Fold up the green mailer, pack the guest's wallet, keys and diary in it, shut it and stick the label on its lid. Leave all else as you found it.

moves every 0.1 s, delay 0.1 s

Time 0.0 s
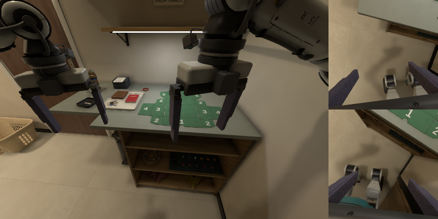C534 R528556299500600500596500529128e599514300 L438565314500600500596500529128e398514253 E483534

hold
B502500504
B506500514
B511500529
B517501542
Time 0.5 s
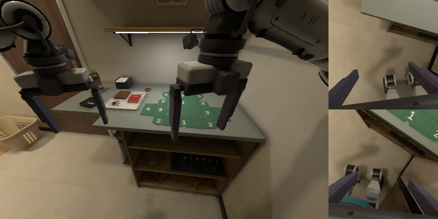C534 R528556299500600500596500529128e600514299 L438564314500600500596500529128e398514254 E483534

L498500500 B522501553
R498500501 B525501562
B527502568
L500500499 B528502571
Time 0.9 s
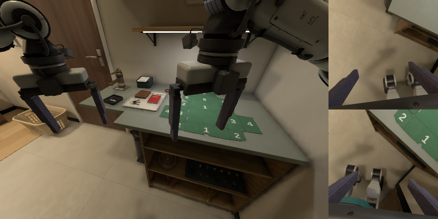C534 R528556299500600500596500529128e601514296 L438564314500600500596500529128e399514255 E483534

B528502571
B527502568
L500500500 B525501562
B521501554
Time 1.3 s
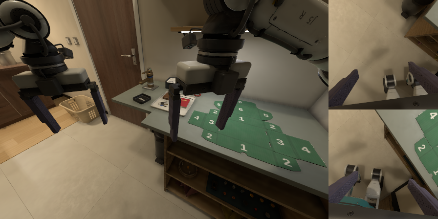C535 R528556299500600500596500529128e601514297 L438564314500600500596500529128e399514254 E483534

B517501543
R501500499 B512501529
L501500500 B506500515
R502500499 L502500500 B504500503
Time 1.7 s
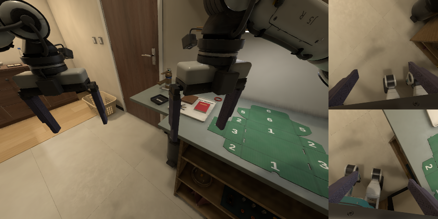C535 R528557299500600500596500529128e599514299 L438565314500600500596500529128e398514253 E483534

L502499500 B511500496
B524500492
B537499489
B548499486
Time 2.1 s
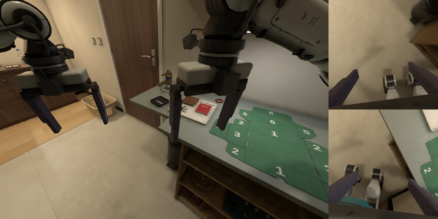C534 R528556299500600500596500529128e599514299 L438564314500600500596500529128e398514251 E483534

B555499484
B560499482
B562499481
B562499482
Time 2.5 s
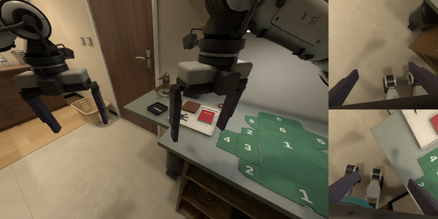C534 R528556299500600500596500529128e599514298 L438564314500600500596500529128e398514249 E483534

B558499483
B552499484
B543500486
B533500490
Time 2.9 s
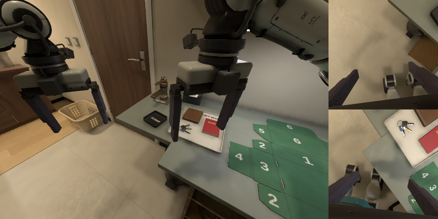C535 R528557299500600500596500529128e599514298 L438565314500600500596500529128e398514250 E483534

B521500494
B509500497
hold
R500499499 B499500499
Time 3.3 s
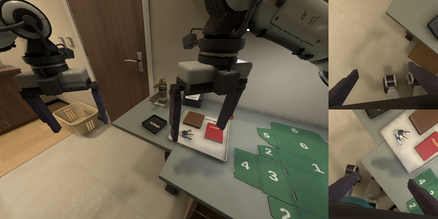C535 R528557299500600500596500529128e599514300 L438565314500600500596500529128e398514253 E483534

hold
B500500499
B500500498
B501500496
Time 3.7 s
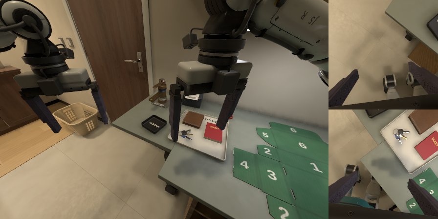C534 R528556299500600500596500529128e599514300 L438565314500600500596500529128e398514253 E483534

B501500494
B501500493
B501500492
B501500490
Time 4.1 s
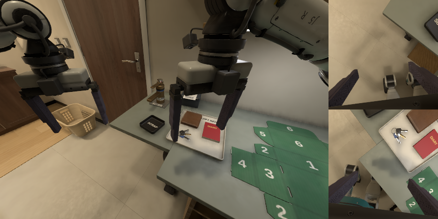C534 R528556299500600500596500529128e599514300 L438564314500600500596500529128e397514253 E483534

B500500489
B500500488
B501500486
B501500485
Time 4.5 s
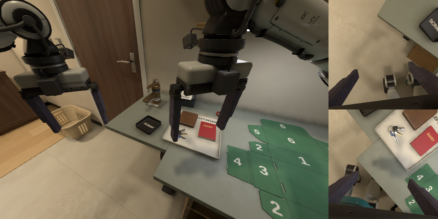C534 R528556299500600500596500529128e599514300 L438564314500600500596500529128e398514253 E483534

B501500485
B501500484
B501500483
B501500483
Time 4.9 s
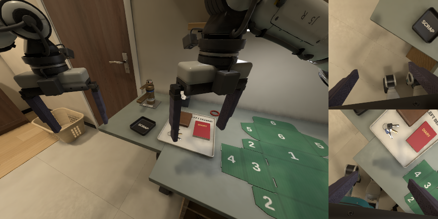C534 R528556299500600500596500529128e598514301 L438564314500600500596500529128e397514252 E483534

B501500483
B501500483
B501500483
B501500483
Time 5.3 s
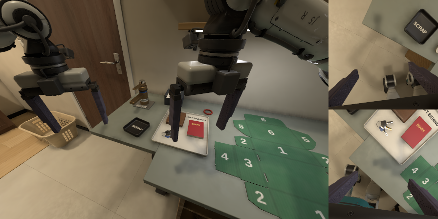C534 R528556299500600500596500529128e598514301 L438564314500600500596500529128e397514252 E483534

B501500484
B501500485
B501500485
B500500486
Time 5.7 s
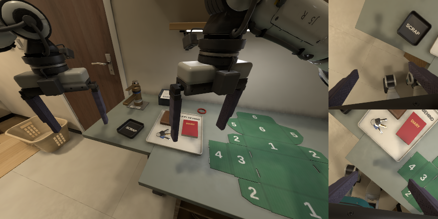C534 R528556299500600500596500529128e598514301 L438564314500600500596500529128e397514253 E483534

B500500487
B501500488
B501500490
B501500491
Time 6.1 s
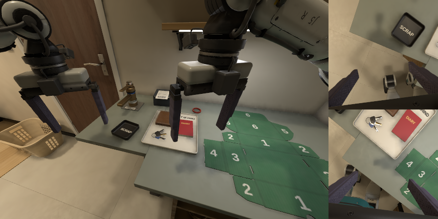C534 R528556299500600500596500529128e599514301 L438564314500600500596500529128e397514253 E483534

B500500493
B500500494
B500500496
B500500497
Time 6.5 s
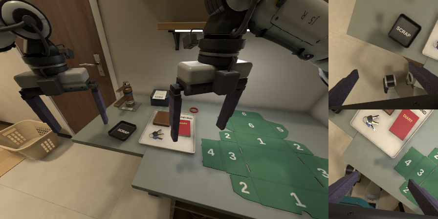C534 R528556299500600500596500529128e599514300 L438564314500600500596500529128e398514253 E483534

hold
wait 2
B500500499
B500500497
B501500497
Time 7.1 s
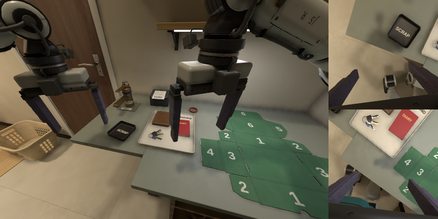C534 R528556299500600500596500529128e599514300 L438565314500600500596500529128e398514253 E483534

B501500497
B500500496
B500500496
B500500495
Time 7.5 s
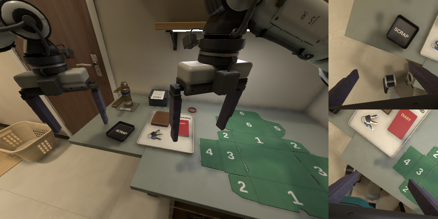C534 R528556299500600500596500529128e599514300 L438565314500600500596500529128e398514253 E483534

B500500495
B500500494
B501500494
B501500494
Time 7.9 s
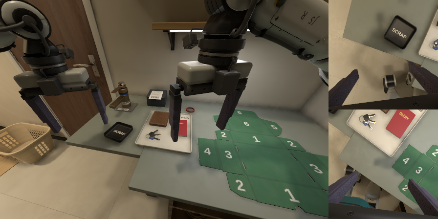C534 R528556299500600500596500529128e599514300 L438564314500600500596500529128e398514254 E483534

B500500493
B500500492
B500500492
B501500492
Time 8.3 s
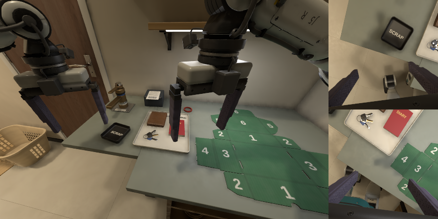C534 R528556299500600500596500529128e599514300 L438564314500600500596500529128e398514253 E483534

B501500492
B500500492
B500500492
B501500492
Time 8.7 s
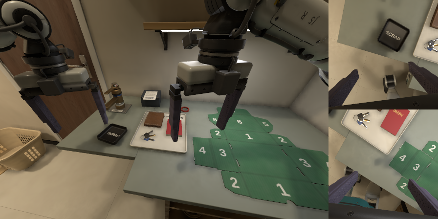C535 R528556299500600500596500529128e599514300 L438565314500600500596500529128e398514253 E483534

B501500491
B500500491
B500500491
B501500491
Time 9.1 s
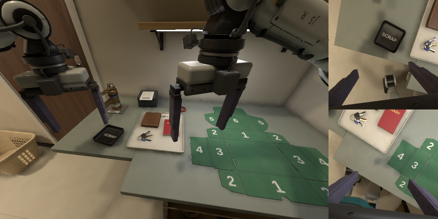C535 R528556299500600500596500529128e599514300 L438565314500600500596500529128e398514253 E483534

B501500491
B500500492
B500500492
B501500492
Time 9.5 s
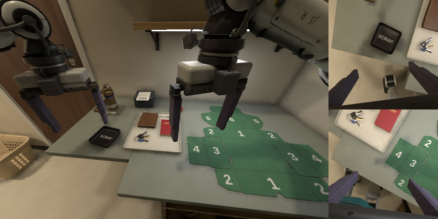C535 R528556299500600500596500529128e599514300 L438565314500600500596500529128e398514253 E483534

B501500492
B500500492
B500500493
B500500493
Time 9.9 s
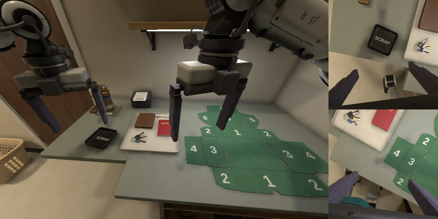C534 R528556299500600500596500529128e599514300 L438565314500600500596500529128e398514253 E483534

B501500493
B501500494
B500500495
B500500495
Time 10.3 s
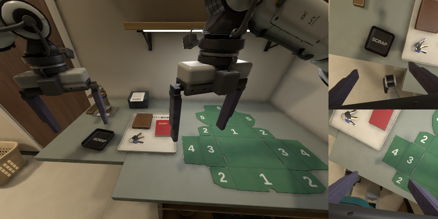C534 R528556299500600500596500529128e599514300 L438564314500600500596500529128e398514253 E483534

B500500495
B500500495
B500500496
B500500497
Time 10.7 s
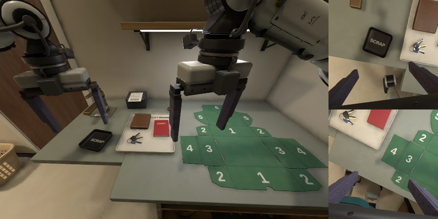C534 R528556299500600500596500529128e599514300 L438565314500600500596500529128e398514253 E483534

B500500498
B501500498
hold
B500500499
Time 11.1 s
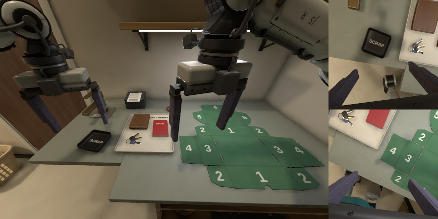C534 R528556299500600500596500529128e599514300 L438564314500600500596500529128e398514253 E483534

B500500498
B500500489
B501500472
R501500500 B503499455
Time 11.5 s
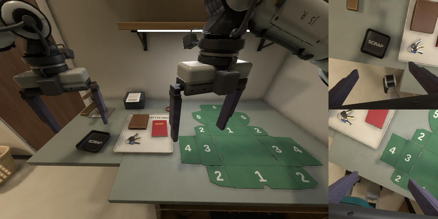C534 R528556299500600500596500529128e599514300 L438565314500600500596500529128e398514253 E483534

L502500501 B503499446
B503500446
B503500454
B502500469
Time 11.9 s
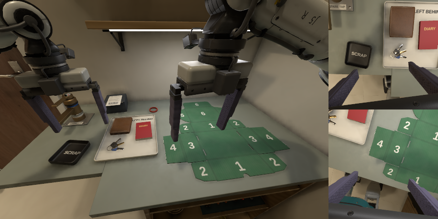C535 R528556299500600500596500529128e599514300 L439565314500600500596500529128e398514253 E483534

L499500500
R499500500 L498500499 B500500499
L498500499 B500500500
B500500497
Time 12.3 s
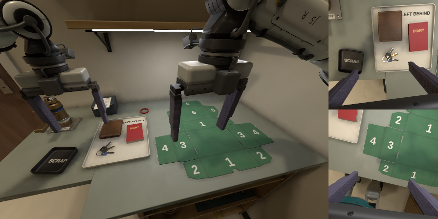C534 R528556299500600500596500529128e599514300 L438564314500600500596500529128e398514253 E483534

B500500494
B500500493
B500500492
B501500490
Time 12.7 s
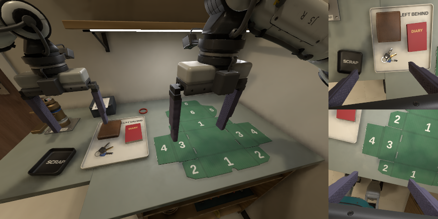C534 R528556299500600500596500529128e599514300 L438565314500600500596500529128e398514253 E483534

B501500489
B501500488
B501500487
B501500486
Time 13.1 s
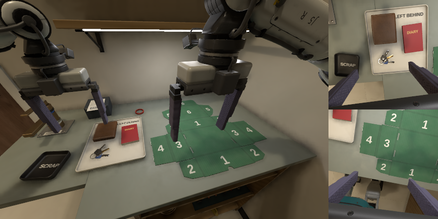C534 R528556299500600500596500529128e599514300 L438565314500600500596500529128e398514253 E483534

B500500486
B500500485
B501500484
B501500483
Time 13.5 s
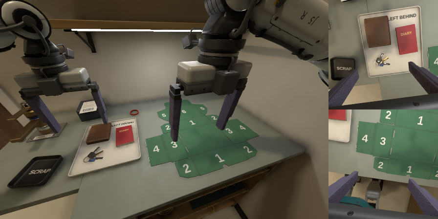C534 R528556299500600500596500529128e599514300 L438565314500600500596500529128e398514253 E483534

B501500483
B501500483
B501500483
B501500483
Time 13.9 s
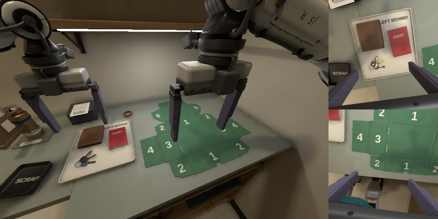C534 R528556299500600500596500529128e599514300 L438565314500600500596500529128e398514253 E483534

B501500483
B501500483
B501500483
B501500484
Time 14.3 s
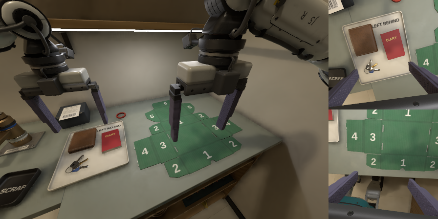C534 R528556299500600500596500529128e599514300 L438565314500600500596500529128e398514253 E483534

B501500485
B501500486
B501500487
B501500488
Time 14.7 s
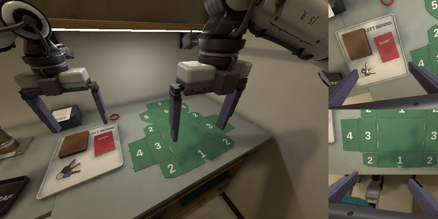C534 R528556299500600500596500529128e599514300 L438565314500600500596500529128e398514253 E483534

B500500489
B500500490
B500500491
B501500492
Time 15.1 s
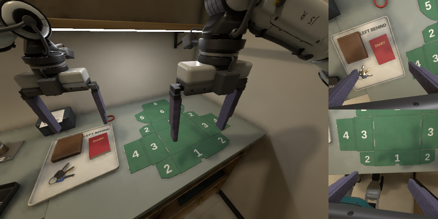C534 R528556299500600500596500529128e599514300 L438565314500600500596500529128e398514254 E483534

B501500494
B500500496
B500500497
hold
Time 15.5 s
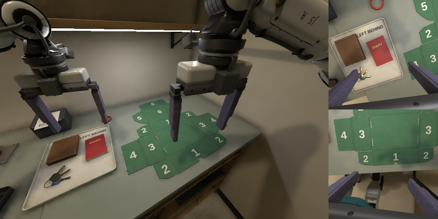C535 R528556299500600500596500529128e599514300 L438565314500600500596500529128e398514253 E483534

hold
hold
hold
hold
hold
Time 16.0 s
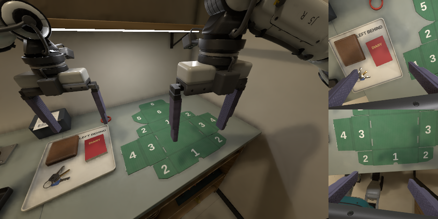C534 R528556299500600500596500529128e599514300 L438565314500600500596500529128e398514253 E483534

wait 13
B500500504
B499500515
B498500531
R499500500 L499500499 B497500546
L498500499 B496500558
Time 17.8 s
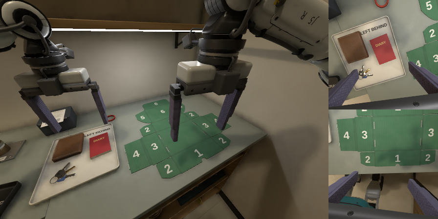C535 R528557299500600500596500529128e599514300 L438565314500600500596500529128e397514253 E483534

R499500500 B496500564
B496500566
B496499564
B497499558
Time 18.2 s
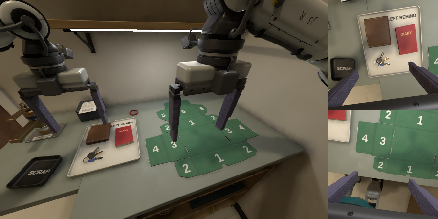C534 R528557299500600500596500529128e599514300 L438565314500600500596500529128e397514253 E483534

B497500547
B498500533
L501500500 B499500516
R502500500 L502500501 B495500500
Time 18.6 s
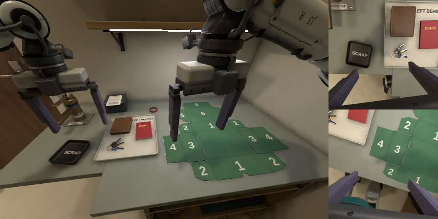C534 R528556299500600500596500529128e599514301 L438565314500600500596500529128e397514253 E483534

B483500485
B468501472
L502498498 B455502462
B448502457
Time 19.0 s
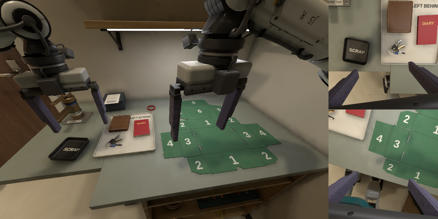C535 R528557299500600500596500529128e599514300 L438565314500600500596500529128e398514253 E483534

B448502458
B454502462
B465501471
B480500483
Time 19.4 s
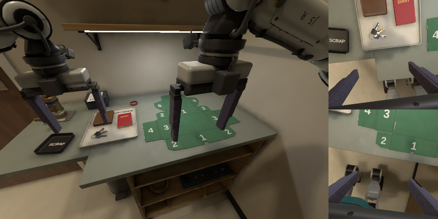C534 R528556299500600500596500529128e599514301 L439564314500600500596500529128e398514254 E483534

L498501501 B498500492
B516500487
B532499473
L502501503 B544499460
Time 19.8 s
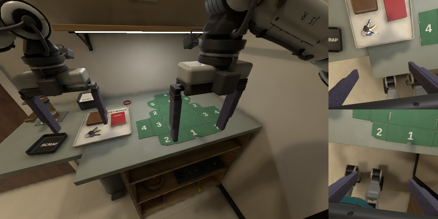C534 R528556299500600501596500529128e599514301 L438564314500600501596500529128e398514254 E483534

R501501501 L502501502 B551498453
B551498452
B545498457
B534499468
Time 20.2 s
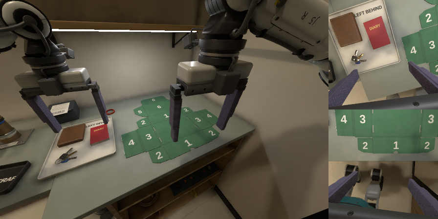C535 R528557299500600500596500529128e599514300 L439565314500600500596500529128e398514253 E483534

B518499482
R499499499 L499499498
hold
hold
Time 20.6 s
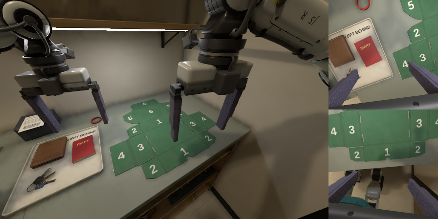C535 R528557299500600500596500529128e599514300 L438565314500600500596500529128e398514253 E483534

hold
hold
hold
R507506509500510501500e511499493 L508502496501491500500
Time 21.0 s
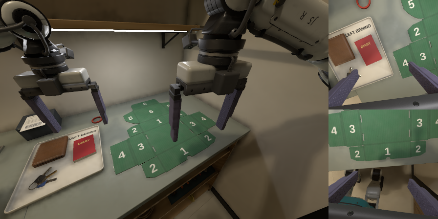C534 R528556299500600500596500529128e599514300 L438565314500600500596500529128e398514253 E483534

R514512520501521502500e520501488 L517505492501480500500
R521517529502530502500e524508488 L525507488502472500500
R524520535502536502500e525514489 L530508486502467499500
R526521538502539503500e524517489 L531509485502464499500
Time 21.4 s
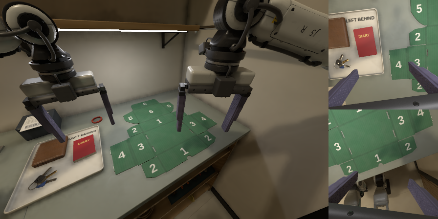C534 R535562309498600502600502494128e606516296 L447567310499600503581499558128e398513253 E483534

R526522538502539503500e522516489 L532509485502464499500
R527522537503539503500 L532509485503464499500
R526521536503538502500 L531509485502464499500
R522517531502532502500 L531508485502464499500
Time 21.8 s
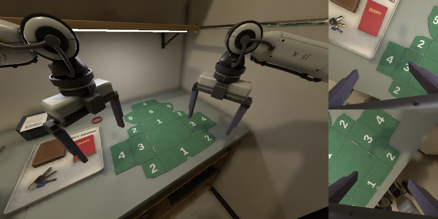C534 R548573328496600508573508432128e617524291 L462572303498600506532495595128e403508254 E483534

R517513524502524502500 L531509485502463499500e519485505
R509507513501513501500 L531509485503463499500e522483505
R503502504501504500500 L530508485503465499500e523485505
L525507487502470499500e521488504
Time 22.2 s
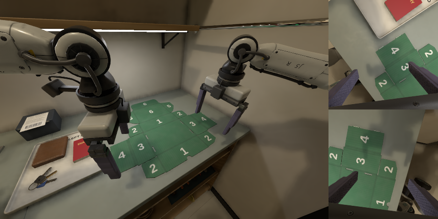C534 R553577334496599510555510417128e618527290 L476576296494599508477490597128e413501257 E483534

L519505490501477499500e517490503
L511503494500487499500
hold
hold
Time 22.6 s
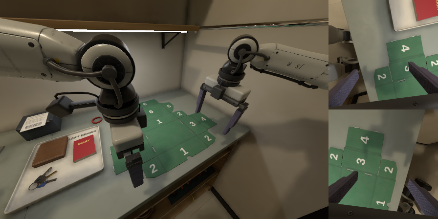C534 R553577334496599510556511418128e618527290 L481577293493599508456490589128e418498258 E483534

hold
hold
Le495512506
Le491524512
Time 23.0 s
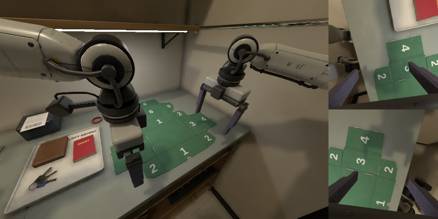C534 R553577334496599510556511418128e618527290 L481577293493599508457490590128e418498258 E483534

Le492528514
Le495530515
Le496531514
Le498531513
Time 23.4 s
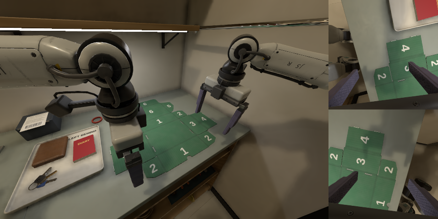C534 R553577334496599510556511418128e618527290 L481577293493599508457490590128e415510264 E483534

Le499524510
hold
hold
hold
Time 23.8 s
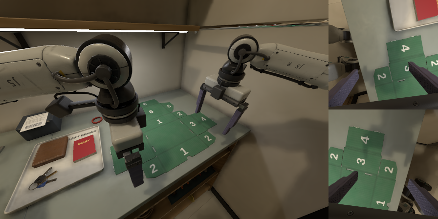C534 R553577334496599510556511418128e618527290 L481577293494599508457490590128e414520268 E483534

hold
E509504
E530514
E552524
E560528
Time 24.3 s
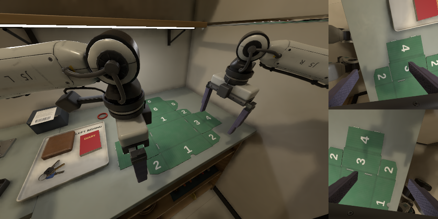C536 R560576331497599511550511414128e623526282 L486576295494599508463490592128e417519274 E487536

E546522
hold
hold
hold
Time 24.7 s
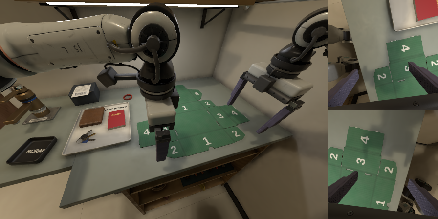C541 R579574319499599511533511406128e631524260 L500574298496599509481490598128e428516290 E498541

hold
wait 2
R506506502499500500460 L500508500500500500460
R514513503498501500460 L501517500499499499460
R521519505498501499460 L502524500497499499460
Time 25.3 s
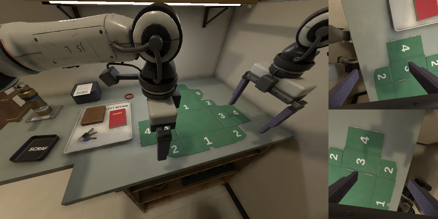C542 R581575319499599510532510406128e632524259 L500575298496599509482490598128e429517291 E498541

R523521506498500499460 L502527500497499499500
R524523506497500499460 L502527500497500499460
R521524505497500499460 L502524500497500499460
R513523503497501499460 L502521501497500499460
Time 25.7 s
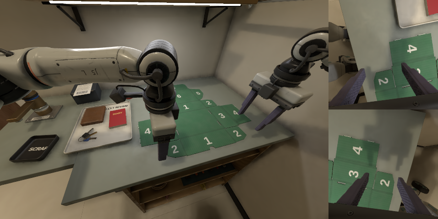C542 R590584321500600506532506405062e634528257 L501587297497600505480495598085e428524293 E498541

R506522501496501499476 L502518501496500499460
R501521500496500499500 L502516501497500499473
R499518500497500499500 L502515500498500499500
R498514499498500499500e497499505 L501511500
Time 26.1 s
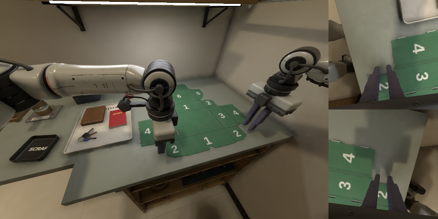C542 R594594322501600500531500405018e633531258 L502595298498600500480500598018e428529294 E498541

R498510499 L500508500
R499507500 L500506500
R500506500 L500506500499500500500
R500507500
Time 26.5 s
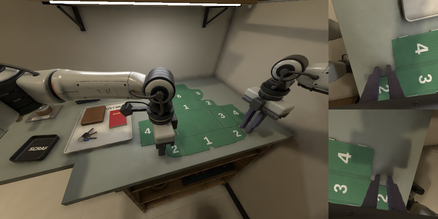C542 R594598322502600499531498405018e633531260 L502598298499600499480500598018e428531294 E498541

hold
hold
R497504499 L503504500
R495502498 L506502501
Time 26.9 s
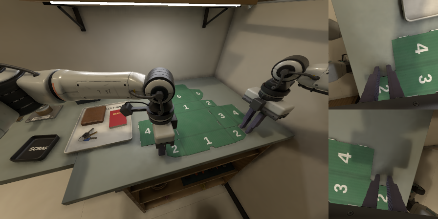C541 R594598322502600500531499405018e633531260 L502598298499600499480501598018e428531294 E498541

R493502497 L507501502
R494502498 L506501501
R495502498 L504501501
R495501498
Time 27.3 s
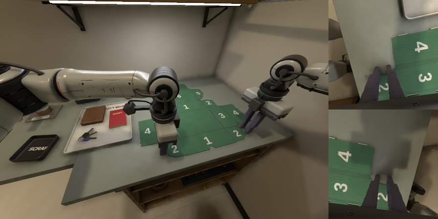C542 R593598322503600499530499405018e633530260 L503598298498600498480501598018e430531294 E498541

R495500498501499502500 L505500501503500499500
R494498498504499503500 L505498501505500500500
R494497498506499503500 L505497501507501500500
R494497499507499504500 L505496501508501500500
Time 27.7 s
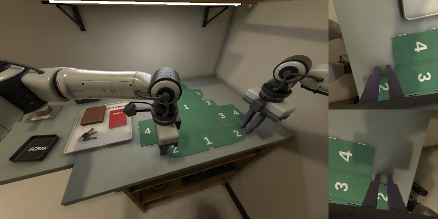C542 R593597321503600504530503405018e634531258 L503598298496600503480497598018e431530294 E498541

R494498499507500504500 L505496501508500500500
R494498498507501504500 L506497501508499500500
R494498498506502504500 L506498501508497499500
R494498498505503505500 L506498501507495498500
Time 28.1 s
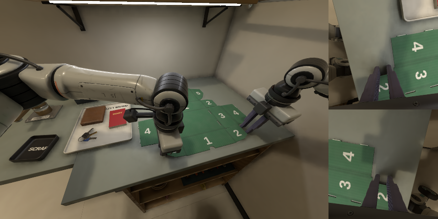C542 R592597321500599515528515405018e637532252 L503597298492599514478485596018e433527294 E498541

R494499498503505504500 L506498500504495498500
R494499497500505503500 L506497500502495497500
R494497497499503503500 L506495500501496497500
R493494498499502503500 L506493501501498497500
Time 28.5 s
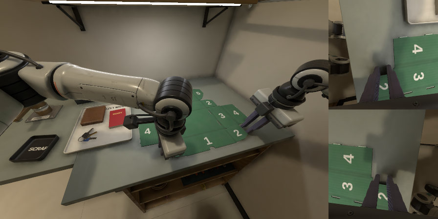C542 R592596321499598519520519404018e638533248 L504596298491598518471481594018e435525294 E498541

R493492498 L507490501
R492489498 L508488502
R490486497499499504500 L510486503501500496500
R487485497499499506500 L513484503502500494500
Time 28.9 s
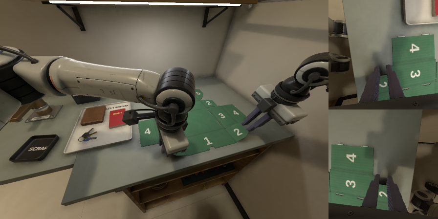C542 R591591321498598519519519404018e638533249 L505592298492598518470480593017e435524294 E498541

R484486496498499508500 L516484504502501492500
R480488495497498510500 L520486505503502490500
R475491494497497512500 L524490507503502488500
R473493493497498513500 L526493508503502487500
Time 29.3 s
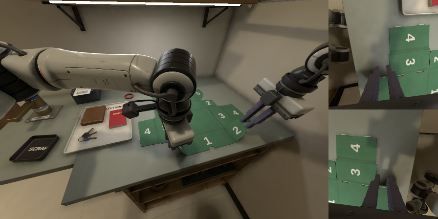C542 R585585319486598515519518404018e638531249 L512585300504598521469481593018e434522293 E498541

R472498493497498512500 L527498508504502487500
R472503493497498511500 L527503508504502488500
R473508493497498511500e500501500 L527508507503502490500
R475512493498498510500 L525513507502502491500
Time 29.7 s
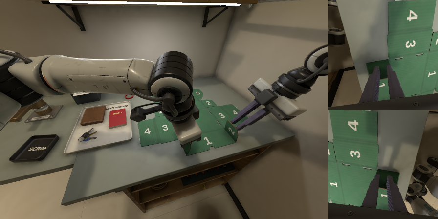C542 R572585316469594510519517403018e638532249 L523585303522594526469482593018e434525294 E498541

R480517494498498507500 L521517506502502493500
R484520496498499505500 L516519505502501495500
R488518497 L512518503
R493513498 L508513501500500499500
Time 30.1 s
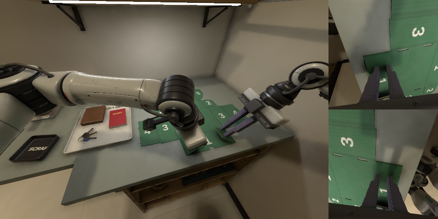C542 R564593314460591507520516403018e638534250 L532593306531591527469482593018e436532295 E498541

R496507498 L503507500
hold
R499503499500500501500
L501503500
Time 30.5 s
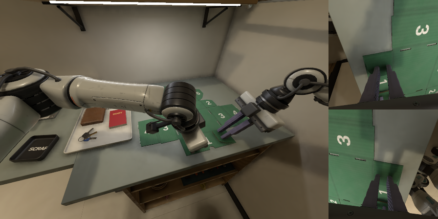C542 R563595314460591508520517403018e637535250 L533595306531591527469482593017e437534296 E498541

hold
hold
R507492502500500499500 L492492498499500501500
R518480505501501496500 L482480495499499504500
R530466509502502490500 L469466493498498510500
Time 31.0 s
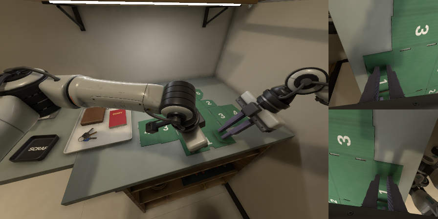C542 R564593314460591508520517403018e638534250 L532593305531591527469483594018e436533295 E498541

R538460513503503486500 L461460493496498514500
R533470528503502485500e490481518 L458470507494498515500
R524485542501500485500 L458485524494500514500
R513499552499498488500 L463499538494502510500
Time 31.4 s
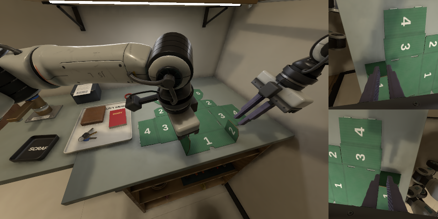C541 R578579321477597512520517403018e636529253 L516579305513596523470482594018e432522293 E498541

R505509554498497492500 L469508545494502506500
R502513555498497493500 L472512546495502504500
R501514555499497493500 L472512547496503504500
R500513553499497494500 L472511545496503504500
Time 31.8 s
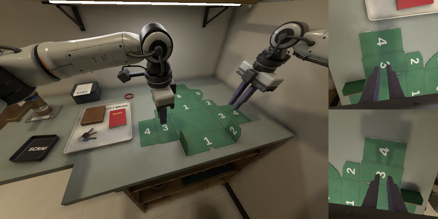C542 R582581344490599508525511404018e622525272 L502581323503599513474488596018e428524293 E498541

R501512551499497494500 L475511542496503504500
R501515543498498495500 L480514535496503503500
R500519532498498496500 L486518527496502502500
R499523522497499496500 L492521519496501501500
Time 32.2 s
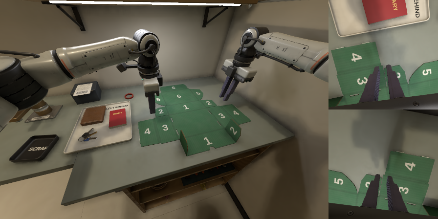C542 R582586365498600504530504405018e601526290 L491586341499600505479494598018e431528294 E498541

R498525511497499497500 L498524510496500500500
R497524503497499498500 L501523504497500499500
R499517501 L502516501
R499509501 L501508500500500500500
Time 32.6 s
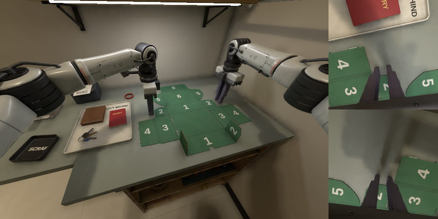C542 R581597370501600498532498405018e585532297 L489596347498600498480501598018e436533295 E498541

L501503500500500500500
hold
hold
R497503499 L503501500
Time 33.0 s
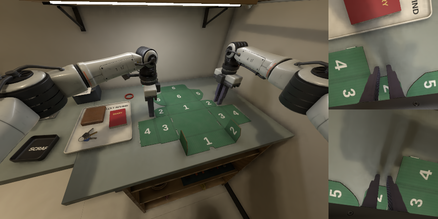C542 R581598371502600499532498405018e585533297 L489598347499600499480501598018e436534296 E498541

R494503497 L506501500
R493503497 L507501501
R493502498499500500500 L505501501
hold
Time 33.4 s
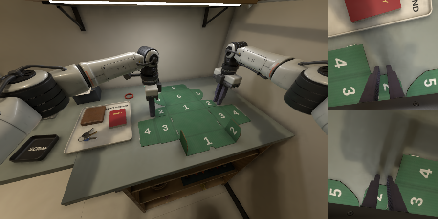C542 R580598370502600499531499405019e587533296 L490598347498600498480501598018e438534296 E498541

L503500501
R495501499502499502500 L503499501502501500500
R494499499504499502500 L503497500505501500500
R495498499506499503500 L504496500507500501500
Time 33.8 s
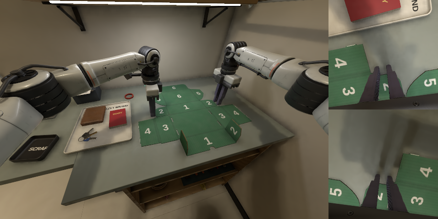C542 R580598370503600500530500405018e589532295 L490598347497600499480500598018e438534296 E498541

R494497499507499503500 L504496500508500501500
R495497499507500504500 L504496501508500501500
R494498499507501504500 L505497501508499500500
R494498498507503504500 L505497500507497499500
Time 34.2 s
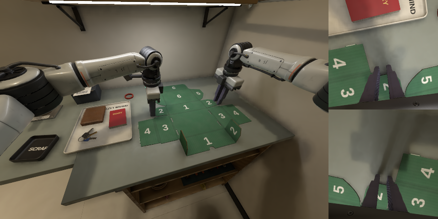C542 R580597370501599511530510405018e600531291 L490597347494599510480489597018e435532295 E498541

R493498498505504504500 L506497499506495499500
R494498498503505504500 L505498499504495499500
R495498498501505504500 L505498500502495498500
R494496499500504503500 L505496500501496497500
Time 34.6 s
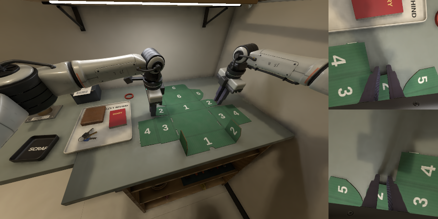C542 R580597370499598519523519404018e607531287 L491596347492598518473481594018e433531295 E498541

R493494499 L505493500
R493491499 L506490500501499498500
R492489498499500502500 L507487500
R490486498499500504500 L510485501501501497500
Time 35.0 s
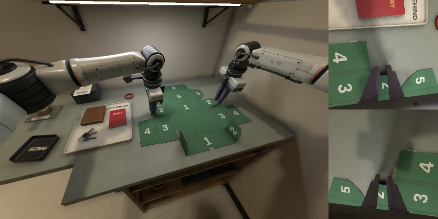C542 R579594369498598519519519404018e608530286 L491594347492598518469481593018e433530295 E498541

R487484497499499505500 L512484503501501495500
R483485496498498507500 L516484504502501492500
R480487496497498509500 L519486505503502490500
R475491495497498512500 L524490506503503489500
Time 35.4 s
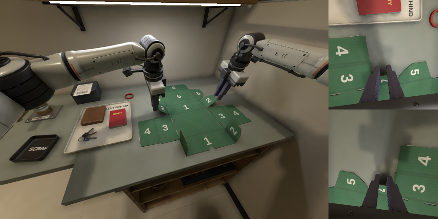C542 R576587369492598518519519404018e607528287 L495587348498598520469481593017e433528295 E498541

R473494493497498513500 L526493507503502488500
R473498492496498513500 L528497507504502487500
R472503493497497512500 L528502508504502488500
R472508494498498510500 L527508508503502490500
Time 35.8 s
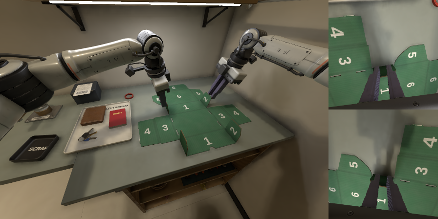C542 R564584366474596512519517403018e606529287 L506584350516596524469482593018e432530295 E498541

R475513494498498509500 L525513507502502491500
R479517494498498507500 L521518506502502493500
R484519495498499505500 L516519505502501495500
R489517497 L511517503501500497500
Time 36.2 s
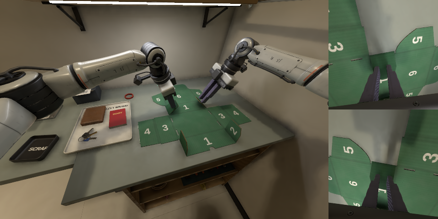C542 R552591363461592508520517403018e606536288 L518590354530592527470483594018e434537295 E498541

R492514498 L507514501
R496508499 L504508500
hold
hold
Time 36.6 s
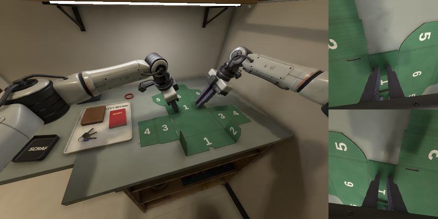C542 R550595362460591508519517403018e606537288 L520595355532591528469482593017e435539296 E498541

R507493502500500499500 L493491498499500502540
R518480505501501496500e501484498 L482479495499500504540
R532465508503502490500 L470466492498498509540
R539458505504500485500 L466460490496497513540
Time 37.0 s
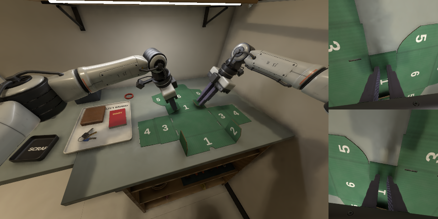C542 R554591363462592508519517403018e606534287 L516590353529592527470482594018e433536295 E498541

R537464485505488483500 L488465492494498510540
R531475461505474482500 L515476495493500504527
R522485446504465484500 L534487498494502499500
R514493438502460486500 L542495500496503495500
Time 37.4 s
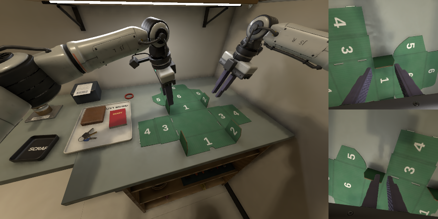C542 R569576356484598511541517410018e612524282 L512576350516597520470486594058e440526295 E498541

R507498435500458488500 L544499501497502493500
R500499436500459490500e524498472 L545501502497502492500
R491502440500461493500 L543505502497503492500
R483506443500463495500 L537512502497502493500
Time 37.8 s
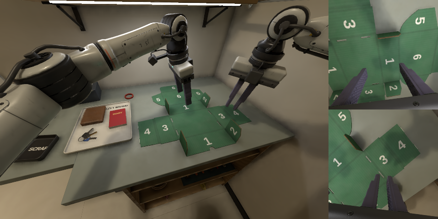C542 R573573329497599509587508452018e625523269 L531575350526596512472495596082e458526294 E498541

R479507445499464497500 L523523502499501495500
R478507447499465498500 L510532501
R481506455499471498500 L502531502
R485505465499478498500 L500524501
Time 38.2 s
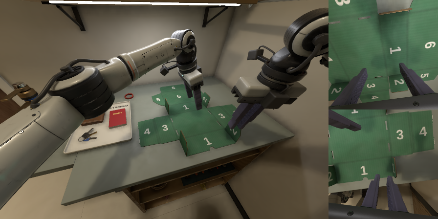C542 R565576305498600510600502504018e630524262 L542584351533594509475500597082e466532293 E498541

R491503481498487499500 L499513500
R496502493 L499504500
hold
R500500500
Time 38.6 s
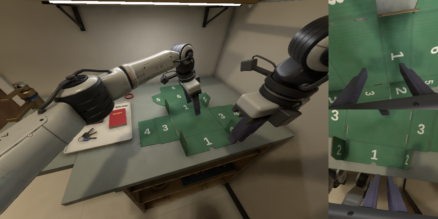C542 R561577296498600508597499525018e630524262 L542591351533594510474499597082e465536293 E498541

R500501501500500501540 L500501500
R499507501500500501540 L501506500499500500500
R499514501500500500540e501501499 L501512499
R499520502500500500540 L500515499
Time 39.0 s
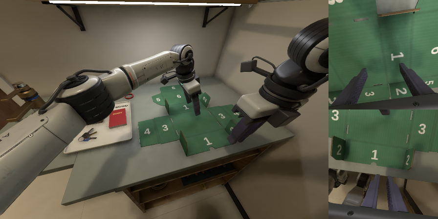C542 R561578296497600508597500525018e630525262 L542592351533594509474500597082e465536293 E498541

R499524502501500500540 L499515499
R499525502500500501540 L500512499
R499522503500500501540 L500511500
R499517503500500500540 L500512500
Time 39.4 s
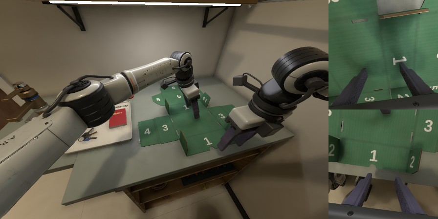C542 R560588297497600508597501525058e631528262 L542596351534594509474500597082e464539294 E498541

R499512503500500500540
R499507505500500500530
R499503507
R499500507
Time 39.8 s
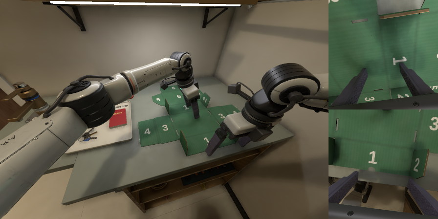C541 R560594298497600508597501525128e631530263 L542596351534594509474500597082e464539294 E498541

R499497506
R499494505
R499491507
R499488509502499500500
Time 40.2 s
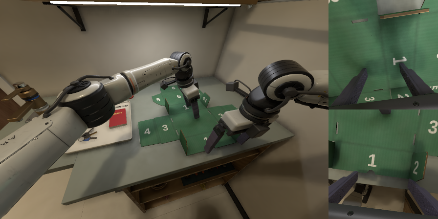C541 R559593300497600508597501525128e630530265 L542596351534594509474500597082e464539294 E498541

R498487511503499501500
R497486513505499502500 L501512499
R496485515506498504500
R496487517507496504500
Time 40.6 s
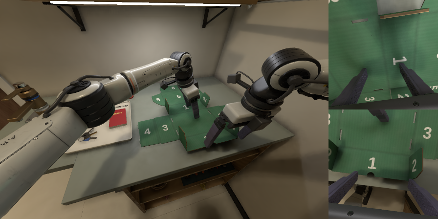C541 R559587303496599511597501524128e629528265 L542596351534594509474500597082e464539294 E498541

R496489517508495504500 L501512499499501501500
R496491517508494503500
R496494516508493503500
R495496517507494502500e500497498
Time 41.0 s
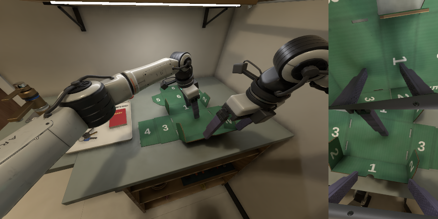C541 R557582309491598520596503529128e630528264 L542596351534594509474500597082e465539294 E498541

R495497518506494500500
R495499520505495499500
R496503519503496499500
R496507515502497499500
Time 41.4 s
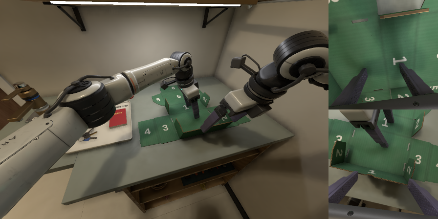C541 R555580316491595529593498536128e629526266 L542596351534594509474500597082e465539294 E498541

R498509511501499499500
R499509505
R500509502
hold
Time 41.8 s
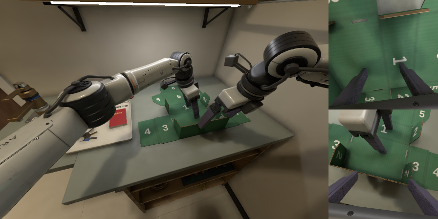C541 R554580320492595531593496537128e627526267 L542597351534594509474500597082e465539294 E498541

hold
L501506499
L501497499
L501480499
L500461501
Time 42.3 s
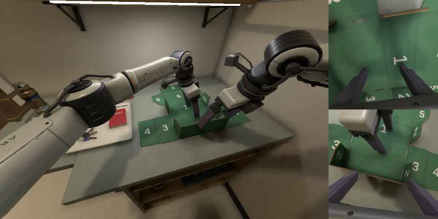C542 R554579320492595531593496537128e627526267 L542593351533594508474500597082e465537294 E498541

L496453501500500501500
L490455501500500503500
L474472502499500509500
L456491503498500514500
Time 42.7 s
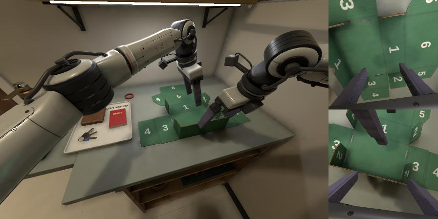C541 R554580320492595531593496537128e627526267 L538575351530595509475499597082e467528292 E498541

L447502504499499516500
L447504504499499517500
L456504503498500515500
L467503503499500511500
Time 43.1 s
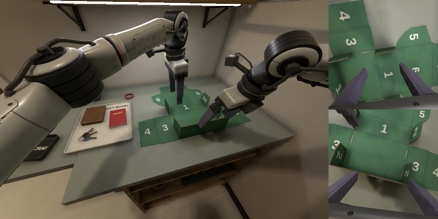C541 R554580320492595531593496537128e627526267 L516575352506600507474495596082e463524293 E498541

L481503502499500506500
L494502501
hold
hold
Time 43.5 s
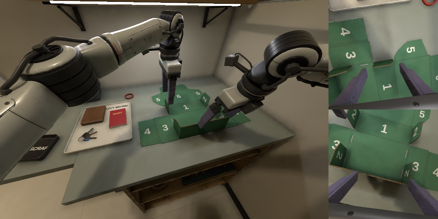C541 R554580320492595531593496537128e627526267 L509575352499600506475494597082e462523293 E498541

hold
hold
L501502501
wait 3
L500512502
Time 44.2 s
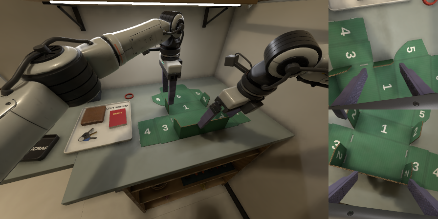C541 R554580320492595531593496537128e627526267 L509576352499600506475494597082e462523293 E498541

L499524503501499500500
L499531503
L499532502
L500526501
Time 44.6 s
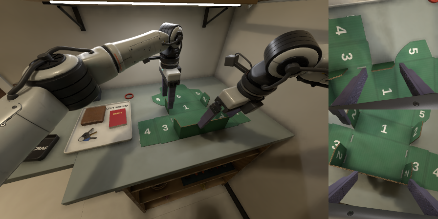C542 R554580320492595531593496537128e627526267 L509584353498600507474493596082e459527294 E498541

L500518500500500501500
L501509498
L502502495
L501496495
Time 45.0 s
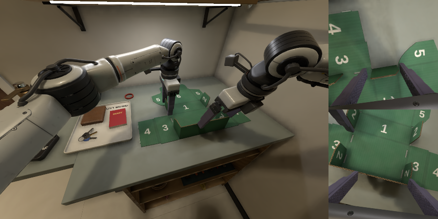C542 R554580320492595531593496537128e627526267 L509592352497600507474492596082e458531295 E498541

L502492495
L504489492499500498500
L505487489498500497500
L506487486497501497500
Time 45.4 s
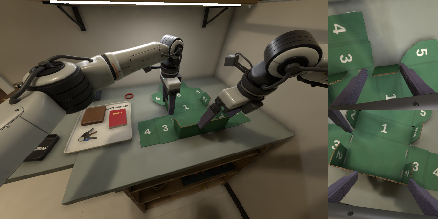C542 R554579320491595531593496537127e627526267 L510589350499600508474492596084e455530295 E498541

L508488483496501497500
L509490480496500496500
L509492477495500495500
L510495476494501494500
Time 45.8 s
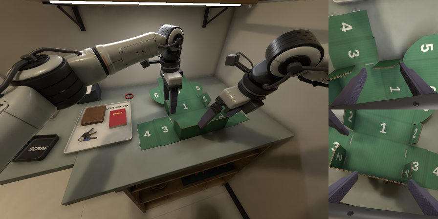C542 R554579320490595531592497538127e628526266 L512582344503600506473495596084e451527295 E498541

L508497481495500494500
L507498482496500495500
L506501483497500497500
L505503484
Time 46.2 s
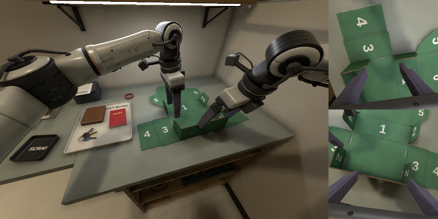C542 R554579320490595531592497538127e628526267 L515580335511599500474503597082e446528296 E498541

L505505485
L503505491501500500500
L502507495501500500500
L503510496501500500500
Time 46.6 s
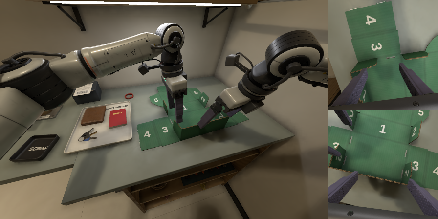C542 R554579320490595531592497538127e628526267 L517581329512599500474503596081e443529296 E498541

L503512497502501501500
hold
hold
hold
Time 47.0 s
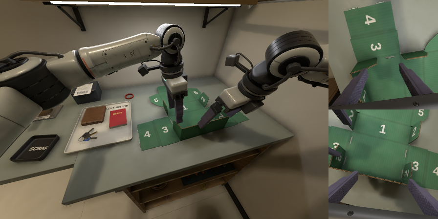C541 R554580320490595531592497538127e628526267 L517581329512599502474501596080e442528296 E498541

R501511500 L502509498
R501513500 L501504500
R501514500 L501497500501500500500
R501516500 L500490502
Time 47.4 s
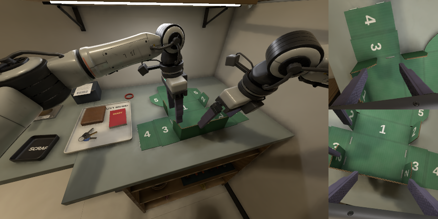C541 R554579320490594531592497538127e628526266 L517581329512599502474501597081e442528296 E498541

L494486514502499503500
L488487526502498505500
L484494535502497507500
L481501540502497508500
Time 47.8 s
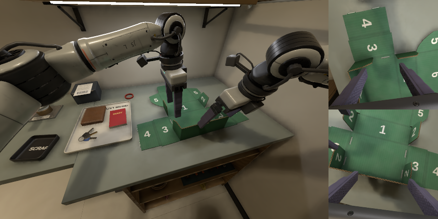C541 R554580320490594532592497538127e628527267 L514576334509600504472499596082e445525295 E498541

L483504536502498507500
L487504528502498505500
L493503516501499503500
L498501506
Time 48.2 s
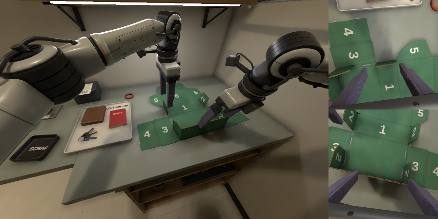C541 R554580320490594532592497538127e628527266 L507576349499600506469493595082e454523294 E498541

hold
hold
L500502502
hold
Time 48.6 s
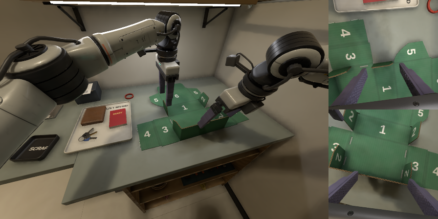C541 R554580320490594532592497538127e628527266 L506576350498600507469493595082e455523294 E498541

L500502502
L500502502
hold
L500502502
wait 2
L501511502
L500521502
L500527502
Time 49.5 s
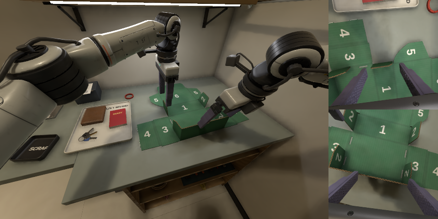C541 R554580320490594532592497538127e628527267 L506578350498600507469493595082e455524295 E498541

L500528501
L500523501
L500516501
L502509498
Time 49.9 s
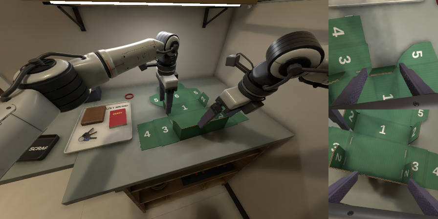C541 R554580320490594532592497538127e628527266 L506588350498600507469493595082e452529296 E498541

L502503495
L502497495
L502493495
L503491494499500499500
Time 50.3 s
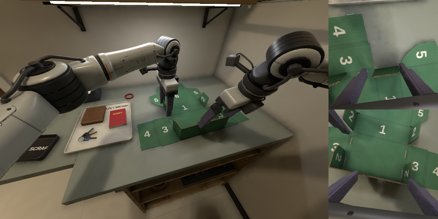C541 R554580320490594532592497538127e628527266 L507589348498600507469492595083e451530296 E498541

L504491493498500498500
L505492491498501498500
L506493490498501498500
L505497493
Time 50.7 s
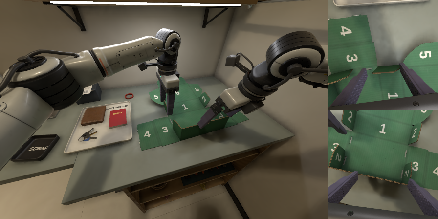C541 R554580320490594532592497538127e628527266 L508585345500600507469493595084e449528296 E498541

L503501496
hold
hold
L504500492497500499500
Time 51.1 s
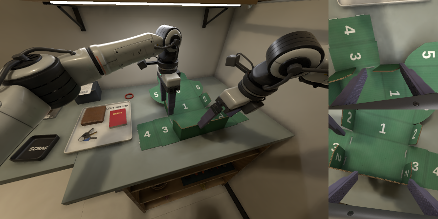C541 R554580320490594532592497538127e628527266 L508583344501600507469494595084e448527296 E498541

L507496486497500498500
L509496481496500497500
L511497480495501495500
L512501480494501494500
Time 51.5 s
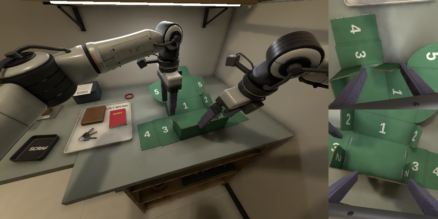C541 R554580320490594532592497538127e628527266 L510580340503600506468495595084e446526296 E498541

L511504480494500494500
L511507480494501494500
L509510482495501496500
L507513484
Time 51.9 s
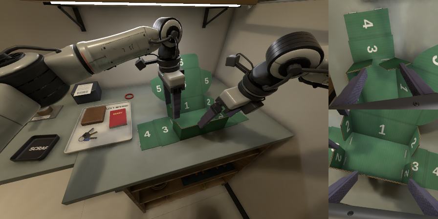C541 R554580320490594532592497538127e628527267 L514578332511599503469501595083e442527296 E498541

L506514487
L503515492497500500500
L501515497498500500500
L499515501499500501500
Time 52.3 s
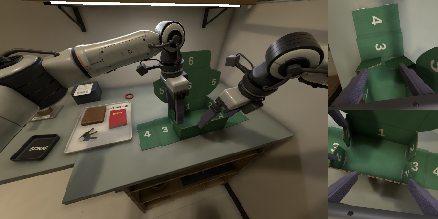C541 R554580320490594532592497538127e628527267 L517580326512599502469502595082e441528296 E498541

L499517502500500501500
hold
hold
R501506501495503499500 L499515503497500501505
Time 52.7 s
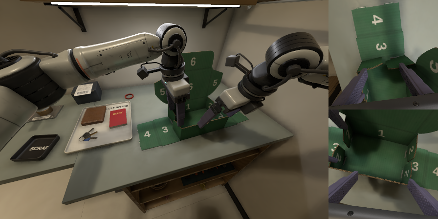C541 R554580321490594532592497538127e628527267 L517580326512599505469499595081e440528296 E498541

R503495502493506500500 L500516504
R513483508492515502500 L501516504
R525476514491524503500 L502517504
R538485519490532504500 L502517503
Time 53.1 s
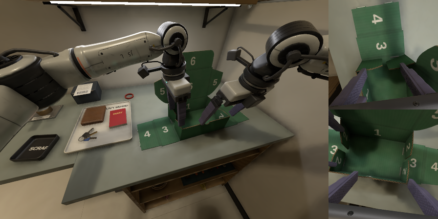C541 R557576321492596526596501528128e627525268 L518580326512599505470499595085e441527296 E498541

R547497523491537505500 L502517503
R550504524491539505500e503500496
R548506525491540504500e500497499 L501517502
R541512528492540503500e495501507
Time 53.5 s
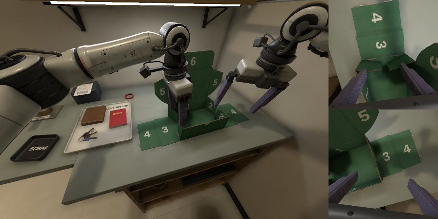C541 R576572330495599515596509474128e628524266 L519580326512599505470499595085e442527296 E498541

R533520531494539502500e491503513
R528526533495539501500e488505517
R526527534495538500500
R529522531496531499500
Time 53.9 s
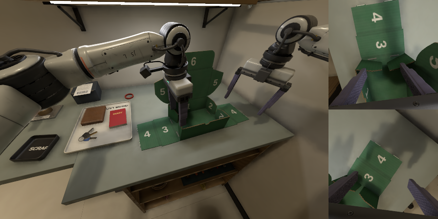C541 R591579342497600506563507423128e624525271 L519580326512599505470499595085e442527296 E498541

R531514528498522498500
R528508523500514498500
R522505517500508498500
R512503510
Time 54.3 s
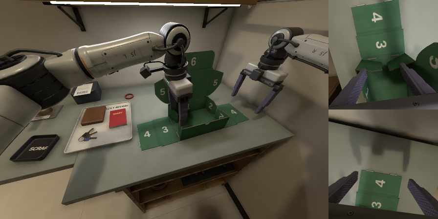C541 R604585353499600502530502405128e617527279 L519580326512599505470499595085e442527296 E498541

R504502505
hold
R500502502
R500502502500500500500
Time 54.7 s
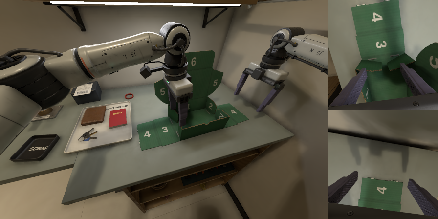C541 R607585356501600502528501404128e615527281 L519580326512599505470499595085e442527296 E498541

hold
R500505501500500500460 L500516502498499500496
R499509501500500500460
R500514501499500500460
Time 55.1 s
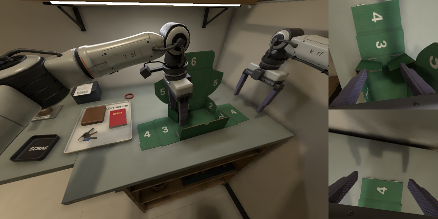C541 R607586356501600502528502404128e616527281 L519580326512599505470499595085e442527296 E498541

R501518502
R501519502500501500460 L500516501
R500519501500501500470
R500518501 L500516500
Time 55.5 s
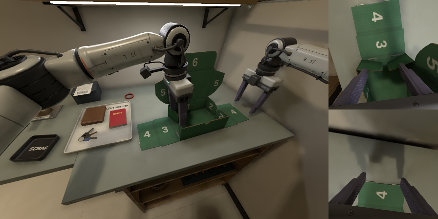C541 R607594355501600502527501404088e616531280 L519580326512599504470500595080e442528296 E498541

R499515501
R498511500
R496506500
R494503499
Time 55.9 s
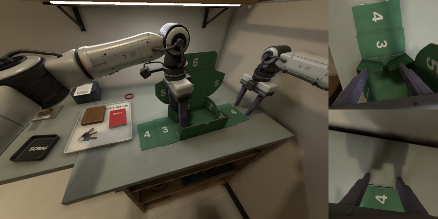C541 R607598355501600502527501404067e617533280 L519581326513599504470500595080e442528296 E498541

R493504499500500500500
hold
R496503500
R496502500499500501500 L500516501499499501500
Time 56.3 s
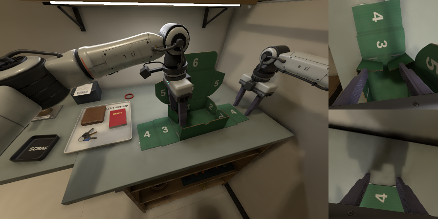C541 R606598355502600502527501404066e617532280 L519581325513599503470500595080e442528296 E498541

R496500500498500501500
R495498500496500500500
R495496500493500499500
R495496500491500498500
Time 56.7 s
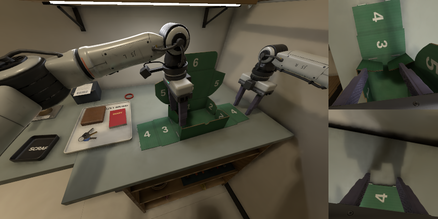C541 R606597355504600498528497404066e615532281 L519580325512599503470501595080e442528296 E498541

R494496500490499498500
R494497501492497500500
R496499502495495503500
R496497501499495504500
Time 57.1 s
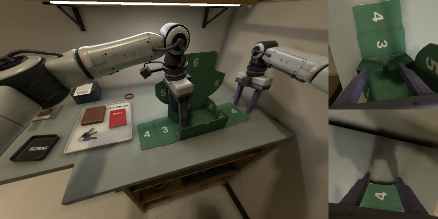C541 R605595355506599487531486406067e605531289 L519580325512599503470501595080e442528296 E498541

R494493501501497503500
R493488500502498502500
R491486499503498503500
R489486498504497503500
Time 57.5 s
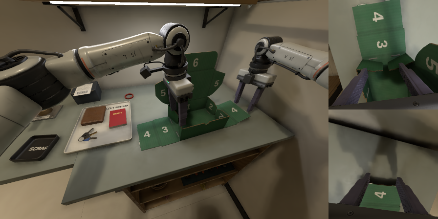C541 R605590355504599491534490406067e608529287 L519581325512599503470501595080e442528296 E498541

R487488498505497503500
R484492497505497505500
R480498496504496508500
R475507495504494510500
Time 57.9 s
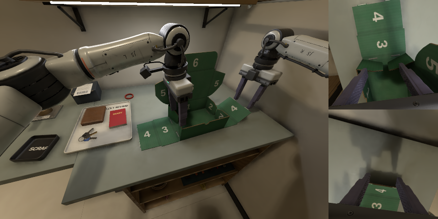C541 R601586354500600499535499406066e613528282 L519581325512599503469501595080e442528296 E498541

R473516494503492510500
R476515495504490509500e514507487
R480506497507487510500
R483496501513482509500
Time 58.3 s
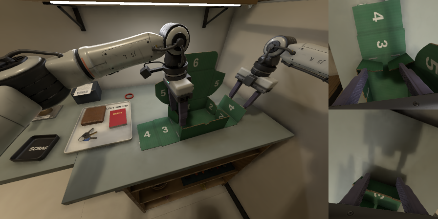C541 R590589351484598508548515414067e622531275 L519580325513599503470501595080e442528296 E498541

R484489504521476506500
R482485507527472503500
R479485508531471500500
R475487507531474497500
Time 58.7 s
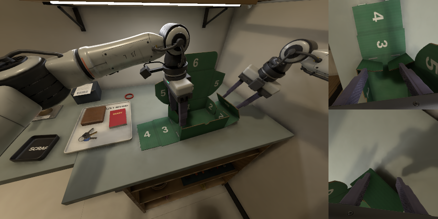C541 R583584353472591532572542444066e630533265 L519581325512599503469501595080e442528296 E498541

R471489504528478494500
R467493500523484492500
R466498496517490491500
R467504494512495491500
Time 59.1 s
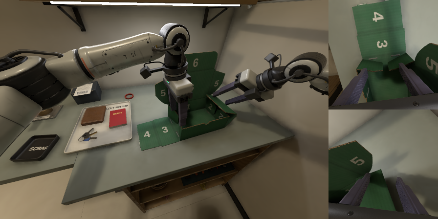C541 R570579354468575558587547487067e636537255 L519581325512599503469501595080e442528296 E498541

R470509493508498491500e493498513
R477516495505499490500e493499515
R488523499505497490500e495504511
R497525504509491488500e499507502
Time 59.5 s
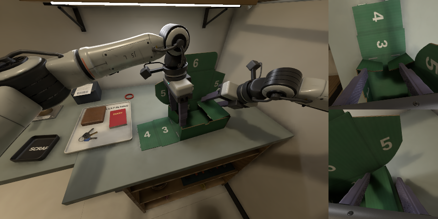C541 R558584351477571566594535496067e634537259 L519581325513599503469501595080e442528296 E498541

R502518509516483483500
R504510509516483485500
R502505505508492492500
hold
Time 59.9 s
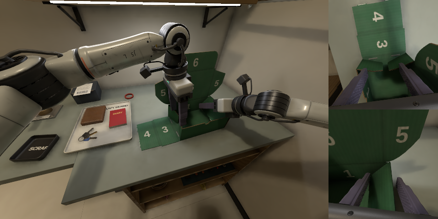C541 R559589353476562575597513521067e634540258 L519580325512599503469501595080e442528296 E498541

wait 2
R501502502
hold
R502503503
R502504504
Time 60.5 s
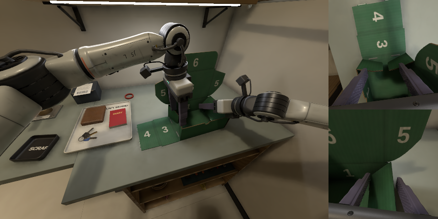C541 R559589353476561575597512521067e634540258 L519580325513599503469501595080e442528296 E498541

R502503503500500500500
R501502502
hold
R501502502500500500460
R501501503503497496460
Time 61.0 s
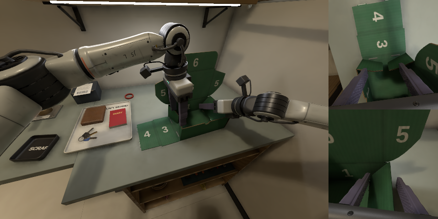C541 R559590354476561575597512521067e635540258 L519580325513599503469501595080e442528296 E498541

R503499506507492491460
R506500506507492491460
R509503506504496495462
R511505506
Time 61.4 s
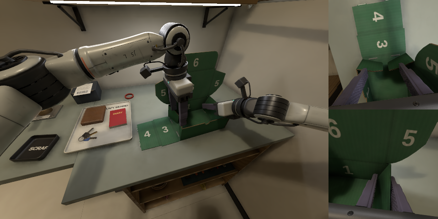C541 R559589355474558577595502531029e635541257 L519580325513599503469501595080e442528296 E498541

R508507505
R503508503
R503507503499501500500
hold
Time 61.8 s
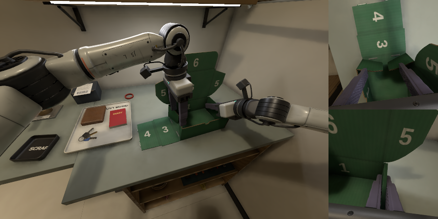C541 R561590356474557578595500531009e636541256 L519580326513599503469501595080e442528296 E498541

hold
hold
R502512502
R502517502
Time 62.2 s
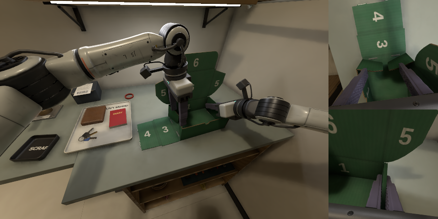C541 R561590356475557578595500531009e636541256 L519580326513599503469501595080e442528296 E498541

R502521502
R502525502
R502528502
R502530502
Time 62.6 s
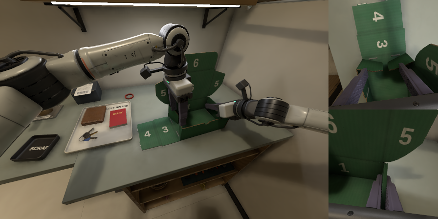C541 R561590356475556579595499531009e636542256 L519581326513599504469501595080e443528296 E498541

R502532502
R502534501
R502534501
hold
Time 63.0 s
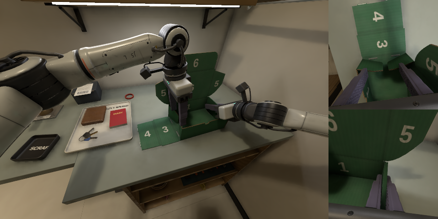C541 R561591357474554580595499531009e636543256 L519581326513599504469501595080e443528297 E498541

hold
hold
R502527503
hold
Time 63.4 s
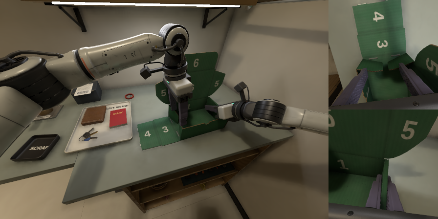C541 R561593356475558578595499531010e635542257 L519580326513599503469501595080e443528297 E498541

R502527503
R502529503
hold
R502529503
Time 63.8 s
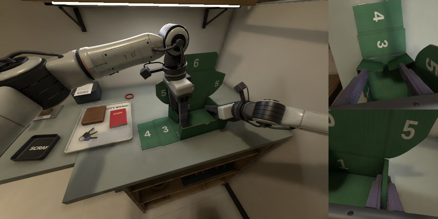C541 R561593356475558578595499531009e635542257 L519580326513599503469501595080e443528297 E498541

hold
hold
R502521503 L498504501501500503500
R502514503 L493493500502500503500
R502509503 L477485495501500504500
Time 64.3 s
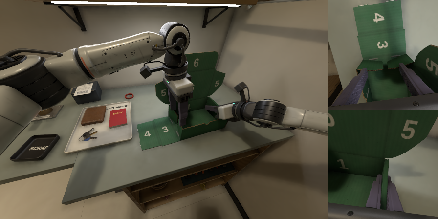C541 R561593356475558578595499531009e635542256 L518580325511599504469500595081e442527296 E498541

R502506503 L459483488499499505500
R501505503 L449495484498499505500
R502505503 L446508484497499505500
R506505503 L449518486497499505500
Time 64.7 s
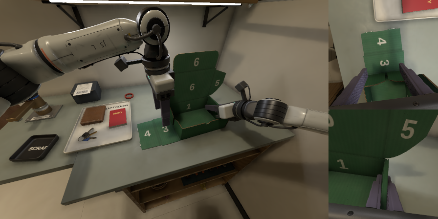C542 R562593355475558577595500531009e635542256 L500575319505600504468498595081e430524293 E498541

R510505504 L454524489497499505500e465509490
R513505505 L463523491498499505500e471507490
R513505505 L472518493499499504500
R509508503 L485510497
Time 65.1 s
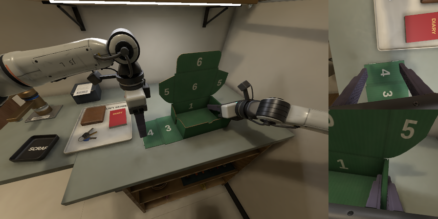C542 R565593357475558577595500531009e636542254 L481584314499600501466499594081e414528289 E498541

R504511501
R502513500 L500501501
R502515501
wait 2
L501506502499500500485
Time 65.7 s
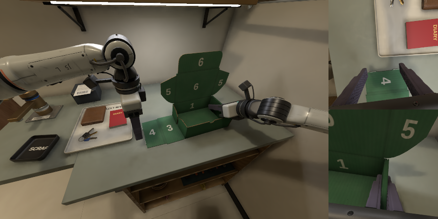C541 R566594358475558577595500531009e636542254 L479585314498600501466498594081e411529288 E498541

L501511502
L501516502
L501518502
R502515501 L501518502
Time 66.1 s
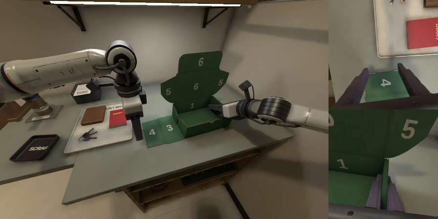C541 R566593358475559577595500531009e636542254 L479589314498600500466499594066e411531288 E498541

L501518502500499500500
L501516502
L502512502
L504508502
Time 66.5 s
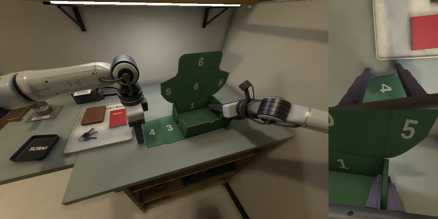C541 R566594358475559577595500531009e636542254 L479597315498600500465499594066e411535289 E498541

L506504503
L507503503
L507503503
hold
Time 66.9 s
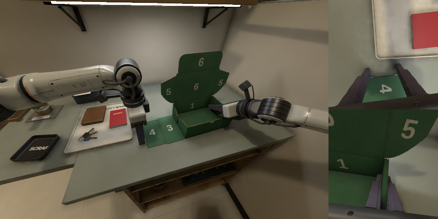C541 R567594358475559577595499531009e636542254 L480598315497600500466499594066e412535289 E498541

L506502503
L506500503500499498500
L506498503499499498500
L506496503496500497500
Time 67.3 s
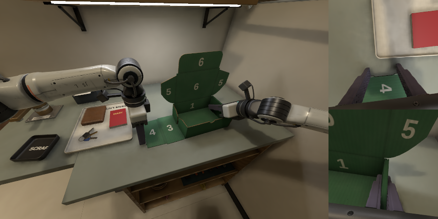C541 R567594358475559577595499531009e637542254 L481598315497600499466500594066e413535290 E498541

L506495503493500496500
L506495504492500495500
L506495504492501495500
L505497504496503495500
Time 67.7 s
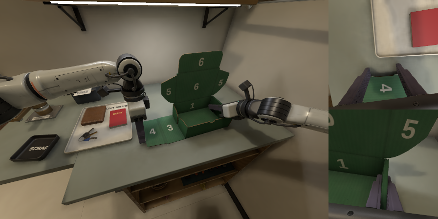C541 R567594358475559577595499531009e637542254 L481596315500599489468510594066e414536290 E498541

L504498503500505496500
R501515500 L505494502502504497500
L507489502503503499500
L509486503504502500500
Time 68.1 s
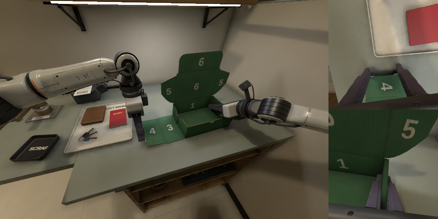C541 R567594358476559577595499530009e637542254 L481594316503599486472514595066e413536290 E498541

L511485504505501500500
L512486504505502500500
L514489505506503500500
L518494506508504498500
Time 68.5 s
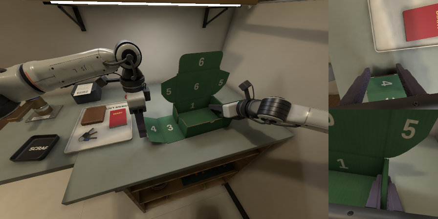C541 R567594358476559577595499530009e637542254 L483588316501600493473507596066e416532290 E498541

L522501507509504495500
L526511509508506494500
L526516510508509495500
L522510509510512497500
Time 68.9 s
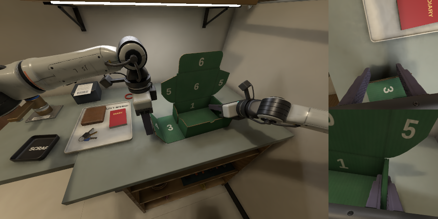C541 R567594358476559577595499530009e636542254 L491587319505600506478495597066e417531291 E498541

L517501510513515499500
L513492512518521505500
L511485515522527511500
L513483518525529516500
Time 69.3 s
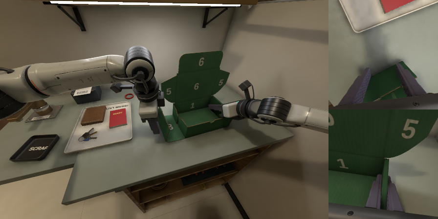C541 R567594358476559577595499530009e637542254 L498588323508597525501475597066e420531292 E498541

L515485521525528520500
L521488521521524522500
L526490521517519521500
L529494519512513519500
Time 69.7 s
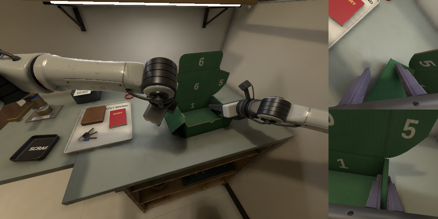C541 R567594358476559577595499530009e636542254 L505581331498582557548451573066e431522293 E498541

L530499516507508517500
L530506513502503515500
L527512511500501512500
L517521508499502511500
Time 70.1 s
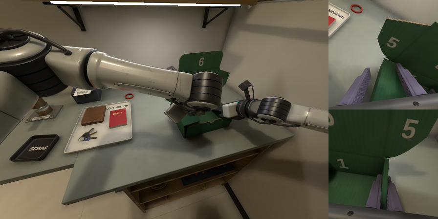C541 R567594358476559577595499530009e636542254 L517580338486573567570459559066e453519293 E498541

L506526505499505512500
L497521506502513519500
L493513507504519524500
L495507505502513517500
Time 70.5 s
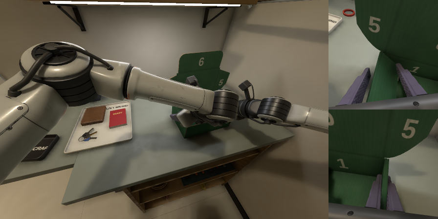C541 R567594358476559577595499530009e636542254 L521588340476567570583476551066e465522292 E498541

L499504503500504506500
L500502502500501501500
hold
L500501501
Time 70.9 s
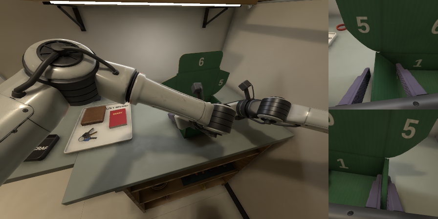C541 R567594358476559577595499530009e636542254 L520590341476562575591488540066e466521291 E498541

hold
hold
L500501501
hold
L500500501
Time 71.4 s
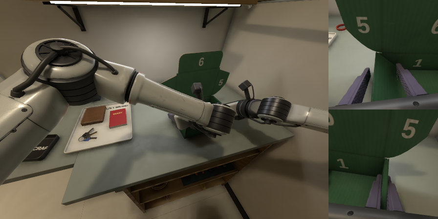C541 R567594358476559577595499531009e636542254 L520590341476562575591488540066e466521291 E498541

hold
hold
L500502501
L499501502500502504460
L496499503500507511460
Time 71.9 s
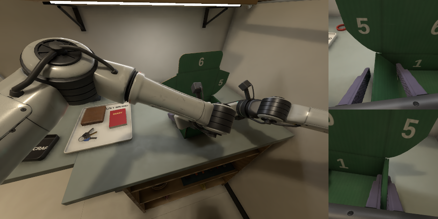C541 R567594358476559577595499531009e636542254 L520589341476562575591488540066e466521291 E498541

L494500502501508512460
L492503500500504507500
L492506500500501503460
L493507501500499501472
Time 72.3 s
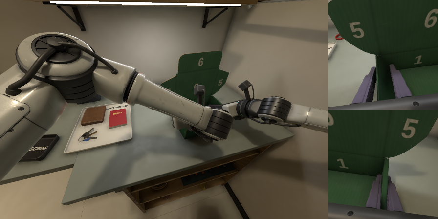C541 R566594357474559576595500532009e636541254 L518589341476558578595499530028e466519291 E498541

L495507501
hold
hold
hold
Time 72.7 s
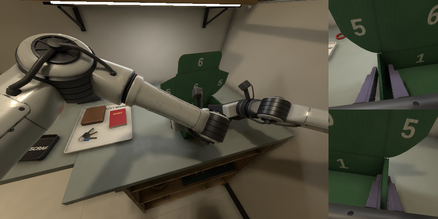C541 R566594357474559576595500532009e636542254 L517590341476557578595499530027e466520291 E498541

hold
hold
hold
hold
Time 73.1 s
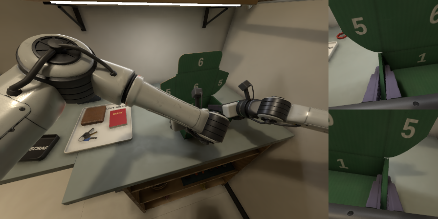C541 R566594357475559577595500532009e636542254 L517591341475557578595499531010e466520291 E498541

hold
L501507502
L501512501
L501516501
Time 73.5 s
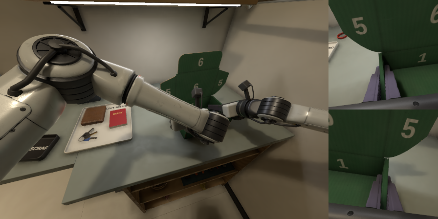C541 R566594358475559577595500531009e636542255 L516591341474557578595500531009e466520291 E498541

L502520501
L502523501
L502525501
L502526501
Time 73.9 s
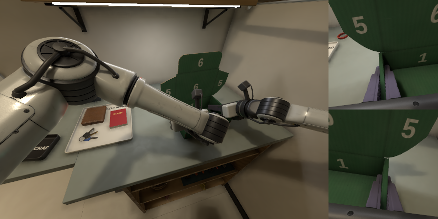C541 R566594358475559577595500531009e636542255 L516592342474555579595500532009e467521292 E498541

L502526501
L502526501
hold
hold
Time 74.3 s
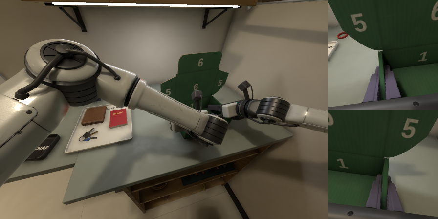C541 R566594358475559577595499531009e636542255 L516593342474556578595500532009e467522292 E498541

hold
hold
L502521502
L502523502
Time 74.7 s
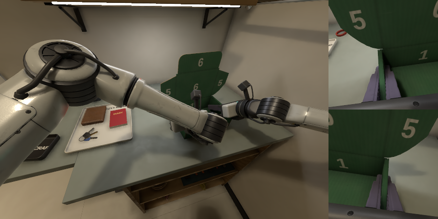C541 R566594358475559577595499531009e636542255 L516594342474559577595500532009e466522292 E498541

hold
hold
hold
R503511502502501501500 L501516502
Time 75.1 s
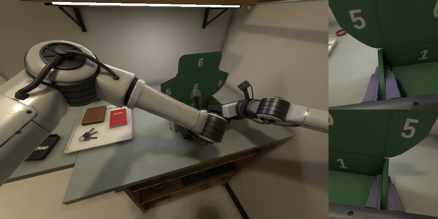C541 R566594358475559577595499531009e636542255 L517594342475559577595500532009e466522292 E498541

R502509503501501501500 L501511502500500500500
R501507503500500501500 L501506501
R501505503 L500503501
R498505500500502500500 L496502499500501500500
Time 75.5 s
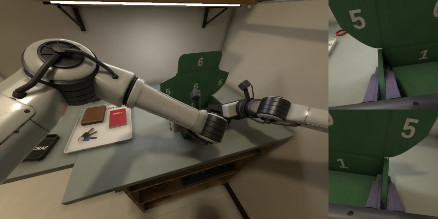C541 R566594357474560576595500532009e636541254 L516593341474559577595500532009e466521291 E498541

R495505496500503500500 L491502497499503500500
R492505491500504500500 L486502493499505500500
R491504488501505500500 L483502490500506500500
R492504487501505500500e497501505 L482502490500507500500
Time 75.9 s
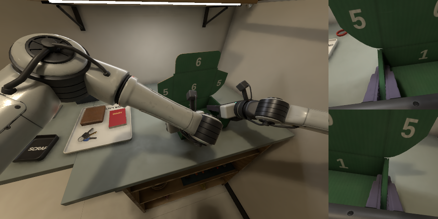C542 R563594355477560577596500529009e636542255 L513593339477559577596500529009e462519292 E498541

R493504488501506500500 L482502490500508500500
R494504489501505500500 L484502491500507500500
R495504490501505500500 L487502492500506500500
R496505492501505500500 L491502495500505500500
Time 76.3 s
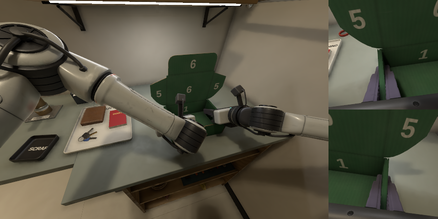C542 R557594348482560578597500523009e634542258 L506594336482559579597500523009e454516292 E498541

R497505494501504500500
R499505497
R500505499500502500500
hold
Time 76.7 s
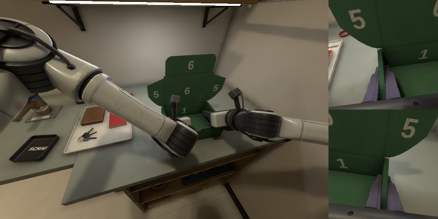C542 R555594345485560579598500519009e633543260 L504594335485559579598500519009e450515292 E498541

hold
L500500500500500500500
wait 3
R501504500501501500527 L500501500500500500540
L500501499500500500540
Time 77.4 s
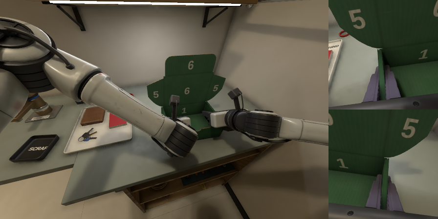C542 R555594345485560579598500519009e633543260 L504594335485559579598500519009e450515292 E498541

R501503500 L500501499500500500540
R501502500 L500500499500501500540
R501501500 L501499500500501500540
R500498499500501500500 L500496500500500500540
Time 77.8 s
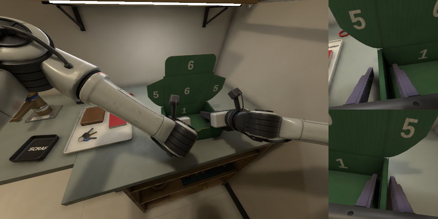C542 R556594345486560579598500518036e633543260 L504593334485560579598500518049e450515292 E498541

R500487497498501500500 L501486497497500499540
R501473495496500500500 L501475494494500499540
R502461492492500499500 L500463491490500499529
R504454490489502500500 L497458490487499498500
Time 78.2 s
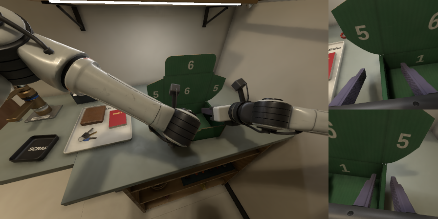C542 R556586343486564575598500518036e633540260 L504585332486565575598500518089e447511291 E498541

R508453492484510506500 L477465495486499497500
R514457494480520513500 L455478501485499497500
R516463497479526517500 L440491507486498497500
R519469499479529519500e491480508 L434498510487498497500
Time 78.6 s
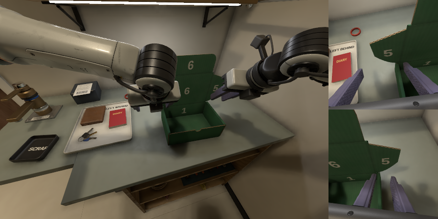C542 R561566339490580559599515495036e631530262 L491572331488580558598500520103e428504286 E498541

R519472499478530520500e491483508 L432502511487498497500
R517472500479530519500e490487510 L431502511487498497500
R514476503480530519500e488488512 L431502511487498498500
R512480508480531518500 L431501511487498498500
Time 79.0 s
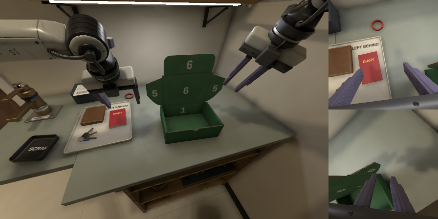C542 R569553339486592536577533446036e627523266 L460572336492591541597499522103e401510276 E498541

R508486516481532517500 L432501510488498498500
R503492521482532515500 L433502510488498498500
R502497521485527512500 L440510509489498498500
R501500518490521509500 L451519508491499499500
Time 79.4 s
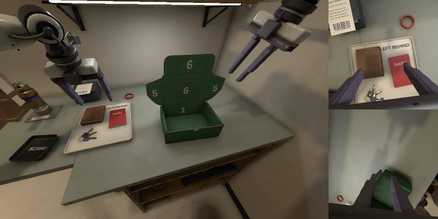C542 R571547346474595517534526409036e619518274 L430573341495597523597499525103e389517267 E498541

R500500511495512505500 L472524505495499500500
R500500504499504501500 L491525501e498506500
L500516500
R501500500
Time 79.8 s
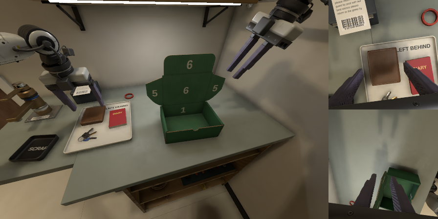C542 R571547350471594514518520404036e615518278 L420583342496599516596500526103e386521266 E498541

hold
L500500500
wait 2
R500499499
R499498499 L500499499
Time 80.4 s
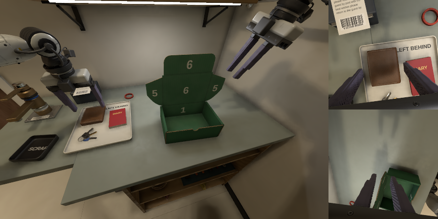C542 R571547350471594515518521404036e615518278 L420583342496599516596500527103e386522266 E498541

hold
hold
hold
L500510500500501500500
L500520499
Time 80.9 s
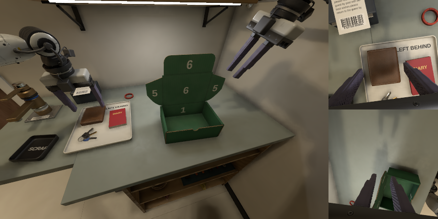C542 R571546350471594515518521404036e615517277 L420583342496599516596500527103e386521266 E498541

L500524499
L500523500501501500500
L500519500
L500514500500500500500
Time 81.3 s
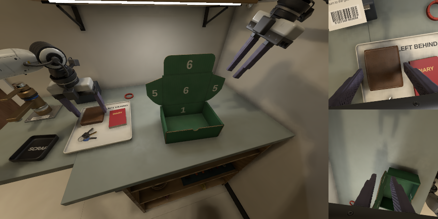C542 R571546350471594515518521404036e615517277 L420592342496598517597500525103e385525266 E498541

L500507500
hold
R500500499
L500500500
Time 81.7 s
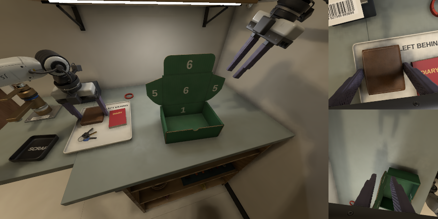C542 R571546350471594515518521404036e615517277 L420596342496598517597500525103e385527266 E498541

R500500500 L500500500500500500474
hold
hold
hold
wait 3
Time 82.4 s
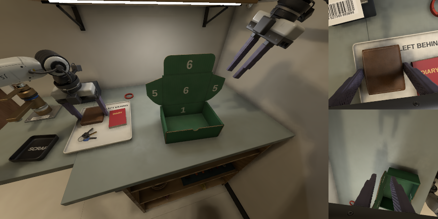C542 R571546350471594515518521404036e615517277 L420596342496598517597500525098e385527266 E498541

hold
hold
hold
L501487500
L501472500
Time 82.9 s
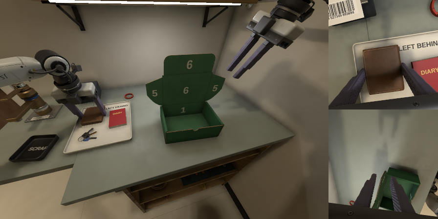C542 R571546350471594515518521404036e615517277 L420596342496598517597500525087e385527266 E498541

L504458499
L511453497e507480502
L532462491500501500500e511480506
L553477485500502500500e517482512
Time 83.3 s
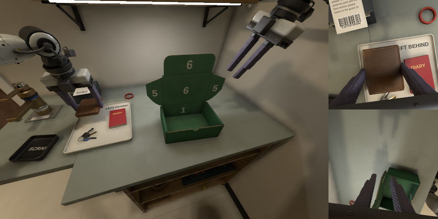C542 R571546350471594515518521404036e615518277 L423580341496598517597500525087e386521266 E498541

L565488482
L568492480500502500500
L569494479
L568494480499502499500e536485521
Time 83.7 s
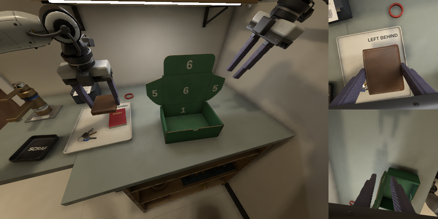C542 R571547350471594515518521404036e615518277 L449573333495598517597501523087e395514273 E498541

L569493480499503499500e541484520
L569493480e545486519
L568494482500502499500e549488518
L567496485500502499500e552490515
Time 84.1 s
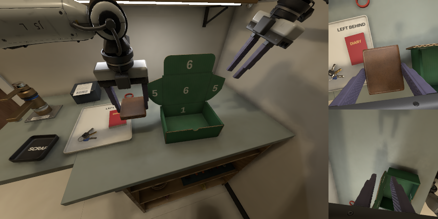C542 R571546350471594515518521404036e615517277 L480570324496598517598501520087e414507282 E498541

L564500493500502499500
L562504502501502499500
L559508510
L555509514501501500500
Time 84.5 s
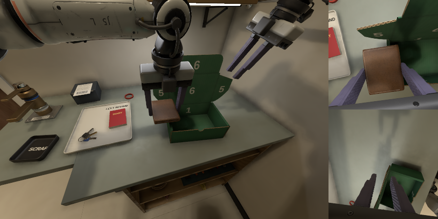C542 R571547350471594515518521404036e615518277 L512570321497599517599501517087e445506289 E498541

L545508514500502500500
L534507511
L518504507
hold
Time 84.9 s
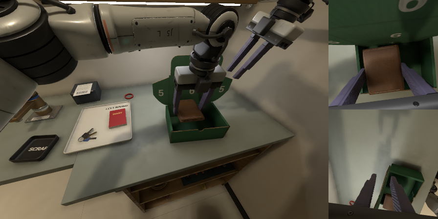C542 R571547350471594515518521404036e615518277 L529574325496599516599501515087e461510288 E498541

L499499502501500499500
hold
hold
L508505502500502500500
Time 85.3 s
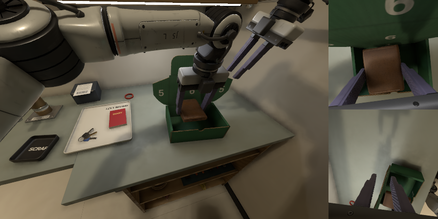C542 R571547350471594515518521404036e615518277 L530574326497598517599500515087e462510288 E498541

L515513505500504500500
L513527504500504500500
L507538502
L502539501
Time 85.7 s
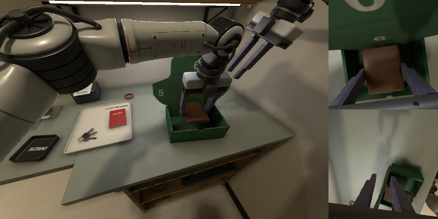C542 R571547350471594515518521404036e615518277 L535580327498599517599500511087e466515289 E498541

L500534500
L500524500
L500514500
L500506500
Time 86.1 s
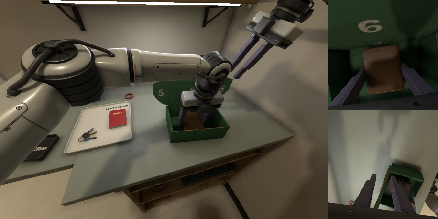C542 R571547350471594515518521404036e615518277 L535595328498598517599500511087e466522291 E498541

hold
hold
L500500500500500500514
hold
hold
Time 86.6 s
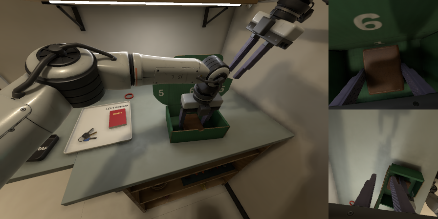C542 R571547350471594515518521404036e615518277 L535597328498598517599500511087e466522291 E498541

hold
hold
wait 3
L500486499
L500470498
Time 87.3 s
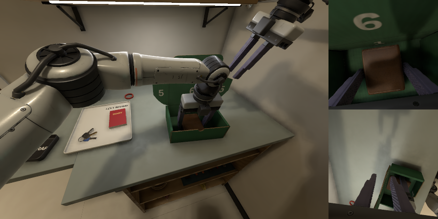C542 R571547350471594515518521404036e615518277 L535597328498598517599500511101e466522291 E498541

L500456498e502475492
L497450497499499500500e500474491
L481456493497493499500
L461467490494485498500
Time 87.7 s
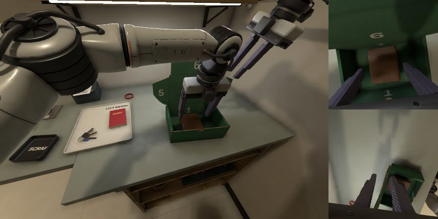C542 R571547350471594515518521404036e615518277 L535579327498599517599500511101e466513288 E498541

L445480489491479498500
L436490487490475498500
L432496488492470497500
L430499489494465498500e434495490
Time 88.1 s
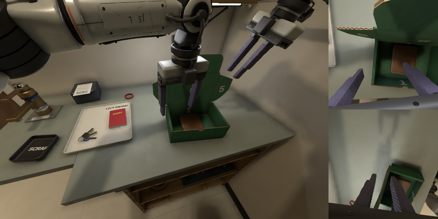C542 R571547350471594515518521404036e615518277 L513569322499600506592499540101e445507289 E498541

L429502491497461499500e437494483
L429504492498459500500e439497478
L429505493499458501500e443500473
L429505493499457501500e446503469
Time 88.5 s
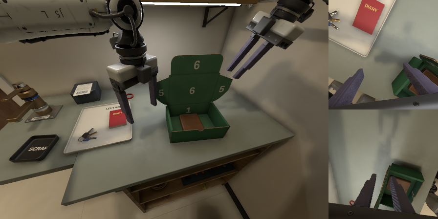C542 R571547350471594515518521404036e615518277 L482569318501600501556499583101e416506282 E498541

L429505493499457501500e450505466
L429504493499458501500
L429504493499458501500
L432507493500460501500
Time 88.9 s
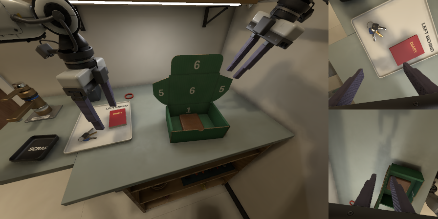C542 R571547350471594515518521404036e615518277 L451570315500600500494500600101e393508267 E498541

L445518494500468501500
L461529496500477501500
L480533498499488501500e490512490
L494528499e496507498
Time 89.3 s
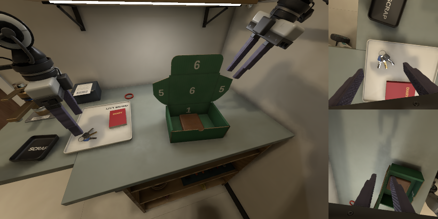C542 R571547350471594515518521404036e615518277 L427578313500600500447500585101e380516254 E498541

L499516500500500501500e499504501
hold
hold
hold
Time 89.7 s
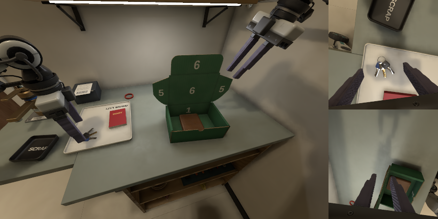C542 R571547350471594515518521404036e615518277 L425586312499600500444500583101e379518254 E498541

L501500500500500500463
hold
hold
hold
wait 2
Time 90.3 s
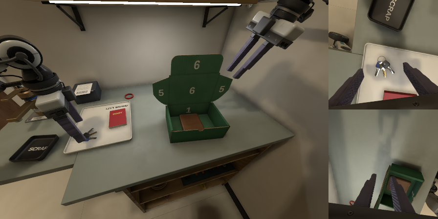C542 R571547350471594515518521404036e615518277 L426586312499600500444500583101e379518254 E498541

hold
hold
hold
hold
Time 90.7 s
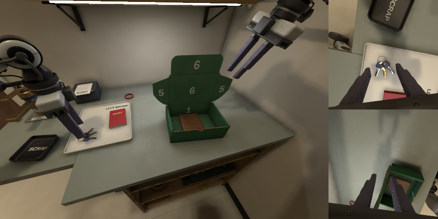C542 R571547350471594515518521404036e615518277 L426586312499600500444500583064e379518254 E498541

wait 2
L500501500
L500508500500499499500
L501516500500497499500
L501521501500497500500
L501521501501498500500
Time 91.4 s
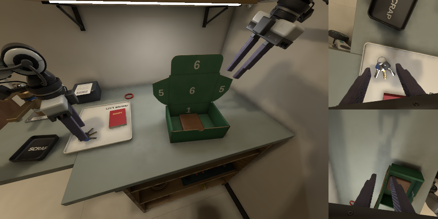C542 R571547350471594515518521404036e615518277 L426590312500600500442500581064e379519254 E498541

L500517500
L500512499
L500506500
hold
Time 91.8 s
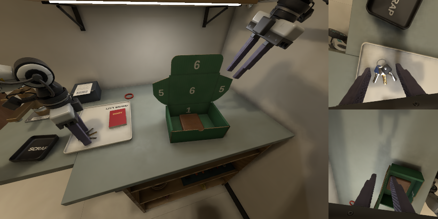C542 R571547350471594515518521404036e615518277 L426597312500600500441500581064e378522254 E498541

hold
L500500500500500500460
L500500500500500500460
L500501500500500500460
L500501500500500500468
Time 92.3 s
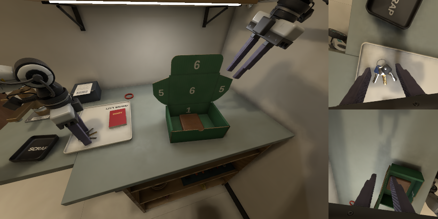C542 R571547350471594515518521404036e615518277 L426597312500600500441500581052e378522254 E498541

hold
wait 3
L500487500
L500473500
L502459501500501500500e504483498
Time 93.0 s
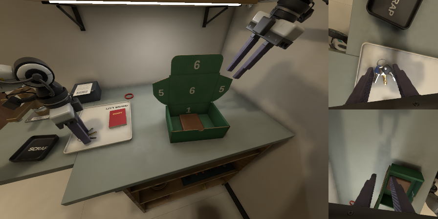C542 R571547350471594515518521404036e615518277 L426595312500600500441500581050e378522254 E498541

L508453501500505500500
L530461503500518501500
L552474505499531501500
L565485506499539500500
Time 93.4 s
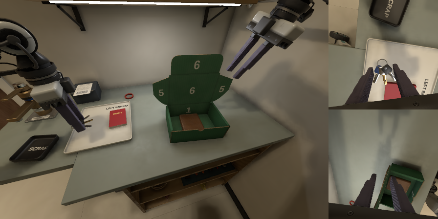C542 R571546350471594515518521404036e615518278 L432577313500600501452499588050e382514257 E498541

L569491506500542499500e540485536
L570494507501542499500e545487535
L571493507501542499500e548492534
L571493507500543499500e552496532
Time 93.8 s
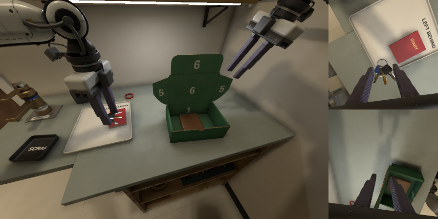C542 R571546350471594515518521404036e615517277 L462572316499600500512500599049e400507273 E498541

L570494507500543499500e556499528
L569495507501541499500e559500523
L568496508501539499500
L564500509501534499500
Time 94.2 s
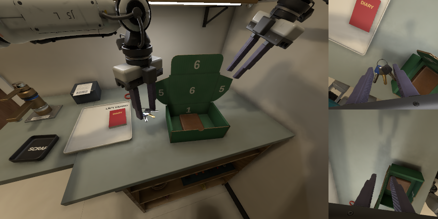C542 R571547350471594515518521404036e615517277 L493569318500600499570501571050e426506286 E498541

L561504510501529499500
L558507511501525500500
L554509511501522500500
L545508509501518499500
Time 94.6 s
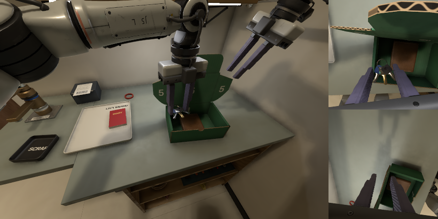C542 R571547350471594515518521404036e615518277 L521570322500600499595501532050e454511290 E498541

L528505507501511499500
L511502505502504499500
hold
hold
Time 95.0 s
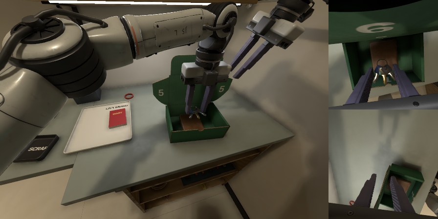C542 R571547350471594515518521404036e615518277 L535573324500600500599500513049e469515288 E498541

hold
L500513501500501501500
L501527502499502501500
L503537503
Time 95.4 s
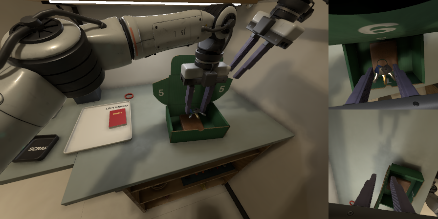C542 R571547350471594515518521404036e615518277 L534575325500600500599500513049e469516288 E498541

L504539505500501500500
L503531503
L501518501
L500508500
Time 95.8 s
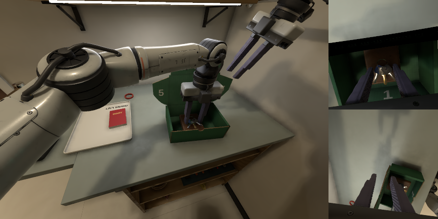C542 R571547350471594515518521404036e615518277 L536591326499600500599501511049e470524290 E498541

hold
hold
hold
L500500500500500500513
hold
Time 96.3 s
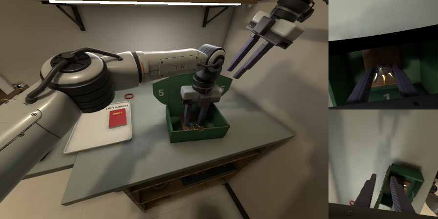C542 R571547350471594515518521404036e615518277 L536593326500600500599501511049e470525290 E498541

hold
hold
hold
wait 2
L499486498503500500500
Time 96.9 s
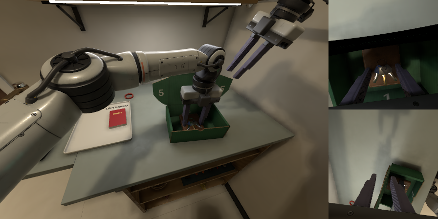C542 R571547350471594515518521404036e615518277 L536593326500600500599501511062e470525290 E498541

L498471496507500500500
L495457494512500501500e485464494
L488451493513500501500e479458491
L466462492509499501500e460466495
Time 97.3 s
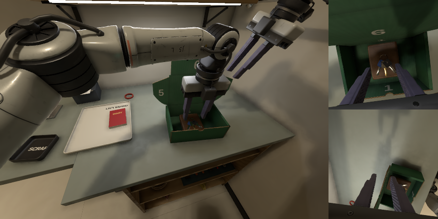C542 R571547350471594515518521404036e615518277 L534578324499599513599500511062e466515289 E498541

L444478491504497501500
L432489492500496500500
L429494493498496500500
L428497494497495501500
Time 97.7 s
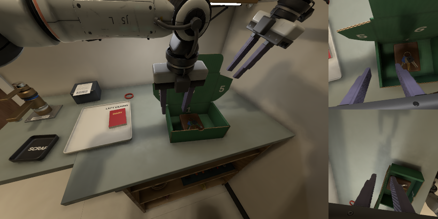C542 R571546350471594515518521404036e615517277 L510569321498598520599499515062e442504288 E498541

L427498497497495501500
L428501508498495501500e443506482
L430505521499495501500e452509482
L434508531499494501500
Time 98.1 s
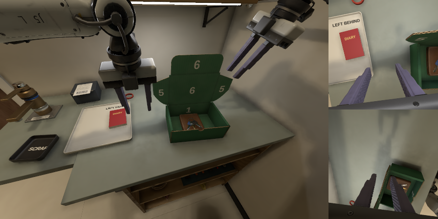C542 R571546350471594515518521404036e615518277 L479568322497598518598499522062e414506281 E498541

L438511537499494501500
L447520534499495501500
L459528526500496501500
L478531515
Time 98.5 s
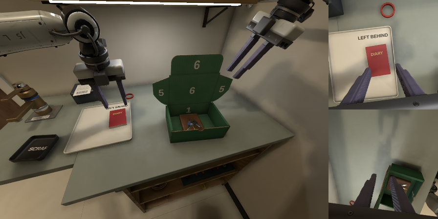C542 R571547350471594515518521404036e615518277 L453575337496599516595499530062e401513277 E498541

L493529505
L500517500
L501505500500500500500
hold
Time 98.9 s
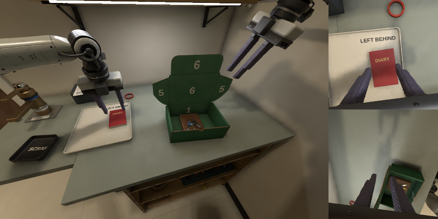C542 R571547350471594515518521404036e615518277 L450585339495598517595500531062e398519277 E498541

L500500500
L500502500500500500525
L500508499
L500516498500499500500
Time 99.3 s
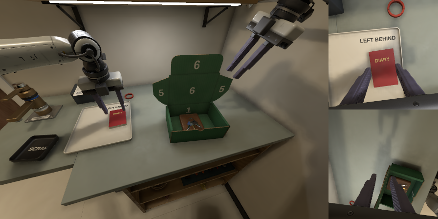C542 R571547350471594515518521404036e615518277 L450585339495599517595500531062e398519277 E498541

L500521498e500503501
L501521499e500503501
L501517499e500506502
L500513499
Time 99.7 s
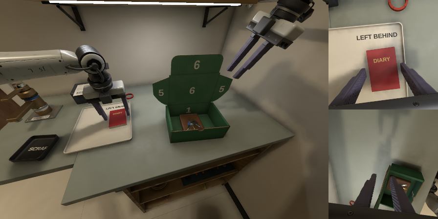C542 R571547350471594515518521404036e615518277 L450594339495599516595500531087e398521277 E498541

L499507500
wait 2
L500500500
L500500500500500500473
hold
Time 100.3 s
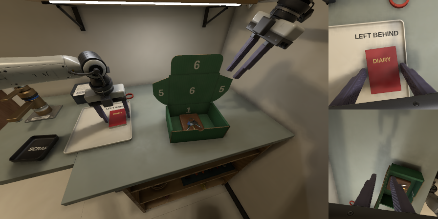C542 R571547350471594515518521404036e615518277 L450597338495599516595500532087e398522278 E498541

hold
hold
hold
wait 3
L500488500
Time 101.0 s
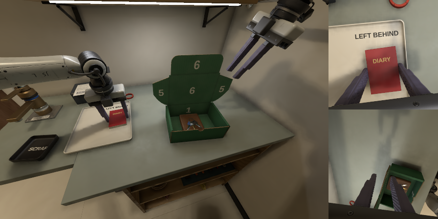C542 R571547350471594515518521404036e615518277 L450597338495599516595500532074e398522278 E498541

L501473500
L502460499
L507455496
L522460485500502501500
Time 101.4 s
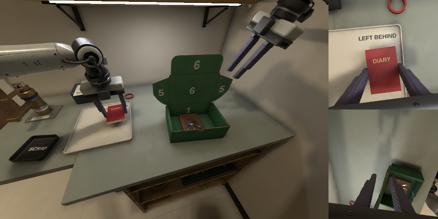C542 R571547350471594515518521404036e615518277 L450586338495599516595500532074e398518277 E498541

L539469472500504501500
L550479465500505500500e520480505
L554485464500505500500
L557489469499505500500
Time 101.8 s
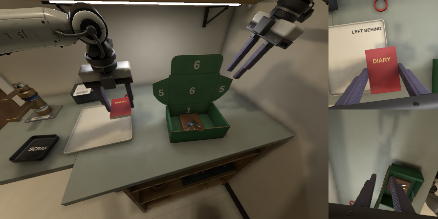C542 R571547350471594515518521404036e615518277 L466572328495598517596500527074e404510278 E498541

L561493477499506499500
L565497491500506499500
L566501502500506499500e558496516
L565505509500506499500e559499512
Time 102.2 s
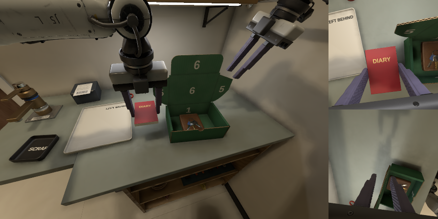C542 R571547350471594515518521404036e615518277 L492568318496598517598501519074e423505285 E498541

L563506513500505499500
L559508514501503499500
L554509514
L543508512
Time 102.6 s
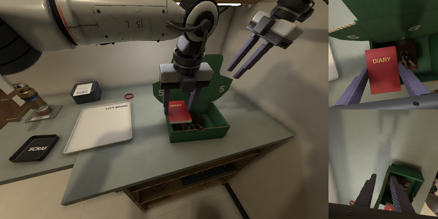C542 R571547350471594515518521404036e615518277 L520571322497599516599501512074e450506289 E498541

L532506510
L517503507
L505501503
hold
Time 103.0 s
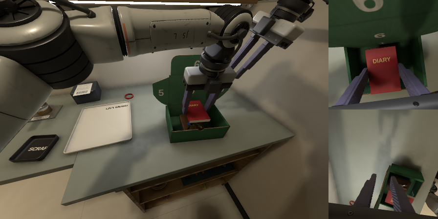C542 R571547350471594515518521404036e615518277 L535574325498599517599500512074e466511287 E498541

L499500501
hold
hold
hold
L500500501
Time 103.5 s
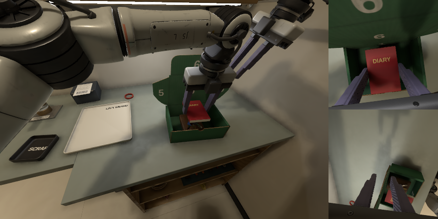C542 R571547350471594515518521404036e615518277 L535574326498598518599500511074e466511287 E498541

hold
hold
hold
L501510503500501500500
L502522506500502500500
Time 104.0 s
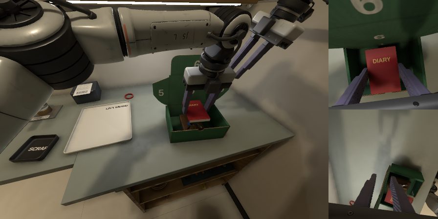C542 R571547350471594515518521404036e615518277 L535574326498598518599500512074e466511287 E498541

L501531504
L500533501
L500526500
L500515500
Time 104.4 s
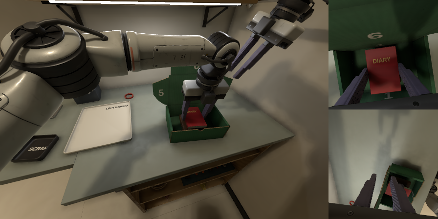C542 R571547350471594515518521404036e615518277 L536586328498598517600500510074e466517290 E498541

L500507500
hold
hold
hold
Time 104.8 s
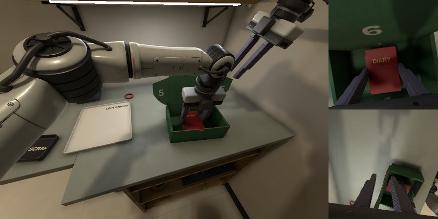C542 R571547350471594515518521404036e615518277 L535591328498598518600500510074e466519290 E498541

hold
hold
L500499499
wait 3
L500499500500500500511
hold
hold
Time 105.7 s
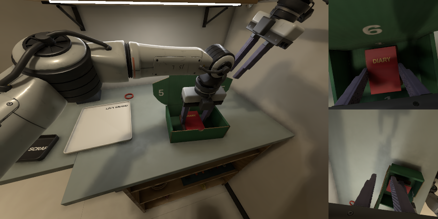C542 R571547350471594515518521404036e615518277 L535590327498598518600500510074e466519290 E498541

hold
hold
hold
hold
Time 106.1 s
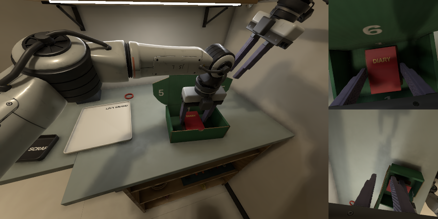C542 R571547350471594515518521404036e615518277 L535590327498598518600500510085e466519290 E498541

hold
L500486498
L498469496
L493455494501498499500
L485449493501495498500
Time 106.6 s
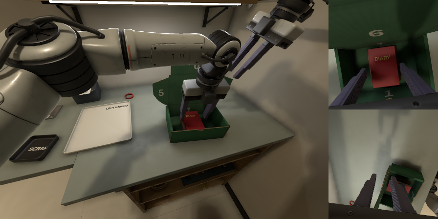C542 R571547350471594515518521404036e615518277 L535581326499598518599500510085e465515289 E498541

L466454495500489494500e457472496
L448464498499482489500
L439469500498476486500
L441472502497473485500
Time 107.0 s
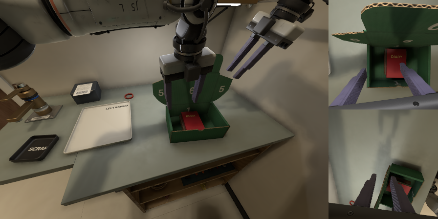C542 R571547350471594515518521404036e615518277 L518562325507598519594487531085e447504288 E498541

L455475506495467486500
L469479512492461487500
R501500499499501500500 L481482515491459488500e487493492
R502500498498503500500 L487483517490458489500
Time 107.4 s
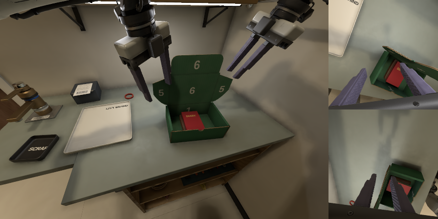C542 R571547349471595515518520404036e615518277 L499550329519597518554474580085e422501282 E498541

R502500498497504499500 L489484518490458489500
R503500498497505499500 L491488519491461490500
R502500497498504500500 L495496520494470493500
R503500497498503500500 L500504519496481495500
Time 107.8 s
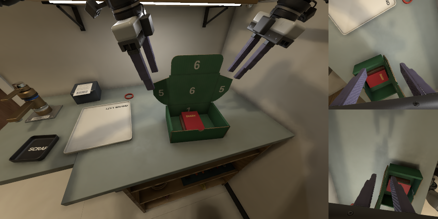C542 R572547349472595513512517402036e615517278 L495545336523596517503482598085e422500281 E498541

R502500499 L501506512498491498500
hold
L500500500
hold
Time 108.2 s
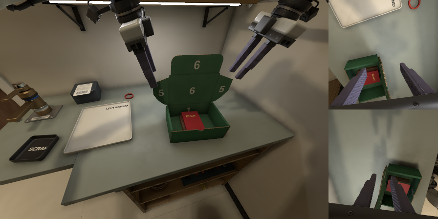C542 R573547348473595512510515402036e615517278 L496547340524596517490485598085e424501282 E498541

R500501500500500500494 L500501500500500500460
R499505501499500500500 L502505500499499499460
R498510502498500499500 L503510499498499499460
R496516502496499499500 L504515500497500499500
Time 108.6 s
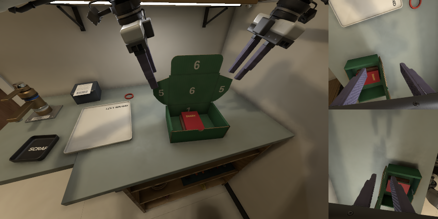C542 R572548348473596511510514402035e614517278 L496548340524596516489486598082e423501283 E498541

R495519501495500500500 L505518502496500499460
R496517501496500500500 L504517502496500500480
R497513501497500500500 L503514501496500500500
R498507500
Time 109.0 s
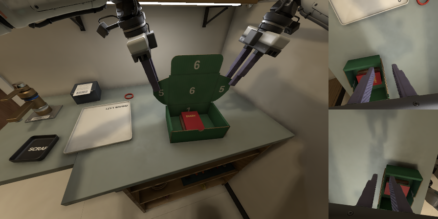C542 R570555349473596505511508401030e612520280 L498555341525596511489492599042e425505285 E498541

L500502500
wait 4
R500500500500500500479 L500500500500500500480
hold
hold
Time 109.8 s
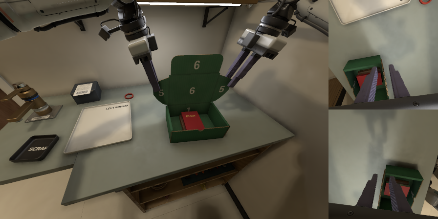C542 R570557349473596504510507401030e612520281 L498556341525596510489493599030e425506286 E498541

hold
hold
hold
R500500499499505500500 L501500499499495499500
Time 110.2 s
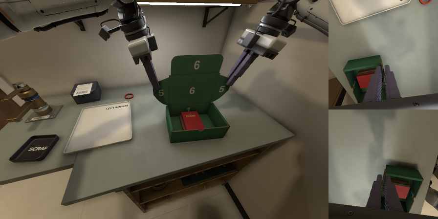C542 R570557349473596504510507401008e612520281 L498557341525596510489493599009e425506286 E498541

R499500496497514501500 L501500496498486498500e497493496
R500500493496524502500 L502500493496476498500
R500500490494532502500 L503500491495468496500
R499500488494536503500e515499486 L504500489495464496500
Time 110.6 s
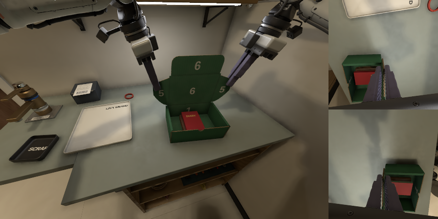C542 R570557347473596507483502401009e616521278 L499557339525596512463498593009e423503283 E498541

R496500487495537503500e517498482 L505501487496463496497
R494500485497537503500e516498482 L509501487497462496509
R492501485497538503496 L511501487498462496500
R490501486497538504495 L513501488498462496500
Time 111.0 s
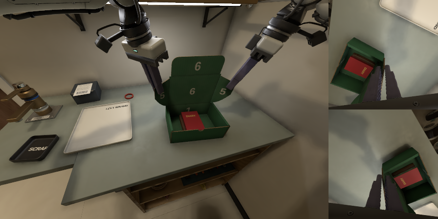C542 R569557341475596514439496421009e622520272 L501557334522595520423505563010e423497280 E498541

R489502487497538504495 L515502489498462496500e521479490
R488502489497538504500 L516502492498462496500e526480491
R488502492497539504500 L515503494497462496500e529484492
R490503495497531504504 L512503497497470496500
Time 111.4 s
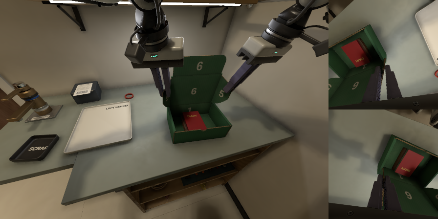C542 R564557336482595524406491467005e624518268 L507557330513595528401511511012e432488276 E498541

R496503497498516503500 L505503498499485497500
hold
L499502501
hold
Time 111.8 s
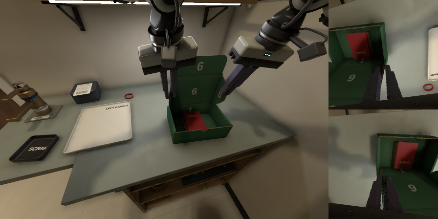C542 R561558334486595527401487495009e624517268 L510557328509595531402514484012e438485274 E498541

R500500500500500500500 L500500500500500500500
hold
hold
L500500501
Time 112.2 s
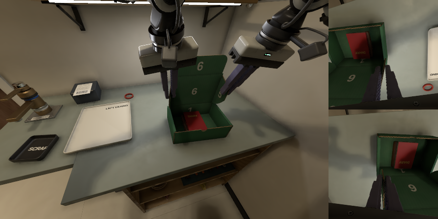C542 R561557334486595527401487495009e624517268 L510557328508595531402513484012e438485273 E498541

hold
hold
R495502498500509502500 L504503499500490497500
R490505494501522505500 L510506497501477495500
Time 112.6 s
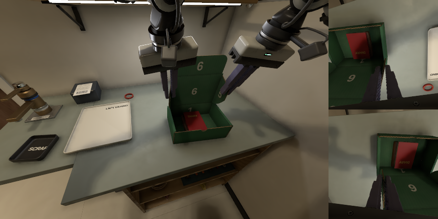C542 R561558334486595527401487497009e624517268 L511557328508595530403514482012e438485273 E498541

R492511488505520506500 L509513491505479496500
R499518484510508504500 L504521485510490498500
R502523483513501502500 L500526483512498500500
R502526485514500502500 L499530484512499501500
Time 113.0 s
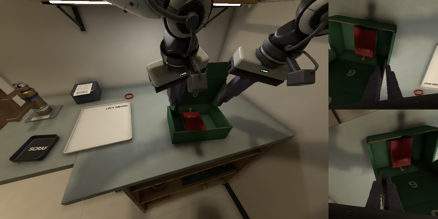C541 R559563328487590541403479516010e628519264 L514562324504590544409522465013e444480268 E498541

R501524488512500502496 L499529488511499501500
R502519491510500502500 L499523491510499501500
R500511496506500501497 L498516495506500500500e512498495
R500504499502500501500 L499509498501500499500
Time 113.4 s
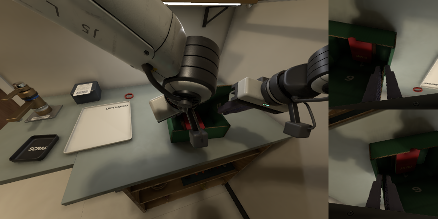C542 R559572323485581557404475511010e635528253 L514571318502580559409525468012e454474260 E498541

R500501501500500501495
hold
R501499500
L498502500
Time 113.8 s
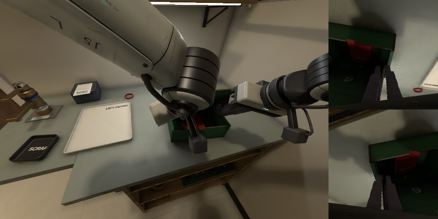C542 R559573323485580558404475511006e636528252 L515572318502580559409526469013e454475260 E498541

R502499501499500501504
hold
hold
L500500500500500500500
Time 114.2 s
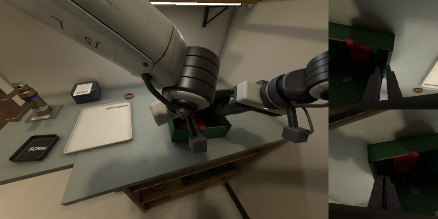C542 R559573323486581557404475511010e636528252 L514572318502581559409525468011e454475260 E498541

hold
hold
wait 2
L500500500500500500517
hold
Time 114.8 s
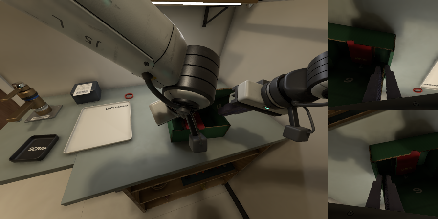C542 R559573323485581557404474511010e636528252 L515572318502581559409525468011e454475260 E498541

hold
hold
hold
hold
L500497496501500499500
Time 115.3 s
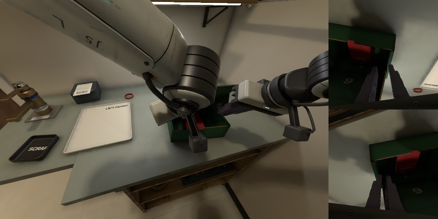C542 R559572323485581557404474511010e636528251 L515572318502581559408525468028e454475260 E498541

L500491488503500499500
L499485482501500495500e482493491
L495482480497501486500e453498501
L489485483492502477500e427507506
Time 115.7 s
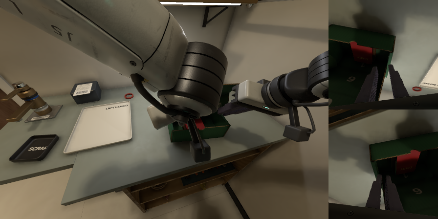C542 R559572323485581557404474511009e636528252 L514568313505579561409529469028e451472257 E498541

L485491489487503471500e411521508
L484494493484503468500e404539506
L484493493483503466500e407554501
L487491494484504466500
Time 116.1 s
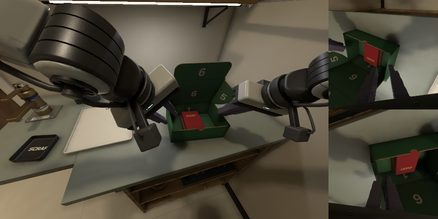C542 R559573323485581557404474511009e636529251 L509563308541579546427558464028e414481260 E498541

L492488497484504466500
L496485502484503466500
L500482506485503467500e467567496
L503481507486503468500e482556499
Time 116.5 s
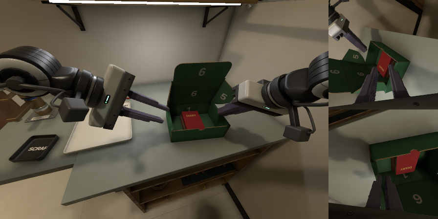C542 R559572323485581557404474511009e636529251 L505558306579556525461577450028e384512258 E498541

L505481507486503468500e490555502
L503481507487503469500e494554502
Re500500500 L502484506489502473500e500550502
L501488504492502480500e501540501
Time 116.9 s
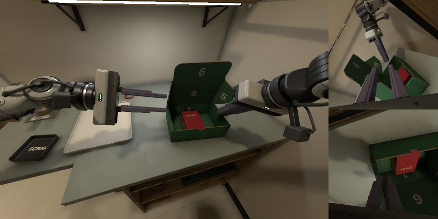C542 R559572323485581557404474511009e636528251 L506550309598517513496575434028e378536258 E498541

L501494502496501490500
hold
hold
hold
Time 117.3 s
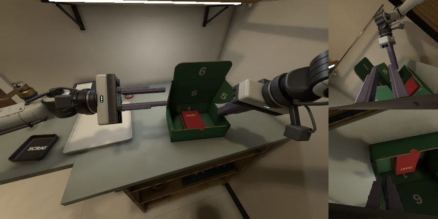C542 R559572323485581557404474511009e636528252 L506546311599499511509570429028e379546259 E498541

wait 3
L500501499
hold
L500500500
hold
R500500500500500500521 L500500500500500500472
R504497499498494496500
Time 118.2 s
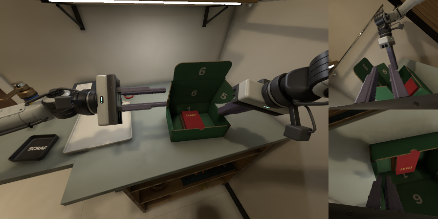C542 R559572323485581557404474511009e636528251 L506546311599500511509570429028e379546259 E498541

R509494498495486490500
R513490499492478485500
R517488499490473482500
R519488502489470480500 L499506505499500503500
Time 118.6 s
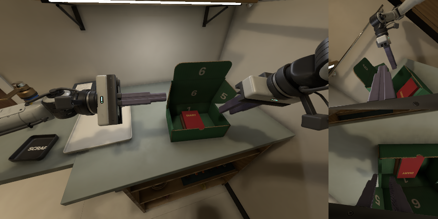C542 R563569322486587548401488493030e636527252 L506546311599500511509570429000e379547259 E498541

R519489505489469480500e487484519 L497513511499500507500
R518489509489470480500e483482523 L496519517499500511500
R517489512490471480500e480483525 L495524520499500513500
R505491515493480486500 L496525521498500514500
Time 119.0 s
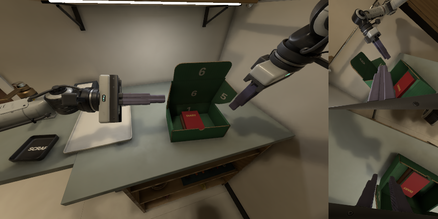C542 R571564325496596528414511450030e630521260 L505552315599509511502569428000e380543261 E498541

R490492518497491494500 L498524519498500513500
R485494517 L502515512499500509500
R487496514 L505506506
R492497509 L505501501
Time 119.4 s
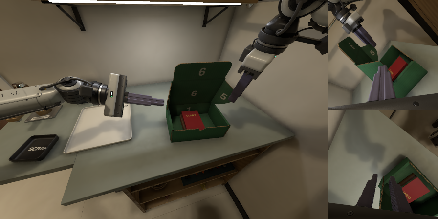C542 R569561331504598520427517433030e621516270 L505561323596527511490567426000e384536266 E498541

L502500500
hold
hold
R500500500500500500495
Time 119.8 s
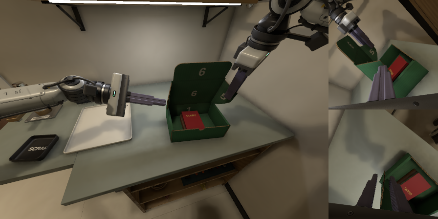C542 R567560334504598521427517434030e619515272 L506561323596527511489567426000e384536267 E498541

hold
hold
hold
R500500500500500500495
hold
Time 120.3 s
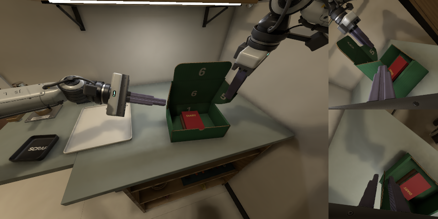C542 R567560334504598521427517434025e619515272 L506561323596527511489567426000e384536267 E498541

R500500500500500500495
hold
R500500500500500500495
hold
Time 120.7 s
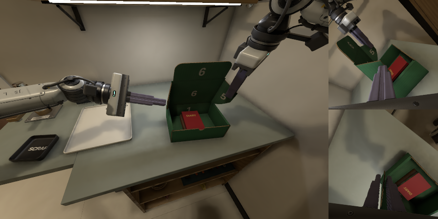C542 R567560334504598521427517434015e619515272 L506561323596527511489567426000e384536267 E498541

R500500500500500500497
hold
R500500500500500500497
hold
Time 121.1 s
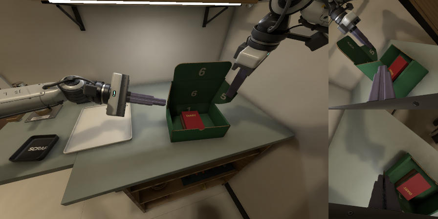C542 R567560334504598521427517434004e619515272 L506561323596527511489567426000e384536267 E498541

hold
hold
R500500499501503500500 L503500500
R499500498501507501505 L506500501
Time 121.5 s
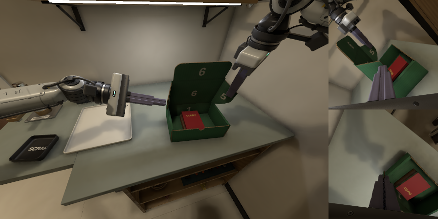C542 R567560334503598520427516433002e619515272 L506561323596527511489567426000e384536267 E498541

R497501498500512502500 L508500501
R495501498500515504500 L509500501
R494501497500517505500 L508500501
R493501497500519505500 L508500501
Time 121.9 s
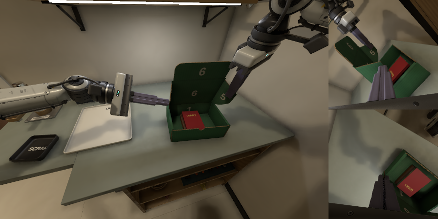C542 R566561333502598520417513446002e619515272 L509561323596527511489567426000e386535269 E498541

R493501497500519505500 L508499501
R493501497500518505500 L507499501
R492501497500517506500 L505499500
R492500498499517506500e499496499 L504500500
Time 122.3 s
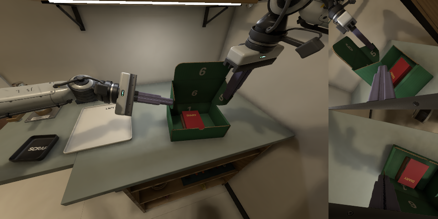C542 R563561331500598519404506472002e619515272 L512561324596527511489566426000e388535271 E498541

R493500499499516505500
R493500499500515504500
R494500499500512504500
R496500499500509503500
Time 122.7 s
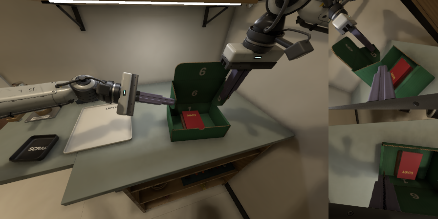C542 R560561331498598519400498497002e618514272 L513561324596527511489567426000e389535272 E498541

R498503497504504503500 L500503498
R500506495509501502500 L501506495
R501509493513500502500 L502509492
R501512491515500503500 L501511490
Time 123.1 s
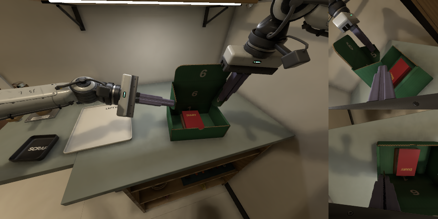C542 R559562329496596526400495505002e621515270 L513563323596527511489567426000e388535272 E498541

R501513491517500503500 L501512491
R501514491516499502500 L501512491
R500513493514499502500 L501512493
R500512494512499502500 L501510494
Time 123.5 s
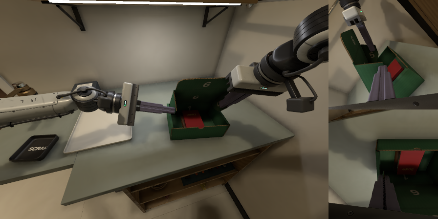C542 R560568326493586550400491503002e631522259 L514568319596527511489567426000e387538270 E498541

R500510496509499502500 L501508495
R499507497506500502500 L500506497
R499504498503500501500
hold
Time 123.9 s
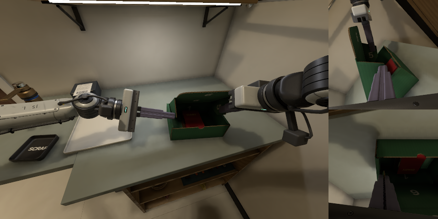C542 R560571324492576564401488501002e635527254 L514572317596527511489567426000e386540270 E498541

hold
L491486496501500498528
L482471493501501495500
L485459492502501489500
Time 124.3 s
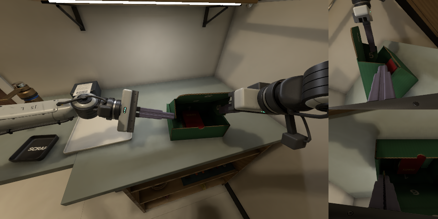C542 R560572324491576565401488501002e635527253 L512570316596526511490567427000e385540268 E498541

L493455493502502484500
L496460494502502484500
L496469496502501487500
L498482498502501492500
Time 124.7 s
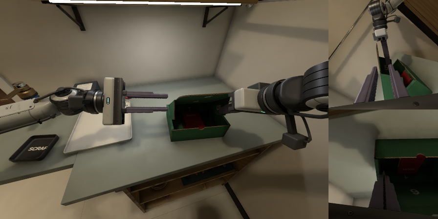C542 R560572324491576565401488501002e635527253 L507552313599507509502570429028e380545261 E498541

hold
hold
hold
L508500499499499500500
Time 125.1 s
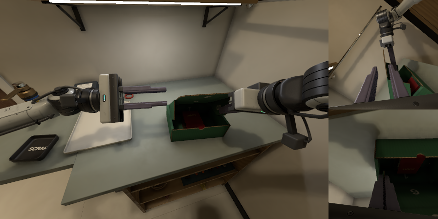C542 R560572324491576565401488501002e635527253 L507547312600500508506571430028e380548261 E498541

L516500498
L523501499
L527501502
L525500503
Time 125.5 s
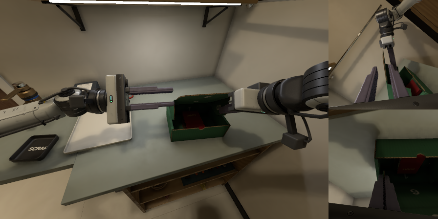C542 R560572324491576565401488501002e635527253 L513547312600500509507570429028e383548265 E498541

L520500502
L511500501
hold
hold
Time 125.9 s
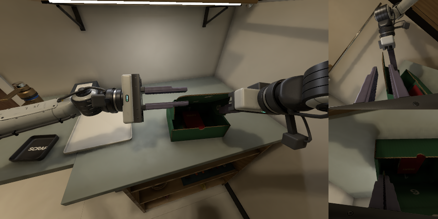C542 R560572324491576564401488501002e635527253 L522547312600500509507570429028e388548271 E498541

hold
hold
R500501500499500501540 L500500500500500501481
R500501500499500501540
R500501500499500500540
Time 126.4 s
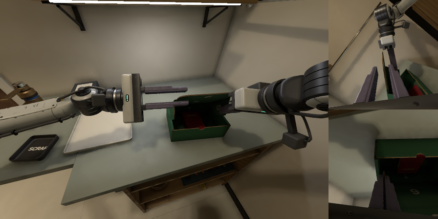C542 R560572324491576564401488501002e635527253 L522547312600500509506571429028e388548271 E498541

R500501500500500500540
R500500501500499501540
R500500500500499501538 L500501500
R500500500500500500500
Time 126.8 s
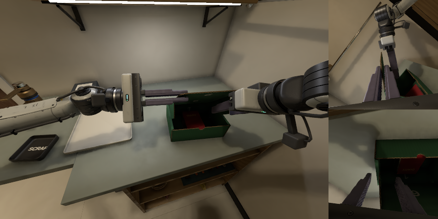C542 R560572324491576564401487501071e636528253 L522547312600500509506570429008e388548271 E498541

hold
hold
hold
R502495497
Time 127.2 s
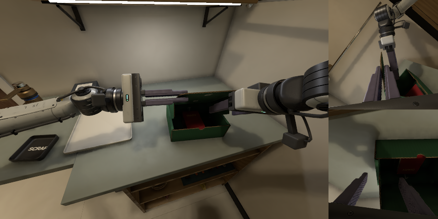C542 R560572324491576564401487501080e636528253 L522547312600500509506570429008e388548271 E498541

R506488490
R513479483499496498500
R521472478497489494500
R529470476495481488500 L500501499506500500500
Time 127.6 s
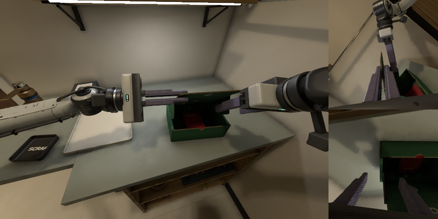C542 R564565319490577563401490496080e638528248 L522547312600500509506570429008e388548271 E498541

R535470477492473484500 L500503498516500501500
R531472482491468482500 L501505496526500503500
R518474489491465481500 L501507495535500504500
R501477499492465481500e489474525 L500509495539500504500
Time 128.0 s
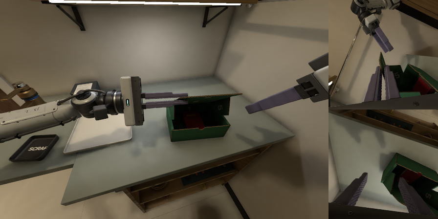C542 R577552310486586549411510455080e641530238 L522549311600500510504588453009e388551270 E498541

R485480509492465482500 L500511495541500504497
R475482515492465483500 L500513495541500504497
R470485517492464484500 L500515496541500504500
R465491515492467486500 L500515498542500504500
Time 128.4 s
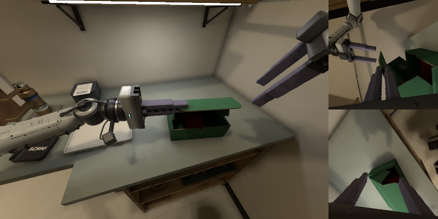C542 R570543314488595529452521415080e633517253 L522554309600500510499599513007e388559268 E498541

R458501512491473489500 L500516499542500504500
R453508509490478491500e456481539 L500516502542500504500
R451512507490481493500e454481532 L500516504542500505500
R456512506491484495500e457483524 L500514505538500504500
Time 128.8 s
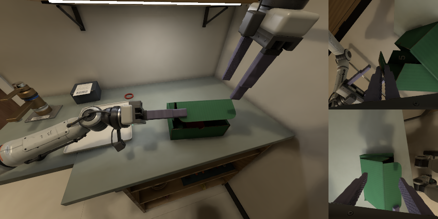C542 R548545319497600509497508400080e610505275 L522562309600500510493565575007e391573264 E498541

R465509505492488497500 L499510505531500503500
R477506503495492498500 L500506504521500502500
L500503502
R499501500 L500501500502500501500
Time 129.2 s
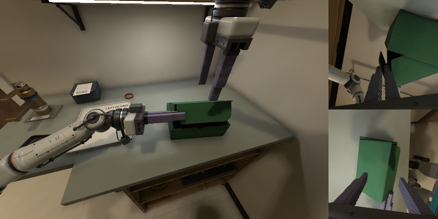C542 R538548320500600500510500401080e599502281 L522565311600500509491538592007e394578262 E498541

hold
hold
L500500500500500500504
R500505502
R500515504
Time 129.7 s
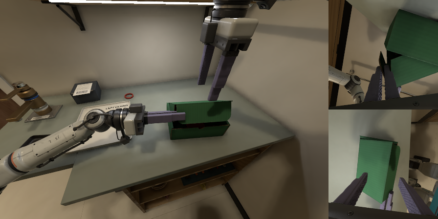C542 R538548320500600500510500400080e598503282 L522565311600500509491538592007e394578263 E498541

R500514503 L500500500501500500496
hold
hold
R500502500
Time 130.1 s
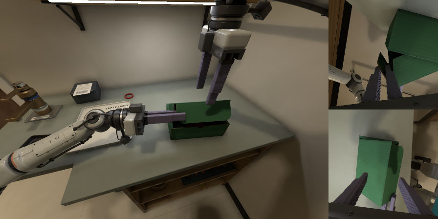C542 R538552321500600500510500400080e599504283 L522565311600500509491538592013e394578263 E498541

R500507501
R500517502
R500526502
R501526501
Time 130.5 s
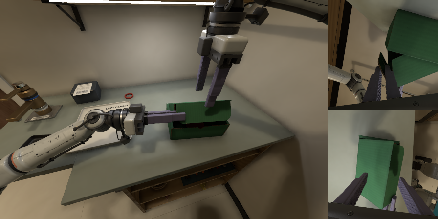C542 R538557322500600500510500400080e600508283 L522565311600500509491538592010e394578263 E498541

R501520500
R500510499
hold
hold
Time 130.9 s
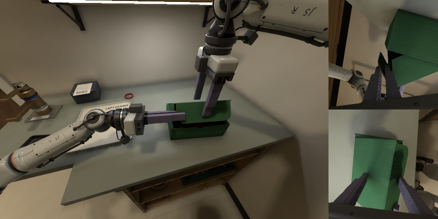C542 R538565322500600500510500400080e601510284 L522565311600500509491538592010e394578262 E498541

L500500500500500500504
R500500500
L499500499499500500500
L497499499489500499500
L492499499479500498500
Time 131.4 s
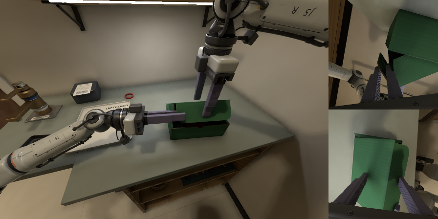C542 R538564322500600500510500400080e602510284 L521565311600500509491541591014e393578263 E498541

L475500499479499499500
L459501504482498501500
L459503523477494507500
L466506544470489514500
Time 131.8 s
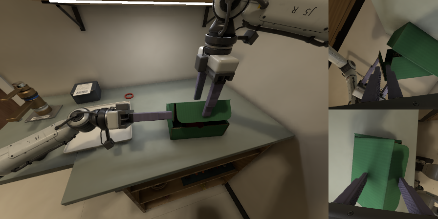C542 R538564322500600500510500400080e602510284 L509565313599504512488568573014e386573257 E498541

L477508557468486518500
L487510562468486518500
L499513562470487517500
L509515558473488516500
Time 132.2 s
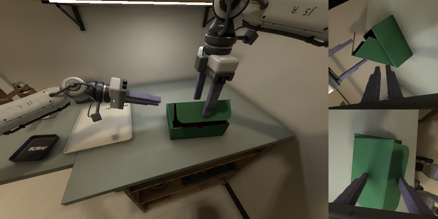C542 R538564322500600500510500400080e601510284 L500569338591537521458586529014e386552267 E498541

L522520546478491513500
L533524532484495508500
L541528517490499504500
L545530506494501501500
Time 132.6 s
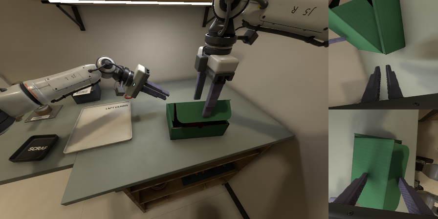C542 R538564322500600500510500400080e601510284 L511577355581557515443582499014e406543286 E498541

L547530501495502499500
L544527498496502499500
L532518492
L518509486
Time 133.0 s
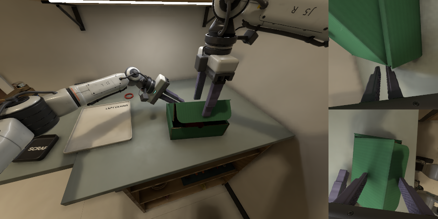C542 R538564322500600500510500400080e601510284 L531590355581558508443582494014e426549293 E498541

L509503486500500500500
R500501501 L505501489
R500505502 L502500494
R500510504501500500500
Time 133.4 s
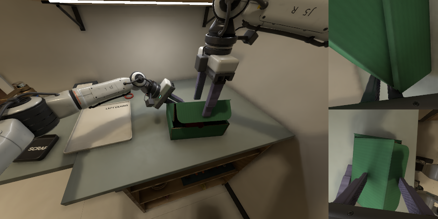C542 R538565322500600500510500400080e601510284 L533591350581558508443582494014e424549293 E498541

R499512505503500500500
R499512506505500501500
R499511506505500501500 L501501499
R499511506505500501500
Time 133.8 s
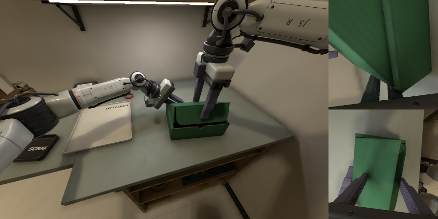C542 R538569324499600504510504401080e602512284 L533591350581558508443582494014e424549293 E498541

R499510503508500501500
R500510500511500501500
R500508498512500501500
R500507497510500501500
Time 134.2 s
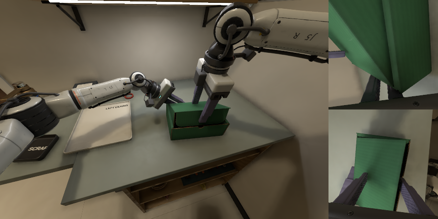C542 R538573324499599516510516402080e606513283 L533591350581558508443582494014e424549293 E498541

R500505499506500501500e507498494
hold
R500500501
R500500501501500500500
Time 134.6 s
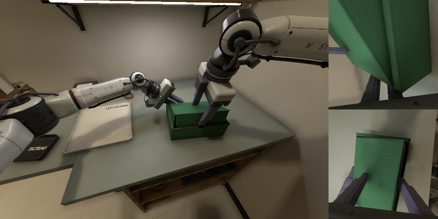C542 R538575323498597523510523403080e609513280 L533591350581558508443582494014e424549293 E498541

hold
R500501500500500500500 L501500499500500500510
R501502498494500499500
R501503495488500499500
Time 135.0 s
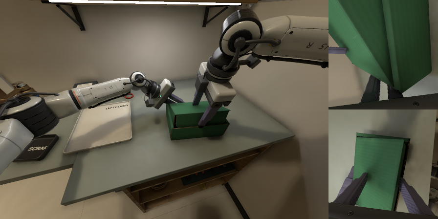C542 R538575323498598522510522403080e609513280 L533591350581558508443582494014e424549293 E498541

R501506495486500499500
R501509495486500498500
R500510497488500498500
R500512498491500499500 L499500501
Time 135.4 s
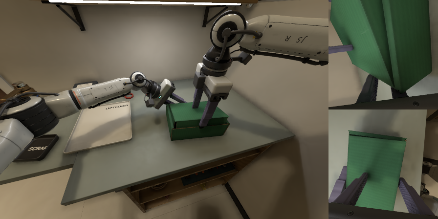C542 R538576321500600503510503401080e605514284 L534591350581558508443582494024e424549293 E498541

R500512499495500500500 L495497507
R500510499 L488493514502501500500
L472484513504501500500
R500504499 L456476509504499500500
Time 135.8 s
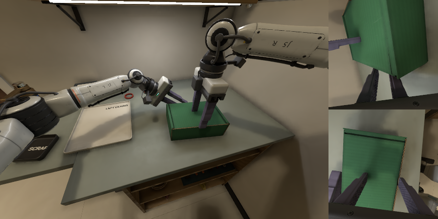C542 R538579321500600498510498401080e603516286 L530588354581558508442582497024e424549293 E498541

R500497499499500499500 L447470503505498500500
R500488499 L444468498505499502500
R501476500501500500500 L440470495506500505500e459479479
R503470501 L438475494509502509500e464477477
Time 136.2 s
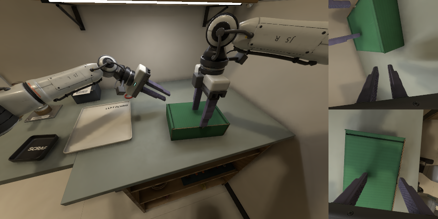C542 R538575321501600498510498401080e603515285 L506575354580558515441581502024e408543287 E498541

R515473507501500501500 L437487493515508519500
R528481513501500502500 L436498492519513528500
R538488518 L437504492521515533500
R540493519500500501500e517502489 L437505493522516535500
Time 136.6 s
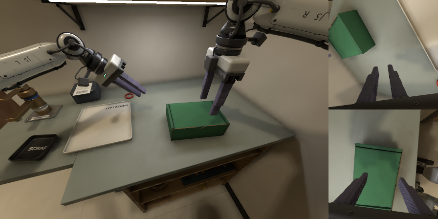C542 R547565325498600500510500401080e606512282 L477570351561576523421555528024e394532277 E498541

R534497516500500501500 L437505494522516536500
R527498512500500501500 L439504495522515535500
R515499507 L439502495522515535500
L439500495522515535500
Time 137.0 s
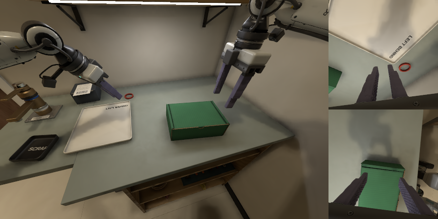C542 R561563331496600500510500401080e612514278 L450572348523588542418494557024e385526267 E498541

L439499496521515534500
L440498497521515534500e477508460
L441497497522515534500
L444497498522514533500
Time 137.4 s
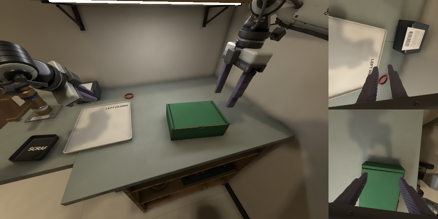C542 R561563332496600500510500401080e612514278 L423571347493572569451438561024e375528251 E498541

L451503508518512528500
L461509520513509521500
L477512524507505512500
L490512522503501504500
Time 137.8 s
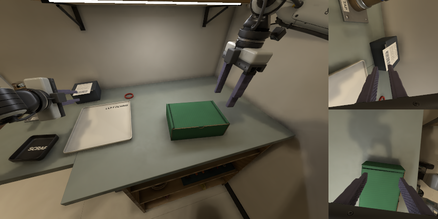C542 R561563332496600500510500401080e612514278 L403574352483549586489413548024e369536235 E498541

L497507513
L499502504
L500500500500500500500
hold
L500500501
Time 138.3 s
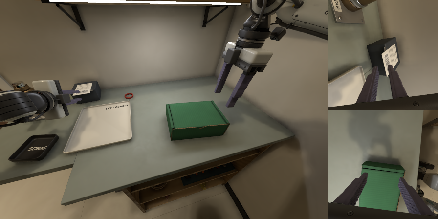C542 R561563332496600500510500401080e612514278 L402576356483547586491412546024e370537238 E498541

L498502507
L497504514
L497505517
L497505517e505495514
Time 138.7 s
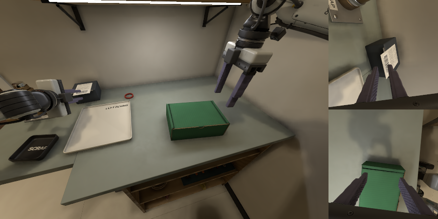C542 R561563332496600500510500401080e612514278 L401577360483547586491412546024e370537240 E498541

L497504514e504495511
L498503510
L499502504
hold
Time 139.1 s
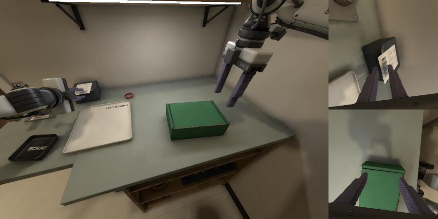C542 R561563332496600500510500401080e612514278 L400579366483547586491412546024e372535245 E498541

hold
L500500500
L500500500500499500476
hold
hold
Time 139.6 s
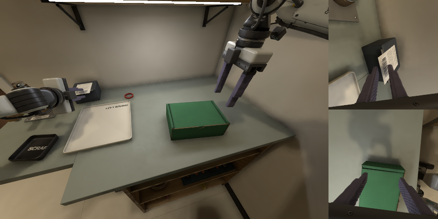C542 R561563332496600500510500401080e612514278 L400579366482547586490412546024e372535245 E498541

hold
hold
hold
L500507500
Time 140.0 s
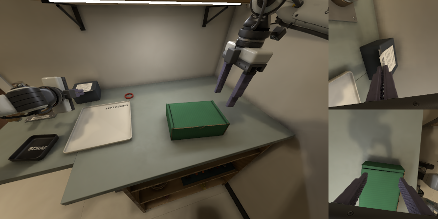C542 R561563332496600500510500401080e612514278 L400577366482546587490411545003e372535245 E498541

hold
hold
R500500501500500500460 L501504496
L502500492
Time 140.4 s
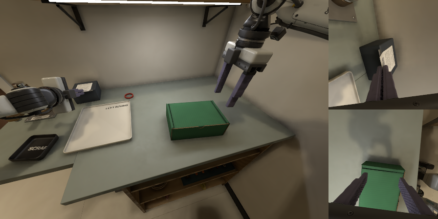C542 R561563332496600500510500401080e612514278 L400577366481545587490411544002e372535245 E498541

L504490480
L508480468497502500500
L513472467499504500500
L524472468499509501500
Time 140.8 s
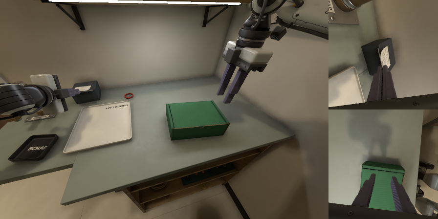C542 R561563332496600500510500401040e612514278 L402570357483547587490411546000e370535239 E498541

L546477474499520501500
L566484481499531500500
L576488485500537500500
L579489485500539500500
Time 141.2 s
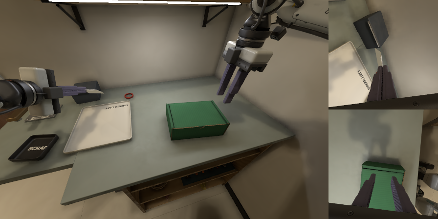C542 R561563332496600500510500401040e612514278 L429561345520547586511412546000e368536230 E498541

L578490483500538499500e504491515
L576489483500537499500e506486524
L574489482500538499500
L573490481500538499500
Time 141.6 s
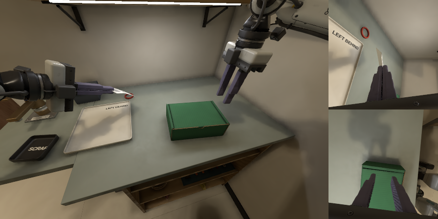C542 R561563332496600500510500401040e613514278 L458558339558548566532412536000e369533236 E498541

L574490480501538499500
L574490479501538500500
L571491479500535499500e536500559
L568492482500531499500e543501557
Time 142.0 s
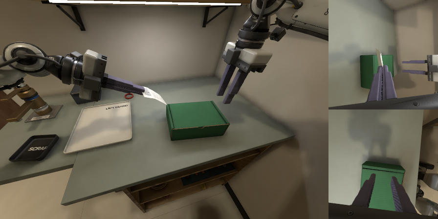C542 R561563332497600500510500401040e613514278 L490554330585548524546412513000e378531258 E498541

L564495489501523499500e545500549
L561499496500513499500
L557502501500506500500
L554503505
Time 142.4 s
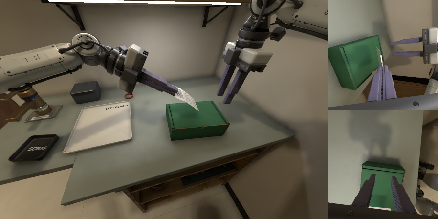C542 R561563332497600500510500401040e612514278 L519552326588547497547412500000e398530280 E498541

L547503506
L537504505e528495513
L521502504
L507500502
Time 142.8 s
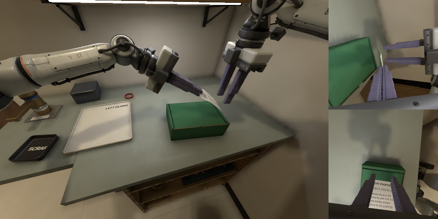C542 R561563332496600500510500401040e612514278 L538554328588547496547412499000e414529289 E498541

hold
hold
hold
hold
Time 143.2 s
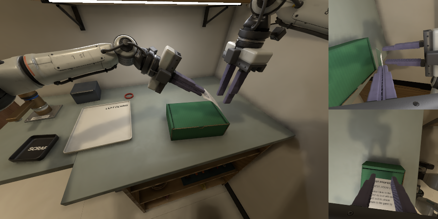C542 R561563332496600500510500401040e612514278 L538553328588547497547412499000e416528290 E498541

hold
L499500501
hold
hold
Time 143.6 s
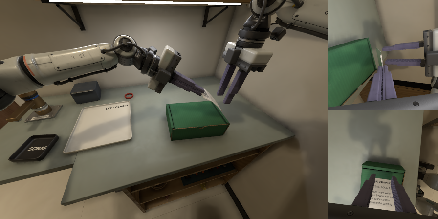C542 R561563332496600500510500401040e612514278 L538553328588547497547412499000e415528290 E498541

hold
L496505499
L492512499
L489517499
L487520498
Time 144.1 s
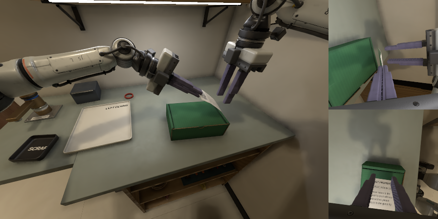C542 R561563332496600500510500401040e612514278 L536556328588547497547412499000e414530289 E498541

L486520498501500500500
R499501500 L487519498
R492506499 L488518498500500500500
R483511498 L489518499
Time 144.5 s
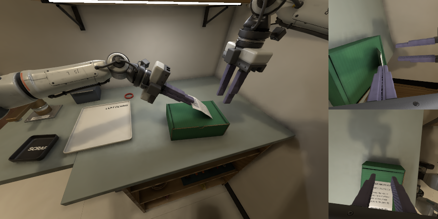C542 R561563332496600500510500401040e613514278 L530564327588547498547412498000e408535287 E498541

R475516497500499500500 L491517499
R471519497500499500500 L493517500
R476521498 L495514500e498504499
R484522499 L497511499
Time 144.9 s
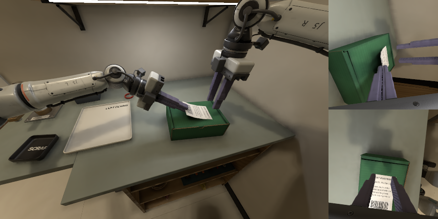C542 R551570330497600500511500401040e609515282 L526572327588547498547412498000e405540285 E498541

R493519499
R497515499 L499502500
R499511500
R500508500 L500500500
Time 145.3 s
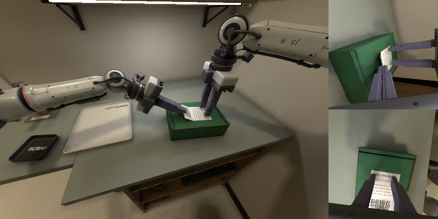C542 R546578330497600500511500401040e607518284 L525575327588547498547412499000e404541285 E498541

hold
hold
R500507500 L500500500500500500512
L500499500
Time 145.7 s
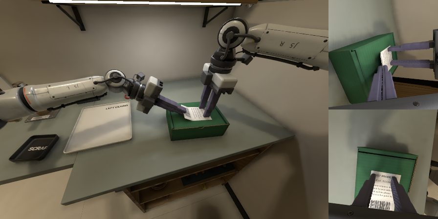C542 R546579330497600501511501401039e607519284 L525575327588547498547412499000e405541285 E498541

L500498500
L500497500
R501507500
L497498500
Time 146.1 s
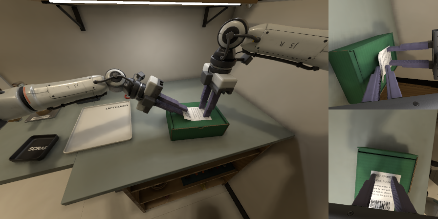C542 R546579330497600501511501401039e607519284 L526575327588547498547412499012e405541285 E498541

L492495501
R500506500 L485491501
R500499500e498496500 L477484501
R497493500 L470478502
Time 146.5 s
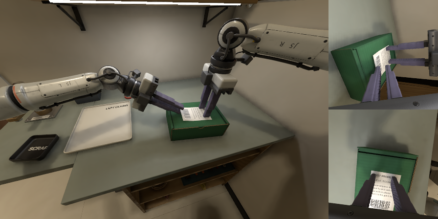C542 R546579330497600501511501401040e607519284 L521571327588547498547412499012e402540284 E498541

R481492498 L464469502
R467497496 L462464501
R475507497 L467467501e485487486
R491513499 L476475500e490490490
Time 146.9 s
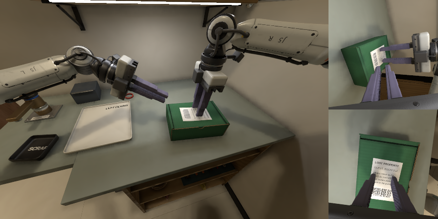C542 R536578329497600500511500401040e601517287 L503556327588547498547412499012e392535275 E498541

R500510500 L488486500e495493494
R501506500 Le499499499
R501499500
R498493499
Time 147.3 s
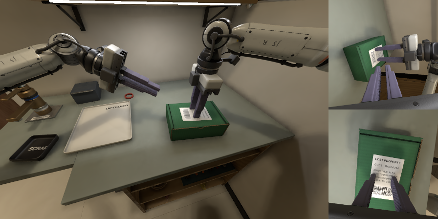C542 R536579329497600501511501401040e601518287 L500553327588547498547412499012e391533274 E498541

R482492497
R469497496
R477507498 L499500500
R492513500
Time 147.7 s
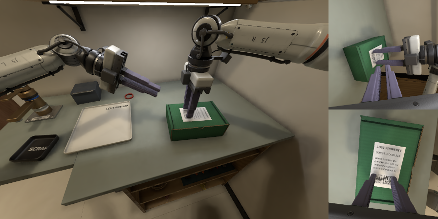C542 R527578328497600500511500401040e595516290 L500553327588547498547412499012e391534274 E498541

R500510500
hold
hold
hold
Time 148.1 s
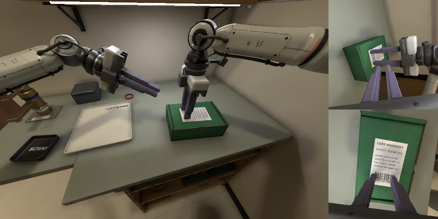C542 R527580328497600501511501401040e594517291 L500553327588547498547412499012e391534274 E498541

hold
hold
hold
L500501502
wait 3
R500500499 L501500501500500500540
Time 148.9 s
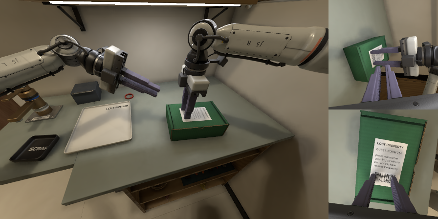C542 R527580328497600501511502401040e594517291 L500553328588547498547412499012e391534274 E498541

R503491499498499500500 L501500501500500500540
R514480499501496501500 L500500500500500500540
R527474499504492503500 L500500499500500500540
R539477499506489504500 L500500499500500500540
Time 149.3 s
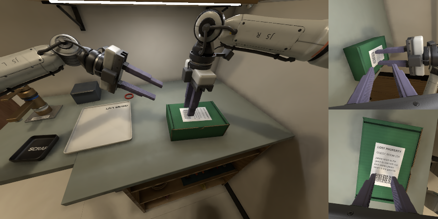C542 R531574328496600502515503401040e596515289 L500553328588547498547412499052e391534274 E498541

R547480500507487503500e543499471 L500500500500500500538
R550482499507486503500
R548482498507486503500
R541485499506488503500
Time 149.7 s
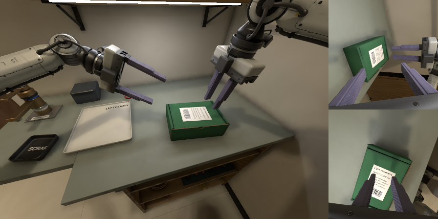C542 R551564327488599511534515407040e615515277 L500552327588547498547412499090e391534274 E498541

R531489499504491502500
R516494499502495501500
R505499500
hold
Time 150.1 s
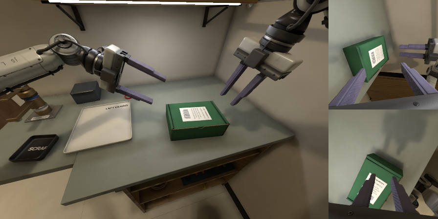C542 R562560327483597516544522413040e625519267 L500552327588547498547412499090e391534274 E498541

hold
hold
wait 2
L500500499
hold
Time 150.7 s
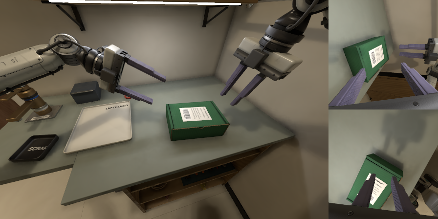C542 R562560327484597515544521413040e625519268 L500553327588547498547412499090e391534274 E498541

hold
hold
hold
hold
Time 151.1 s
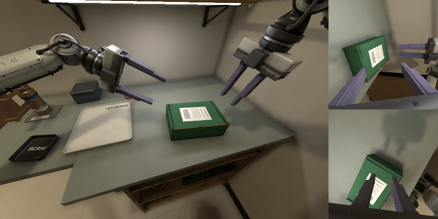C542 R562560327484597515544521413040e625519268 L500553327588547498547412499090e391534274 E498541

hold
hold
hold
hold
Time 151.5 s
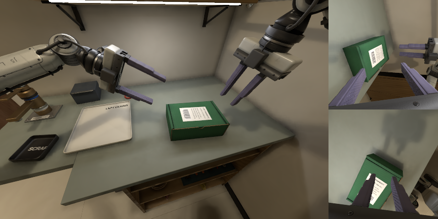C542 R562560327484597515544521413040e625519268 L500553327588547498547412499090e391534274 E498541

done
